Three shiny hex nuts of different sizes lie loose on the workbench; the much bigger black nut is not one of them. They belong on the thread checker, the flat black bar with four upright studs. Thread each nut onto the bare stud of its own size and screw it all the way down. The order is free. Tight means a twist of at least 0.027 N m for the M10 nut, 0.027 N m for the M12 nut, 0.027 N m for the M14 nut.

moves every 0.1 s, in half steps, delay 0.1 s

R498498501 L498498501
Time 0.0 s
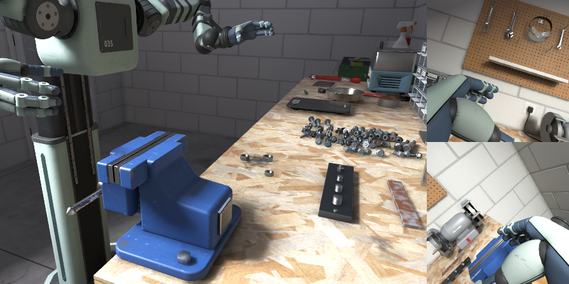C520 R444518364593511535533516407080t513490603i518589604m503590605r489590602e383454380 L531503497523515404410541485081t513510603i518411604m503411605r489410602e487481596

Rm500499500
Ri498500500m500484499r500491501
Ri496500500m500463488r500464495
Ri496500500m501452468r502446473
Ri497500500m502463463r502455456
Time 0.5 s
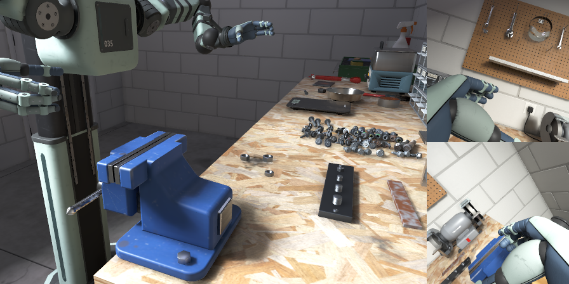C520 R444518364593511535533516407074t513490603i515589604m503564600r489568602e383453380 L531503497523515404410541485081t513510603i518411604m503411605r489410602e487480596

Rm502482472r502478459 L498500504
Rr501496477
Rm500498494
Rm500500495r500500497 L498498501
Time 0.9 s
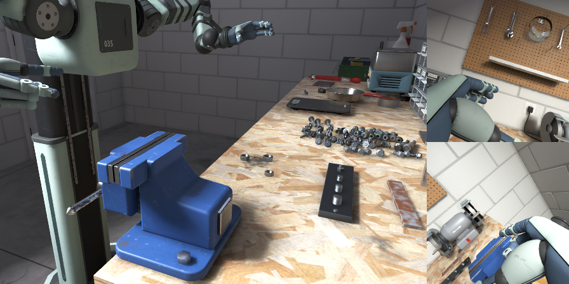C520 R444518364593511535533516407060t513490603i513589604m505536567r491534557e383453380 L531503497523515404410541485081t513510603i518411604m503411605r489410602e487481596

R508500507495498503500t500503501i500497501
R527498515488496507500t500507501i500493501
R545498523481492511500t500510501i500490501
R557498527476490514500t500511500i500489500
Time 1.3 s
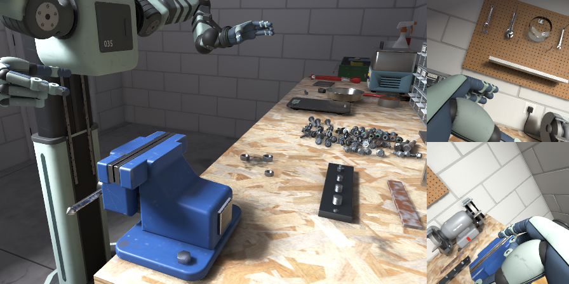C520 R449518366591518537535511407051t513496605i513582605m505537562r491534555e386452381 L531503497523515404410541485081t513510603i518411604m503411605r489410602e487481596

R564500532472488516500t500511500i500490500
R568500535469488518500t500511500i500490500
R571502536469488518500t500511500i500489500
R572504537470488520500t500512500i500489500e562476516
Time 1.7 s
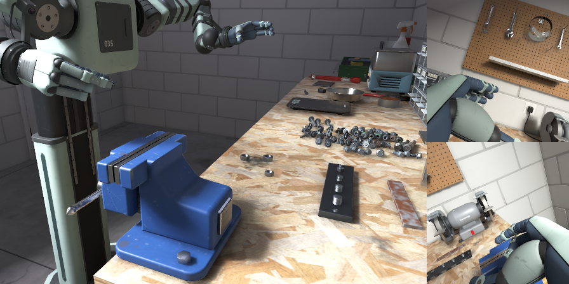C520 R463520373585537539543496410031t513509605i513569605m505537562r491534555e394447383 L531503497523515404410541485081t513510603i518411604m503411605r489410602e487481596

R572506537470488520500t500510500i500495500e584476519
R572508537469488518500i500495500e593478526
R572510537470488517500t500501500i500496500e588482530
R570512538470488517500t500498500i499500500
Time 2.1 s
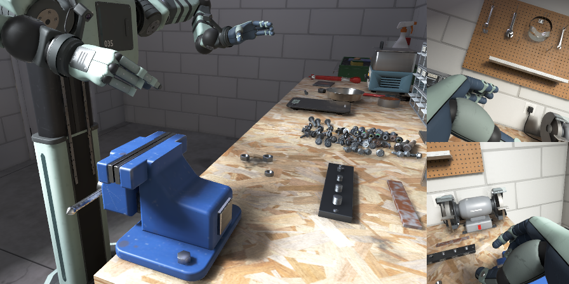C520 R478522381575555536552483416018t513518605i513561605m505537562r491534555e411443388 L532503497523515404410541485081t513510603i518411604m503411605r489410602e487481596

R568512539469488518500t501510498i501489498m500500499r500500499
R567514538469488518500t500501500i500499500m500500501r501500500
R566516536470488517500t500508499i500493499m500500499r500500499
R566520536470488517500t499497501i499504501m500500501r500500501
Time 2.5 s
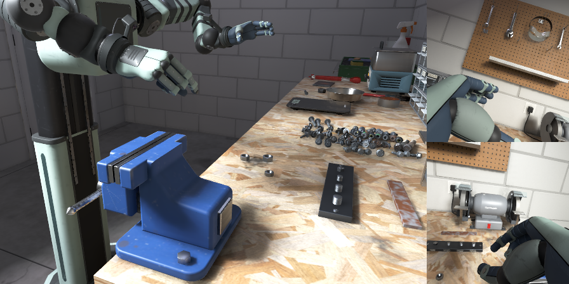C520 R491526388565570529561474425012t513521604i513557605m505536562r492534555e425439396 L531503497523515404410541485081t513510603i518411604m503411605r489410602e487481596

R565522534470488517500e578496580
R564524532469488518500
R560526528469488518500
R555530528469488518500
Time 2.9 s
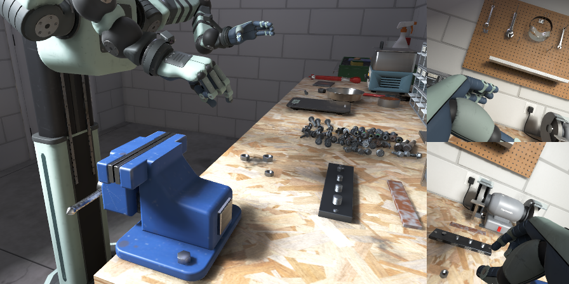C520 R504532394553583517571467438016t512520605i513559605m505536563r492534556e441438413 L532503497523515404410541485081t513510603i518411604m503411605r489410602e487481596

R552534526470488517500
R550538522470488517500e543528551
R544540516470488517500e532526523
R535540510472490516500e525526507
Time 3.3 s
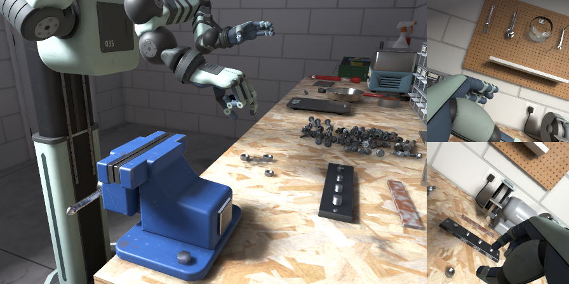C520 R516541400540592501582465454016t512519605i513560605m505536563r492534556e454444429 L532503497523515404410541485081t513510603i518411604m503411605r489410602e487481596

R525536504476492514500e521526497
R516532500479492512500e520524498
R508522498486494508500
hold
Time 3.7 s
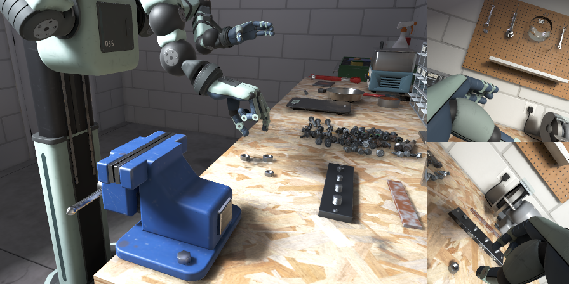C520 R520548400533594489587466465016t512519605i513560605m505536563r492534556e458448429 L532503497523515404410541485081t513510603i518411604m503411605r489410602e487481596

hold
hold
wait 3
R495498498
hold
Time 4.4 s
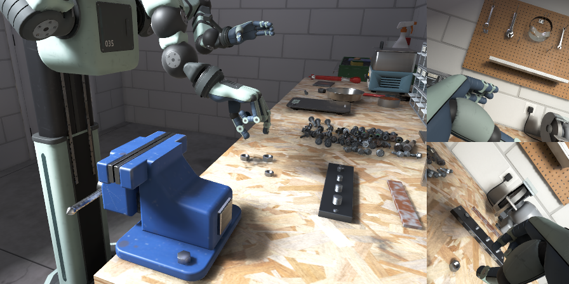C520 R520548400532594489587466465016t512519605i513560605m505536563r492534556e458448429 L532503497523515404410541485081t513510603i518411604m503411605r489410602e487481596

hold
hold
R505504497501494506500
R513510495500486512500
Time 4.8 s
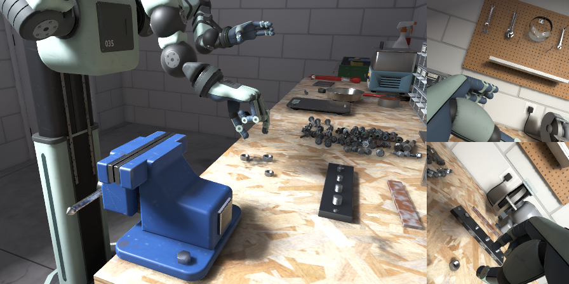C520 R520548400532594489587466465016t512519605i513560605m505536563r492534556e458449429 L532503497523515404410541485081t513510603i518411604m503411605r489410602e487481596

R518520492501478518500
R523528492503474521500
R526534492504470523500
R524538493502470524500
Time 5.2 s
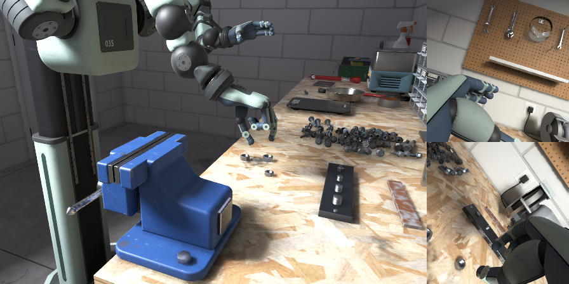C520 R524552399522597494595477477016t512519605i513560605m505536563r492534556e459452425 L532503497523515404410541485081t513510603i518411604m503411605r489410602e487481596

R520540495502470524500
R517538497503472521500
R510530497501476518500
R503524498501482513500
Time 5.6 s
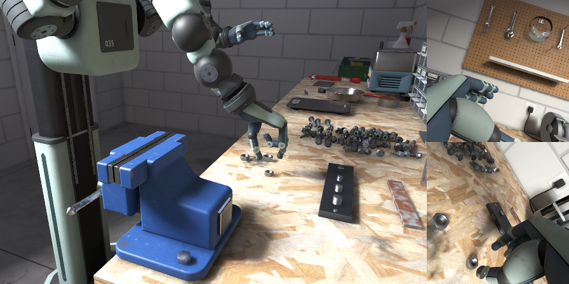C520 R529562398505600499600495500016t512519605i513560605m505536563r492534556e463462419 L532503497523515404410541485081t513510603i518411604m503411605r489410602e487481596

R499512498502490508500
hold
hold
hold
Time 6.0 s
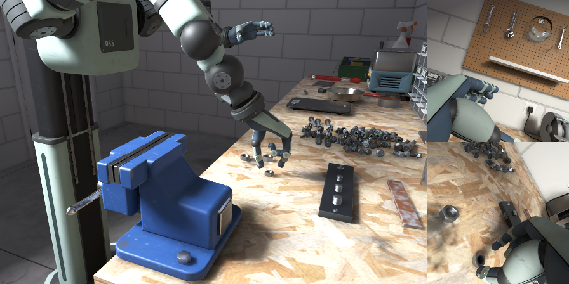C520 R529564398500600500600500507016t512519605i513560605m505536563r492534556e464465417 L532503497523515404410541485081t513510603i518411604m503411605r489410602e487481596

hold
hold
R500498500
hold
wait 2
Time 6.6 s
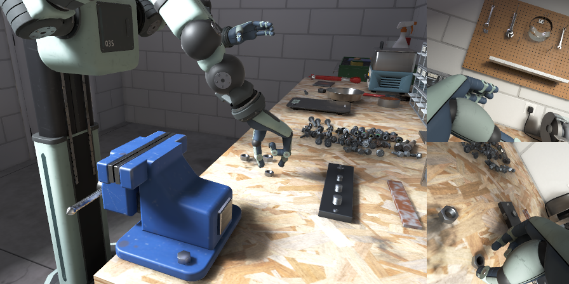C520 R529564398500600500600500507016t512519605i513560605m505536563r492534556e464465417 L532503497523515404410541485081t513510603i518411604m503411605r489410602e487481596

R497500499500498500500
R497504499500494500500
R497506499499494498500
R497508499
R498510501
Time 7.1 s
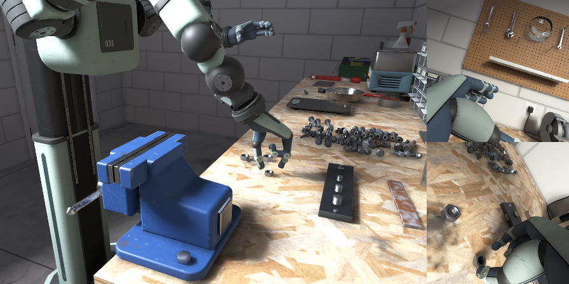C520 R529565398500600500600500510016t512519605i513560605m505536563r492534556e464466417 L532503497523515404410541485081t513510603i518411604m503411605r489410602e487481596

R498510501
R497510499
R497510499
R497512499
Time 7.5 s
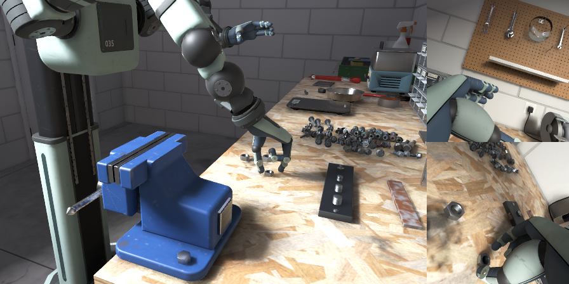C520 R529567398500600500600500510016t512519605i513560605m505536563r492534556e465468416 L532503497523515404410541485081t513510603i518411604m503411605r489410602e487481596

R497512499
R496510498
R497498499
hold
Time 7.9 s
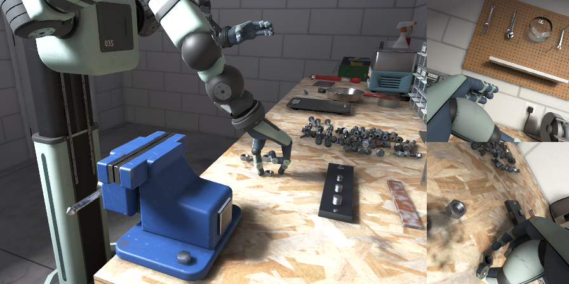C520 R529568398500600500600500510016t512519605i513560605m505536563r492534556e465469416 L531503497523515404410541485081t513510603i518411604m503411605r489410602e487481596

hold
hold
hold
hold
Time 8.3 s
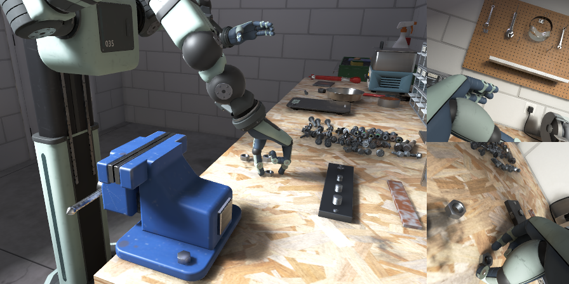C520 R529568398500600500600500510016t512519605i513560605m505536563r492534556e465468416 L532503497523515404410541485081t513510603i518411604m503411605r489410602e487481596

R496500498t500505500i500496500
Rt500507500i500495500
Ri500495500
Rt500506500i500495500
Rt500506500i500495500
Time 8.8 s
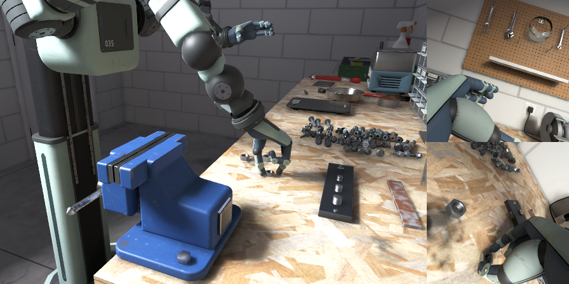C520 R529568398500600500600500510009t512524605i513555605m505536563r492534556e465468416 L531503497523515404410541485081t513510603i518411604m503411605r489410602e487481596

Rt500506500i500494500
Rt500503499i500498499
Rt501507498i501494498m500500499r500500499
Rt501508497m500500497r500500497
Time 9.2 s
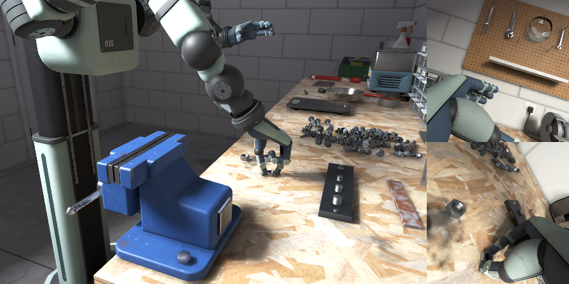C520 R529568398500600500600500510006t512526605i513553606m505536563r492534556e465468416 L531503497523515404410541485081t513510603i518411604m503411605r489410602e487481596

Ri501493498
Rm500500497
Rm500500497r500500498
Rr500500498
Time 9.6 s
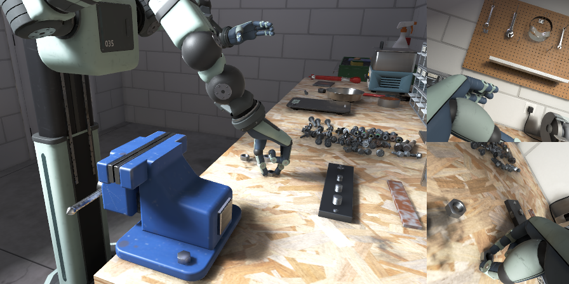C520 R529568398500600500600500510005t513527605i513552605m505537559r492534553e465468416 L532503497523515404410541485081t513510603i518411604m503411605r489410602e487481596

R497494499
R497488499m500500498r500501498
R500474500500504496500
R502462499496510489500
R513450495495518482500
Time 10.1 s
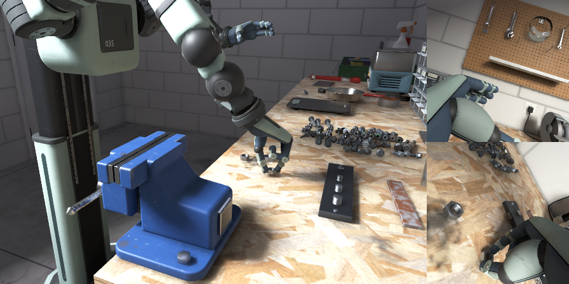C520 R530566398501600500600499509005t513527605i513552605m506537557r492534550e464466417 L532503497523515404410541485081t513510603i518411604m503411605r489410602e487481596

R530444488495524475500
R547450482498528476500
R562462479499528482500
R572474473502530492500
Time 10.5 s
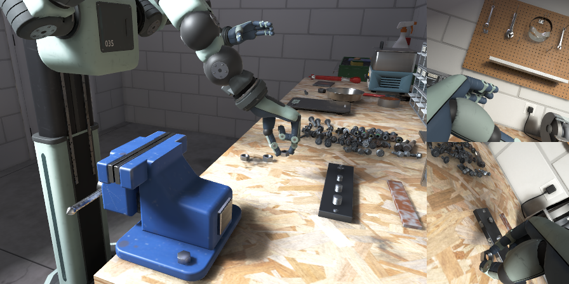C520 R538555395517598495598483491005t513527605i513552605m506537556r492535550e463461421 L531503497523515404410541485081t513510603i518411604m503411605r489410602e487481596

R577486470507530501500
R572496473509528508500
R562506476508526514500
R551514480507524517500
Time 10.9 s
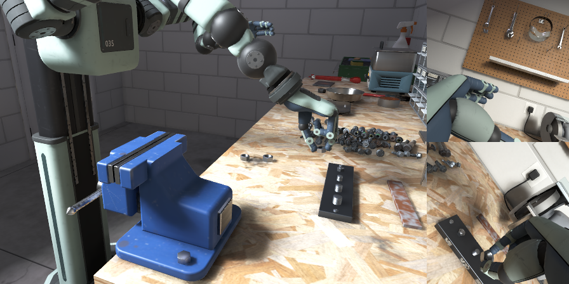C520 R554553390513599496594486470005t513527605i513552605m506537556r492535550e468473420 L532503497523515404410541485081t513510603i518411604m503411605r489410602e487481596

R535520485508520518500
R517520490507516517500
R504512495505510509500
R497502499501504502500
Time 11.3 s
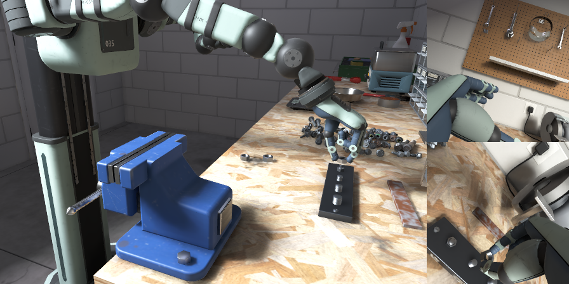C520 R561558388500600500590500457005t513527605i513552605m506537556r492535550e470491419 L532503497523515404410541485081t513510603i518411604m503411605r489410602e487481596

R496496500
hold
hold
hold
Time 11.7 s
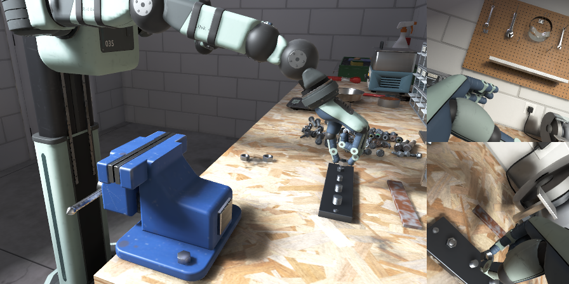C520 R561558388500600500590500456005t513527605i513552605m506537556r492535550e470492419 L531503497523515404410541485081t513510603i518411604m503411605r489410602e487481596

hold
R493498499
R491496500
hold
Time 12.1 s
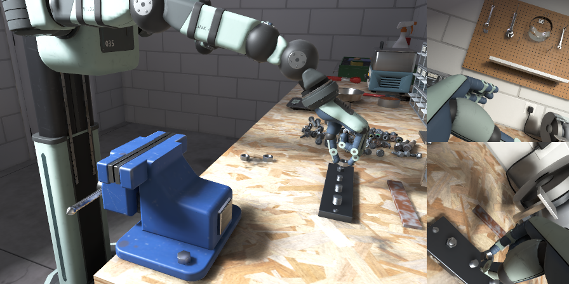C520 R561558387500600500590500456005t513527605i513552605m506537556r492535550e470491419 L532503497523515404410541485081t513510603i518411604m503411605r489410602e487481596

R494498501
hold
hold
R493500499
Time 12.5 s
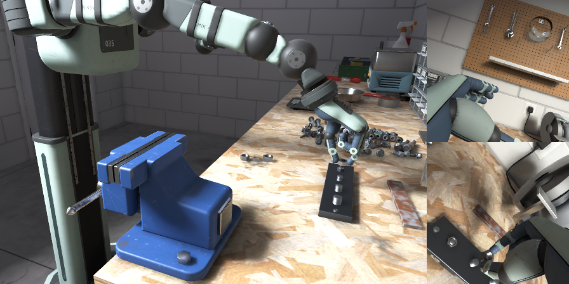C520 R561558388500600500590500456005t513527605i513552605m506537556r492535550e470490419 L532503497523515404410541485081t513510603i518411604m503411605r489410602e487481596

R491504500
R491506500
R493508499
R493510499
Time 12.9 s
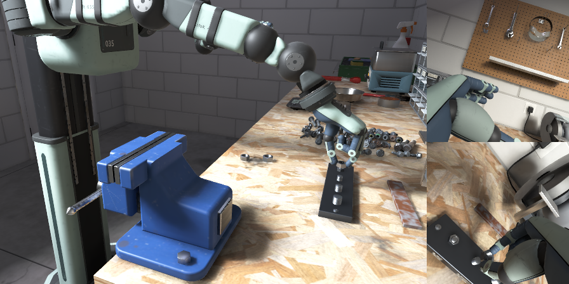C520 R560559388500600500590500456005t513527605i513552605m506537556r492535550e470490419 L532503497523515404410541485081t513510603i518411604m503411605r489410602e487481596

R495512498
R496510500
R496510500
R494510501
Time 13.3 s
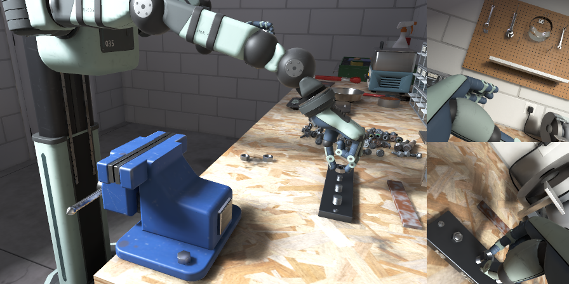C520 R560562388500600500590500456005t513527605i513552605m506537556r492535550e470493419 L532503497523515404410541485081t513510603i518411604m503411605r489410602e487481596

R493510499
R495510498
R495510498
R494498501
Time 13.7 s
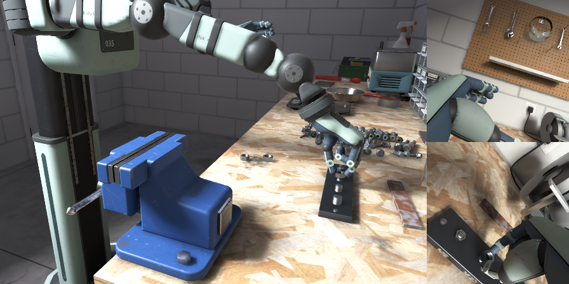C520 R560564387500600500590500457005t513527604i513553605m506537556r492535550e470495419 L532503497523515404410541485081t513510603i518411604m503411605r489410602e487481596

hold
hold
hold
hold
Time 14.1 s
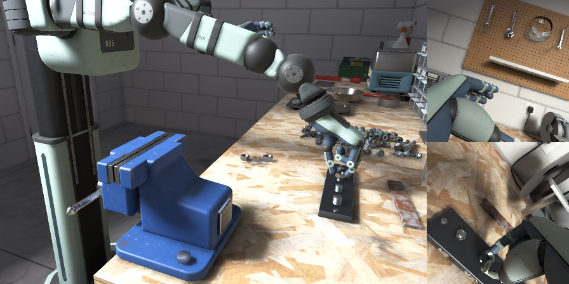C520 R560564388500600500590500456005t513528604i513553606m506537556r492535550e470495419 L532503497523515404410541485081t513510603i518411604m503411605r489410602e487481596

Rt500506499i501492498
hold
R494496501500506500500
R493498499500516500500
R494500501500522500500
R494498501502524499500
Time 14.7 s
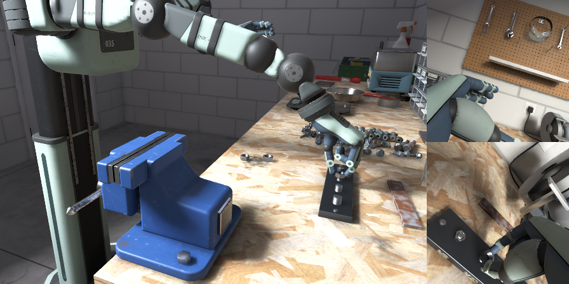C520 R560564388500600500587500450005t512527605i513553606m506537556r492535550e471496420 L532503497523515404410541485081t513510603i518411604m503411605r489410602e487481596

R492498502502524499500
R493500499500524500500
R493498499500518500500
R492494502
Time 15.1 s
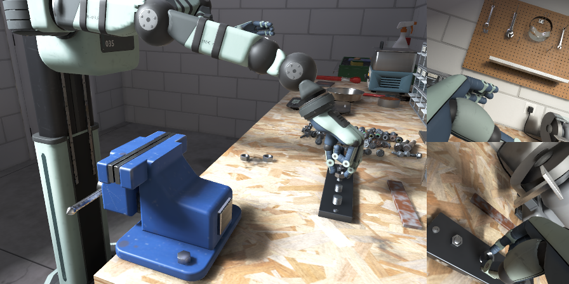C520 R560564387500600500578500438005t512527605i513553606m506537556r492535550e471500422 L532503497523515404410541485081t513510603i518411604m503411605r489410602e487481596

R491494500499502498500
hold
hold
R494494501500500500500
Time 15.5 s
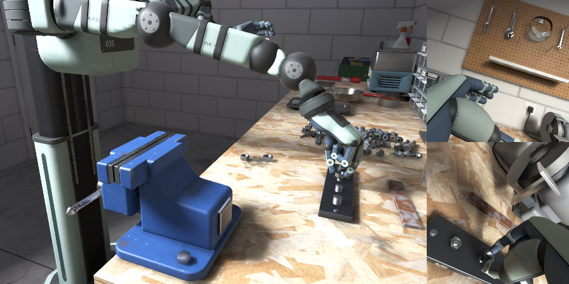C520 R560563388500600500576500435005t512527605i513553606m506537556r492535550e471499423 L532503497523515404410541485081t513510603i518411604m503411605r489410602e487481596

hold
R493492499
R491490500
R491492500
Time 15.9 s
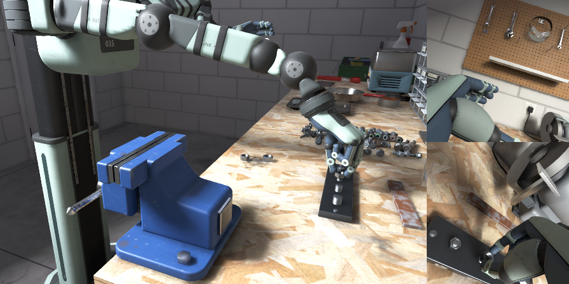C520 R560562388500600500576500435001t512530604i513549605m506537556r492535550e471499423 L531503497523515404410541485081t513510603i518411604m503411605r489410602e487481596

R494496501t500504499
Rt500502499
Rt500496501i499505502m500500502r500500502
Rt500499501i500502502m500500506r500499506
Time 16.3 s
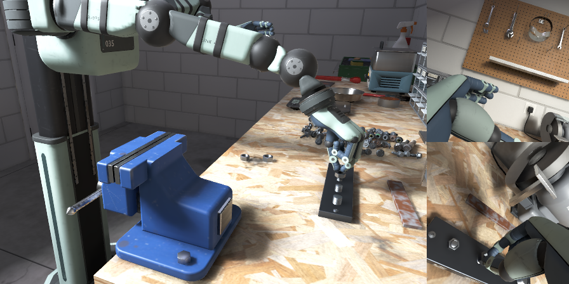C520 R560562388500600500576500435000t513534603i514546604m506537556r492535550e471498423 L532503497523515404410541485081t513510603i518411604m503411605r489410602e487481596

Rt500501501i500499501r500499505
Ri501496500
Rt500496501i500502500
R492506502500502500500t500491500i499507499
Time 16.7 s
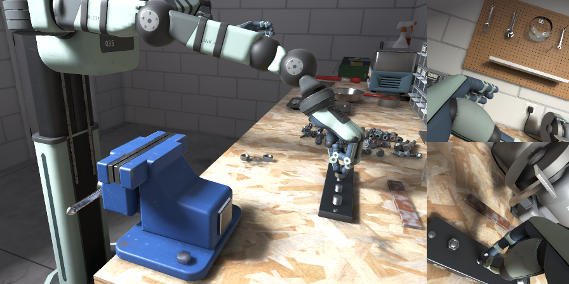C520 R560562388500600500576500435000t513533604i514547606m506537562r492534555e471498423 L532503497523515404410541485081t513510603i518411604m503411605r489410602e487481596

R490510503500504500500t500488500i499513499
Rt500487500i499515500
Rt500487500i499519500
Rt500488500i500515500
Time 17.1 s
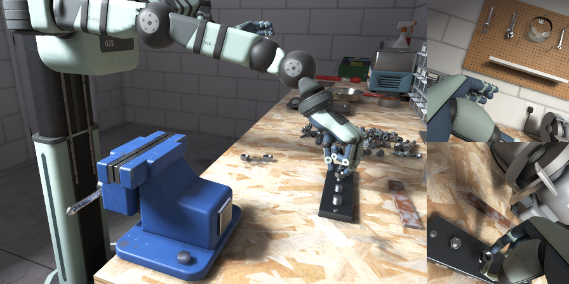C520 R560563388500600500574500433011t513523605i513557605m506537562r492534555e471500424 L531503497523515404410541485081t513510603i518411604m503411605r489410602e487481596

R495498498500498500500t500488500i500510500
R490496499500492500500t500488500i500508501
R486498503500486500500
R485496506502482499500i500502500
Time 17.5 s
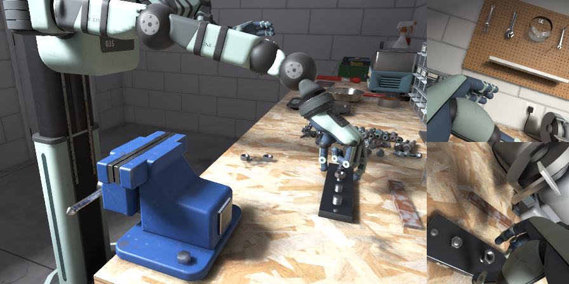C520 R559563388500600500577500436036t513507605i513574605m506537562r492534555e471495423 L532503497523515404410541485081t513510603i518411604m503411605r489410602e487481596

R483498507500480500500
R482496505500478500500
R482498508500478500500
R483498507500482500500
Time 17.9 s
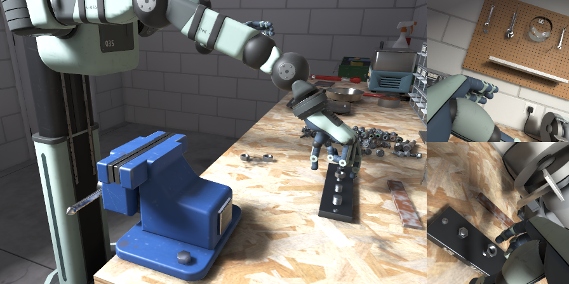C520 R557563389500600500584500446039t513504605i513574605m506537562r492534555e471488422 L532503497523515404410541485081t513510603i518411604m503411605r489410602e487481596

R485498506500484500500
hold
hold
hold
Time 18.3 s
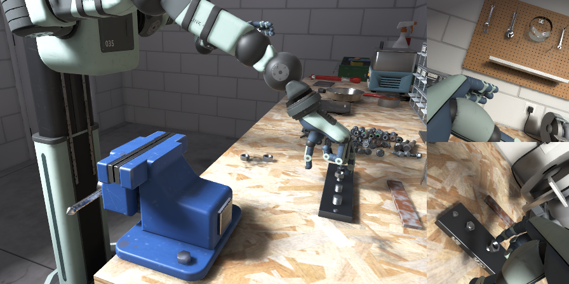C520 R555563390500600500590500456040t513504605i513576605m506537562r492534555e470483420 L532503497523515404410541485081t513510603i518411604m503411605r489410602e487481596

Ri500498501
R493498499i500497501
R484500493
R475500489i500496500
R469500497
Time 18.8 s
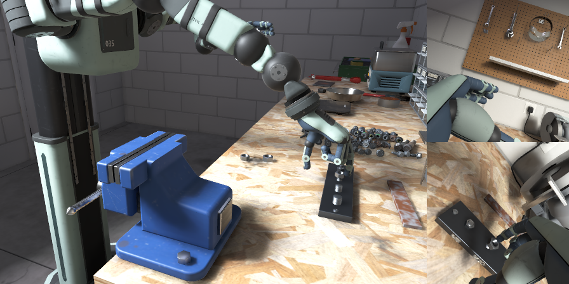C520 R553563389500600500590500456041t513503605i512578605m506537562r492534555e469481419 L532503497523515404410541485081t513510603i518411604m503411605r489410602e487481596

R468500509i501494500
R481498523
R495498528
R509498525
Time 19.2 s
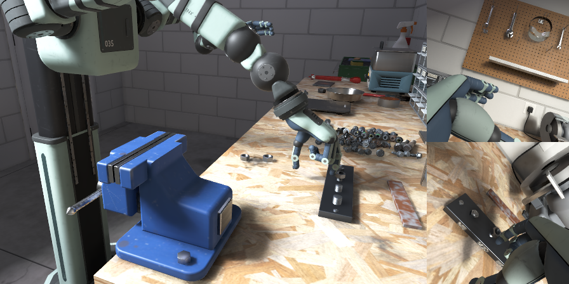C520 R549563392500600500590500456038t513503605i512572605m506537562r492534555e469476420 L531503497523515404410541485081t513510603i518411604m503411605r489410602e487481596

R518500515i500501500
R522500502i500502500
R519500489i500503500
R511498475
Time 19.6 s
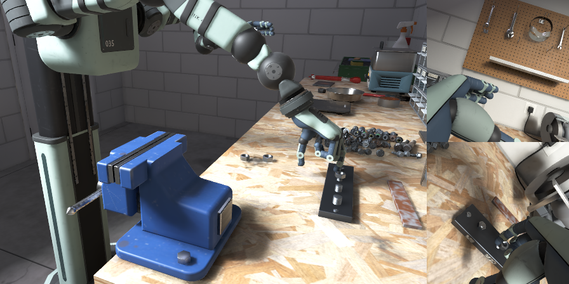C520 R554564394500600500590500456038t513504605i513572606m506537562r492534555e470481422 L532503497523515404410541485081t513510603i518411604m503411605r489410602e487481596

R499498470i499504500
R486500471
R474500478i498500500
R467500494
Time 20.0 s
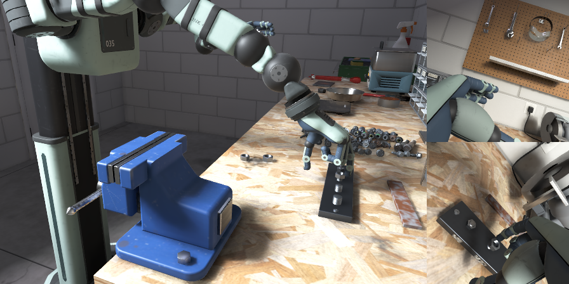C520 R554564390500600500590500456041t513504605i513579605m506537562r492534555e470482420 L532503497523515404410541485081t513510603i518411604m503411605r489410602e487481596

R469498511i499496500
R482498524i500496500
R495498528i500496500
R509500525i501498500
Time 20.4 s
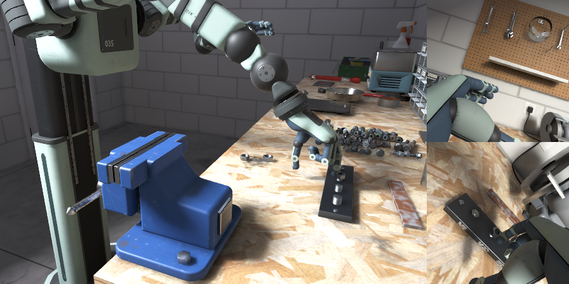C520 R549564392500600500590500456039t513503605i511574605m506537562r492534555e469476421 L531503497523515404410541485081t513510603i518411604m503411605r489410602e487481596

R519500517
R523500503i501501500
R521500488
R511498475i500503500
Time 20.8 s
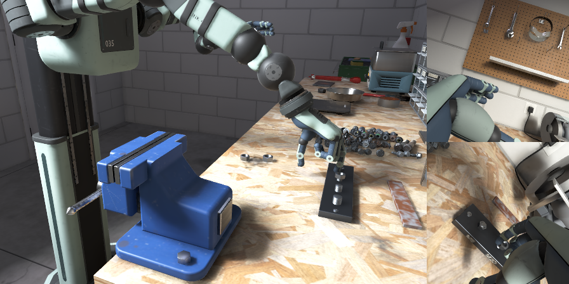C520 R553564395500600500590500456038t513504605i513572605m506537562r492534555e470479422 L532503497523515404410541485081t513510603i518411604m503411605r489410602e487481596

R499498470i500503500
R485500469i499503500
R474502478
R467500494
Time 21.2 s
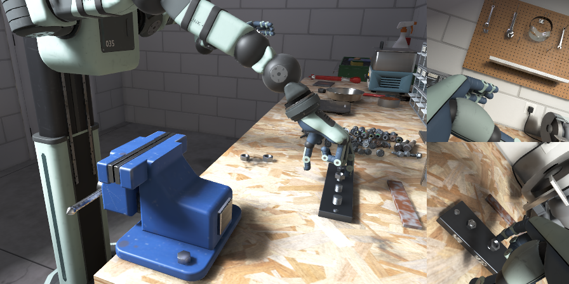C520 R554564390500600500590500456041t513504605i513578605m506537562r492534555e470483420 L532503497523515404410541485081t513510603i518411604m503411605r489410602e487481596

R469498511i500496501
R482498524
R493498529i500496500
R509500527i501498500
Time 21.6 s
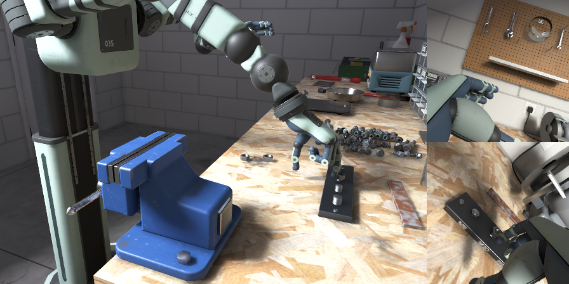C520 R549564391500600500590500456039t513504605i512574606m506537562r492534555e469477420 L531503497523515404410541485081t513510603i518411604m503411605r489410602e487481596

R519500517
R524500502i501501500
R521498488
R511498475i500503500
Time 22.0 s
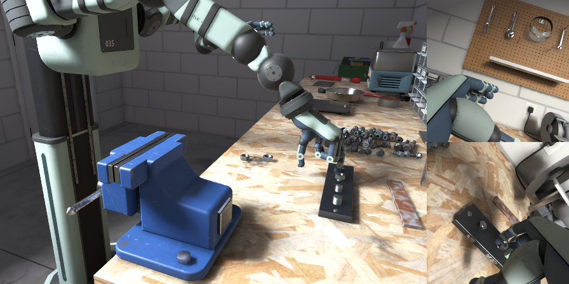C520 R554564394500600500590500456038t513504605i513572606m506537562r492534555e470481422 L532503497523515404410541485081t513510603i518411604m503411605r489410602e487481596

R499498470
R484500472i498503500
R472500479
R468500493i498498500
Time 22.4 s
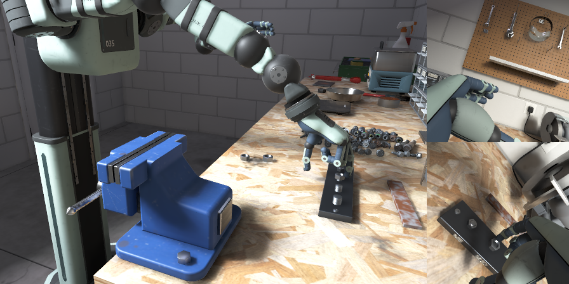C520 R554564390500600500590500456041t513504605i513579605m506537562r492534555e470483420 L532503497523515404410541485081t513510603i518411604m503411605r489410602e487481596

R471498510i499496500
R482498524i500496500
R493498529i501496500
R509498527
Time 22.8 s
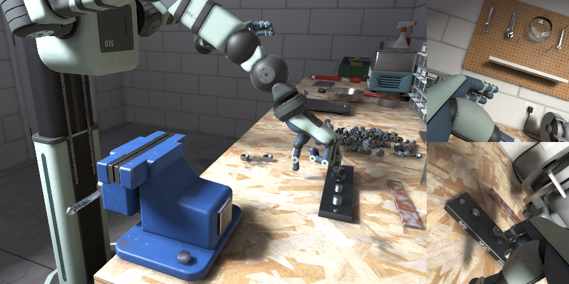C520 R549564392500600500590500456039t513503605i511573605m506537562r492534555e469477421 L531503497523515404410541485081t513510603i518411604m503411605r489410602e487481596

R520498519i502500500
R524500502i501501500
R521500488
R509498476i500503500
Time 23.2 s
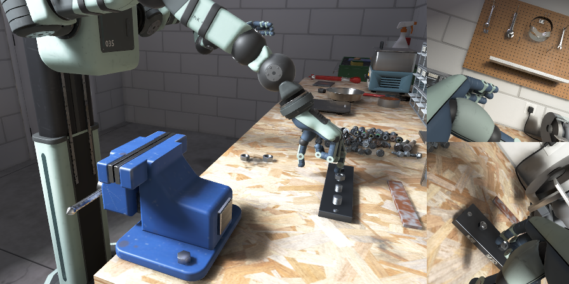C520 R554564395500600500590500456038t513504605i513572605m506537562r492534555e470480422 L532503497523515404410541485081t513510603i518411604m503411605r489410602e487481596

R500498472
R496498477i499503500
hold
R495500498
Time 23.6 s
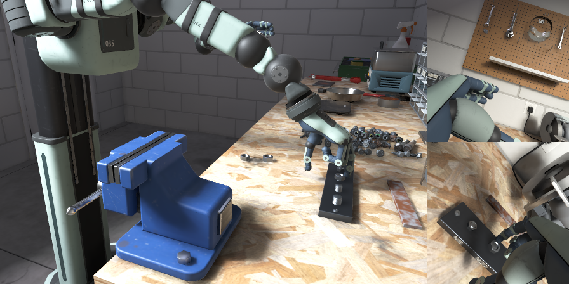C520 R555564390500600500590500456040t513504605i513577605m506537562r492534555e470484420 L532503497523515404410541485081t513510603i518411604m503411605r489410602e487481596

Ri499498500
hold
R491500496
R482500489i500497500
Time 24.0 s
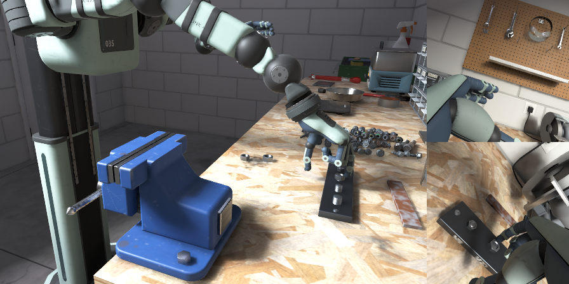C520 R555564390500600500590500456041t513504605i512577605m506537562r492534555e470483420 L532503497523515404410541485081t513510603i518411604m503411605r489410602e487481596

R473500490i500496500
R470500501
R474498515i501496501
R484498525
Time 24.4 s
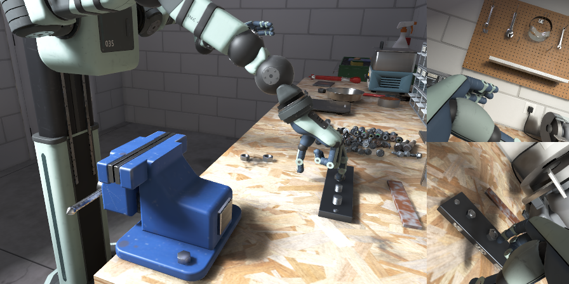C520 R550565389500600500590500456040t513503605i512575605m506537562r492534555e469480419 L531503497523515404410541485081t513510603i518411604m503411605r489410602e487481596

R497498527
R509498525
R519498512i500501500
R522500502i500502500
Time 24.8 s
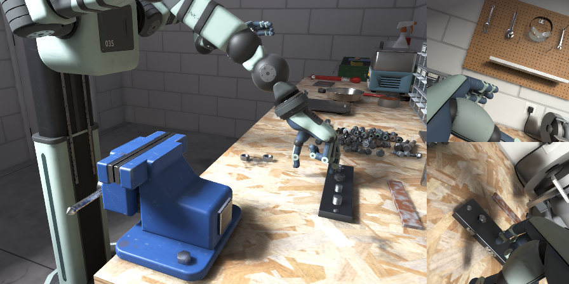C520 R551564395500600500590500456038t513504605i513573606m506537562r492534555e470478422 L532503497523515404410541485081t513510603i518411604m503411605r489410602e487481596

R519498489
R512498477i500503499
R502498471
R487500473i499502499
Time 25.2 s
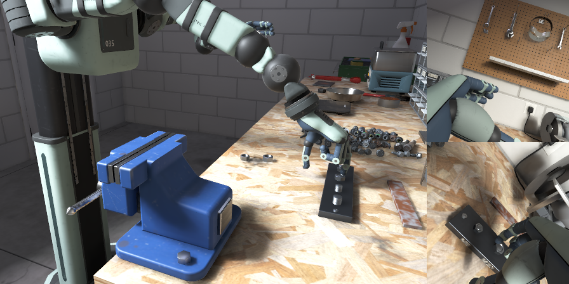C520 R555564392500600500590500456039t513504605i513575605m506537562r492534555e470484420 L532503497523515404410541485081t513510603i518411604m503411605r489410602e487481596

R476500482
R470500492i499500500
R473500506i499499500
R479498519
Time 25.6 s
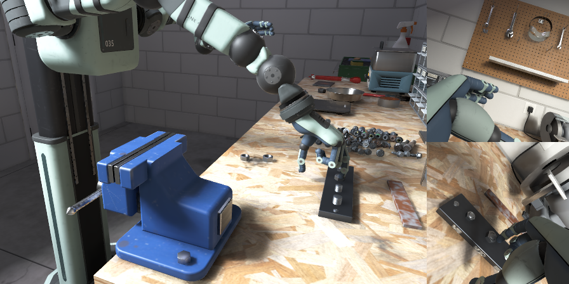C520 R550564389500600500590500456040t513504605i512577605m506537562r492534555e469479419 L531503497523515404410541485081t513510603i518411604m503411605r489410602e487481596

R490498527i500498501
R502498529
R515500522i502499501
R522500510
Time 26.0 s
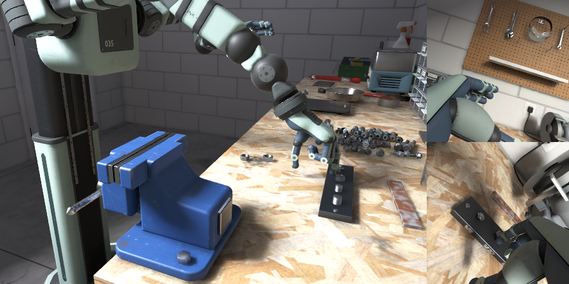C520 R551564394500600500590500456039t513503605i512573606m506537562r492534555e469478422 L531503497523515404410541485081t513510603i518411604m503411605r489410602e487481596

R522500494
R518498483
R506498474
R493498472i499502499
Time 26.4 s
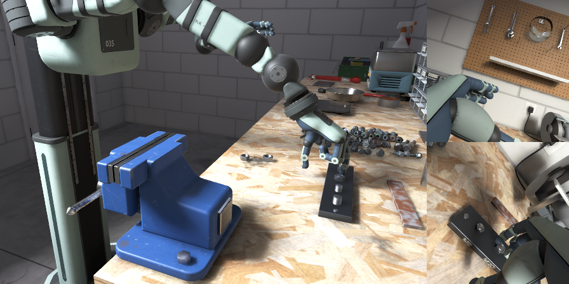C520 R555564393500600500590500456039t513504605i513573606m506537562r492534555e470482421 L532503497523515404410541485081t513510603i518411604m503411605r489410602e487481596

R482498476
R473500485
R471500498
R475500512i500499500
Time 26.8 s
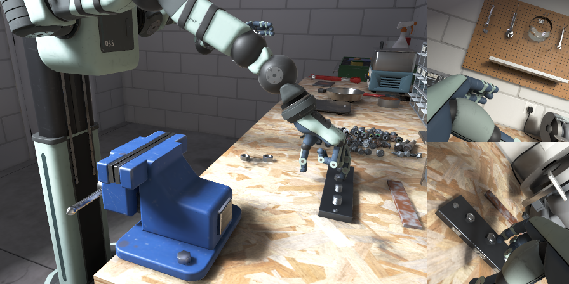C520 R551565389500600500590500456040t513504605i512576605m506537562r492534555e469480419 L532503497523515404410541485081t513510603i518411604m503411605r489410602e487481596

R485498522
R495498528
R507498528
R518498520i501500501
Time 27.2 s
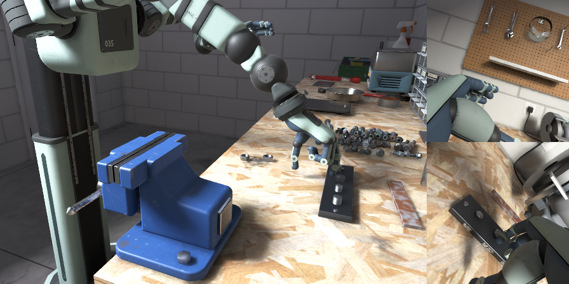C520 R549564393500600500590500456039t513503605i512574605m506537562r492534555e469477421 L531503497523515404410541485081t513510603i518411604m503411605r489410602e487481596

R524496509t500503500i501495501
R523490501t500504500i500495500
R518486492t500507500i500492500
R513484483t500509500i500492500
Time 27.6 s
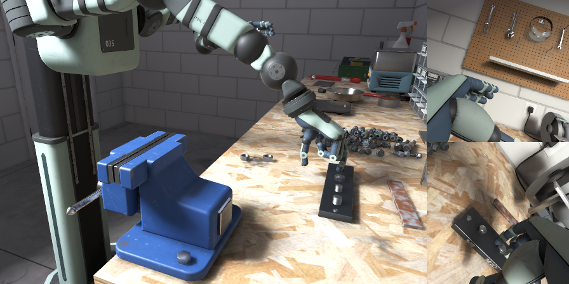C520 R555563395499600500590500456035t513506605i513570606m506537562r492534555e470481422 L532503497523515404410541485081t513510603i518411604m503411605r489410602e487481596

R511488475t500510500i500490500
R512494472t500510500i500495500
R513500474t500504500i500497500
R510502478t500502499i501494499m500500499r500500499
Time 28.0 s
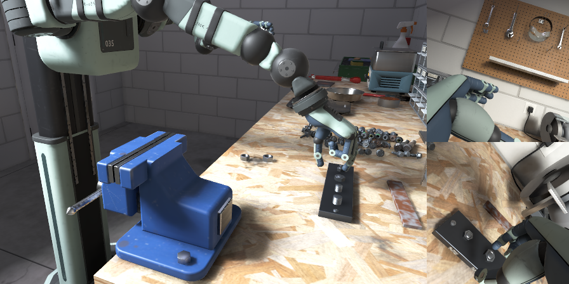C520 R559562390500600500590500456019t513517605i513561606m506537562r492534555e470489420 L532503497523515404410541485081t513510603i518411604m503411605r489410602e487481596

R505500485t500499500i500498500m500500501r500500501
Rt499500500
R495498498t500504500i500497500m499500500r500501500
Rt500501500i499500500r500501500
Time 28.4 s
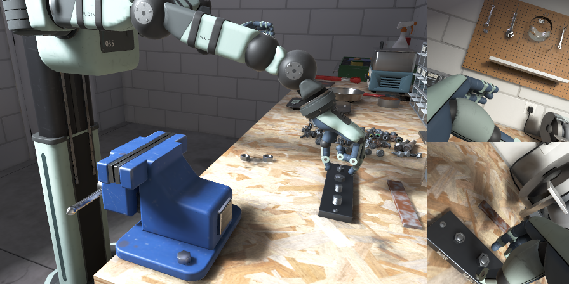C520 R560562388499600500590500456017t513518604i513559606m505537563r492534556e470494419 L532503497523515404410541485081t513510603i518411604m503411605r489410602e487481596

Rt500501500i500499500r500500499
R493500499500508500500t500501500i500501500r500499500
R493502499502524499500i500501500m500500501
R494502501501534497500
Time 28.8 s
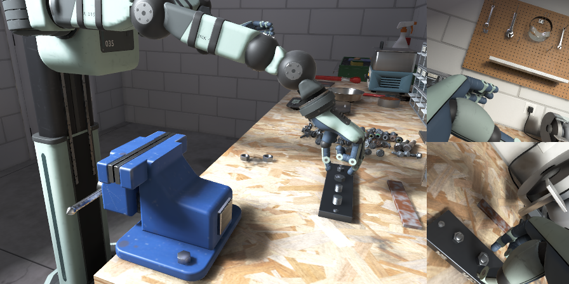C520 R560562388500600500586500449015t513519604i513558605m505537562r492534555e470495420 L532503497523515404410541485081t513510603i518411604m503411605r489410602e487481596

R494504501500540500500
R497502502502534499500
R493504508502526499500e495540498
R491498500500518500500e492508491
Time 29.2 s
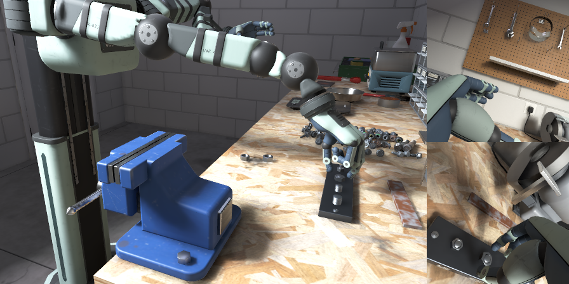C520 R561563388501600501573500432015t513520604i513559605m505537563r492533555e470505423 L532503497523515404410541485081t513510603i518411604m503411605r489410602e487481596

Re494506494
R491496500
hold
hold
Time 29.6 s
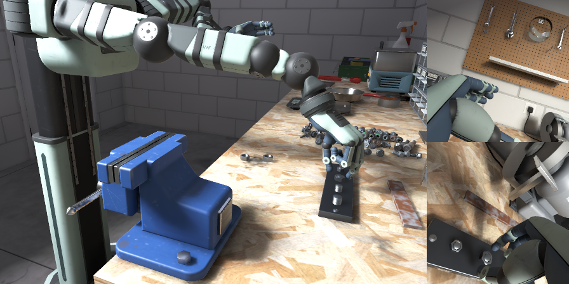C520 R560563388500600500569500427015t513520604i513559605m505537563r492533555e470506422 L532503497523515404410541485081t513510603i518411604m503411605r489410602e487481596

hold
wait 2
R491498500499502498500t500499500i500501500e503494505
R491498500499504498500e505488509
hold
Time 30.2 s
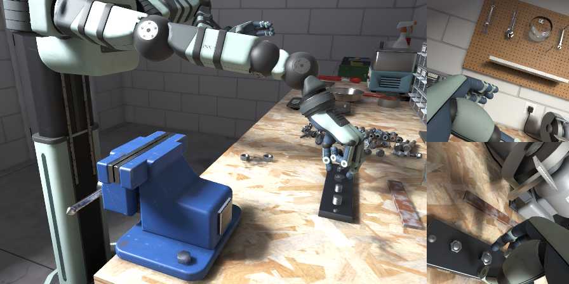C520 R560563388500600500568500427015t513520604i513559605m505537563r492533555e470506422 L532503497523515404410541485081t513510603i518411604m503411605r489410602e487481596

hold
hold
R493496499500498500500
R493496499500492500500e504482502
R493494499500484500500
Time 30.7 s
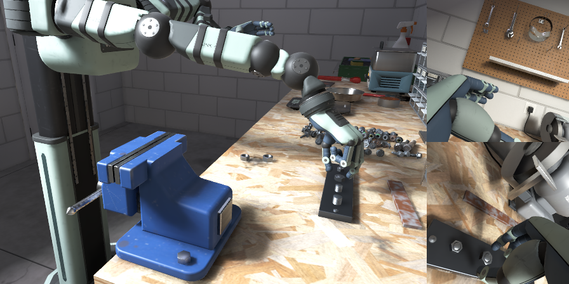C520 R560563388500600500568500427016t513519604i513560605m505537563r492533555e470504423 L532503497523515404410541485081t513510603i518411604m503411605r489410602e487481596

R494492501500476500500
R494492501500470500500
R493494499500468500500
R493496499499468498500
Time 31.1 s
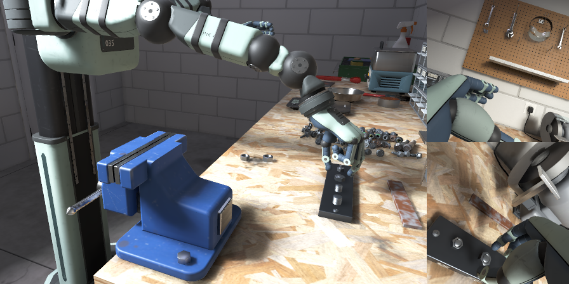C520 R560562388500600500580500441016t513519604i513560605m505537563r492533555e471495423 L532503497523515404410541485081t513510603i518411604m503411605r489410602e487481596

R495496498499474498500
R494498501500480500500
R494498501500488500500
hold
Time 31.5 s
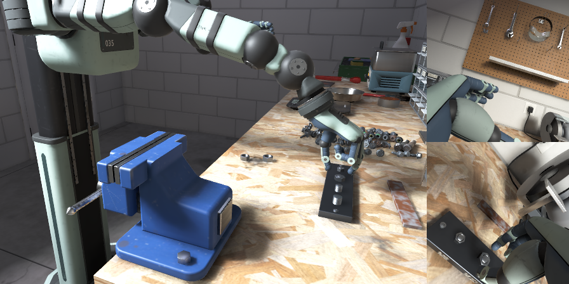C520 R560562388500600500590500455016t513519604i513560605m505537563r492533555e471493420 L532503497523515404410541485081t513510603i518411604m503411605r489410602e487481596

hold
hold
R497498499500508500500t500501500i500499500
R499500498502522499500
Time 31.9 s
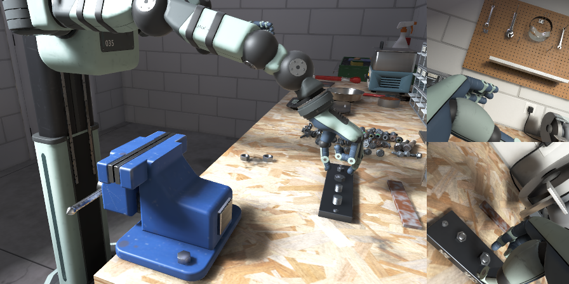C520 R560562388500600499590499456016t513519604i513560605m505537563r492533555e471493420 L532503497523515404410541485081t513510603i518411604m503411605r489410602e487481596

R498502501502532499500
R496504500500534500500
R495502498500534500500
R491502500502530499500
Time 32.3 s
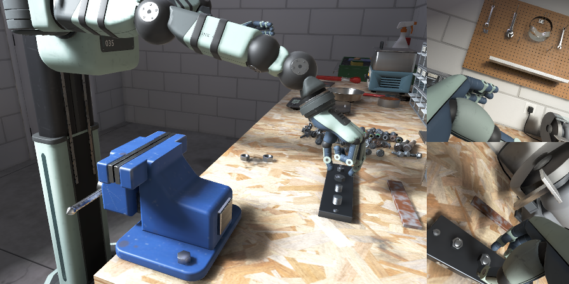C520 R561563388500600500576500435015t513520604i513559605m505537563r492533555e471500422 L532503497523515404410541485081t513510603i518411604m503411605r489410602e487481596

R488502502502528499500
R489500504500520500500e493528499
Re493520495
hold
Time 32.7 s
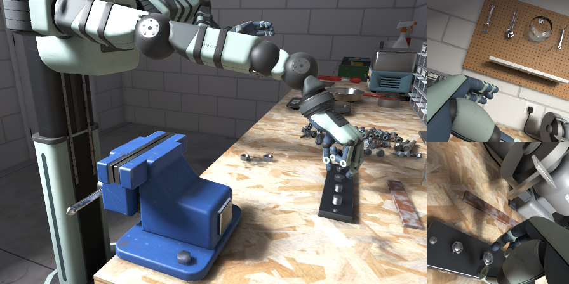C520 R560564388500600500566500425015t513520604i513559605m505537563r492533555e470505422 L532503497523515404410541485081t513510603i518411604m503411605r489410602e487481596

hold
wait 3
R491496500500502500500t500499500i500501500
R491496500500504500500
Re499494507
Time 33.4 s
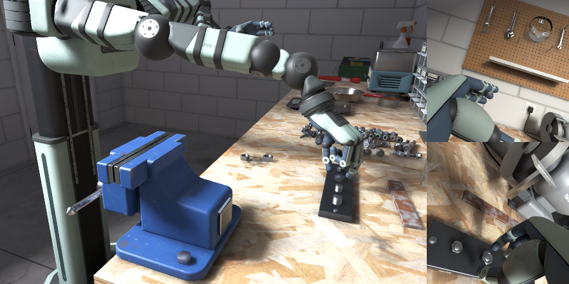C520 R560563388500600500566500425015t513520604i513559606m505537563r492533555e470505422 L532503497523515404410541485081t513510603i518411604m503411605r489410602e487481596

R491498500
hold
R493498499500498500500
R493496499500490500500
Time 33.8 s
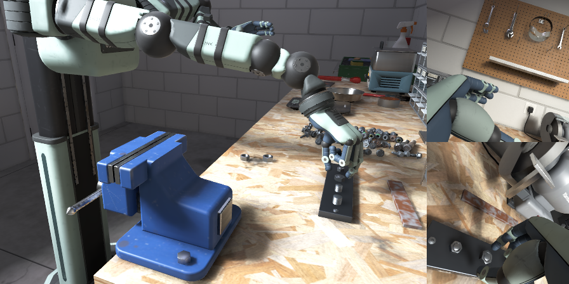C520 R560563388500600500565500424016t513519604i513560606m505537563r492533555e471504423 L532503497523515404410541485081t513510603i518411604m503411605r489410602e487481596

R493496499500482500500
R494492501500474500500
R495494503500468500500
R495492498500464500500
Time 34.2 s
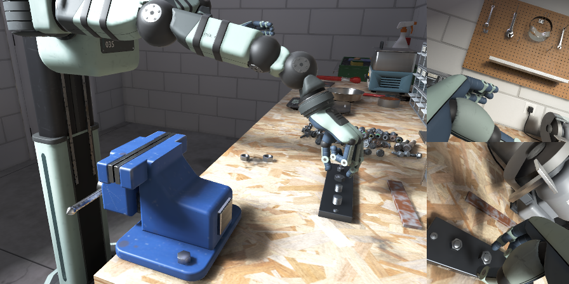C520 R560563388500600500575500434016t513519604i513560606m505537563r492533555e472496424 L532503497523515404410541485081t513510603i518411604m503411605r489410602e487481596

R495494498500464500500
R493496499500470500500
R494496501500478500500
R496496500500488500500
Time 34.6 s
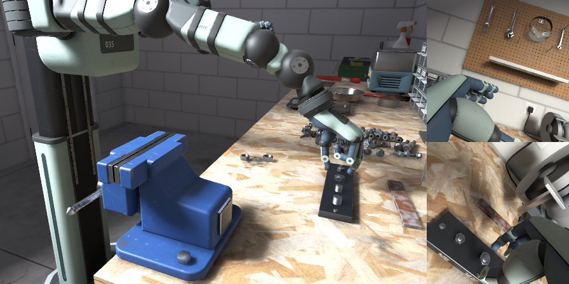C520 R559562388500600500588500453016t513519604i513560606m505537563r492533555e471494421 L532503497523515404410541485081t513510603i518411604m503411605r489410602e487481596

R496498500
hold
hold
hold
R494498501500502500500i500499500
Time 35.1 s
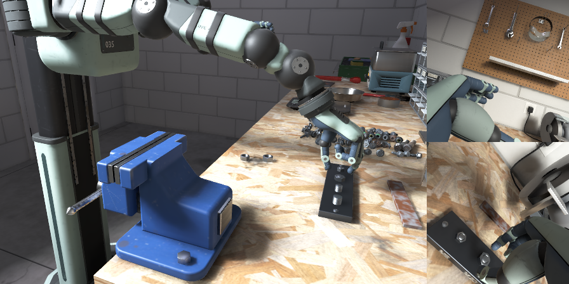C520 R560562388500600500590500456016t513519604i513560606m505537563r492533555e471494420 L532503497523515404410541485081t513510603i518411604m503411605r489410602e487481596

R496500500500514500500t500501500i499499500
R497502499499528498500
R497504499501534497500
R496504500502534499500
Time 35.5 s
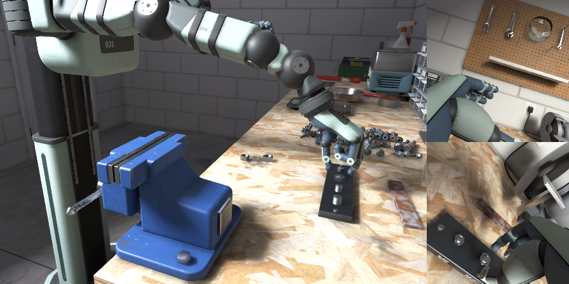C520 R560563388500600500582500442015t513520604i513559606m505537563r492533555e471496423 L532503497523515404410541485081t513510603i518411604m503411605r489410602e487481596

R495502498500534500500
R491502500500530500500e488570491
R487502501500526500500e490542499
R487500501e497510506
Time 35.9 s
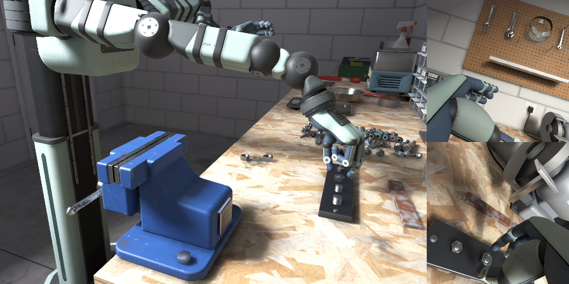C520 R560563388500600500569500427015t513520604i512559606m505537563r492533555e470504422 L532503497523515404410541485081t513510603i518411604m503411605r489410602e487481596

hold
R492496502500500500500
hold
hold
hold
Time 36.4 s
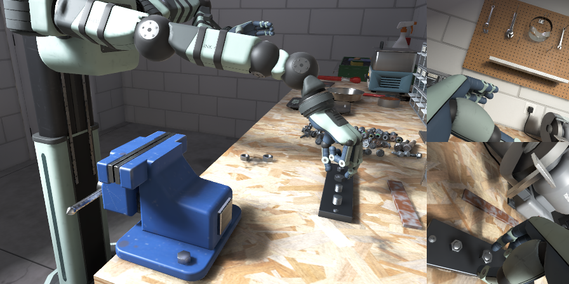C520 R560564388500600500566500425015t513520604i512559606m505537563r492533555e470506423 L532503497523515404410541485081t513510603i518411604m503411605r489410602e487481596

hold
R492496502500502500500t500499500i500501500
R492496502500504500500e500490504
Re500490504
hold
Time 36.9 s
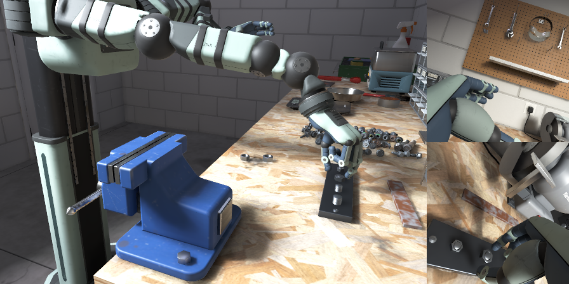C520 R559563388500600500564500423016t513519604i513560606m505537563r492533555e471504423 L532503497523515404410541485081t513510603i518411604m503411605r489410602e487481596

hold
hold
R494496497500492500500
R495494498500482500500
R493492499499472498500
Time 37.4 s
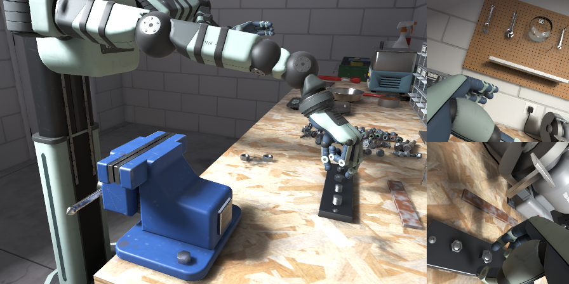C520 R560563388499600500566500425016t513519604i513560606m505537563r492533555e471504423 L532503497523515404410541485081t513510603i518411604m503411605r489410602e487481596

R492492502499466498500
R492492502500464500500
R495494498500466500500e492484477
R496496498502470499500
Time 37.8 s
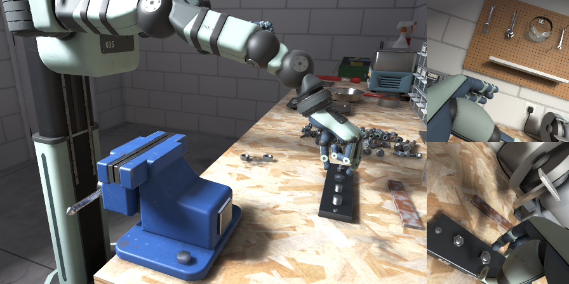C520 R559562388500600499581500441016t513519604i513560606m505537563r492533555e472494424 L532503497523515404410541485081t513510603i518411604m503411605r489410602e487481596

R495498498502478499500
R493500499500486500500
hold
hold
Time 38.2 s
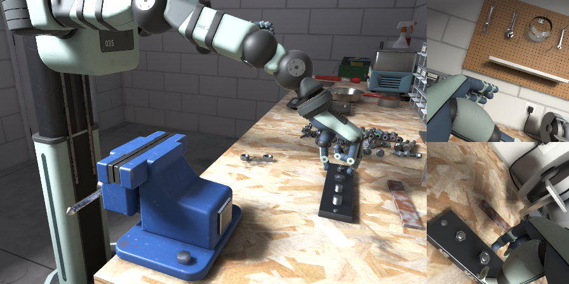C520 R559562388500600500590500456016t513519604i513560606m505537563r492533555e471492420 L532503497523515404410541485081t513510603i518411604m503411605r489410602e487481596

hold
R496500500500504500500i500498500
R499500498500514500500t500501500i500499500
R502502499500526500500
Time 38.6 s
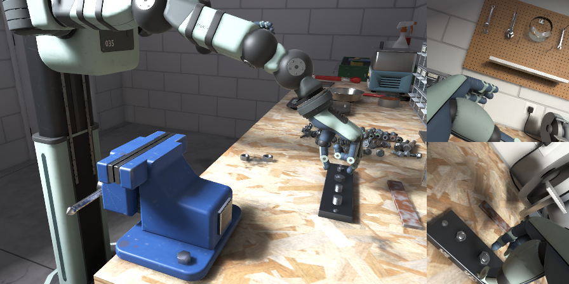C520 R559562388500600500590500456016t513519604i513560606m505537563r492533555e471492420 L532503497523515404410541485081t513510603i518411604m503411605r489410602e487481596

R500504500500534500500
R496504500500536500500
R493502499502534499500
R491502500502528499500e488558495
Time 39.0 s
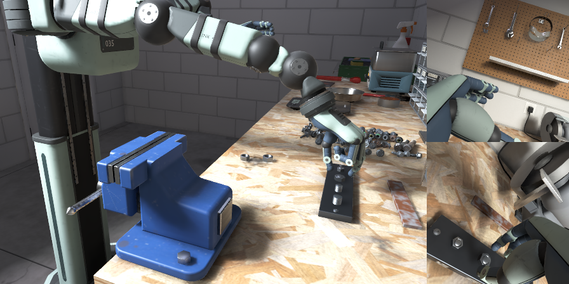C520 R560563388500600500578500437015t513520604i513559606m505537563r492533555e471498423 L532503497523515404410541485081t513510603i518411604m503411605r489410602e487481596

R489500501499520498500e490552490
R489500501e492530493
Re497508499
hold
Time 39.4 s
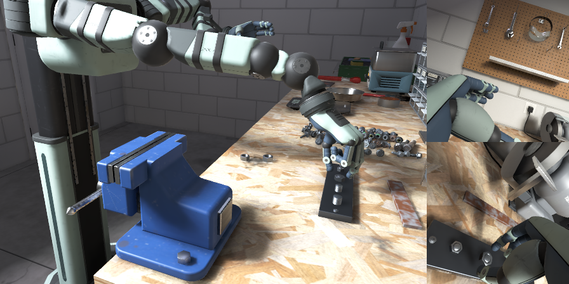C520 R560563388500600499568499426015t513520604i513559606m505537563r492533555e469508421 L532503497523515404410541485081t513510603i518411604m503411605r489410602e487481596

hold
hold
hold
hold
R491496500502502499500t500499500i500501500
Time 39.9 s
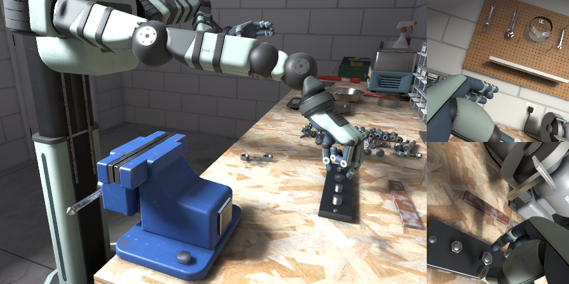C520 R560564388501600499568499426015t513520604i513559606m505537563r492533555e469508421 L532503497523515404410541485081t513510603i518411604m503411605r489410602e487481596

R491496500502504499500e509484508
R491498500500504500500e510478510
Re506488503
hold
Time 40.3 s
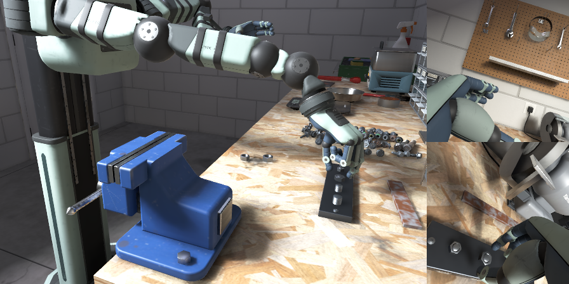C520 R560563388501600500566499425016t513519604i513560606m505537563r492533555e470506422 L532503497523515404410541485081t513510603i518411604m503411605r489410602e487481596

R493496499500498500500e504490502
R494496497500492500500e506464510
R493494499500484500500e510452513
R492492502500474500500
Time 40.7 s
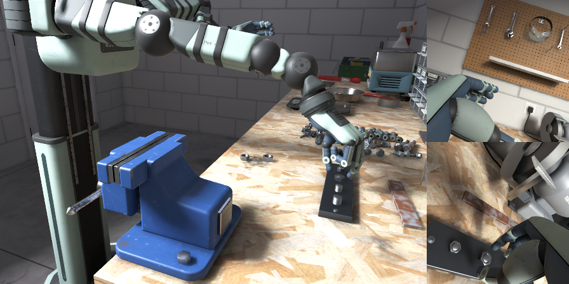C520 R560563387500600500569499428016t513519604i513560606m505537563r492533555e471503423 L532503497523515404410541485081t513510603i518411604m503411605r489410602e487481596

R493492504500468500500
R493494499500466500500
R494496497500468500500
R495496498500472500500
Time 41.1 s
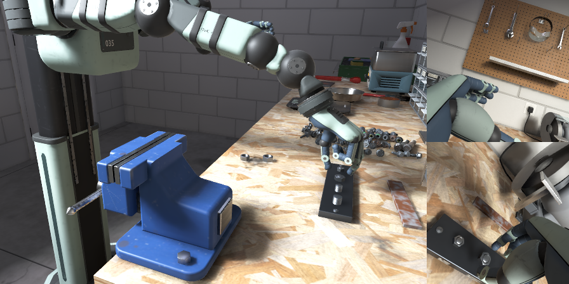C520 R560562388500600500583500445016t513519604i513560606m505537563r492533555e471494423 L532503497523515404410541485081t513510603i518411604m503411605r489410602e487481596

R496496500500478500500
hold
hold
hold
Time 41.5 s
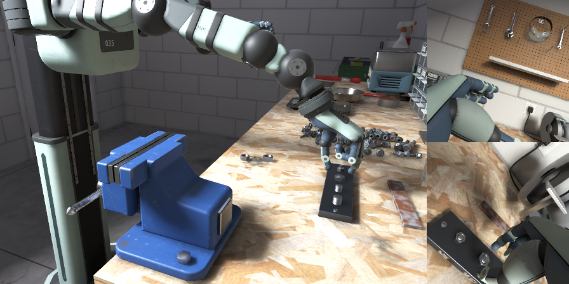C520 R560562388500600500590500456016t513519604i513560606m505537563r492533555e471493420 L532503497523515404410541485081t513510603i518411604m503411605r489410602e487481596

hold
L497502499
Re498514497 L497508499e504504495
Re499514498 L497514499e502512496
Re500512500 L496520500e502518495
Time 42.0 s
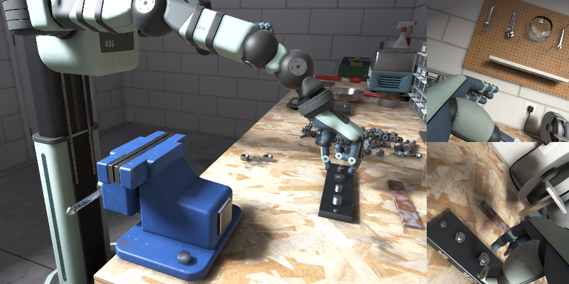C520 R560562388500600500590500456016t513519604i513560606m505537563r492533555e471494420 L532505497523515404410541485081t513510603i518411604m503411605r489410602e487483596

Re498508501 L496526500e502526496
Re500510500 L496532500e502532496
Re497514499 L497536499e502536496
R496496500e497520499 L497538499e501540497
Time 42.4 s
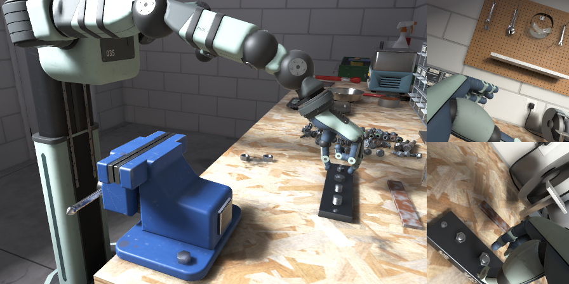C520 R560562388500600500590500455016t513519604i513560606m505537563r492533555e471494421 L532511497523515404410541485081t513510603i518411604m503411605r489410602e487487596

Re496522498 L497540499e502542496
Re496524498 L497540499e502540499
R493498499e496524498 L497540499e503540498
Re496526498 L496538500e503540498
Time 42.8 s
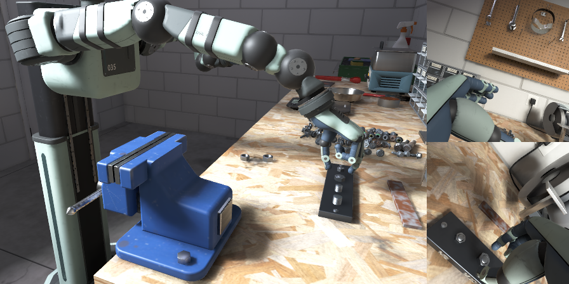C520 R560562388500600500590500456016t513519604i513560606m505537563r492533555e470497421 L532519497523515404410541485081t513510603i518411604m503411605r489410602e487496596

Re498520497 L496536500e509534495
Re495526496 L496534500e504532495
Re497532495 L496530498e499530498
Re499524494 L496520498e497522499
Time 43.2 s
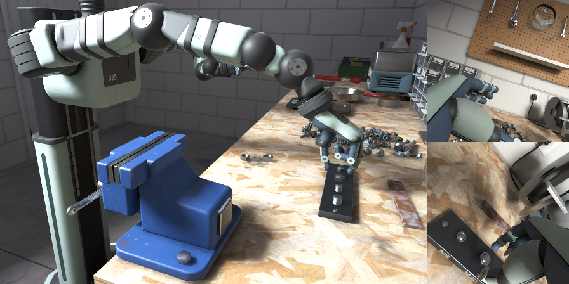C520 R560562388500600500590500456016t513519604i513560606m505537563r492533555e469501422 L532528497523515404410541485081t513510603i518411604m503411605r489410602e487506596

R496498500 L497514499e502514499
L497508499
R496500500
hold
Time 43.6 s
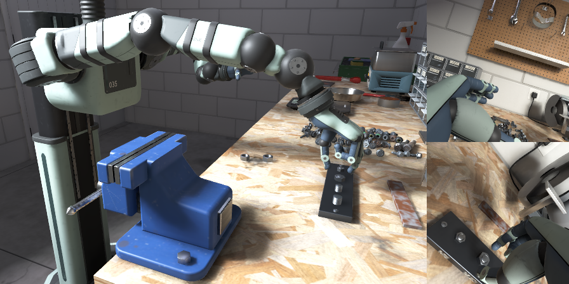C520 R560562388500600500590500455016t513519604i513560606m505537563r492533555e469502422 L532530497523515404410541485081t513510603i518411604m503411605r489410602e487508596

hold
hold
R496500500500498500500t500501500i500499500
R496502498500486500500
R498504497500472500500
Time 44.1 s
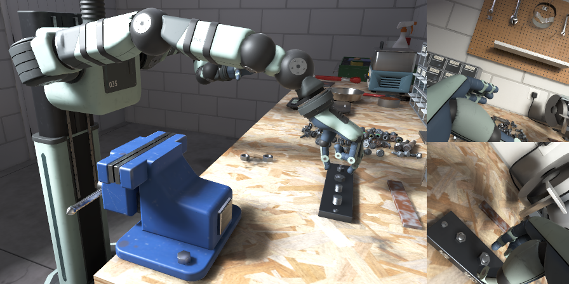C520 R560562388500600500590500457016t513519604i513560606m505537563r492533555e469503421 L532530497523515404410541485081t513510603i518411604m503411605r489410602e487508596

R498508497500462500500
R496510498500460500500
R495508498500460500500
R495506498500462500500
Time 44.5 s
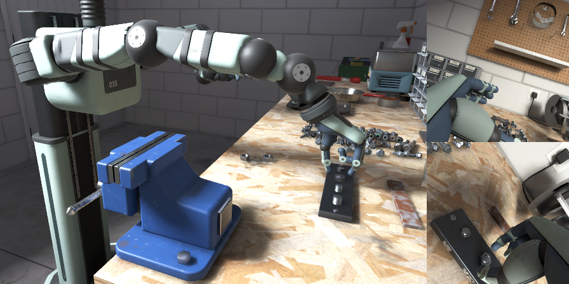C520 R560564388500600500598500482015t513520604i513559606m505537563r492533555e467514411 L532530497523515404410541485081t513510603i518411604m503411605r489410602e487508596

R491506496500476500500 L497498502
R491508500500490500500
R495506503e499494503
R495508503e500490504
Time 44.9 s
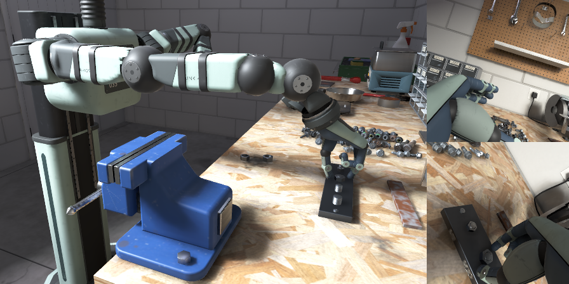C520 R560565387500600500600500497015t513520604i513559606m505537563r492533555e467519410 L532530497523515404410541485081t513510603i518411604m503411605r489410602e487508596

R494508501e500490504
R494500501e502502499 L497498499
hold
hold
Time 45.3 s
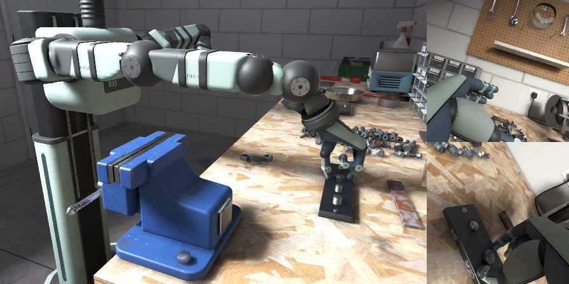C520 R560566388500600500600500497015t513520604i513559606m505537563r492533555e467517410 L531530497523515404410541485081t513510603i518411604m503411605r489410602e487508596

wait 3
Ri500498499
Rt500504500i500494500
hold
Rt500505500
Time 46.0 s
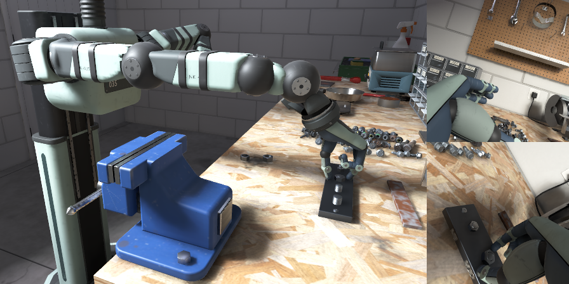C520 R560566387500600500600500497013t513521604i513556605m505537563r492533555e467518410 L531530497523515404410541485081t513510603i518411604m503411605r489410602e487508596

Rt500505500i500494500
R494500501t500504500i500493500
Rt500504500i501493500
Rt500502499i501495498
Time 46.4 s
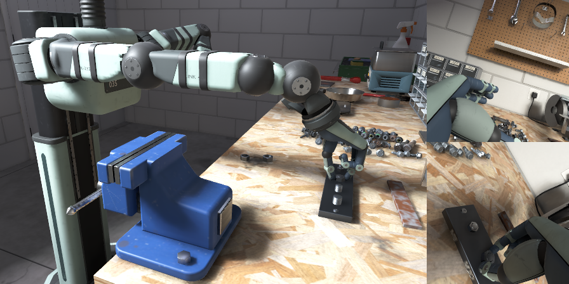C520 R561565388500600500600500497006t513525605i513552607m505537563r492533555e467518410 L532530497523515404410541485081t513510603i518411604m503411605r489410602e487508596

Rt501507498i502490496m500500498r500501499
Rt501513496i502485494m500500497r500500497
Rt501514495i502484494
R493500504500510500500m500500497r500500498
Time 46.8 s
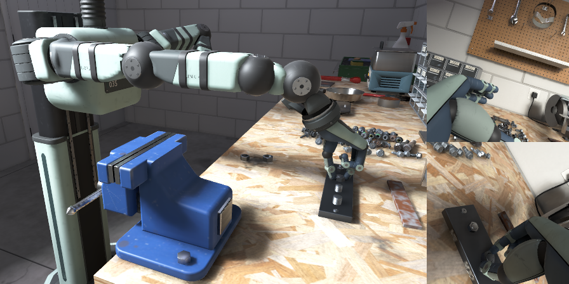C520 R561566388500600500600500497005t513526604i513551606m505537561r492534554e467518410 L532530497523515404410541485081t513510603i518411604m503411605r489410602e487508596

R493500504502524499500r500500498
R494500501502534499500m500500497r500500498
R494498501500536500500t503513496r500500498
R493498499500536500500
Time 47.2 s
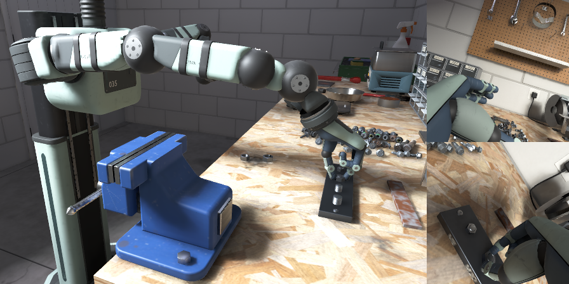C520 R561566388500600501598500480005t511527604i513551606m505537558r492534551e468507415 L531530497523515404410541485081t513510603i518411604m503411605r489410602e487508596

R493498499500536500500t504513496m500500498r500500498
R493498499500536500500
R494498501500538500500
R494498501501538502500m500500498r500501498
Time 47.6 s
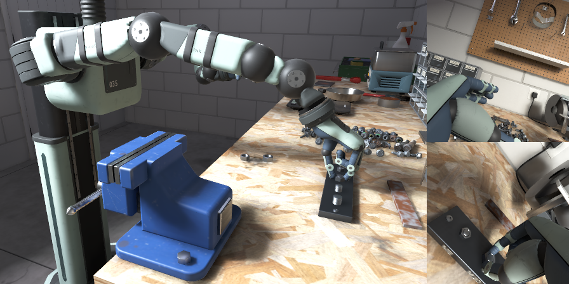C520 R560566387500600500590500456005t511527604i513551606m505537556r492534549e469504421 L532530497523515404410541485081t513510603i518411604m503411605r489410602e487508596

R494498501501536502500
R494498501500536500500
R494500501500536500500t505513496m500501498r500501499
R494498501500526500500
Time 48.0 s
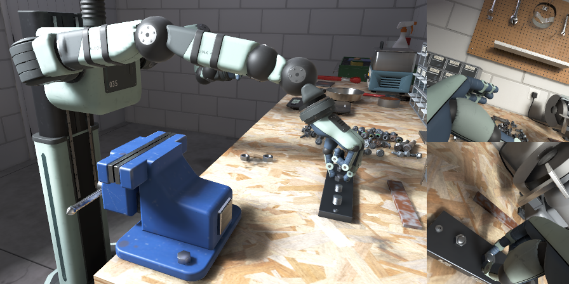C520 R561566387500600500575500434005t510527604i513551606m505537554r492535547e471508425 L532530497523515404410541485081t513510603i518411604m503411605r489410602e487508596

hold
R491498500
hold
Rt508514496r500501500
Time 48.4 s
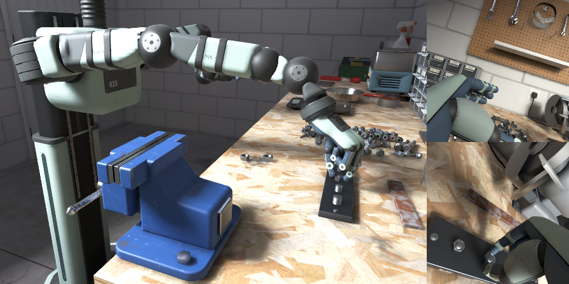C520 R561566388500600500570500429005t510527604i513551606m505538553r492535547e471510426 L532530497523515404410541485081t513510603i518411604m503411605r489410602e487508596

R494498501500500500500
hold
hold
hold
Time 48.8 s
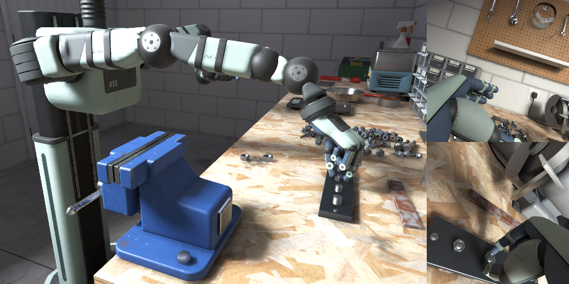C520 R561566388500600500570500429005t510527604i513551606m505538553r492536547e471510425 L531530497523515404410541485081t513510603i518411604m503411605r489410602e487508596

R494498501500500500500
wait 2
Rt509514496
hold
Rt505508498i501492498
R494498501502504499500t500501500i500499500
R491498500502506499500t499500500i500501500
Rt500499500
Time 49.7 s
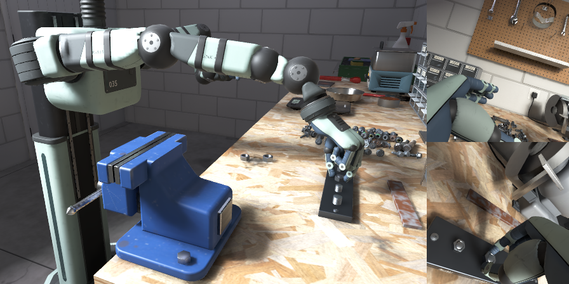C520 R561566388500600500569500428007t510526604i513553606m505538553r492536547e471510426 L532530497523515404410541485081t513510603i518411604m503411605r489410602e487508596

Ri500500499
Rt500498500i500500499
R493490499498500497500t500495500i499503500
R486476503496496489500t501492500i499508499m500498503r500499504
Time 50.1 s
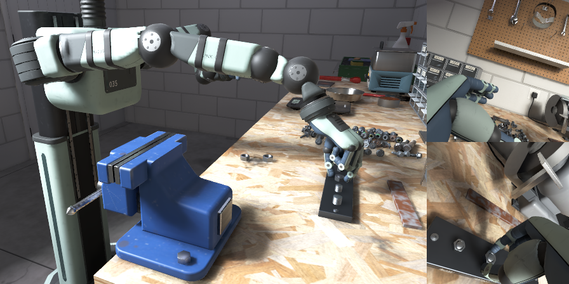C520 R560566388500600500569500427009t510525604i513554606m505538553r492536547e471509426 L532530497523515404410541485081t513510603i518411604m503411605r489410602e487508596

R479462512495492482500t502493500i500509499m500499503
R464460522493490479500t502497500i500505499m500500505r500499504e469396518
R452466532492490477500i500501500m500500505r500499504e460400511
R437472543490488478500t501500500m500500505r500499504e451404514
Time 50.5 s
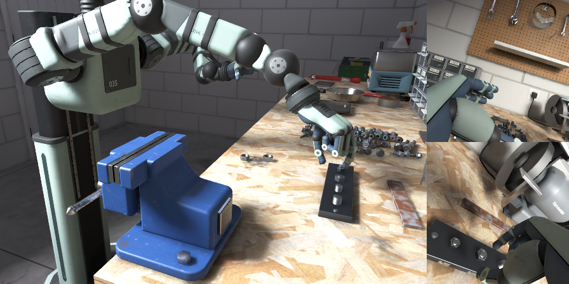C520 R556559391513599496572488432019t512518604i512562605m505537557r492535551e467492430 L531530497523515404410541485081t513510603i518411604m503411605r489410602e487508596

R424478552492486482500m500499504r500499504e447412521
R414484558495486487500i500499500e445422513
R409492563497486495500m500500502e447434512
R411504562498484505500e454450517
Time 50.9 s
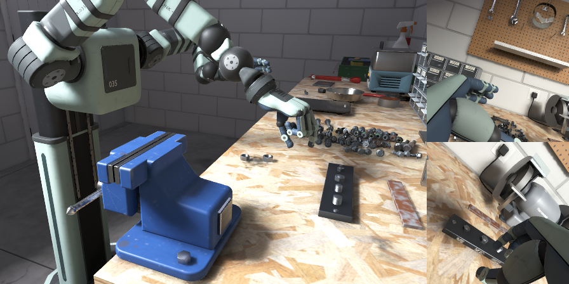C520 R541554402526596493576475440018t512518604i512562605m505536561r492534555e456472433 L531530497523515404410541485081t513510603i518411604m503411605r489410602e487508596

R414512560502484515500
R425520554506484522500
R437528547507486528500
R454532533505488529500
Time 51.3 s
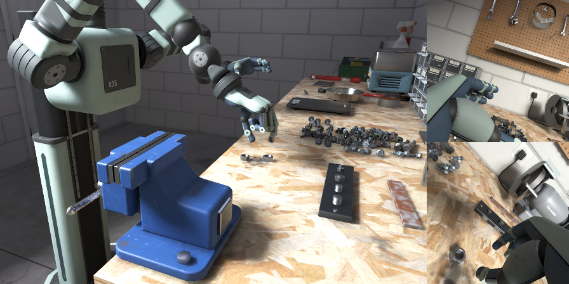C520 R522558415513599498585488449018t512518604i512561605m505537562r492534555e446462437 L531530497523515404410541485081t513510603i518411604m503411605r489410602e487508596

R472532520506490527500
R487524510504494519500
R494512501
hold
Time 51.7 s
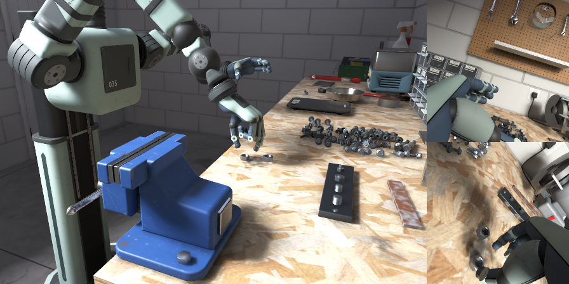C520 R519563418500600500588500453018t512518604i512561605m505537562r492534555e447463437 L532530497523515404410541485081t513510603i518411604m503411605r489410602e487508596

hold
hold
hold
hold
R502500499
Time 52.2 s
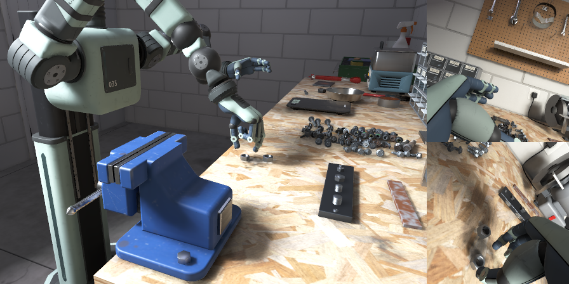C520 R518563418500600500588500453018t512518604i512561605m505537562r492534555e447463436 L531530497523515404410541485081t513510603i518411604m503411605r489410602e487508596

hold
hold
hold
R496500500500502500500
R496502500502516499500
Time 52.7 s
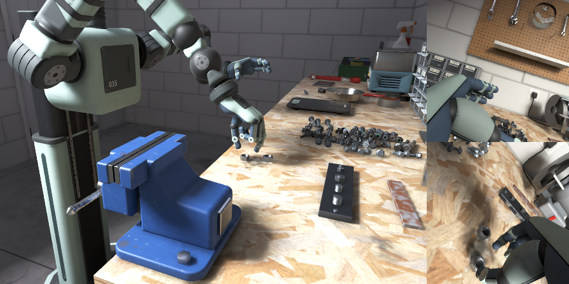C520 R519563418500600500588500453018t512518604i512561605m505537562r492534555e447464436 L531530497523515404410541485081t513510603i518411604m503411605r489410602e487508596

R494504501502530499500e510508510
R492506502500536500500e514512504
R491508500500532500500e514514497
R495510498500520500500e513512490
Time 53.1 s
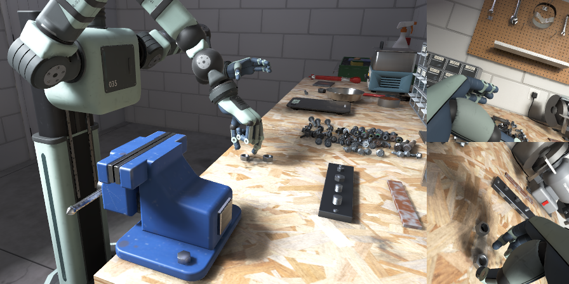C520 R518564418500600500577500437018t512518604i512561605m505537562r492534555e449465438 L531530497523515404410541485081t513510603i518411604m503411605r489410602e487508596

R496510498e511512487
R497512499
R497512499
R497510499
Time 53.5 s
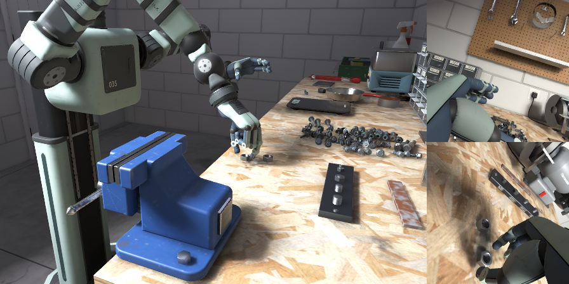C520 R518567418500600500573500432018t512518604i512561605m505537562r492534555e451467436 L531530497523515404410541485081t513510603i518411604m503411605r489410602e487508596

R497510499
R497512499
R497512499
R497498499
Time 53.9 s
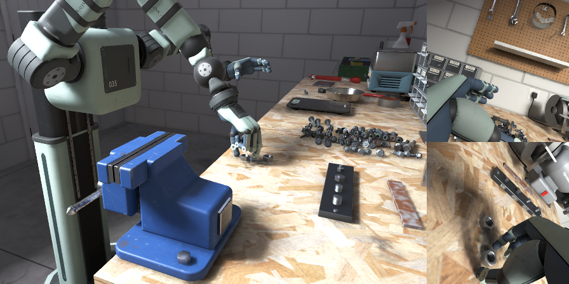C520 R518569418500600500573500432019t512518604i512561605m505537562r492534555e452468436 L531530497523515404410541485081t513510603i518411604m503411605r489410602e487508596

hold
hold
R497500499
hold
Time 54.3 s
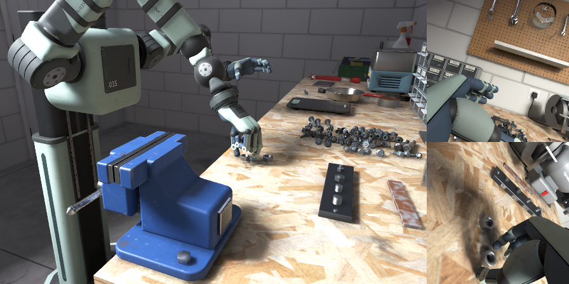C520 R518568418500600500573500432019t512518604i512561605m505537562r492534555e452468436 L532530497523515404410541485081t513510603i518411604m503411605r489410602e487508596

hold
Rt500501500i500499500
Rt500504500i500496500
hold
Rt500504500i500496500
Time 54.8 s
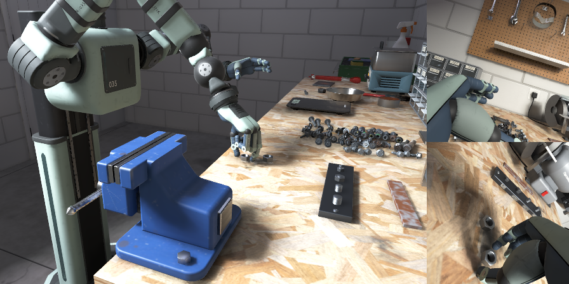C520 R518568418500600500574500432015t512520604i512559605m505537562r492534555e452468436 L531530497523515404410541485081t513510603i518411604m503411605r489410602e487508596

Rt500504500i500496500
Rt500504500i500496500
Rt500504500i500496500
Rt500504500i500496500
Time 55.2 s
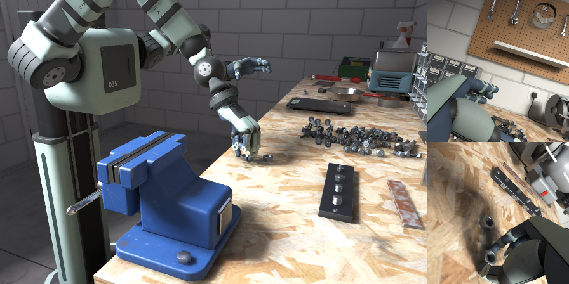C520 R518568418500600500574500432010t513523604i513555605m505537562r492534555e452468436 L531530497523515404410541485081t513510603i518411604m503411605r489410602e487508596

Rt500504500i500496500
Rt500505500i500497500
Rt500504499i500497499
Rt501506498i501495498m500500497r500500498
hold
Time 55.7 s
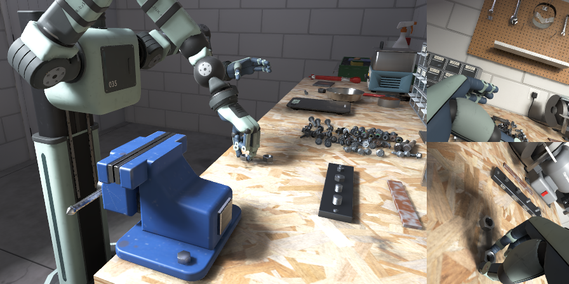C520 R518568418500600500574500432008t512525605i513554606m505537562r492534555e452468436 L531530497523515404410541485081t513510603i518411604m503411605r489410602e487508596

Rt501507498i501493498r500500497
Rm500500497
Rr500500498
hold
R497498499i501494499m500500498r500500498
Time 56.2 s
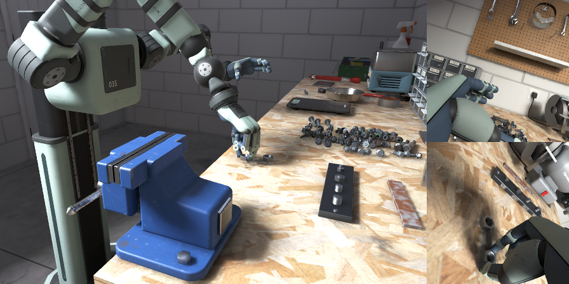C520 R518568418500600500574500432007t513525604i513553605m505537558r492534552e452468436 L531530497523515404410541485081t513510603i518411604m503411605r489410602e487508596

R497490499
R497482499501500497500
R499468494499498489500
R504460486495494480500r500501499
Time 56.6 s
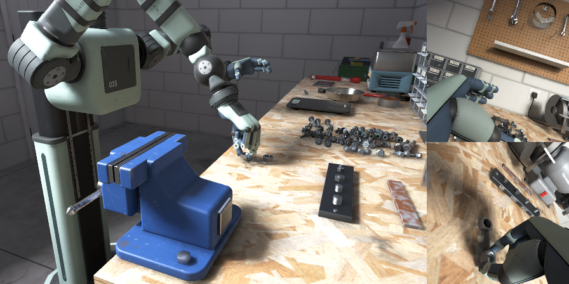C520 R518567418500600500574500432007t513525604i513553605m505537556r492534550e451467436 L532530497523515404410541485081t513510603i518411604m503411605r489410602e487508596

R517454474492492470500
R528456461491492468500
R541462447488492470500
R551468436488490475500
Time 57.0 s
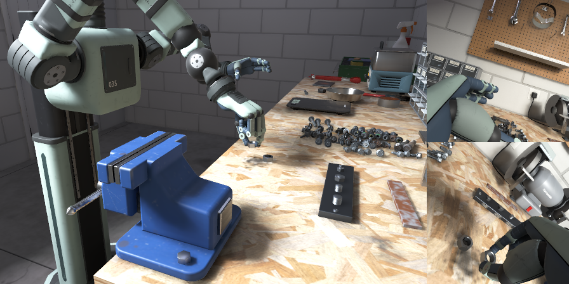C520 R523557412521598496575481437007t513525604i513553605m505537556r492535549e447464432 L531530497523515404410541485081t513510603i518411604m503411605r489410602e487508596

R557476431488490484500
R561480426491492492500
R561488426494492501500
R563492425498490508500
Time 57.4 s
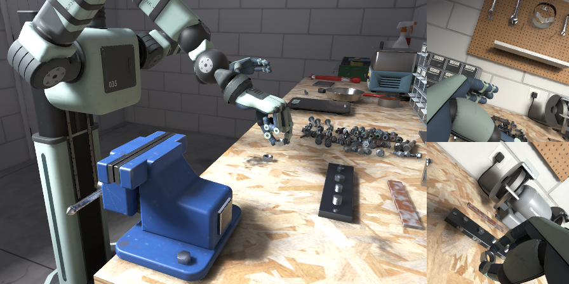C520 R535553400531595491576469443007t513525604i513553605m505537556r492535549e450468426 L532530497523515404410541485081t513510603i518411604m503411605r489410602e487508596

R564498427501490518500
R562504430504490523500
R553510440507492528500
R543512450509492527500
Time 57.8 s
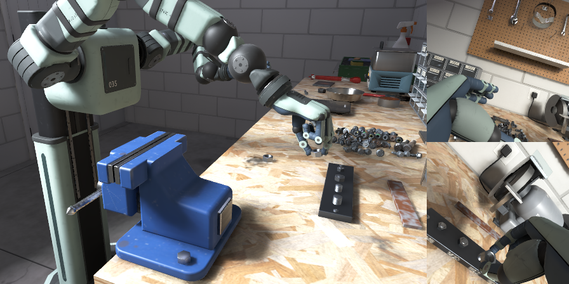C520 R550554383518598494584481449007t513525604i513553605m505537556r492535549e459483417 L531530497523515404410541485081t513510603i518411604m503411605r489410602e487508596

R530516467509492525500
R516516479507494521500
R504510491505498513500
R499502498502500503500
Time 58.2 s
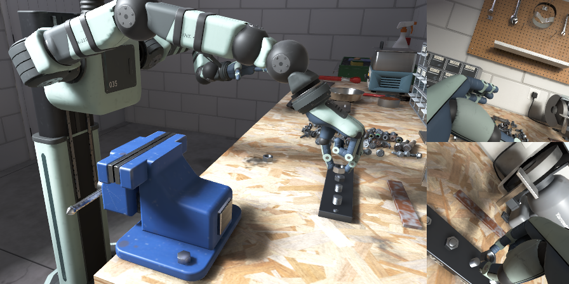C520 R556558377500600500588500453007t513525604i513553605m505537556r492535549e465500414 L532530497523515404410541485081t513510603i518411604m503411605r489410602e487508596

hold
hold
hold
hold
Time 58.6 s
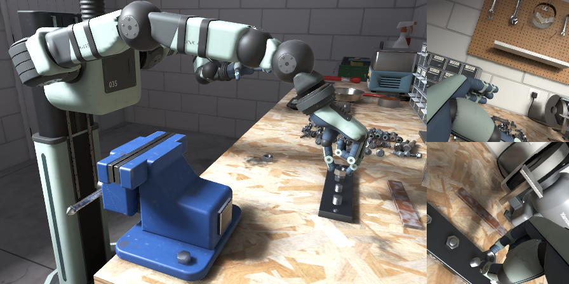C520 R556558377500600500588500453007t513525604i513553605m505537556r492535549e465500414 L531530497523515404410541485081t513510603i518411604m503411605r489410602e487508596

R496498500
R494498501
hold
hold
hold
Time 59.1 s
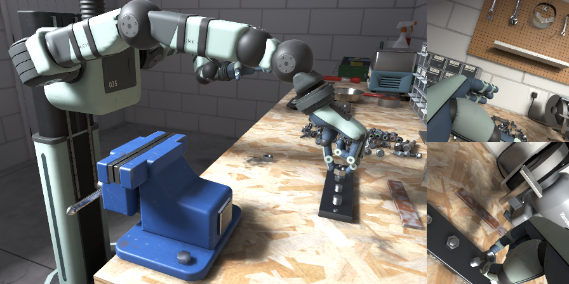C520 R556557378500600500588500453007t513525604i513553605m505537556r492535549e465499414 L531530497523515404410541485081t513510603i518411604m503411605r489410602e487508596

R495500498
R495502498
R496506498
R496510498
R495512498
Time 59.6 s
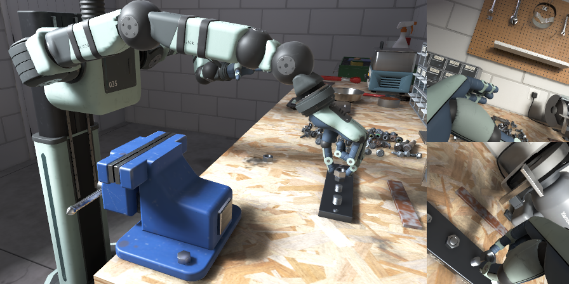C520 R556559377500600500588500453007t513525604i513553605m505537556r492535549e465500414 L531530497523515404410541485081t513510603i518411604m503411605r489410602e487508596

R496510500
R496510500
R496510500
R496510500
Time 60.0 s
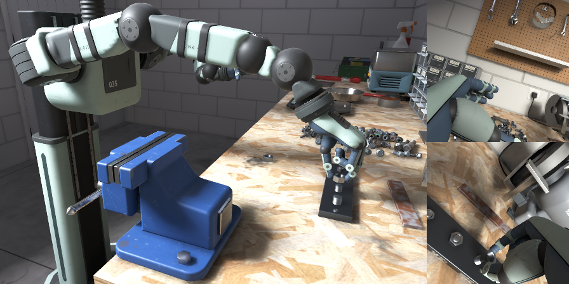C520 R556561377500600500588500453007t513525604i513553605m505537556r492535549e465501414 L531530497523515404410541485081t513510603i518411604m503411605r489410602e487508596

R496510500
R496510500
R496512500
R496498500
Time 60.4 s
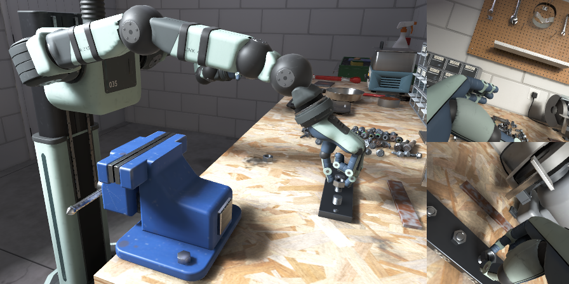C520 R556563377500600500588500453006t513526604i513553606m505537556r492535549e466501413 L532530497523515404410541485081t513510603i518411604m503411605r489410602e487508596

hold
R496496500
hold
hold
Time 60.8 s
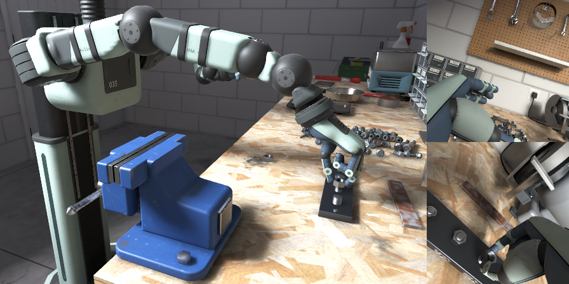C520 R556563377500600500588500453006t513526604i513554606m505537556r492535549e466502413 L532530497523515404410541485081t513510603i518411604m503411605r489410602e487508596

hold
R496498500500516500500
R496500500500532500500
R494500501500540500500
R494500501500540500500
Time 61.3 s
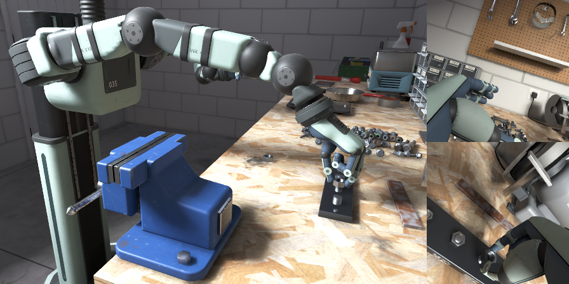C520 R556563377500600500582500443006t513526604i513553606m505537556r492535549e467503416 L531530497523515404410541485081t513510603i518411604m503411605r489410602e487508596

R496500500500540500500
R496500500502538499500
R494496501502524499500
R494494501500508500500t501505499i501492498
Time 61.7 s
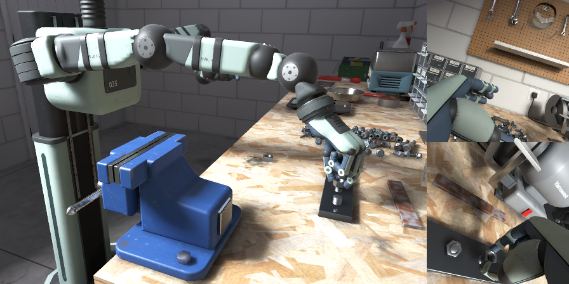C520 R556563377500600501561501421006t513526604i513553606m505537556r492535549e471514421 L531530497523515404410541485081t513510603i518411604m503411605r489410602e487508596

hold
hold
hold
R494498501500502500500t500503500i500496499
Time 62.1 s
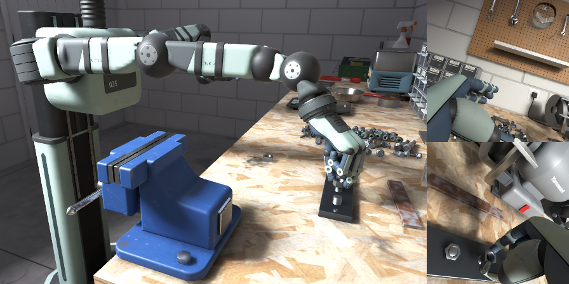C520 R556563377500600500560501420007t513525604i513553606m505537556r492535549e471514421 L532530497523515404410541485081t513510603i518411604m503411605r489410602e487508596

Rt500499500i500499500
R492500502500502500500i500501500
hold
Rt500499500i500501500
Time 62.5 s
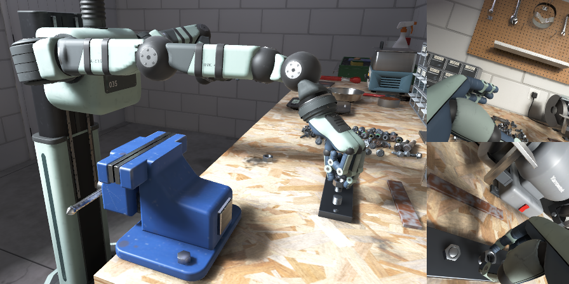C520 R556563377499600500559501419009t512524604i513555606m505537556r492535549e471515421 L531530497523515404410541485081t513510603i518411604m503411605r489410602e487508596

R493498499t500498500i500501500
R490498499500490500500t500495500i500505499
R488498500500478500500t500492500i500509499m500499503r500499503
R486496503499470498500t500489500i500510499r500499504
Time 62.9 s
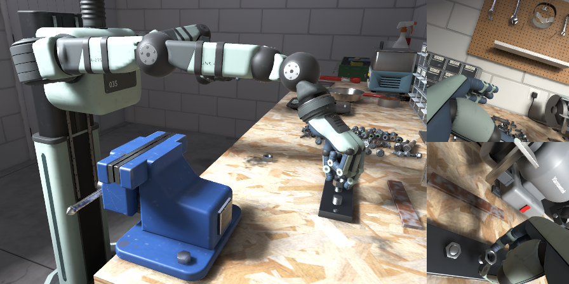C520 R556563377499600501565501424015t512520605i513559605m505537557r492535550e470510421 L532530497523515404410541485081t513510603i518411604m503411605r489410602e487508596

R482498505499466498500t500488500i500511500m500500505r500499505
R481498506500466500500t500488500i500510500
R482498505500466500500t501490500i500509500m500501503r500500502
R485498506500468500500
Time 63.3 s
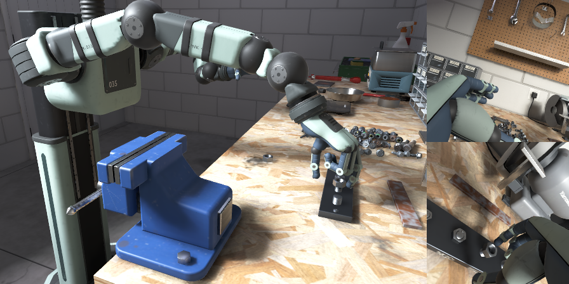C520 R553563378500600500579500439032t512508605i513571605m505536561r492534554e466499417 L531530497523515404410541485081t513510603i518411604m503411605r489410602e487508596

R487498505500472500500t500497500m500500501
R490498503500484500500
R494498501
hold
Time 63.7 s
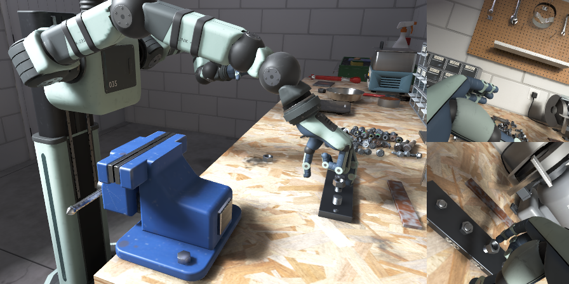C520 R551563379500600500588500453040t513504605i513575605m505537562r492534555e463494413 L531530497523515404410541485081t513510603i518411604m503411605r489410602e487508596

hold
hold
Ri500498501
R491498496
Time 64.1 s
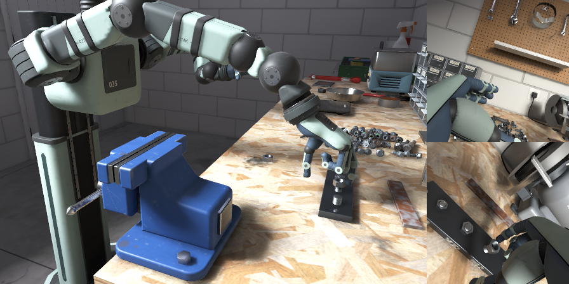C520 R551562379500600500588500453040t512504605i513576605m505537562r492534555e463494413 L531530497523515404410541485081t513510603i518411604m503411605r489410602e487508596

R479500491
R470500492
R466500501i500497500
R472498516
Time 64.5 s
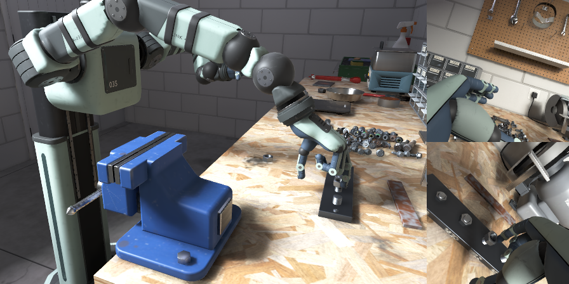C520 R548563378500600500588500453040t512504605i512576606m505537562r492534555e461491411 L532530497523515404410541485081t513510603i518411604m503411605r489410602e487508596

R485498527i500497500
R501498530
R515500526500498500500
R524500514i501501500
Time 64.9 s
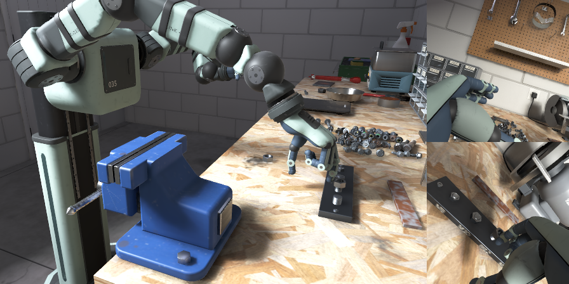C520 R546562384500600500588500453037t512504605i512571606m505537562r492534555e460487413 L531530497523515404410541485081t513510603i518411604m503411605r489410602e487508596

R526500497i501502500
R521500481i501505500
R508502470i500506499
R493500467
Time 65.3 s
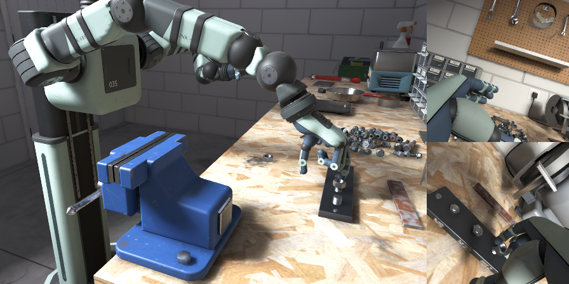C520 R551563382500600500589500454039t512504605i514574606m505537562r492534555e463493413 L532530497523515404410541485081t513510603i518411604m503411605r489410602e487508596

R479498471i499503499
R471498485i499500500
R466498501i499498500
R473498518
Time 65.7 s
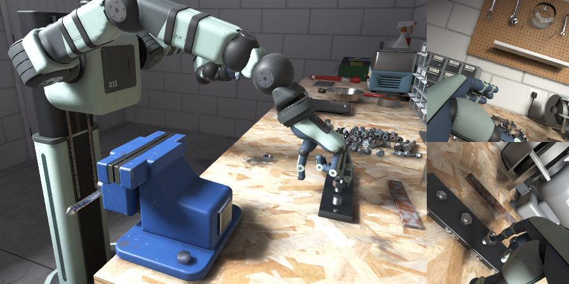C520 R548563378500600500588500453041t512504605i513578605m505537562r492534555e461491411 L531530497523515404410541485081t513510603i518411604m503411605r489410602e487508596

R485500527i499497501
R499500531i500497501
R516500528
R527502519i503500500
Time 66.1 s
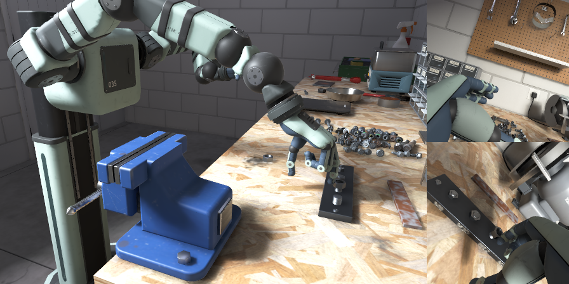C520 R545563383500600500588500453038t512504605i511573605m505537562r492534555e459486412 L531530497523515404410541485081t513510603i518411604m503411605r489410602e487508596

R530502499 L500500500
R522502483i501505500
R508500470i500505500
R493498467
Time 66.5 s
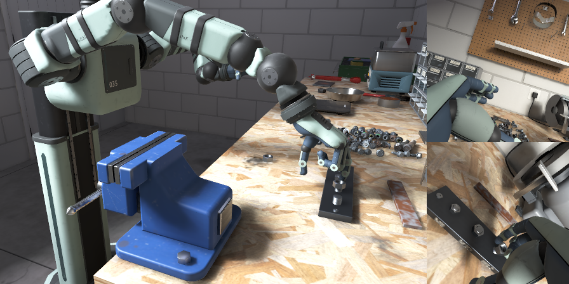C520 R551563382500600500588500453039t512504605i514574606m505537562r492534555e463493413 L532530497523515404410541485081t513510603i518411604m503411605r489410602e487508596

R478498473
R470500487
R469498502
R475498517i500497500
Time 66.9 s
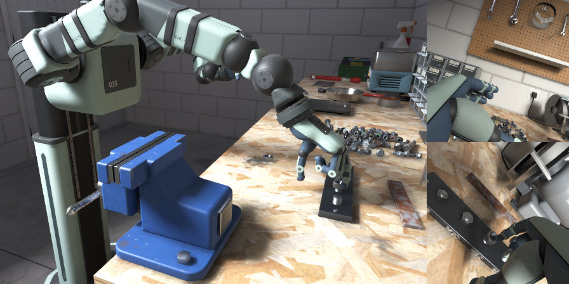C520 R547563378500600500588500453040t512504605i513578605m505537562r492534555e460489411 L531530497523515404410541485081t513510603i518411604m503411605r489410602e487508596

R485498527
R499500531i500497500
R516500528i501498500
R526502517
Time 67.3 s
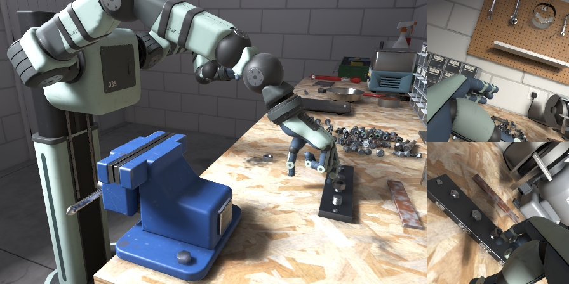C520 R545563383500600500588500453038t512504605i512572605m505537562r492534555e459487412 L531530497523515404410541485081t513510603i518411604m503411605r489410602e487508596

R527502499i501502500
R522500483i501505500
R510500469i500505500
R495498466i499505500
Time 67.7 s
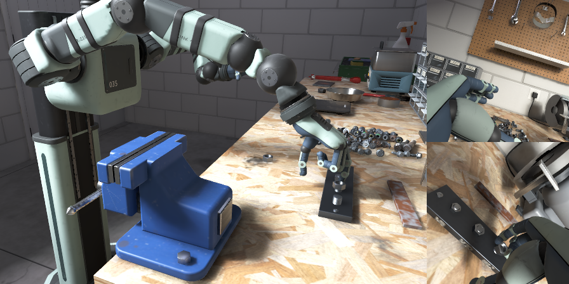C520 R551564383500600500588500453038t512504605i514573605m505537562r492534555e462492414 L532530497523515404410541485081t513510603i518411604m503411605r489410602e487508596

R478500473
R470498487
R467498503
R474498515i500497500
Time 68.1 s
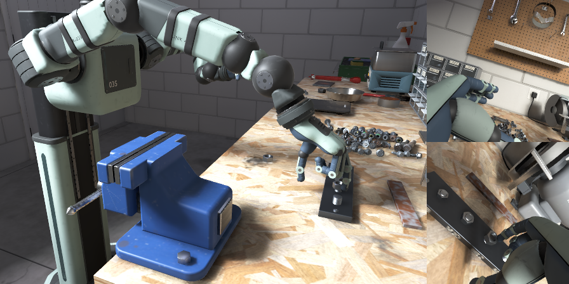C520 R547564378500600500588500453041t512504605i512578605m505537562r492534555e460490411 L531530497523515404410541485081t513510603i518411604m503411605r489410602e487508596

R485500527
R499500531i501496500
R514498529
R527500519
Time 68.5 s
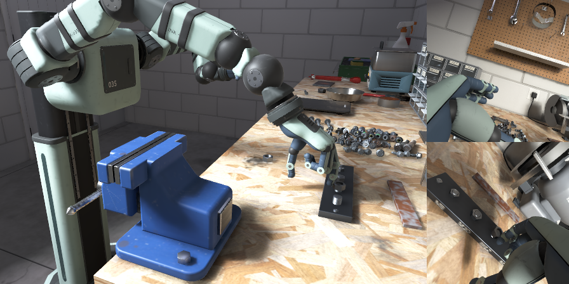C520 R545564383500600500588500453038t512504605i512572605m505537562r492534555e459487412 L531530497523515404410541485081t513510603i518411604m503411605r489410602e487508596

R530502499i501502500
R522502483
R508500470i500504500
R493498467
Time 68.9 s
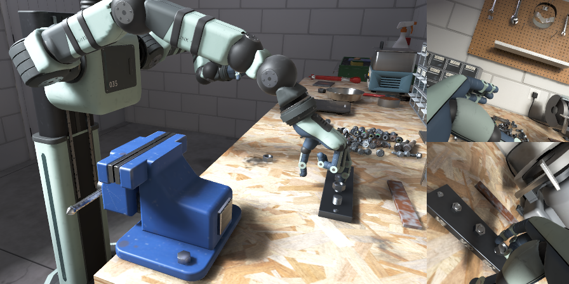C520 R551564383500600500588500453038t512504605i514573605m505537562r492534555e463492414 L532530497523515404410541485081t513510603i518411604m503411605r489410602e487508596

R478498473i499502500
R470498487
R468498500i499498500
R474500515
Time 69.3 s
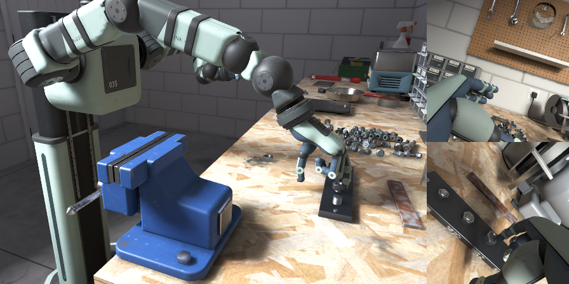C520 R547564378500600500588500453041t512504605i513578605m505537562r492534555e461491411 L531530497523515404410541485081t513510603i518411604m503411605r489410602e487508596

R485500527i500496500
R499500531
R514498529
R526500517
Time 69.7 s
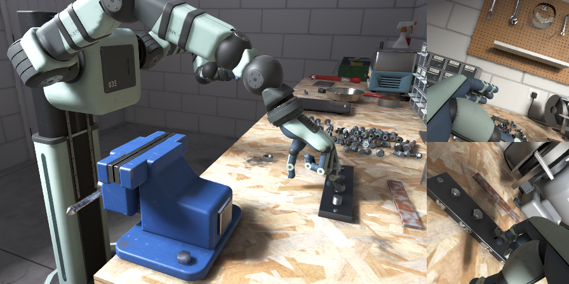C520 R546564384500600500588500453038t512504605i512572605m505537562r492534555e460487413 L531530497523515404410541485081t513510603i518411604m503411605r489410602e487508596

R529502498
R522502483
R508500470i500505500
R498498469
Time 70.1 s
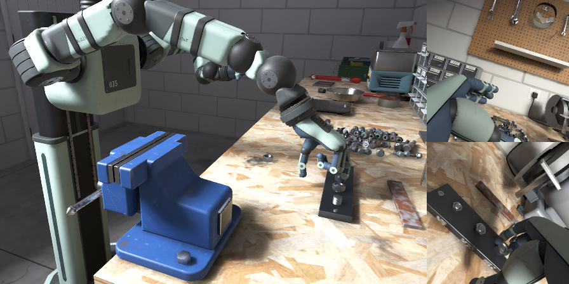C520 R551564382500600500589500453039t512504605i514574605m505537562r492534555e463493413 L532530497523515404410541485081t513510603i518411604m503411605r489410602e487508596

Ri499502500
R495498496
hold
Ri499499500
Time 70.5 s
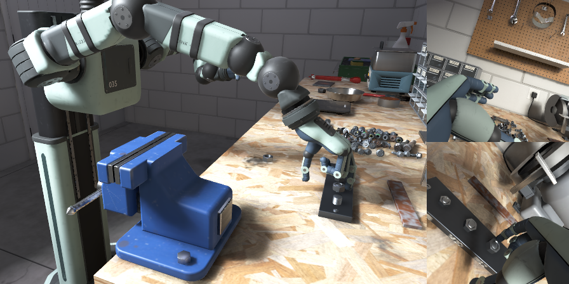C520 R551564380500600500588500453040t512504605i513577605m505537562r492534555e463494412 L531530497523515404410541485081t513510603i518411604m503411605r489410602e487508596

Ri499498500
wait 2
Ri500497501
hold
Ri501497501
Ri501497500
Ri501497500
R488500495i500497500
R478500490i500496500
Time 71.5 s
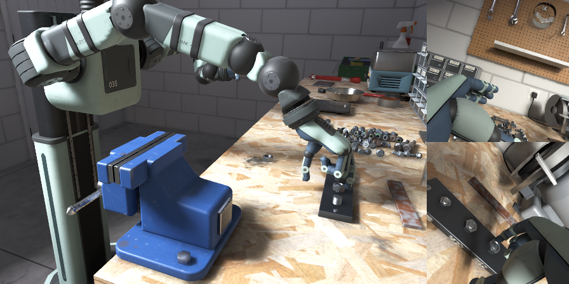C520 R551564380500600500588500453040t512504605i513576606m505537562r492534555e463494412 L531530497523515404410541485081t513510603i518411604m503411605r489410602e487508596

R469498494
R466498505
R476498518
R488498528i501497500
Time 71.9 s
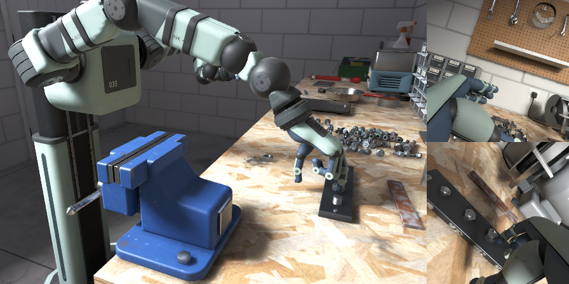C520 R546565379500600500588500453038t512504605i512573605m505537562r492534555e459488411 L531530497523515404410541485081t513510603i518411604m503411605r489410602e487508596

R502500529
R514500524i501501500
R520500511
R524498498i500503500
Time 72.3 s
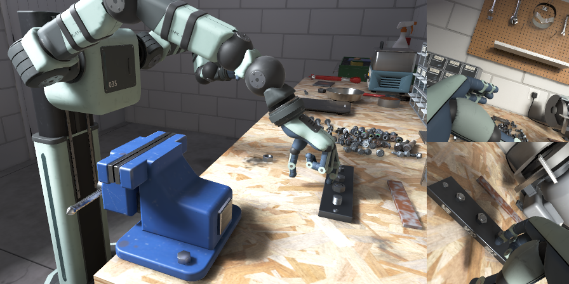C520 R546565384500600500588500453037t512504605i513571605m505537562r492534555e460488413 L531530497523515404410541485081t513510603i518411604m503411605r489410602e487508596

R519498485i499504500
R511498475
R499500470i499504500
R486500471
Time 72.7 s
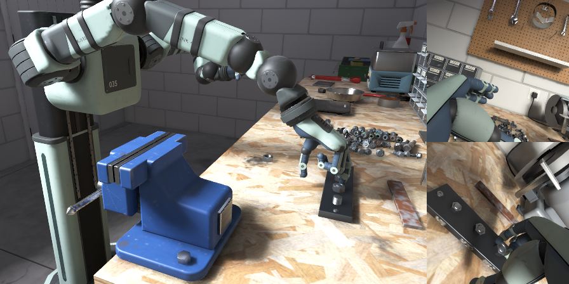C520 R552564382500600500588500453039t512504605i513575606m505537562r492534555e463494413 L532530497523515404410541485081t513510603i518411604m503411605r489410602e487508596

R475500480
R470498492
R470498508i500498500
R477498520i500497500
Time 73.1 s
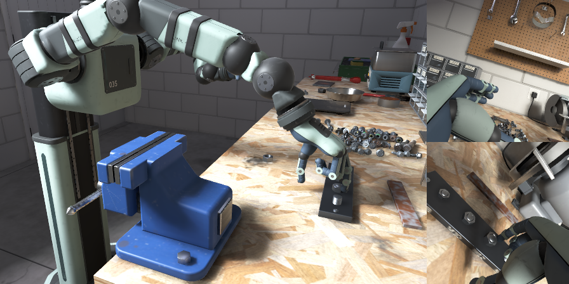C520 R548565378500600500588500453040t512504605i512578605m505537562r492534555e461491411 L531530497523515404410541485081t513510603i518411604m503411605r489410602e487508596

R488498528i500497500
R502500531i501497500
R516500528
R528500525i503498500
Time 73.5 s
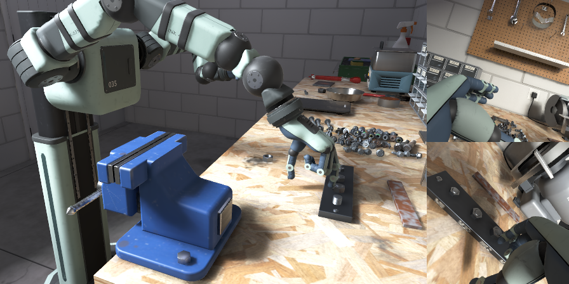C520 R545564382500600499588500452039t512504605i510574605m505537562r492534555e460487413 L531530497523515404410541485081t513510603i518411604m503411605r489410602e487508596

R535496521t500503500i502497500
R542490525t500505500i502498500
R543486519t500508500i501498501
R528488493t500510500i501496501
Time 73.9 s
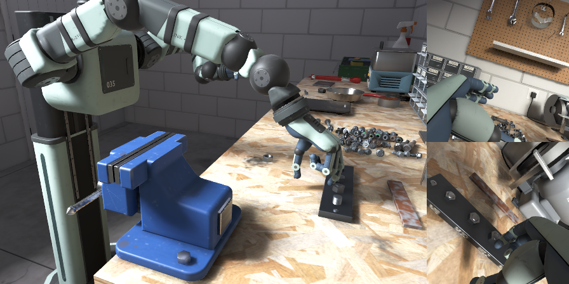C520 R551563384500600500588500452032t512507605i512567605m505537562r492534555e464493415 L531530497523515404410541485081t513510603i518411604m503411605r489410602e487508596

R511490471t500510500i500495500 L497498499
R504494463t500504500i500494500
R503500464t500504500
R505502476t500501500i500497500 L496498498
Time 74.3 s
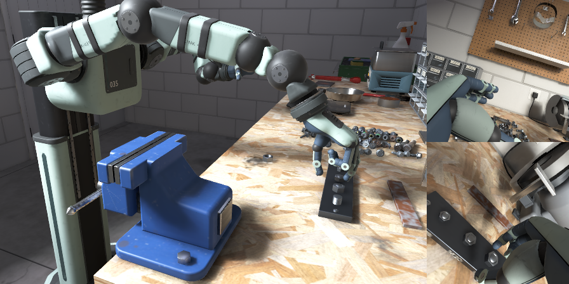C520 R555562380500600500588500453021t512516605i512562605m505537562r492534555e465498414 L532530497523515404410541485081t513510603i518411604m503411605r489410602e487508596

R503502489t501506499i501494499m500500498r500500499
R503500501t500502500i500499500m500500501r500500501
Rm500500501
Ri500502500m500500501r500500501
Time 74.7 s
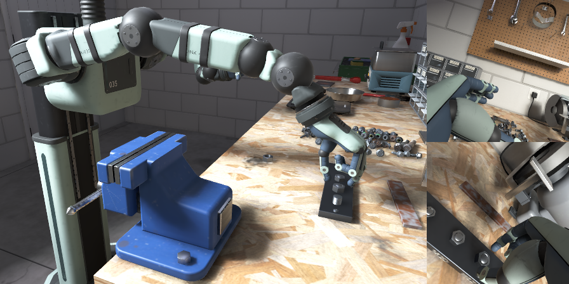C520 R556562377500600500588500453015t513519604i513557605m505536561r492534555e466503413 L532530497523515404410541485081t513510603i518411604m503411605r489410602e487508596

hold
hold
R495498498
hold
hold
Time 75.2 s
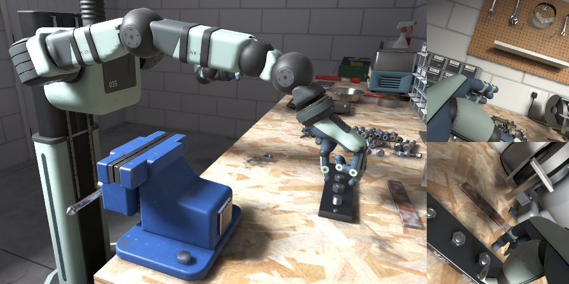C520 R556562377500600500588500453016t512519605i513559605m505536562r492534556e466503413 L532530497523515404410541485081t513510603i518411604m503411605r489410602e487508596

hold
R495500498500502500500
R493504499500504500500
R494508501500506500500
R497508502
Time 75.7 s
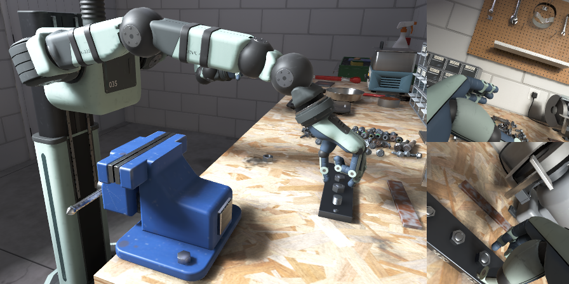C520 R556563377500600500587500451017t512519605i513559605m505536562r492534556e466503413 L532530497523515404410541485081t513510603i518411604m503411605r489410602e487508596

R496510500
R496510500
R496510500
R496508500
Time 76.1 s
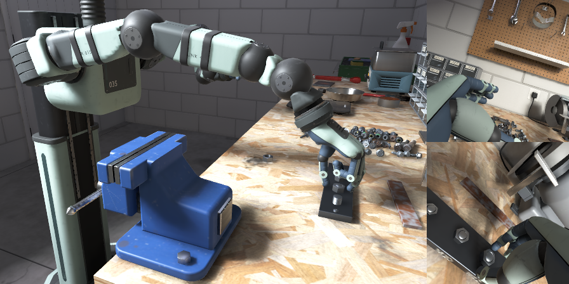C520 R556565377500600500587500450017t512519605i513559605m505536562r492534556e466503413 L532530497523515404410541485081t513510603i518411604m503411605r489410602e487508596

R496508500
R496498500
hold
hold
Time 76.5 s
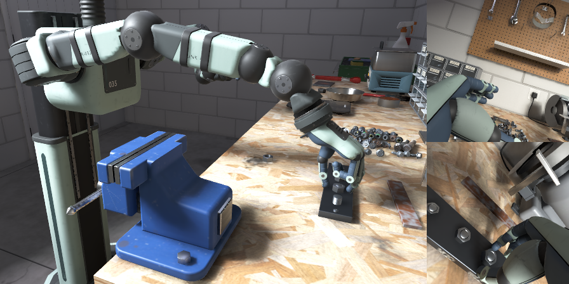C520 R556565377500600500587500450016t512519605i513559605m505536562r492534556e466504413 L532530497523515404410541485081t513510603i518411604m503411605r489410602e487508596

hold
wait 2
Rt500503500i499499500
Rt500506500i499496500
Ri500496500
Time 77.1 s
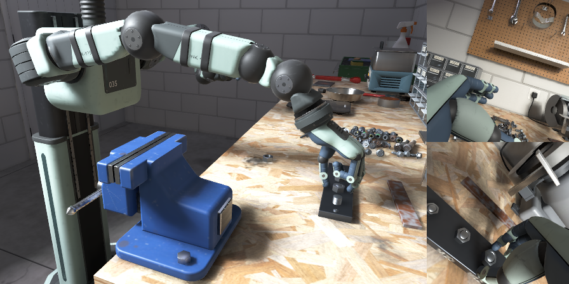C520 R556566377500600500587500450014t512521605i512558605m505536562r492534556e466504413 L532530497523515404410541485081t513510603i518411604m503411605r489410602e487508596

Rt500505500i500496500
Rt500505500i500495500
Rt500505500i500496500
Rt500500499
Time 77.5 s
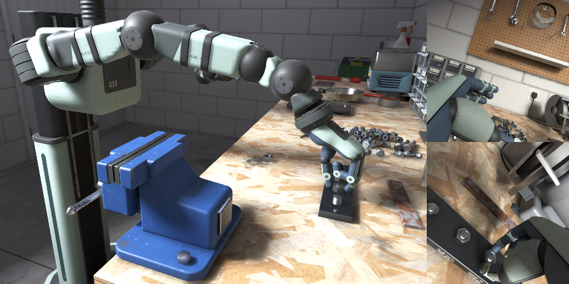C520 R556565377500600500587500450008t512525605i513555605m505536562r492534556e466504413 L532530497523515404410541485081t513510603i518411604m503411605r489410602e487508596

Rt501506498i501495498r500500499
Rt501511496i502490497m500500498r500500497
Rt501516495i502487495m500500497
R496498500502502499500
R496498500502514499500t501514496m500500497r500500498
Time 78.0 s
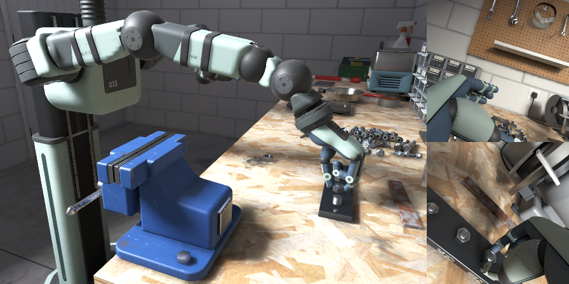C520 R556566377500600500587500450005t513527604i513553605m505536560r492534553e466504413 L532530497523515404410541485081t513510603i518411604m503411605r489410602e487508596

R496498500500526500500m500500497r500500498
R496498500500532500500i502488496r500500498
R495498498500534500500m500500497r500500498
R495498498500534500500
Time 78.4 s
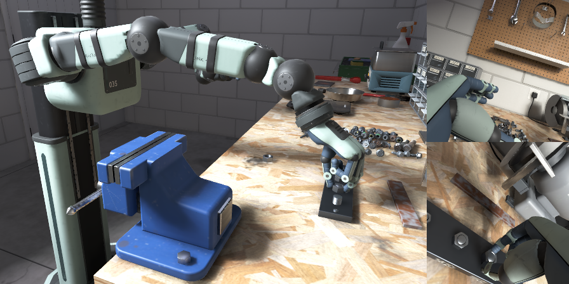C520 R556566377500600501574501433005t510527604i513553605m506537557r492534551e469508418 L532530497523515404410541485081t513510603i518411604m503411605r489410602e487508596

R493498499500530500500t505514495m500500497r500500498
R494498501500518500500
hold
Rt508514496m500501499r500501498
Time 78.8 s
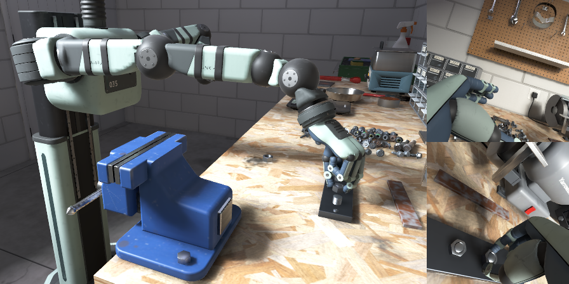C520 R556566377499600501564501423005t509526604i514553605m506537554r492534549e471515421 L532530497523515404410541485081t513510603i518411604m503411605r489410602e487508596

hold
R493498499
Ri501489497m500501499r500501499
R493498499499502498500t504507499i500495499
R493498499499504498500t499500500i500501500m500499500r500500501
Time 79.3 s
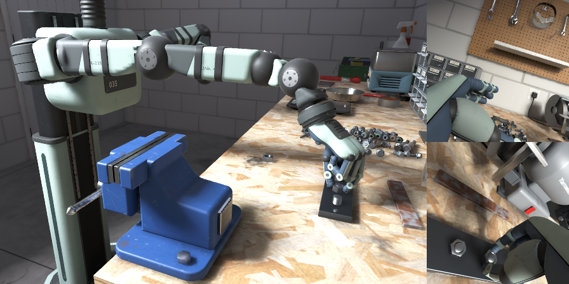C520 R556566377500600500564500423007t509526604i513553605m506538553r492535547e471515421 L532530497523515404410541485081t513510603i518411604m503411605r489410602e487508596

R494498501500504500500t500499500m500499501r500499501
hold
Rt501499500i500501500
Rt501499500
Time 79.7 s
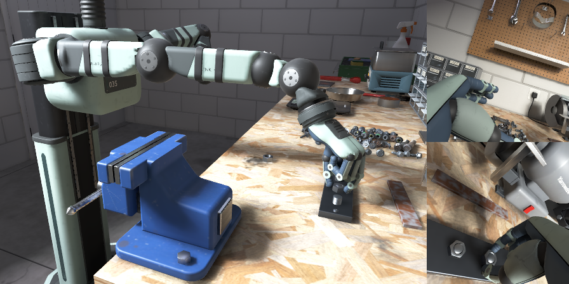C520 R556566377499600500563500422009t508524604i513554605m506537554r492535548e471516421 L532530497523515404410541485081t513510603i518411604m503411605r489410602e487508596

R489490497499498494500t501494500i500506500m500500501r500500501
R485476502496492489500t503492500i500508500m500499504r500499504e485410490
R481464515491486484500m500500505r500499505e470380480
R474462531490482483500t502497500i499503500m500500505r500499505e457384476
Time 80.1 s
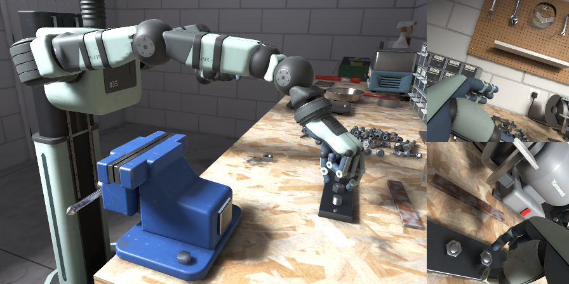C520 R556563377505600498566495425017t510518604i513561605m506536556r492534550e469507420 L532530497523515404410541485081t513510603i518411604m503411605r489410602e487508596

R467466544491480480500t501499500m500500505r500500504e451398479
R461472557491476480500t501500500
R453480571490474483500
R445488582492472491500m500500501
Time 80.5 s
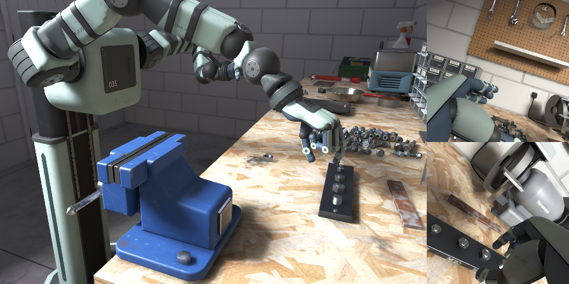C520 R548555389522597493576478439020t512517604i512562605m506536561r492534555e456480416 L532530497523515404410541485081t513510603i518411604m503411605r489410602e487509596

R443496585495470498500
R444504584498470505500
R447512581501470513500
R454520572503470521500
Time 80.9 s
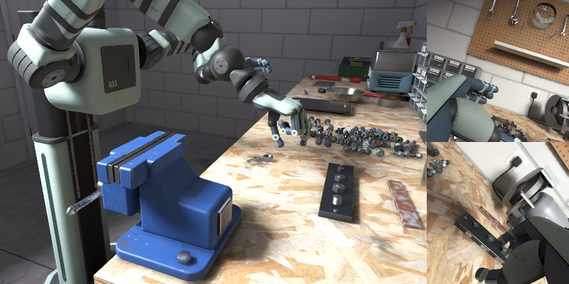C520 R538555405522597495586478454020t512517604i512562605m506536562r492534555e450472417 L531530497523515404410541485081t513510603i518411604m503411605r489410602e487509596

R462526563504472528500
R475530544504476528500
R484532528504480523500
R492526509503488517500
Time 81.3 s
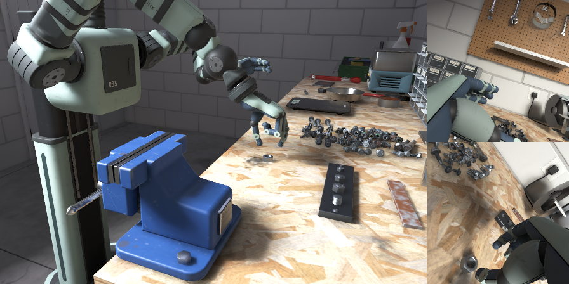C520 R531561417503600500596497473020t512517604i512562605m506536562r492534555e449470419 L532530497523515404410541485081t513510603i518411604m503411605r489410602e487509596

R495512503
hold
hold
hold
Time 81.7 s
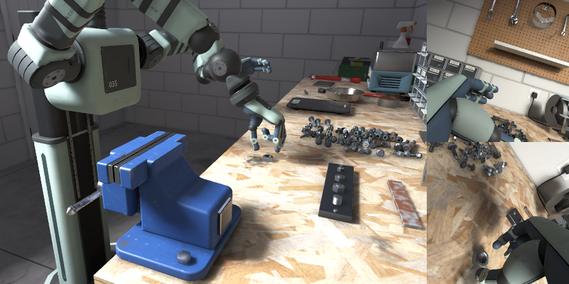C520 R530563418499600500597501475020t512517604i512562605m506536562r492534555e450471419 L532530497523515404410541485081t513510603i518411604m503411605r489410602e487509596

R498498497
hold
R500500496
hold
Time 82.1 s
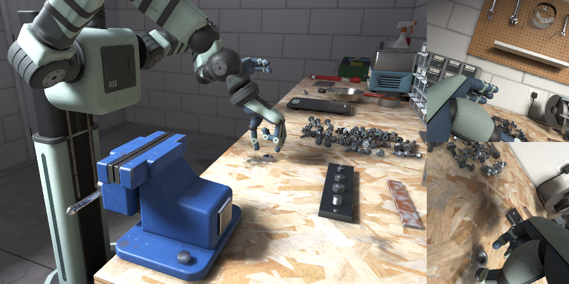C520 R530563417499600500597501475020t512517604i512562605m506536562r492534555e450471418 L532530497523515404410541485081t513510603i518411604m503411605r489410602e487509596

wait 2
R499500498500498500500
R500502500500494500500
R500506500
R500508500
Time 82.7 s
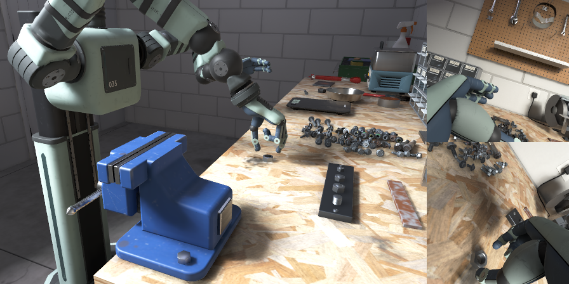C520 R531564417499600500597501477020t512517604i512562605m506536562r492534555e450471418 L532530497523515404410541485081t513510603i518411604m503411605r489410602e487509596

R500508500
R498510501
R498510501
R496512500
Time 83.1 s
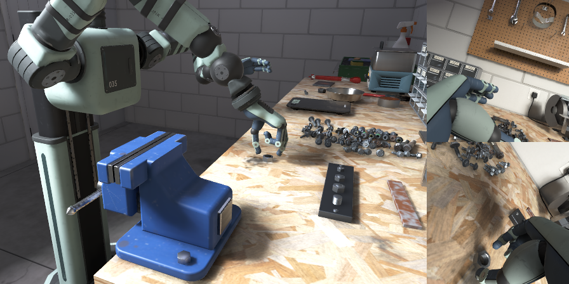C520 R531566417499600500597501477020t512517604i512562605m506536562r492534555e452473418 L532530497523515404410541485081t513510603i518411604m503411605r489410602e487509596

R497510499
R497510499
R497510499
R497512499
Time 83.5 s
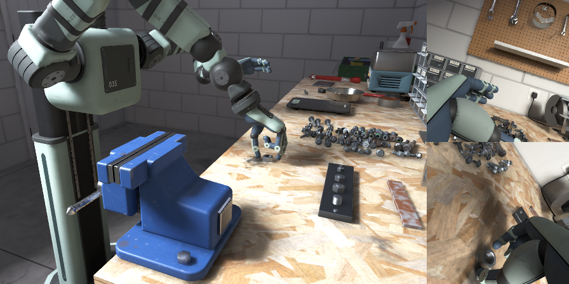C520 R531568417499600500597501477020t512517604i512562605m506536562r492534555e452474418 L532530497523515404410541485081t513510603i518411604m503411605r489410602e487509596

R497498499
hold
hold
hold
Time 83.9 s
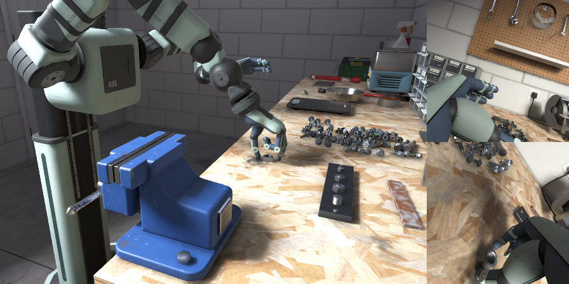C520 R531569417499600500597501477020t512517604i512562605m506536562r492534555e453474418 L532530497523515404410541485081t513510603i518411604m503411605r489410602e487509596

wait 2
Ri500501500
Rt500503500i500497500
Rt500505500i500496500
hold
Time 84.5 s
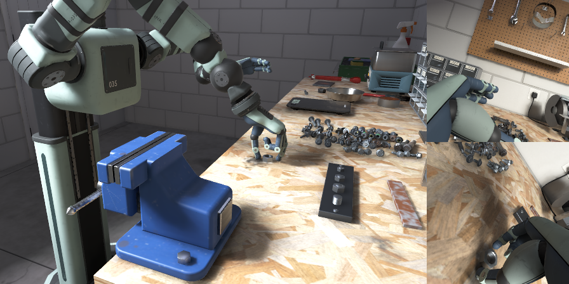C520 R531568417499600500597501477018t512518604i512561605m506536562r492534555e453474418 L532530497523515404410541485081t513510603i518411604m503411605r489410602e487509596

Rt500504500i500496500
Rt500504500i500496500
Rt500504500i500496500
Rt500504500i500496500
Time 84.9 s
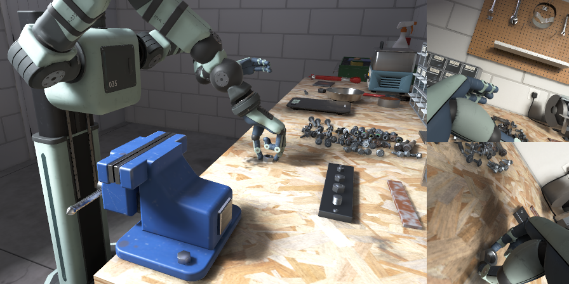C520 R531568417499600500597501477010t512523604i513556605m506536562r492534555e453474418 L532530497523515404410541485081t513510603i518411604m503411605r489410602e487509596

Rt500499500i500498500
Rt501503499i501497499
Rt501505499i501495499m500500498r500500498
Rt501507499m500500497
Rt500506499r500500497
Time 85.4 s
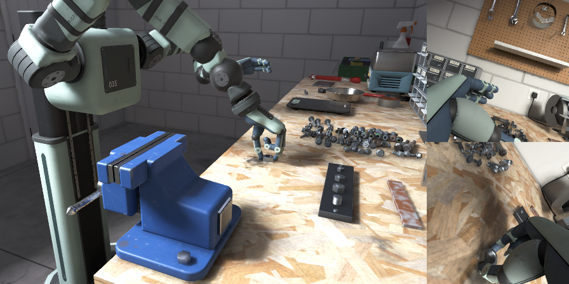C520 R531568417499600500597501477010t513523604i513555605m506536562r492534555e453474418 L532530497523515404410541485081t513510603i518411604m503411605r489410602e487509596

Ri500495499m500500497
Rm500500497r500500498
Rr500501498
hold
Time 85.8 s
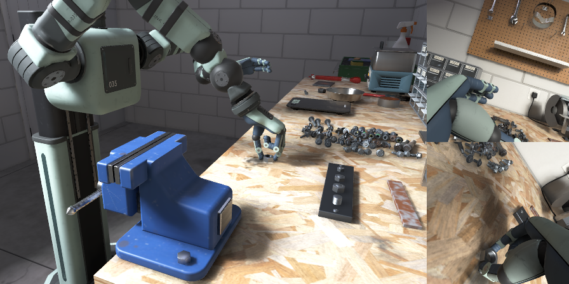C520 R531568417499600500597501477009t513524604i512555605m506536557r492534551e453474418 L532530497523515404410541485081t513510603i518411604m503411605r489410602e487509596

hold
R496500500
hold
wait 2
R497492499
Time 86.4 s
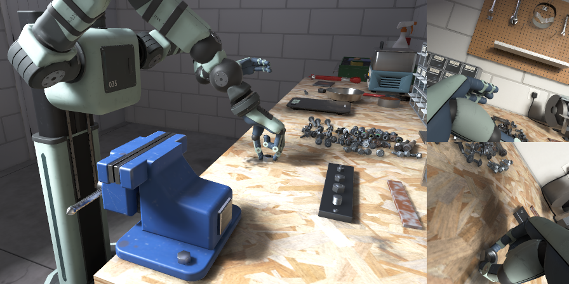C520 R531568418499600500597501477009t512524604i512555605m506536557r492535550e452474418 L532530497523515404410541485081t513510603i518411604m503411605r489410602e487509596

R497482499501500497500
R499466494499502489500
R502456483496506481500
R508450461494512473500
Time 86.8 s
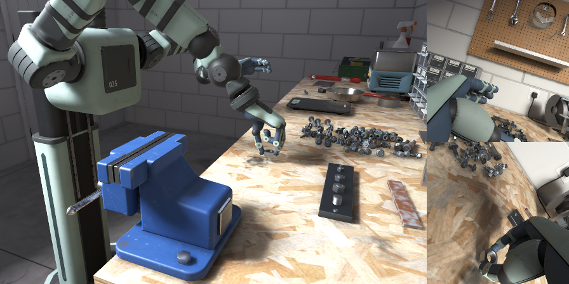C520 R532563416506600499597494476009t512524604i512555605m506536557r492535550e449471417 L532530497523515404410541485081t513510603i518411604m503411605r489410602e487509596

R517452440495514471500
R525458419494516473500
R531466404495516480500
R536476397496516489500
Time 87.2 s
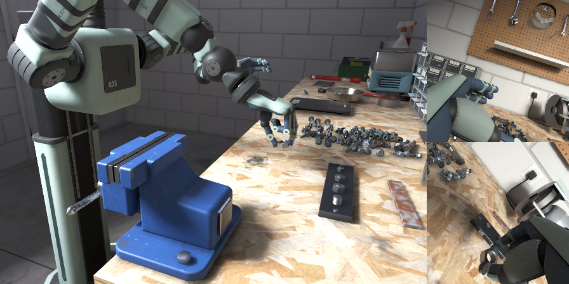C520 R537555404522597494592477467009t512524604i512555605m506536557r492535550e447470414 L531530497523515404410541485081t513510603i518411604m503411605r489410602e487509596

R538484393499516498500
R538494393502518508500
R538500398506516515500
R534508410509516520500
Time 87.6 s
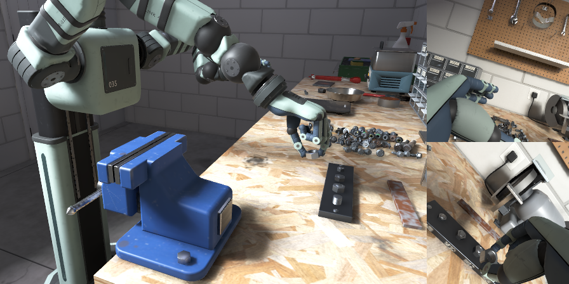C520 R546553382520598492587478456009t512524604i512555605m506536557r492535550e450477409 L532530497523515404410541485081t513510603i518411604m503411605r489410602e487509596

R530514423513514523500
R520518447513512523500
R512518468509510520500
R505510488504506511500
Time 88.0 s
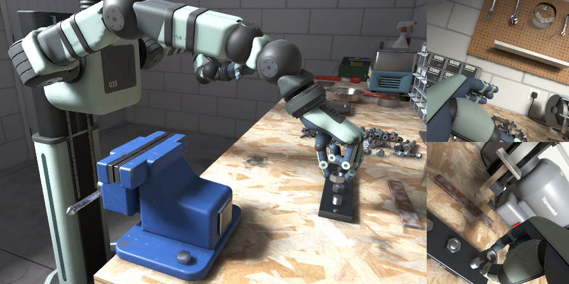C520 R551557367501600500585499447009t512524604i512555605m506536557r492535550e463499409 L532530497523515404410541485081t513510603i518411604m503411605r489410602e487509596

R499502498
hold
hold
hold
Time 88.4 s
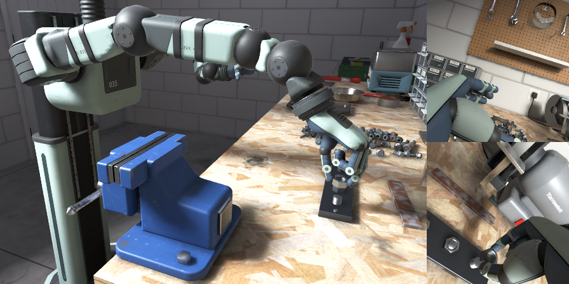C520 R552557367500600500584500446009t512524604i512555605m506536557r492535550e464502409 L531530497523515404410541485081t513510603i518411604m503411605r489410602e487509597

hold
R495502498
R493504499
R493506499
R493508499
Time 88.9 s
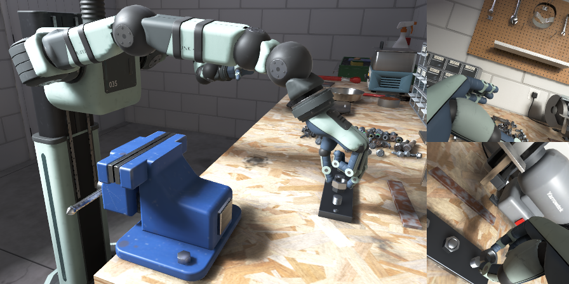C520 R552558367500600500584500446009t512524604i512555605m506536557r492535550e464502409 L532530497523515404410541485081t513510603i518411604m503411605r489410602e487509596

R496512500
R496512500
R496510500
R496510500
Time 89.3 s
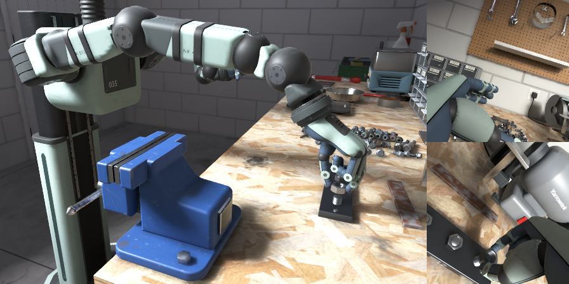C520 R552560367500600500584500446009t512524604i512555605m506536557r492535550e464502409 L532530497523515404410541485081t513510603i518411604m503411605r489410602e487509596

R496510500
R496510500
R496510500
R496498500
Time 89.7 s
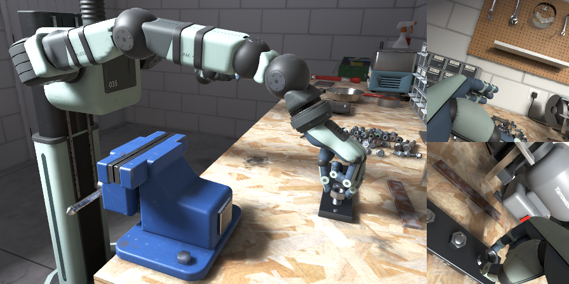C520 R552563367500600500584500446008t512525604i512556605m506536557r492535550e464503409 L532530497523515404410541485081t513510603i518411604m503411605r489410602e487509596

hold
hold
hold
hold
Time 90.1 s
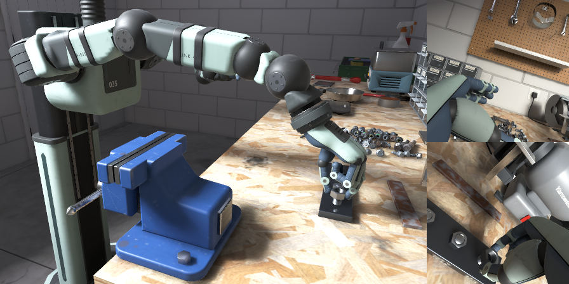C520 R552563367500600500584500446009t512525604i512555605m506536556r492535550e464503409 L532530497523515404410541485081t513510603i518411604m503411605r489410602e487509596

hold
R494498501500516500500
R494500501500532500500
R496500500500540500500
R496500500502540499500
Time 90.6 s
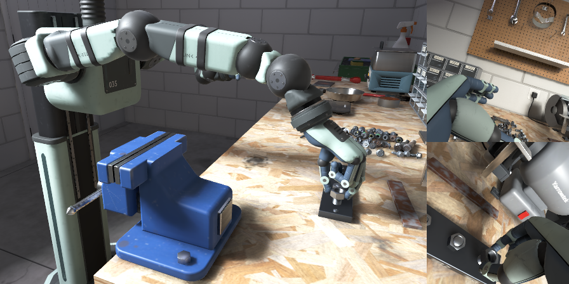C520 R552563367500600500578500437009t513525604i512556605m506536556r492535550e465505411 L532530497523515404410541485081t513510603i518411604m503411605r489410602e487509596

R494500501502540499500
R495500503500536500500
R496498505500522500500
R495494503500508500500
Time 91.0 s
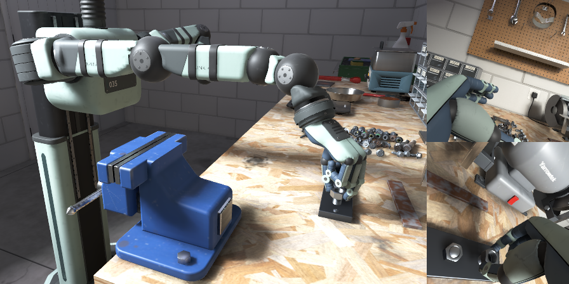C520 R552563367499600500555501416009t512525604i512555605m506536556r492535550e469518416 L532530497523515404410541485081t513510603i518411604m503411605r489410602e487509596

hold
Rt501504499i501493498m500501499r500501499
hold
hold
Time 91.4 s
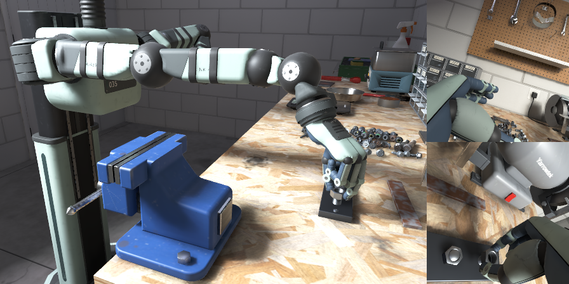C520 R552563367499600501553501415009t512525604i512555605m506537556r492535550e469518416 L532530497523515404410541485081t513510603i518411604m503411605r489410602e487509596

R492498502499502498500t501502499i501497499e499492503
R493500504499504498500t500501500i500501500m500499501r500499501e500492504
Rt500499500e498496501
Ri500501500e500500500
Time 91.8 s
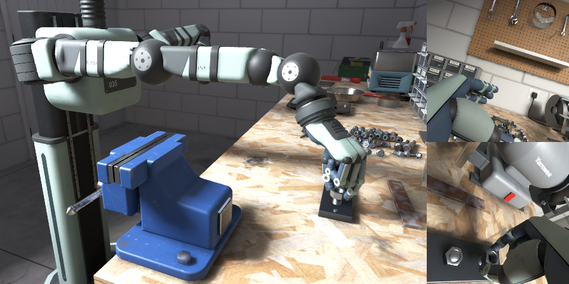C520 R552563367500600500552500415010t512524604i512557605m506537556r492535550e469517417 L532530497523515404410541485081t513510603i518411604m503411605r489410602e487509597

Re500498500
R493498499t500498500i500501500
R490498499500490500500t500495500i500505500e497472499
R488498500500478500500t501491500i500508500m500500503r500500502e493446495
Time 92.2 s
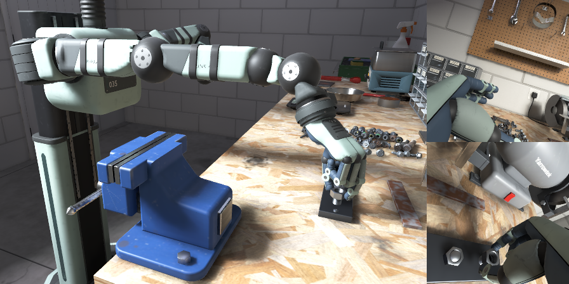C520 R552563367500600500553500415012t512523604i513558605m506536557r492535550e469516417 L532530497523515404410541485081t513510603i518411604m503411605r489410602e487509596

R486496503500470500500t501489500i500510500m500500504r500499504e486434487
R484498504500468500500t501488500i500510500m499500504e480440481
R482498505500466500500t500488500i500510500m499500503r500500503
R483496507500464500500r500500502
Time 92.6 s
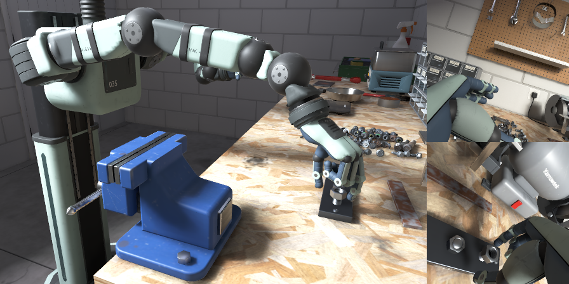C520 R550562368500600500572500430032t512509604i512571606m505536561r492534554e465499414 L531530497523515404410541485081t513510603i518411604m503411605r489410602e487509596

R485496506500468500500t500495500
R487496505500472500500m500500501
R490498503500484500500
hold
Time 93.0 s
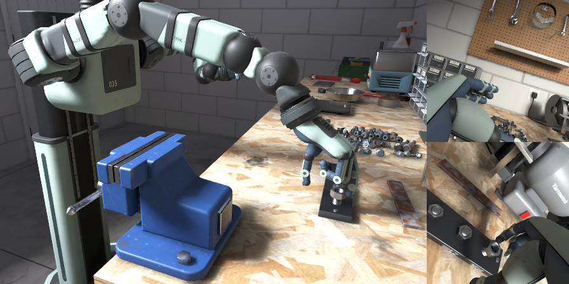C520 R548562369500600500583500445039t512504604i512575605m505536562r492534555e462494411 L532530497523515404410541485081t513510603i518411604m503411605r489410602e487509596

Ri500499500
Ri500498500
hold
R492500498
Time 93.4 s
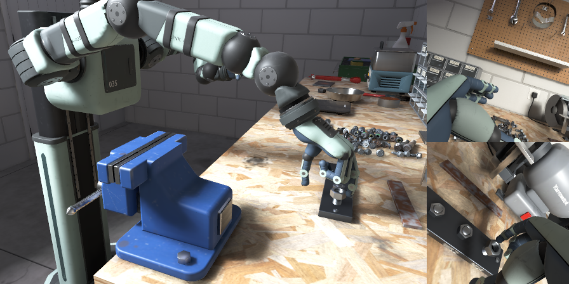C520 R547562369500600500584500446039t512504604i512576605m505536562r492534555e462494410 L532530497523515404410541485081t513510603i518411604m503411605r489410602e487509596

R479500491i501498500
R468498493
R463498503i501497500
R469498518
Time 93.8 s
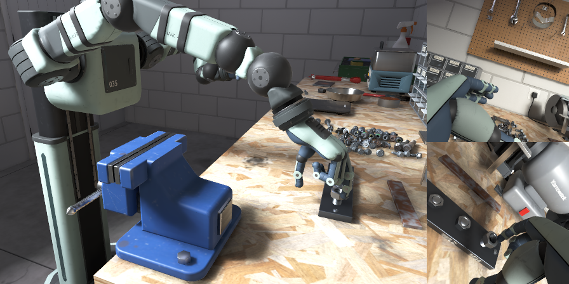C520 R543562368500600500584500445040t512504604i512577605m505536562r492534555e459489409 L532530497523515404410541485081t513510603i518411604m503411605r489410602e487509596

R486498531i501496501
R502500536500498500500i501497501
R520500530
R528500514i501502500 L500500500
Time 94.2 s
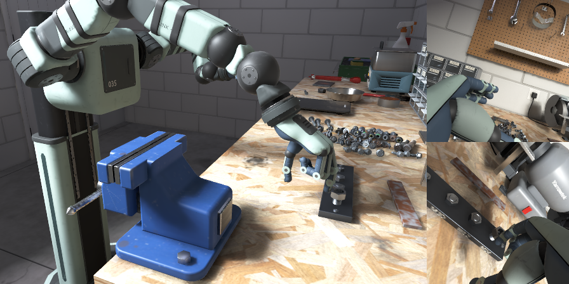C520 R542562374500600500584500446037t512504604i513571606m505536562r492534555e459486412 L531530497523515404410541485081t513510603i518411604m503411605r489410602e487509596

R530500497
R521500481i499504499
R507500468i499504499
R492500465
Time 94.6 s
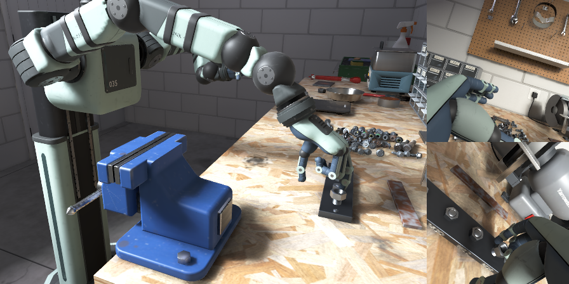C520 R548562372500600500584500446038t512504605i514574605m505536562r492534555e462493411 L532530497523515404410541485081t513510603i518411604m503411605r489410602e487509596

R476500470i499502500
R468498484
R465498504i499498500
R471498519i499497500
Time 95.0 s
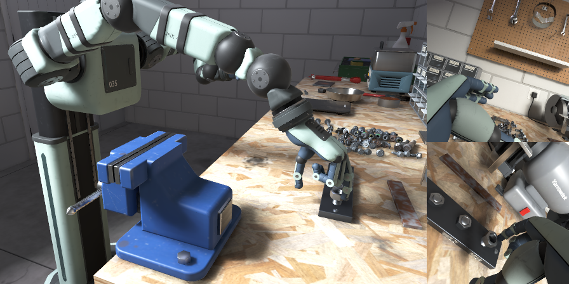C520 R543562368500600500584500446041t512504604i512578605m505536562r492534555e459489409 L531530497523515404410541485081t513510603i518411604m503411605r489410602e487509596

R485500529i500496500
R501500534
R518500531i502498501
R530502520
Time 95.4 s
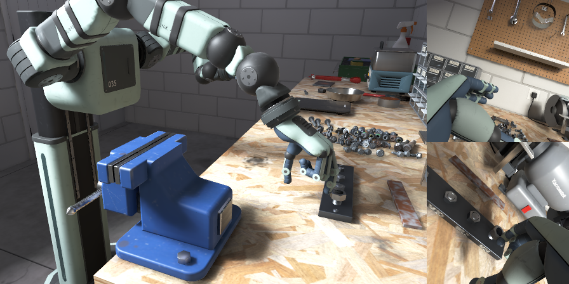C520 R541562373500600500584500445038t512504604i511572605m505536562r492534555e458486411 L531530497523515404410541485081t513510603i518411604m503411605r489410602e487509596

R531502498i502502501
R523502480i501505500
R509500467
R494498465i500504500
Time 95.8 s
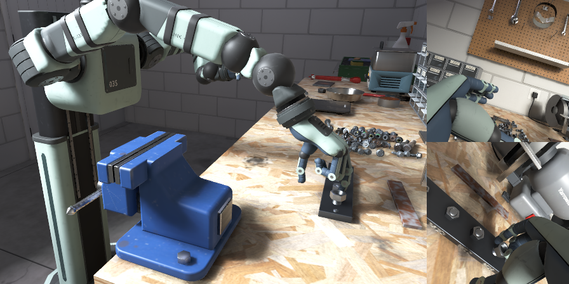C520 R548563372500600500584500446038t512504605i514574606m505536562r492534555e462493411 L532530497523515404410541485081t513510603i518411604m503411605r489410602e487509596

R477498472i499502500
R467498487
R465498504i499498500
R471500519
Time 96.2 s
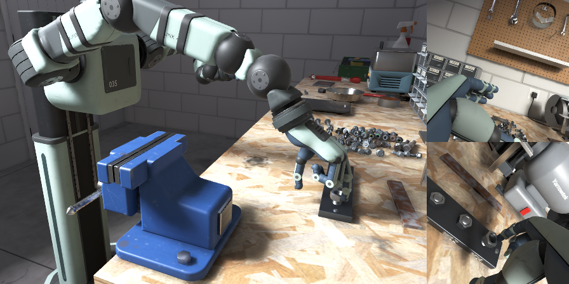C520 R543563368500600500584500446040t512504604i513578605m505536562r492534555e460491409 L532530497523515404410541485081t513510603i518411604m503411605r489410602e487509596

R486500531i500496500
R501500534i501496500
R519498533
R530498520
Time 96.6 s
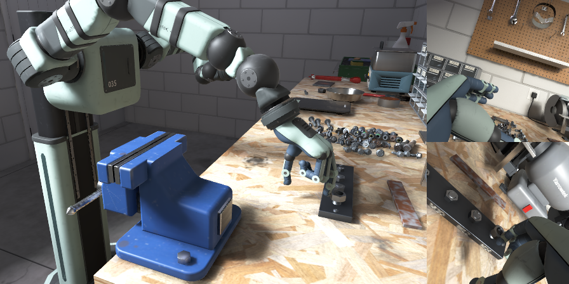C520 R542563374500600500584500446037t512504604i512571605m505536562r492534555e459486412 L531530497523515404410541485081t513510603i518411604m503411605r489410602e487509596

R532500500
R525502479i501504499
R509502467i500504499
R492500465i500504500
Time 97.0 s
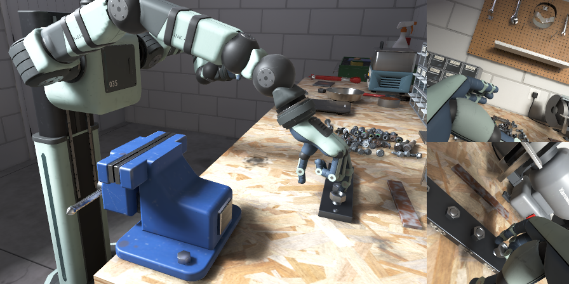C520 R548563372500600500584500446038t512504605i514574605m505536562r492534555e462493411 L532530497523515404410541485081t513510603i518411604m503411605r489410602e487509596

R475498473
R467498487i499500500
R465498504i499498500
R471500519i499497500
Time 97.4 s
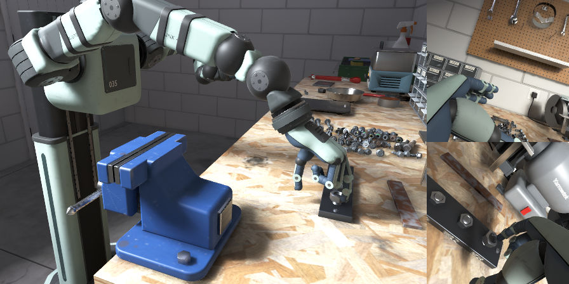C520 R543563368500600500584500446041t512504604i513578605m505536562r492534555e460491409 L531530497523515404410541485081t513510603i518411604m503411605r489410602e487509596

R485498529i500496501
R501498534i501496501
R520500530i502497501
R531502519
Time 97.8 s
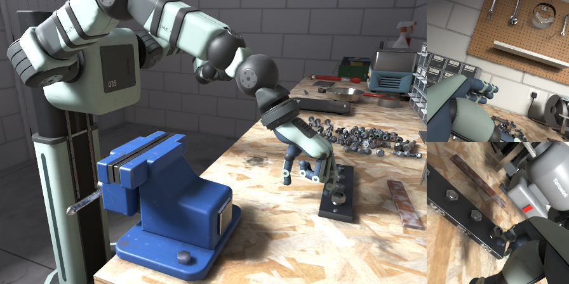C520 R541563373500600500584500446038t512504604i511572605m505536562r492534555e458486411 L531530497523515404410541485081t513510603i518411604m503411605r489410602e487509596

R531502498i501502500
R524502482i501505500
R510500469
R492498465i500504499
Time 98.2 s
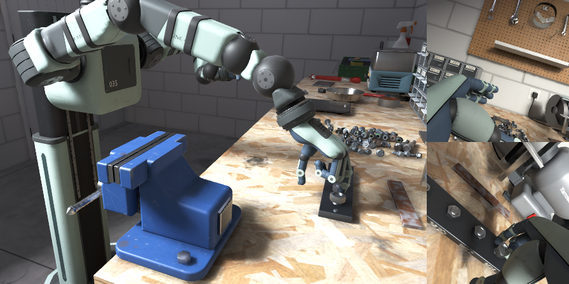C520 R548564372500600500584500446038t512504605i514574606m505536562r492534555e462493411 L532530497523515404410541485081t513510603i518411604m503411605r489410602e487509596

R477498472
R466498485i499500499
R465498504
R471500519i499497500
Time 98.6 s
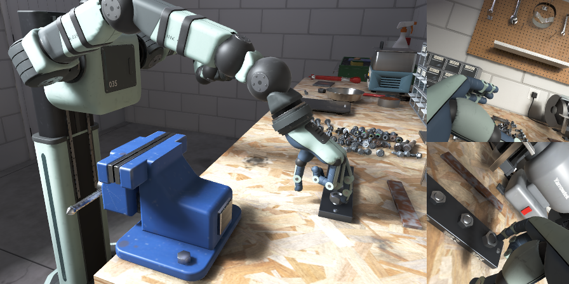C520 R543564368500600500584500446040t512504604i513578604m505536562r492534555e459490409 L531530497523515404410541485081t513510603i518411604m503411605r489410602e487509596

R486500531
R501500534i500496501
R518500531i502497501
R530500520
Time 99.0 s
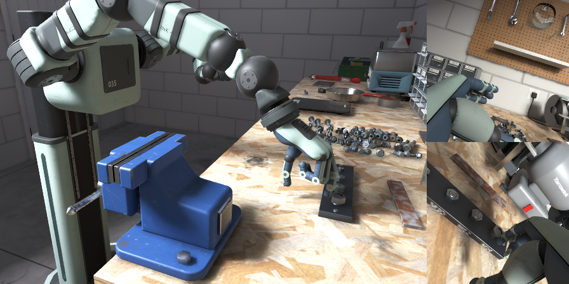C520 R541564373500600500584500445038t512504604i511572605m505536562r492534555e458486411 L531530497523515404410541485081t513510603i518411604m503411605r489410602e487509596

R532502500i502502501
R526502481i501505500
R509502467
R497498467i499503500
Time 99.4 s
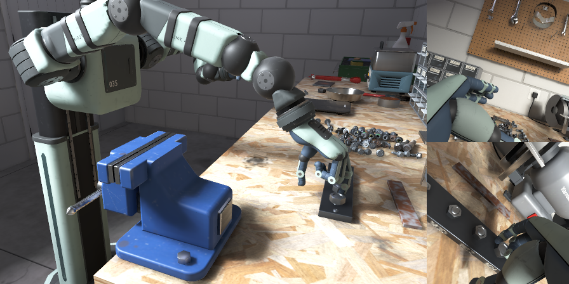C520 R548564372500600500584500446038t512504605i514574606m505536562r492534555e462494411 L532530497523515404410541485081t513510603i518411604m503411605r489410602e487509596

Ri499502500
hold
R497498502i499499500
hold
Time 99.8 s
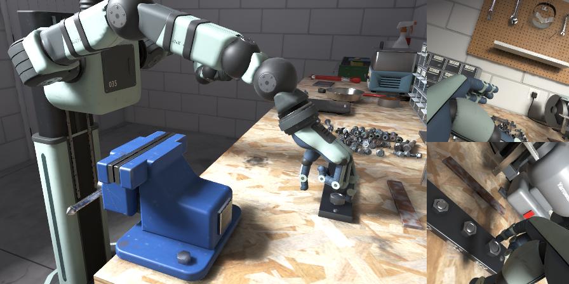C520 R547564369500600500584500446040t512504604i513577606m505536562r492534555e462495410 L531530497523515404410541485081t513510603i518411604m503411605r489410602e487509596

hold
R484500493i500498500
R472502488i500497500
R465500495
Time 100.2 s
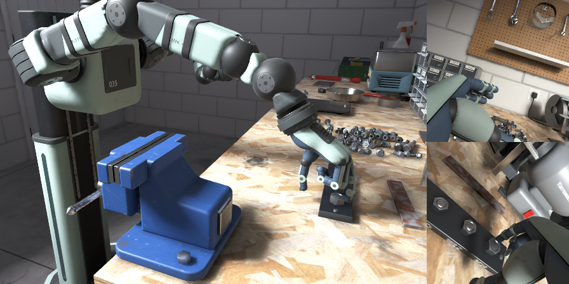C520 R545564368500600500584500446040t512504604i512577605m505536562r492534555e460493409 L532530497523515404410541485081t513510603i518411604m503411605r489410602e487509596

R468500509
R478498522i501496500
R490498531
R505498534
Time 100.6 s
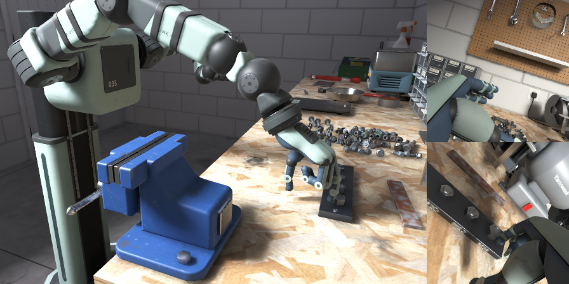C520 R540565370500600500584500446038t512504604i512573605m505536562r492534555e458488409 L531530497523515404410541485081t513510603i518411604m503411605r489410602e487509596

R520498528
R527500510i501502500
R528500496i501503500
R521500481i500504500
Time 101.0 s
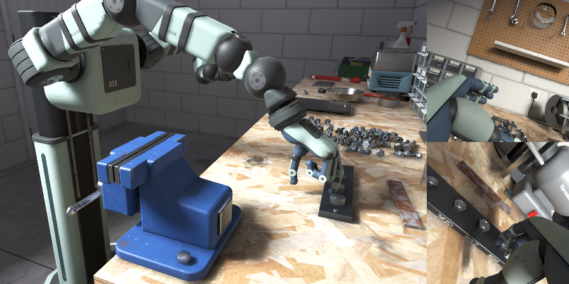C520 R546564375500600500584500446037t512504605i514571605m505536562r492534555e461491412 L532530497523515404410541485081t513510603i518411604m503411605r489410602e487509596

R511500471i499504500
R496498468i499504500
R481498471
R470498483
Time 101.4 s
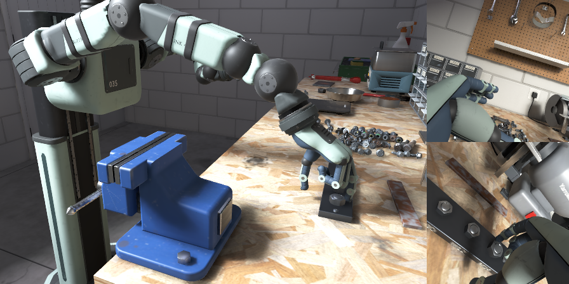C520 R547565369500600500584500446040t512504605i513578605m505536562r492534555e461494410 L532530497523515404410541485081t513510603i518411604m503411605r489410602e487509596

R465498495i499498500
R469498511
R476498523i500496500
R491498533i501496500
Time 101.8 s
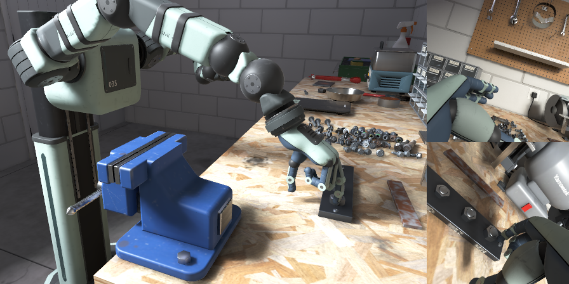C520 R541565369500600500584500446040t512504604i512577605m505536562r492534555e459489409 L531530497523515404410541485081t513510603i518411604m503411605r489410602e487509596

R504498535t500501500
R515494535t500504500i502495500
R522490531t500506500i502494501
R522486502t500509500i501491500
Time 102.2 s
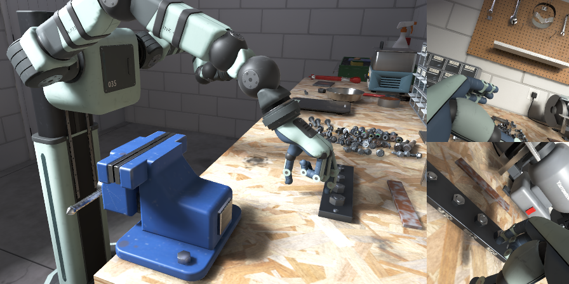C520 R543563376500600500584500446034t513507604i512571605m505536562r492534555e459487413 L532530497523515404410541485081t513510603i518411604m503411605r489410602e487509596

R521486476t500510500i500494500
R524492461t500509500i500495500
R526500460t500502500i500495500
R522502467t500502500 L497498499
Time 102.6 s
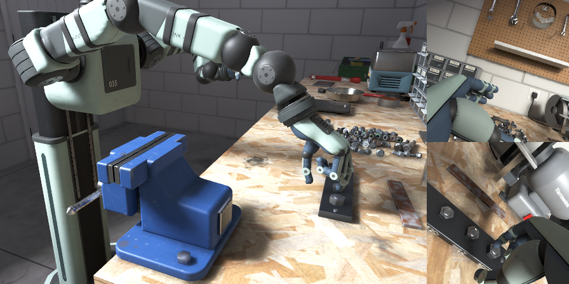C520 R549562370500600500584501446021t513516605i513564605m505536562r492534555e462495411 L531530497523515404410541485081t513510603i518411604m503411605r489410602e487509596

R517500474t500502500
R507500484t500506499i500495499m500500498r500500498
Rt500501500i500499500m500501500r499500500
R496498500r500500501
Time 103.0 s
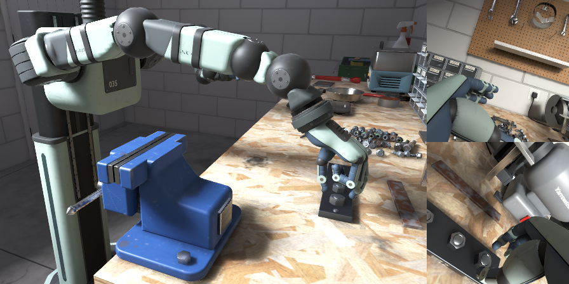C520 R552562366500600500584500446016t513519604i513559605m505536561r492534554e464503409 L532530497523515404410541485081t513510603i518411604m503411605r489410602e487509596

Rm500500501r500500501
hold
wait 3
R494498501
hold
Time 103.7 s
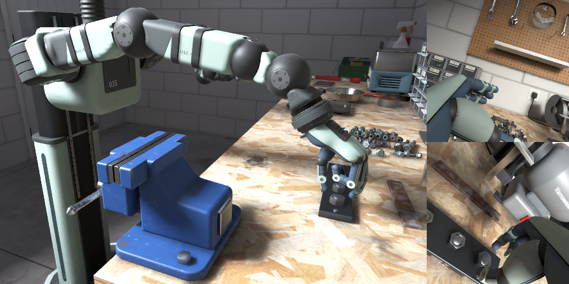C520 R552562367500600500584500446018t513517605i513561605m505536562r492534556e464503409 L532530497523515404410541485081t513510603i518411604m503411605r489410602e487509596

hold
hold
R497502499500502500500
R497506499500506500500
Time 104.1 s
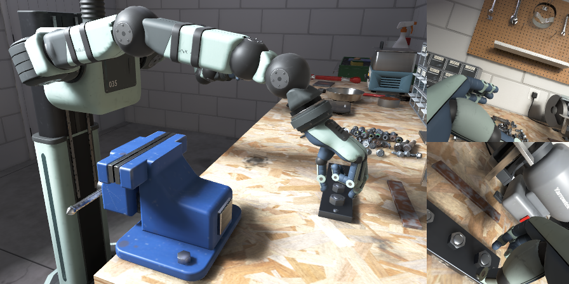C520 R552562367500600500584500446018t513517605i513561605m505536562r492534556e464502409 L532530497523515404410541485081t513510603i518411604m503411605r489410602e487509596

R497510502
R496510500
R496510500
R496508500
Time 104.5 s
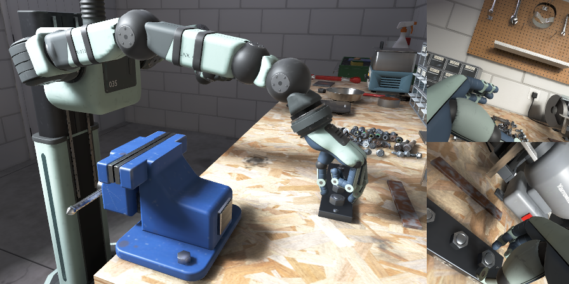C520 R552565367500600500583500444018t513517605i513561605m505536562r492534556e465504410 L532530497523515404410541485081t513510603i518411604m503411605r489410602e487509596

R496508500
R496508500
R496508500
R496498500
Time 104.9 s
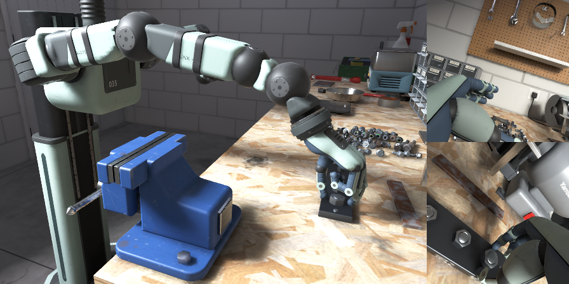C520 R552566367500600500583500444018t512517605i513561605m505536562r492534556e465505410 L531530497523515404410541485081t513510603i518411604m503411605r489410602e487509596

hold
hold
hold
hold
hold
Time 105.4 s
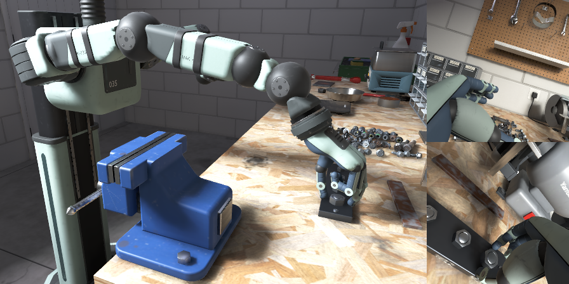C520 R552566367500600500583500444018t513517605i513561605m505536562r492534556e465504410 L532530497523515404410541485081t513510603i518411604m503411605r489410602e487509596

Rt500504500i500498500
Rt500506500i500496500
Ri500496500
Rt500505500i500496500
Rt500504500i500496500
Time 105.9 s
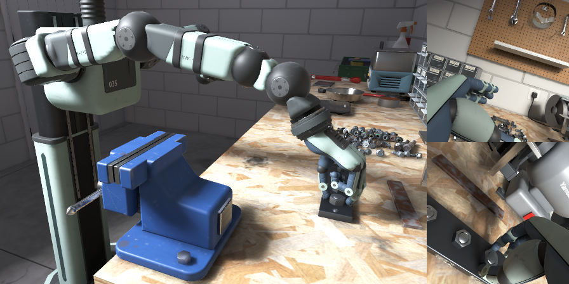C520 R552566367500600500583500444012t513522605i513557605m505536562r492534556e465504410 L532530497523515404410541485081t513510603i518411604m503411605r489410602e487509596

Rt500499500i500496500
Ri500495500
Rt500504499i500498499
Rt501510498i501493498m500500499r500500498
Rt501516496i501488496m500500497
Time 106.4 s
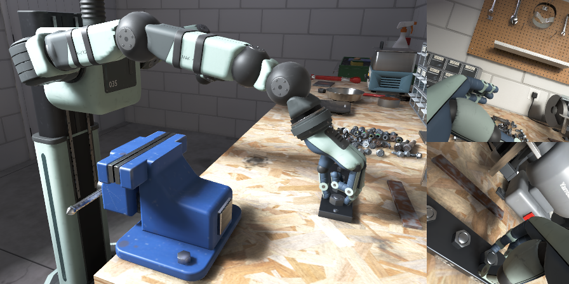C520 R552566367500600500583500444010t513522605i513554605m505536562r492534555e465504410 L532530497523515404410541485081t513510603i518411604m503411605r489410602e487509596

R496498500500506500500t501516496i502487496r500500497
R496500500502516499500i502486496m500500497
R496498500502526499500m500500497r500500498
R496498500500528500500r500500498
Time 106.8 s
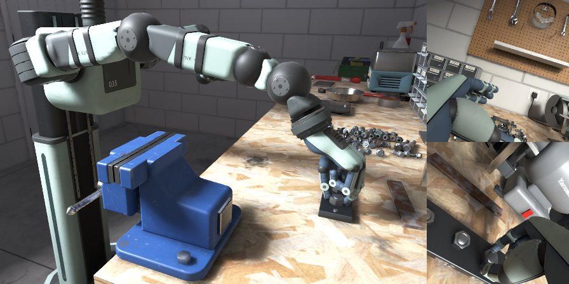C520 R552566367500600501577501436008t511524605i513554605m505536558r492534552e466506412 L532530497523515404410541485081t513510603i518411604m503411605r489410602e487509596

R496500500500528500500t503515495m500500497r500500498
R495500498500528500500
R495500498500524500500t506515496i502488496m500500497r500500498
R494498501500514500500
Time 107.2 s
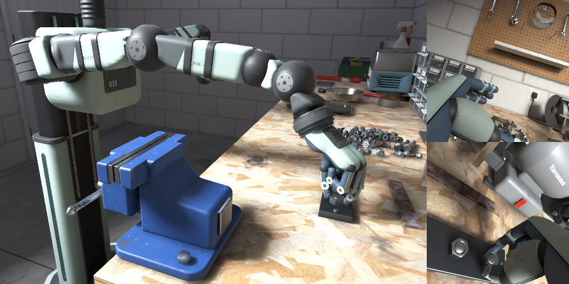C520 R552566367500600501564501424008t509524604i514553605m505536556r492534550e468510414 L532530497523515404410541485081t513510603i518411604m503411605r489410602e487509596

hold
Rt508516496m500501499r500501498
hold
hold
R493500499
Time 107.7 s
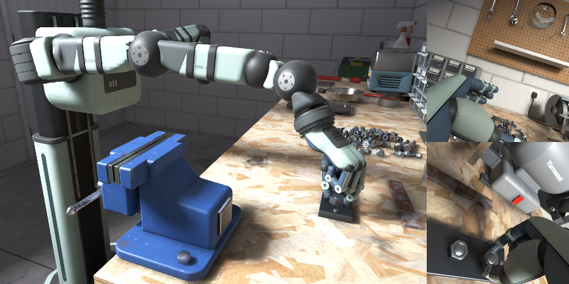C520 R552566367499600501562501421008t509525604i515553605m505537553r492535548e469513415 L532530497523515404410541485081t513510603i518411604m503411605r489410602e487509596

Rt509515495i500488496m500501499r500501499
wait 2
R493498499500502500500t505509498i500493498
R491498500500504500500t501501500i501499500m500499501
Rt500499500i501500500r500499501
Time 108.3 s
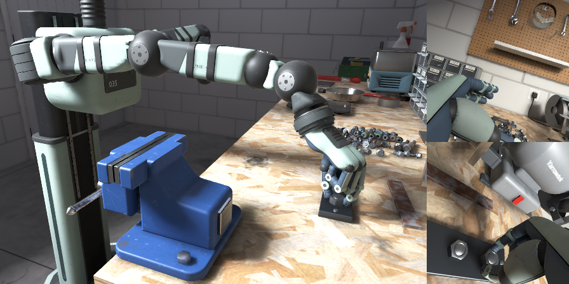C520 R552566367499600501561501421009t509524604i514554605m505538552r492536547e469513415 L532530497523515404410541485081t513510603i518411604m503411605r489410602e487509596

Ri501500500
R494498501t500499500i500501500
R494494501499502498500t501500500i500499500
R489476501497502495500t500497500i500502500
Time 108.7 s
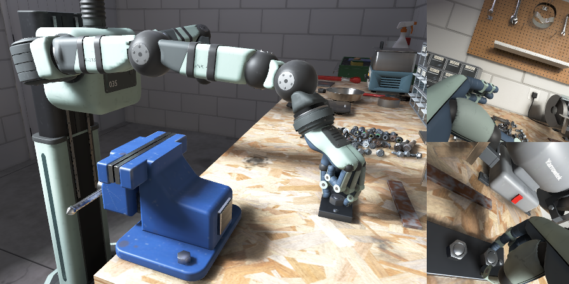C520 R552565367499600500560501420011t509523604i515556606m505537553r492535548e469513416 L532530497523515404410541485081t513510603i518411604m503411605r489410602e487509596

R481452504496500489500t501493500i499507499m500500503r500500502
R467434512494500485500t502490500i499512499m500500505r500499505
R455428518491500484500t503489500i499513500m500500505e451384486
R446426526490498483500t502491500m500500505r500499505e438388487
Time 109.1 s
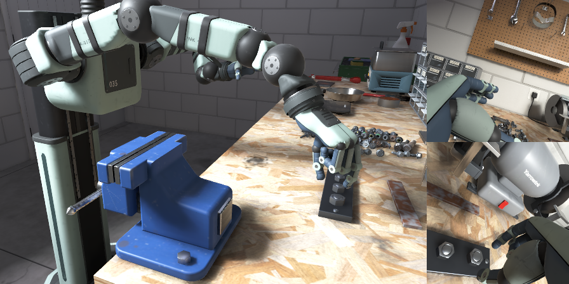C520 R548555368508600497560493420023t511515605i514564605m505537557r492534551e465496415 L532530497523515404410541485081t513510603i518411604m503411605r489410602e487509596

R435428532490498483500i499504500m500500504
R427434534491498480500r500500503
R427440537491498480500m500500502
R440456527493498483500t501499500
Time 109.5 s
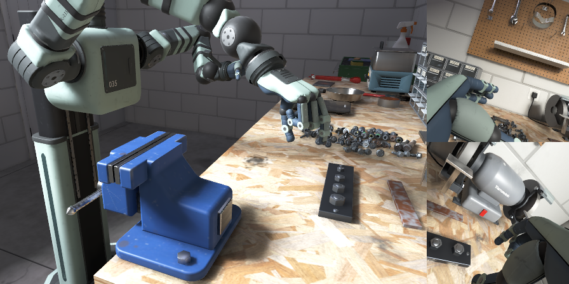C520 R534539375524596489558476422033t512508605i513570605m505537561r492534555e445468414 L532530497523515404410541485081t513510603i518411604m503411605r489410602e487509597

R458474519493500488500
R477490508495500491500
hold
hold
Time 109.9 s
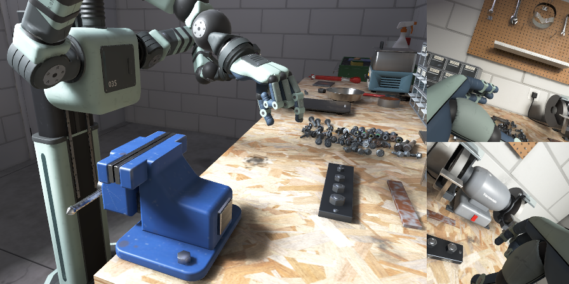C520 R529535378531594485557469424033t513508605i513570605m505537562r492534556e439463414 L532530497523515404410541485081t513510603i518411604m503411605r489410602e487509596

hold
hold
R496498500
hold
hold
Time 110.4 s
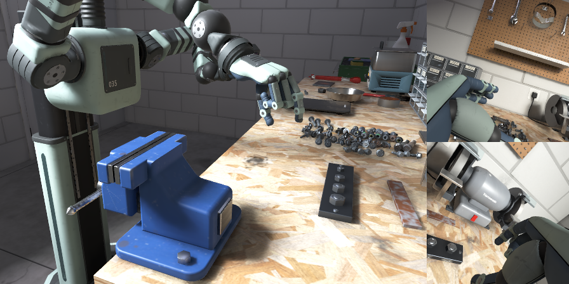C520 R529535378531594485557470423033t513508605i513570605m505537562r492534556e439463414 L532530497523515404410541485081t513510603i518411604m503411605r489410602e487509596

hold
hold
hold
hold
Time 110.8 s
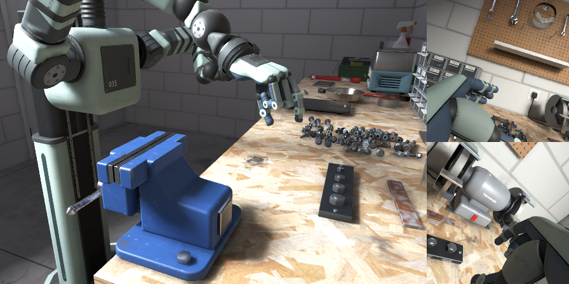C520 R529535378531594485557470423033t513508605i513570605m505537562r492534556e439463414 L532530497523515404410541485081t513510603i518411604m503411605r489410602e487509596

hold
hold
hold
hold
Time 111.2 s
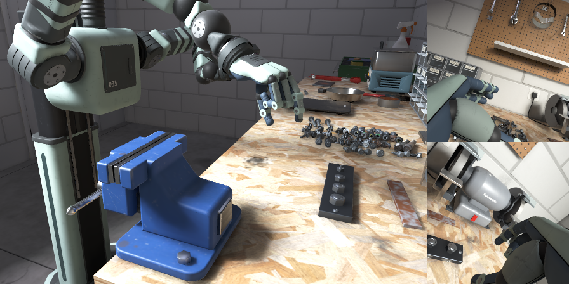C520 R529535378531594485557470423033t513508605i513570605m505537562r492534556e439463414 L532530497523515404410541485081t513510603i518411604m503411605r489410602e487509596

done
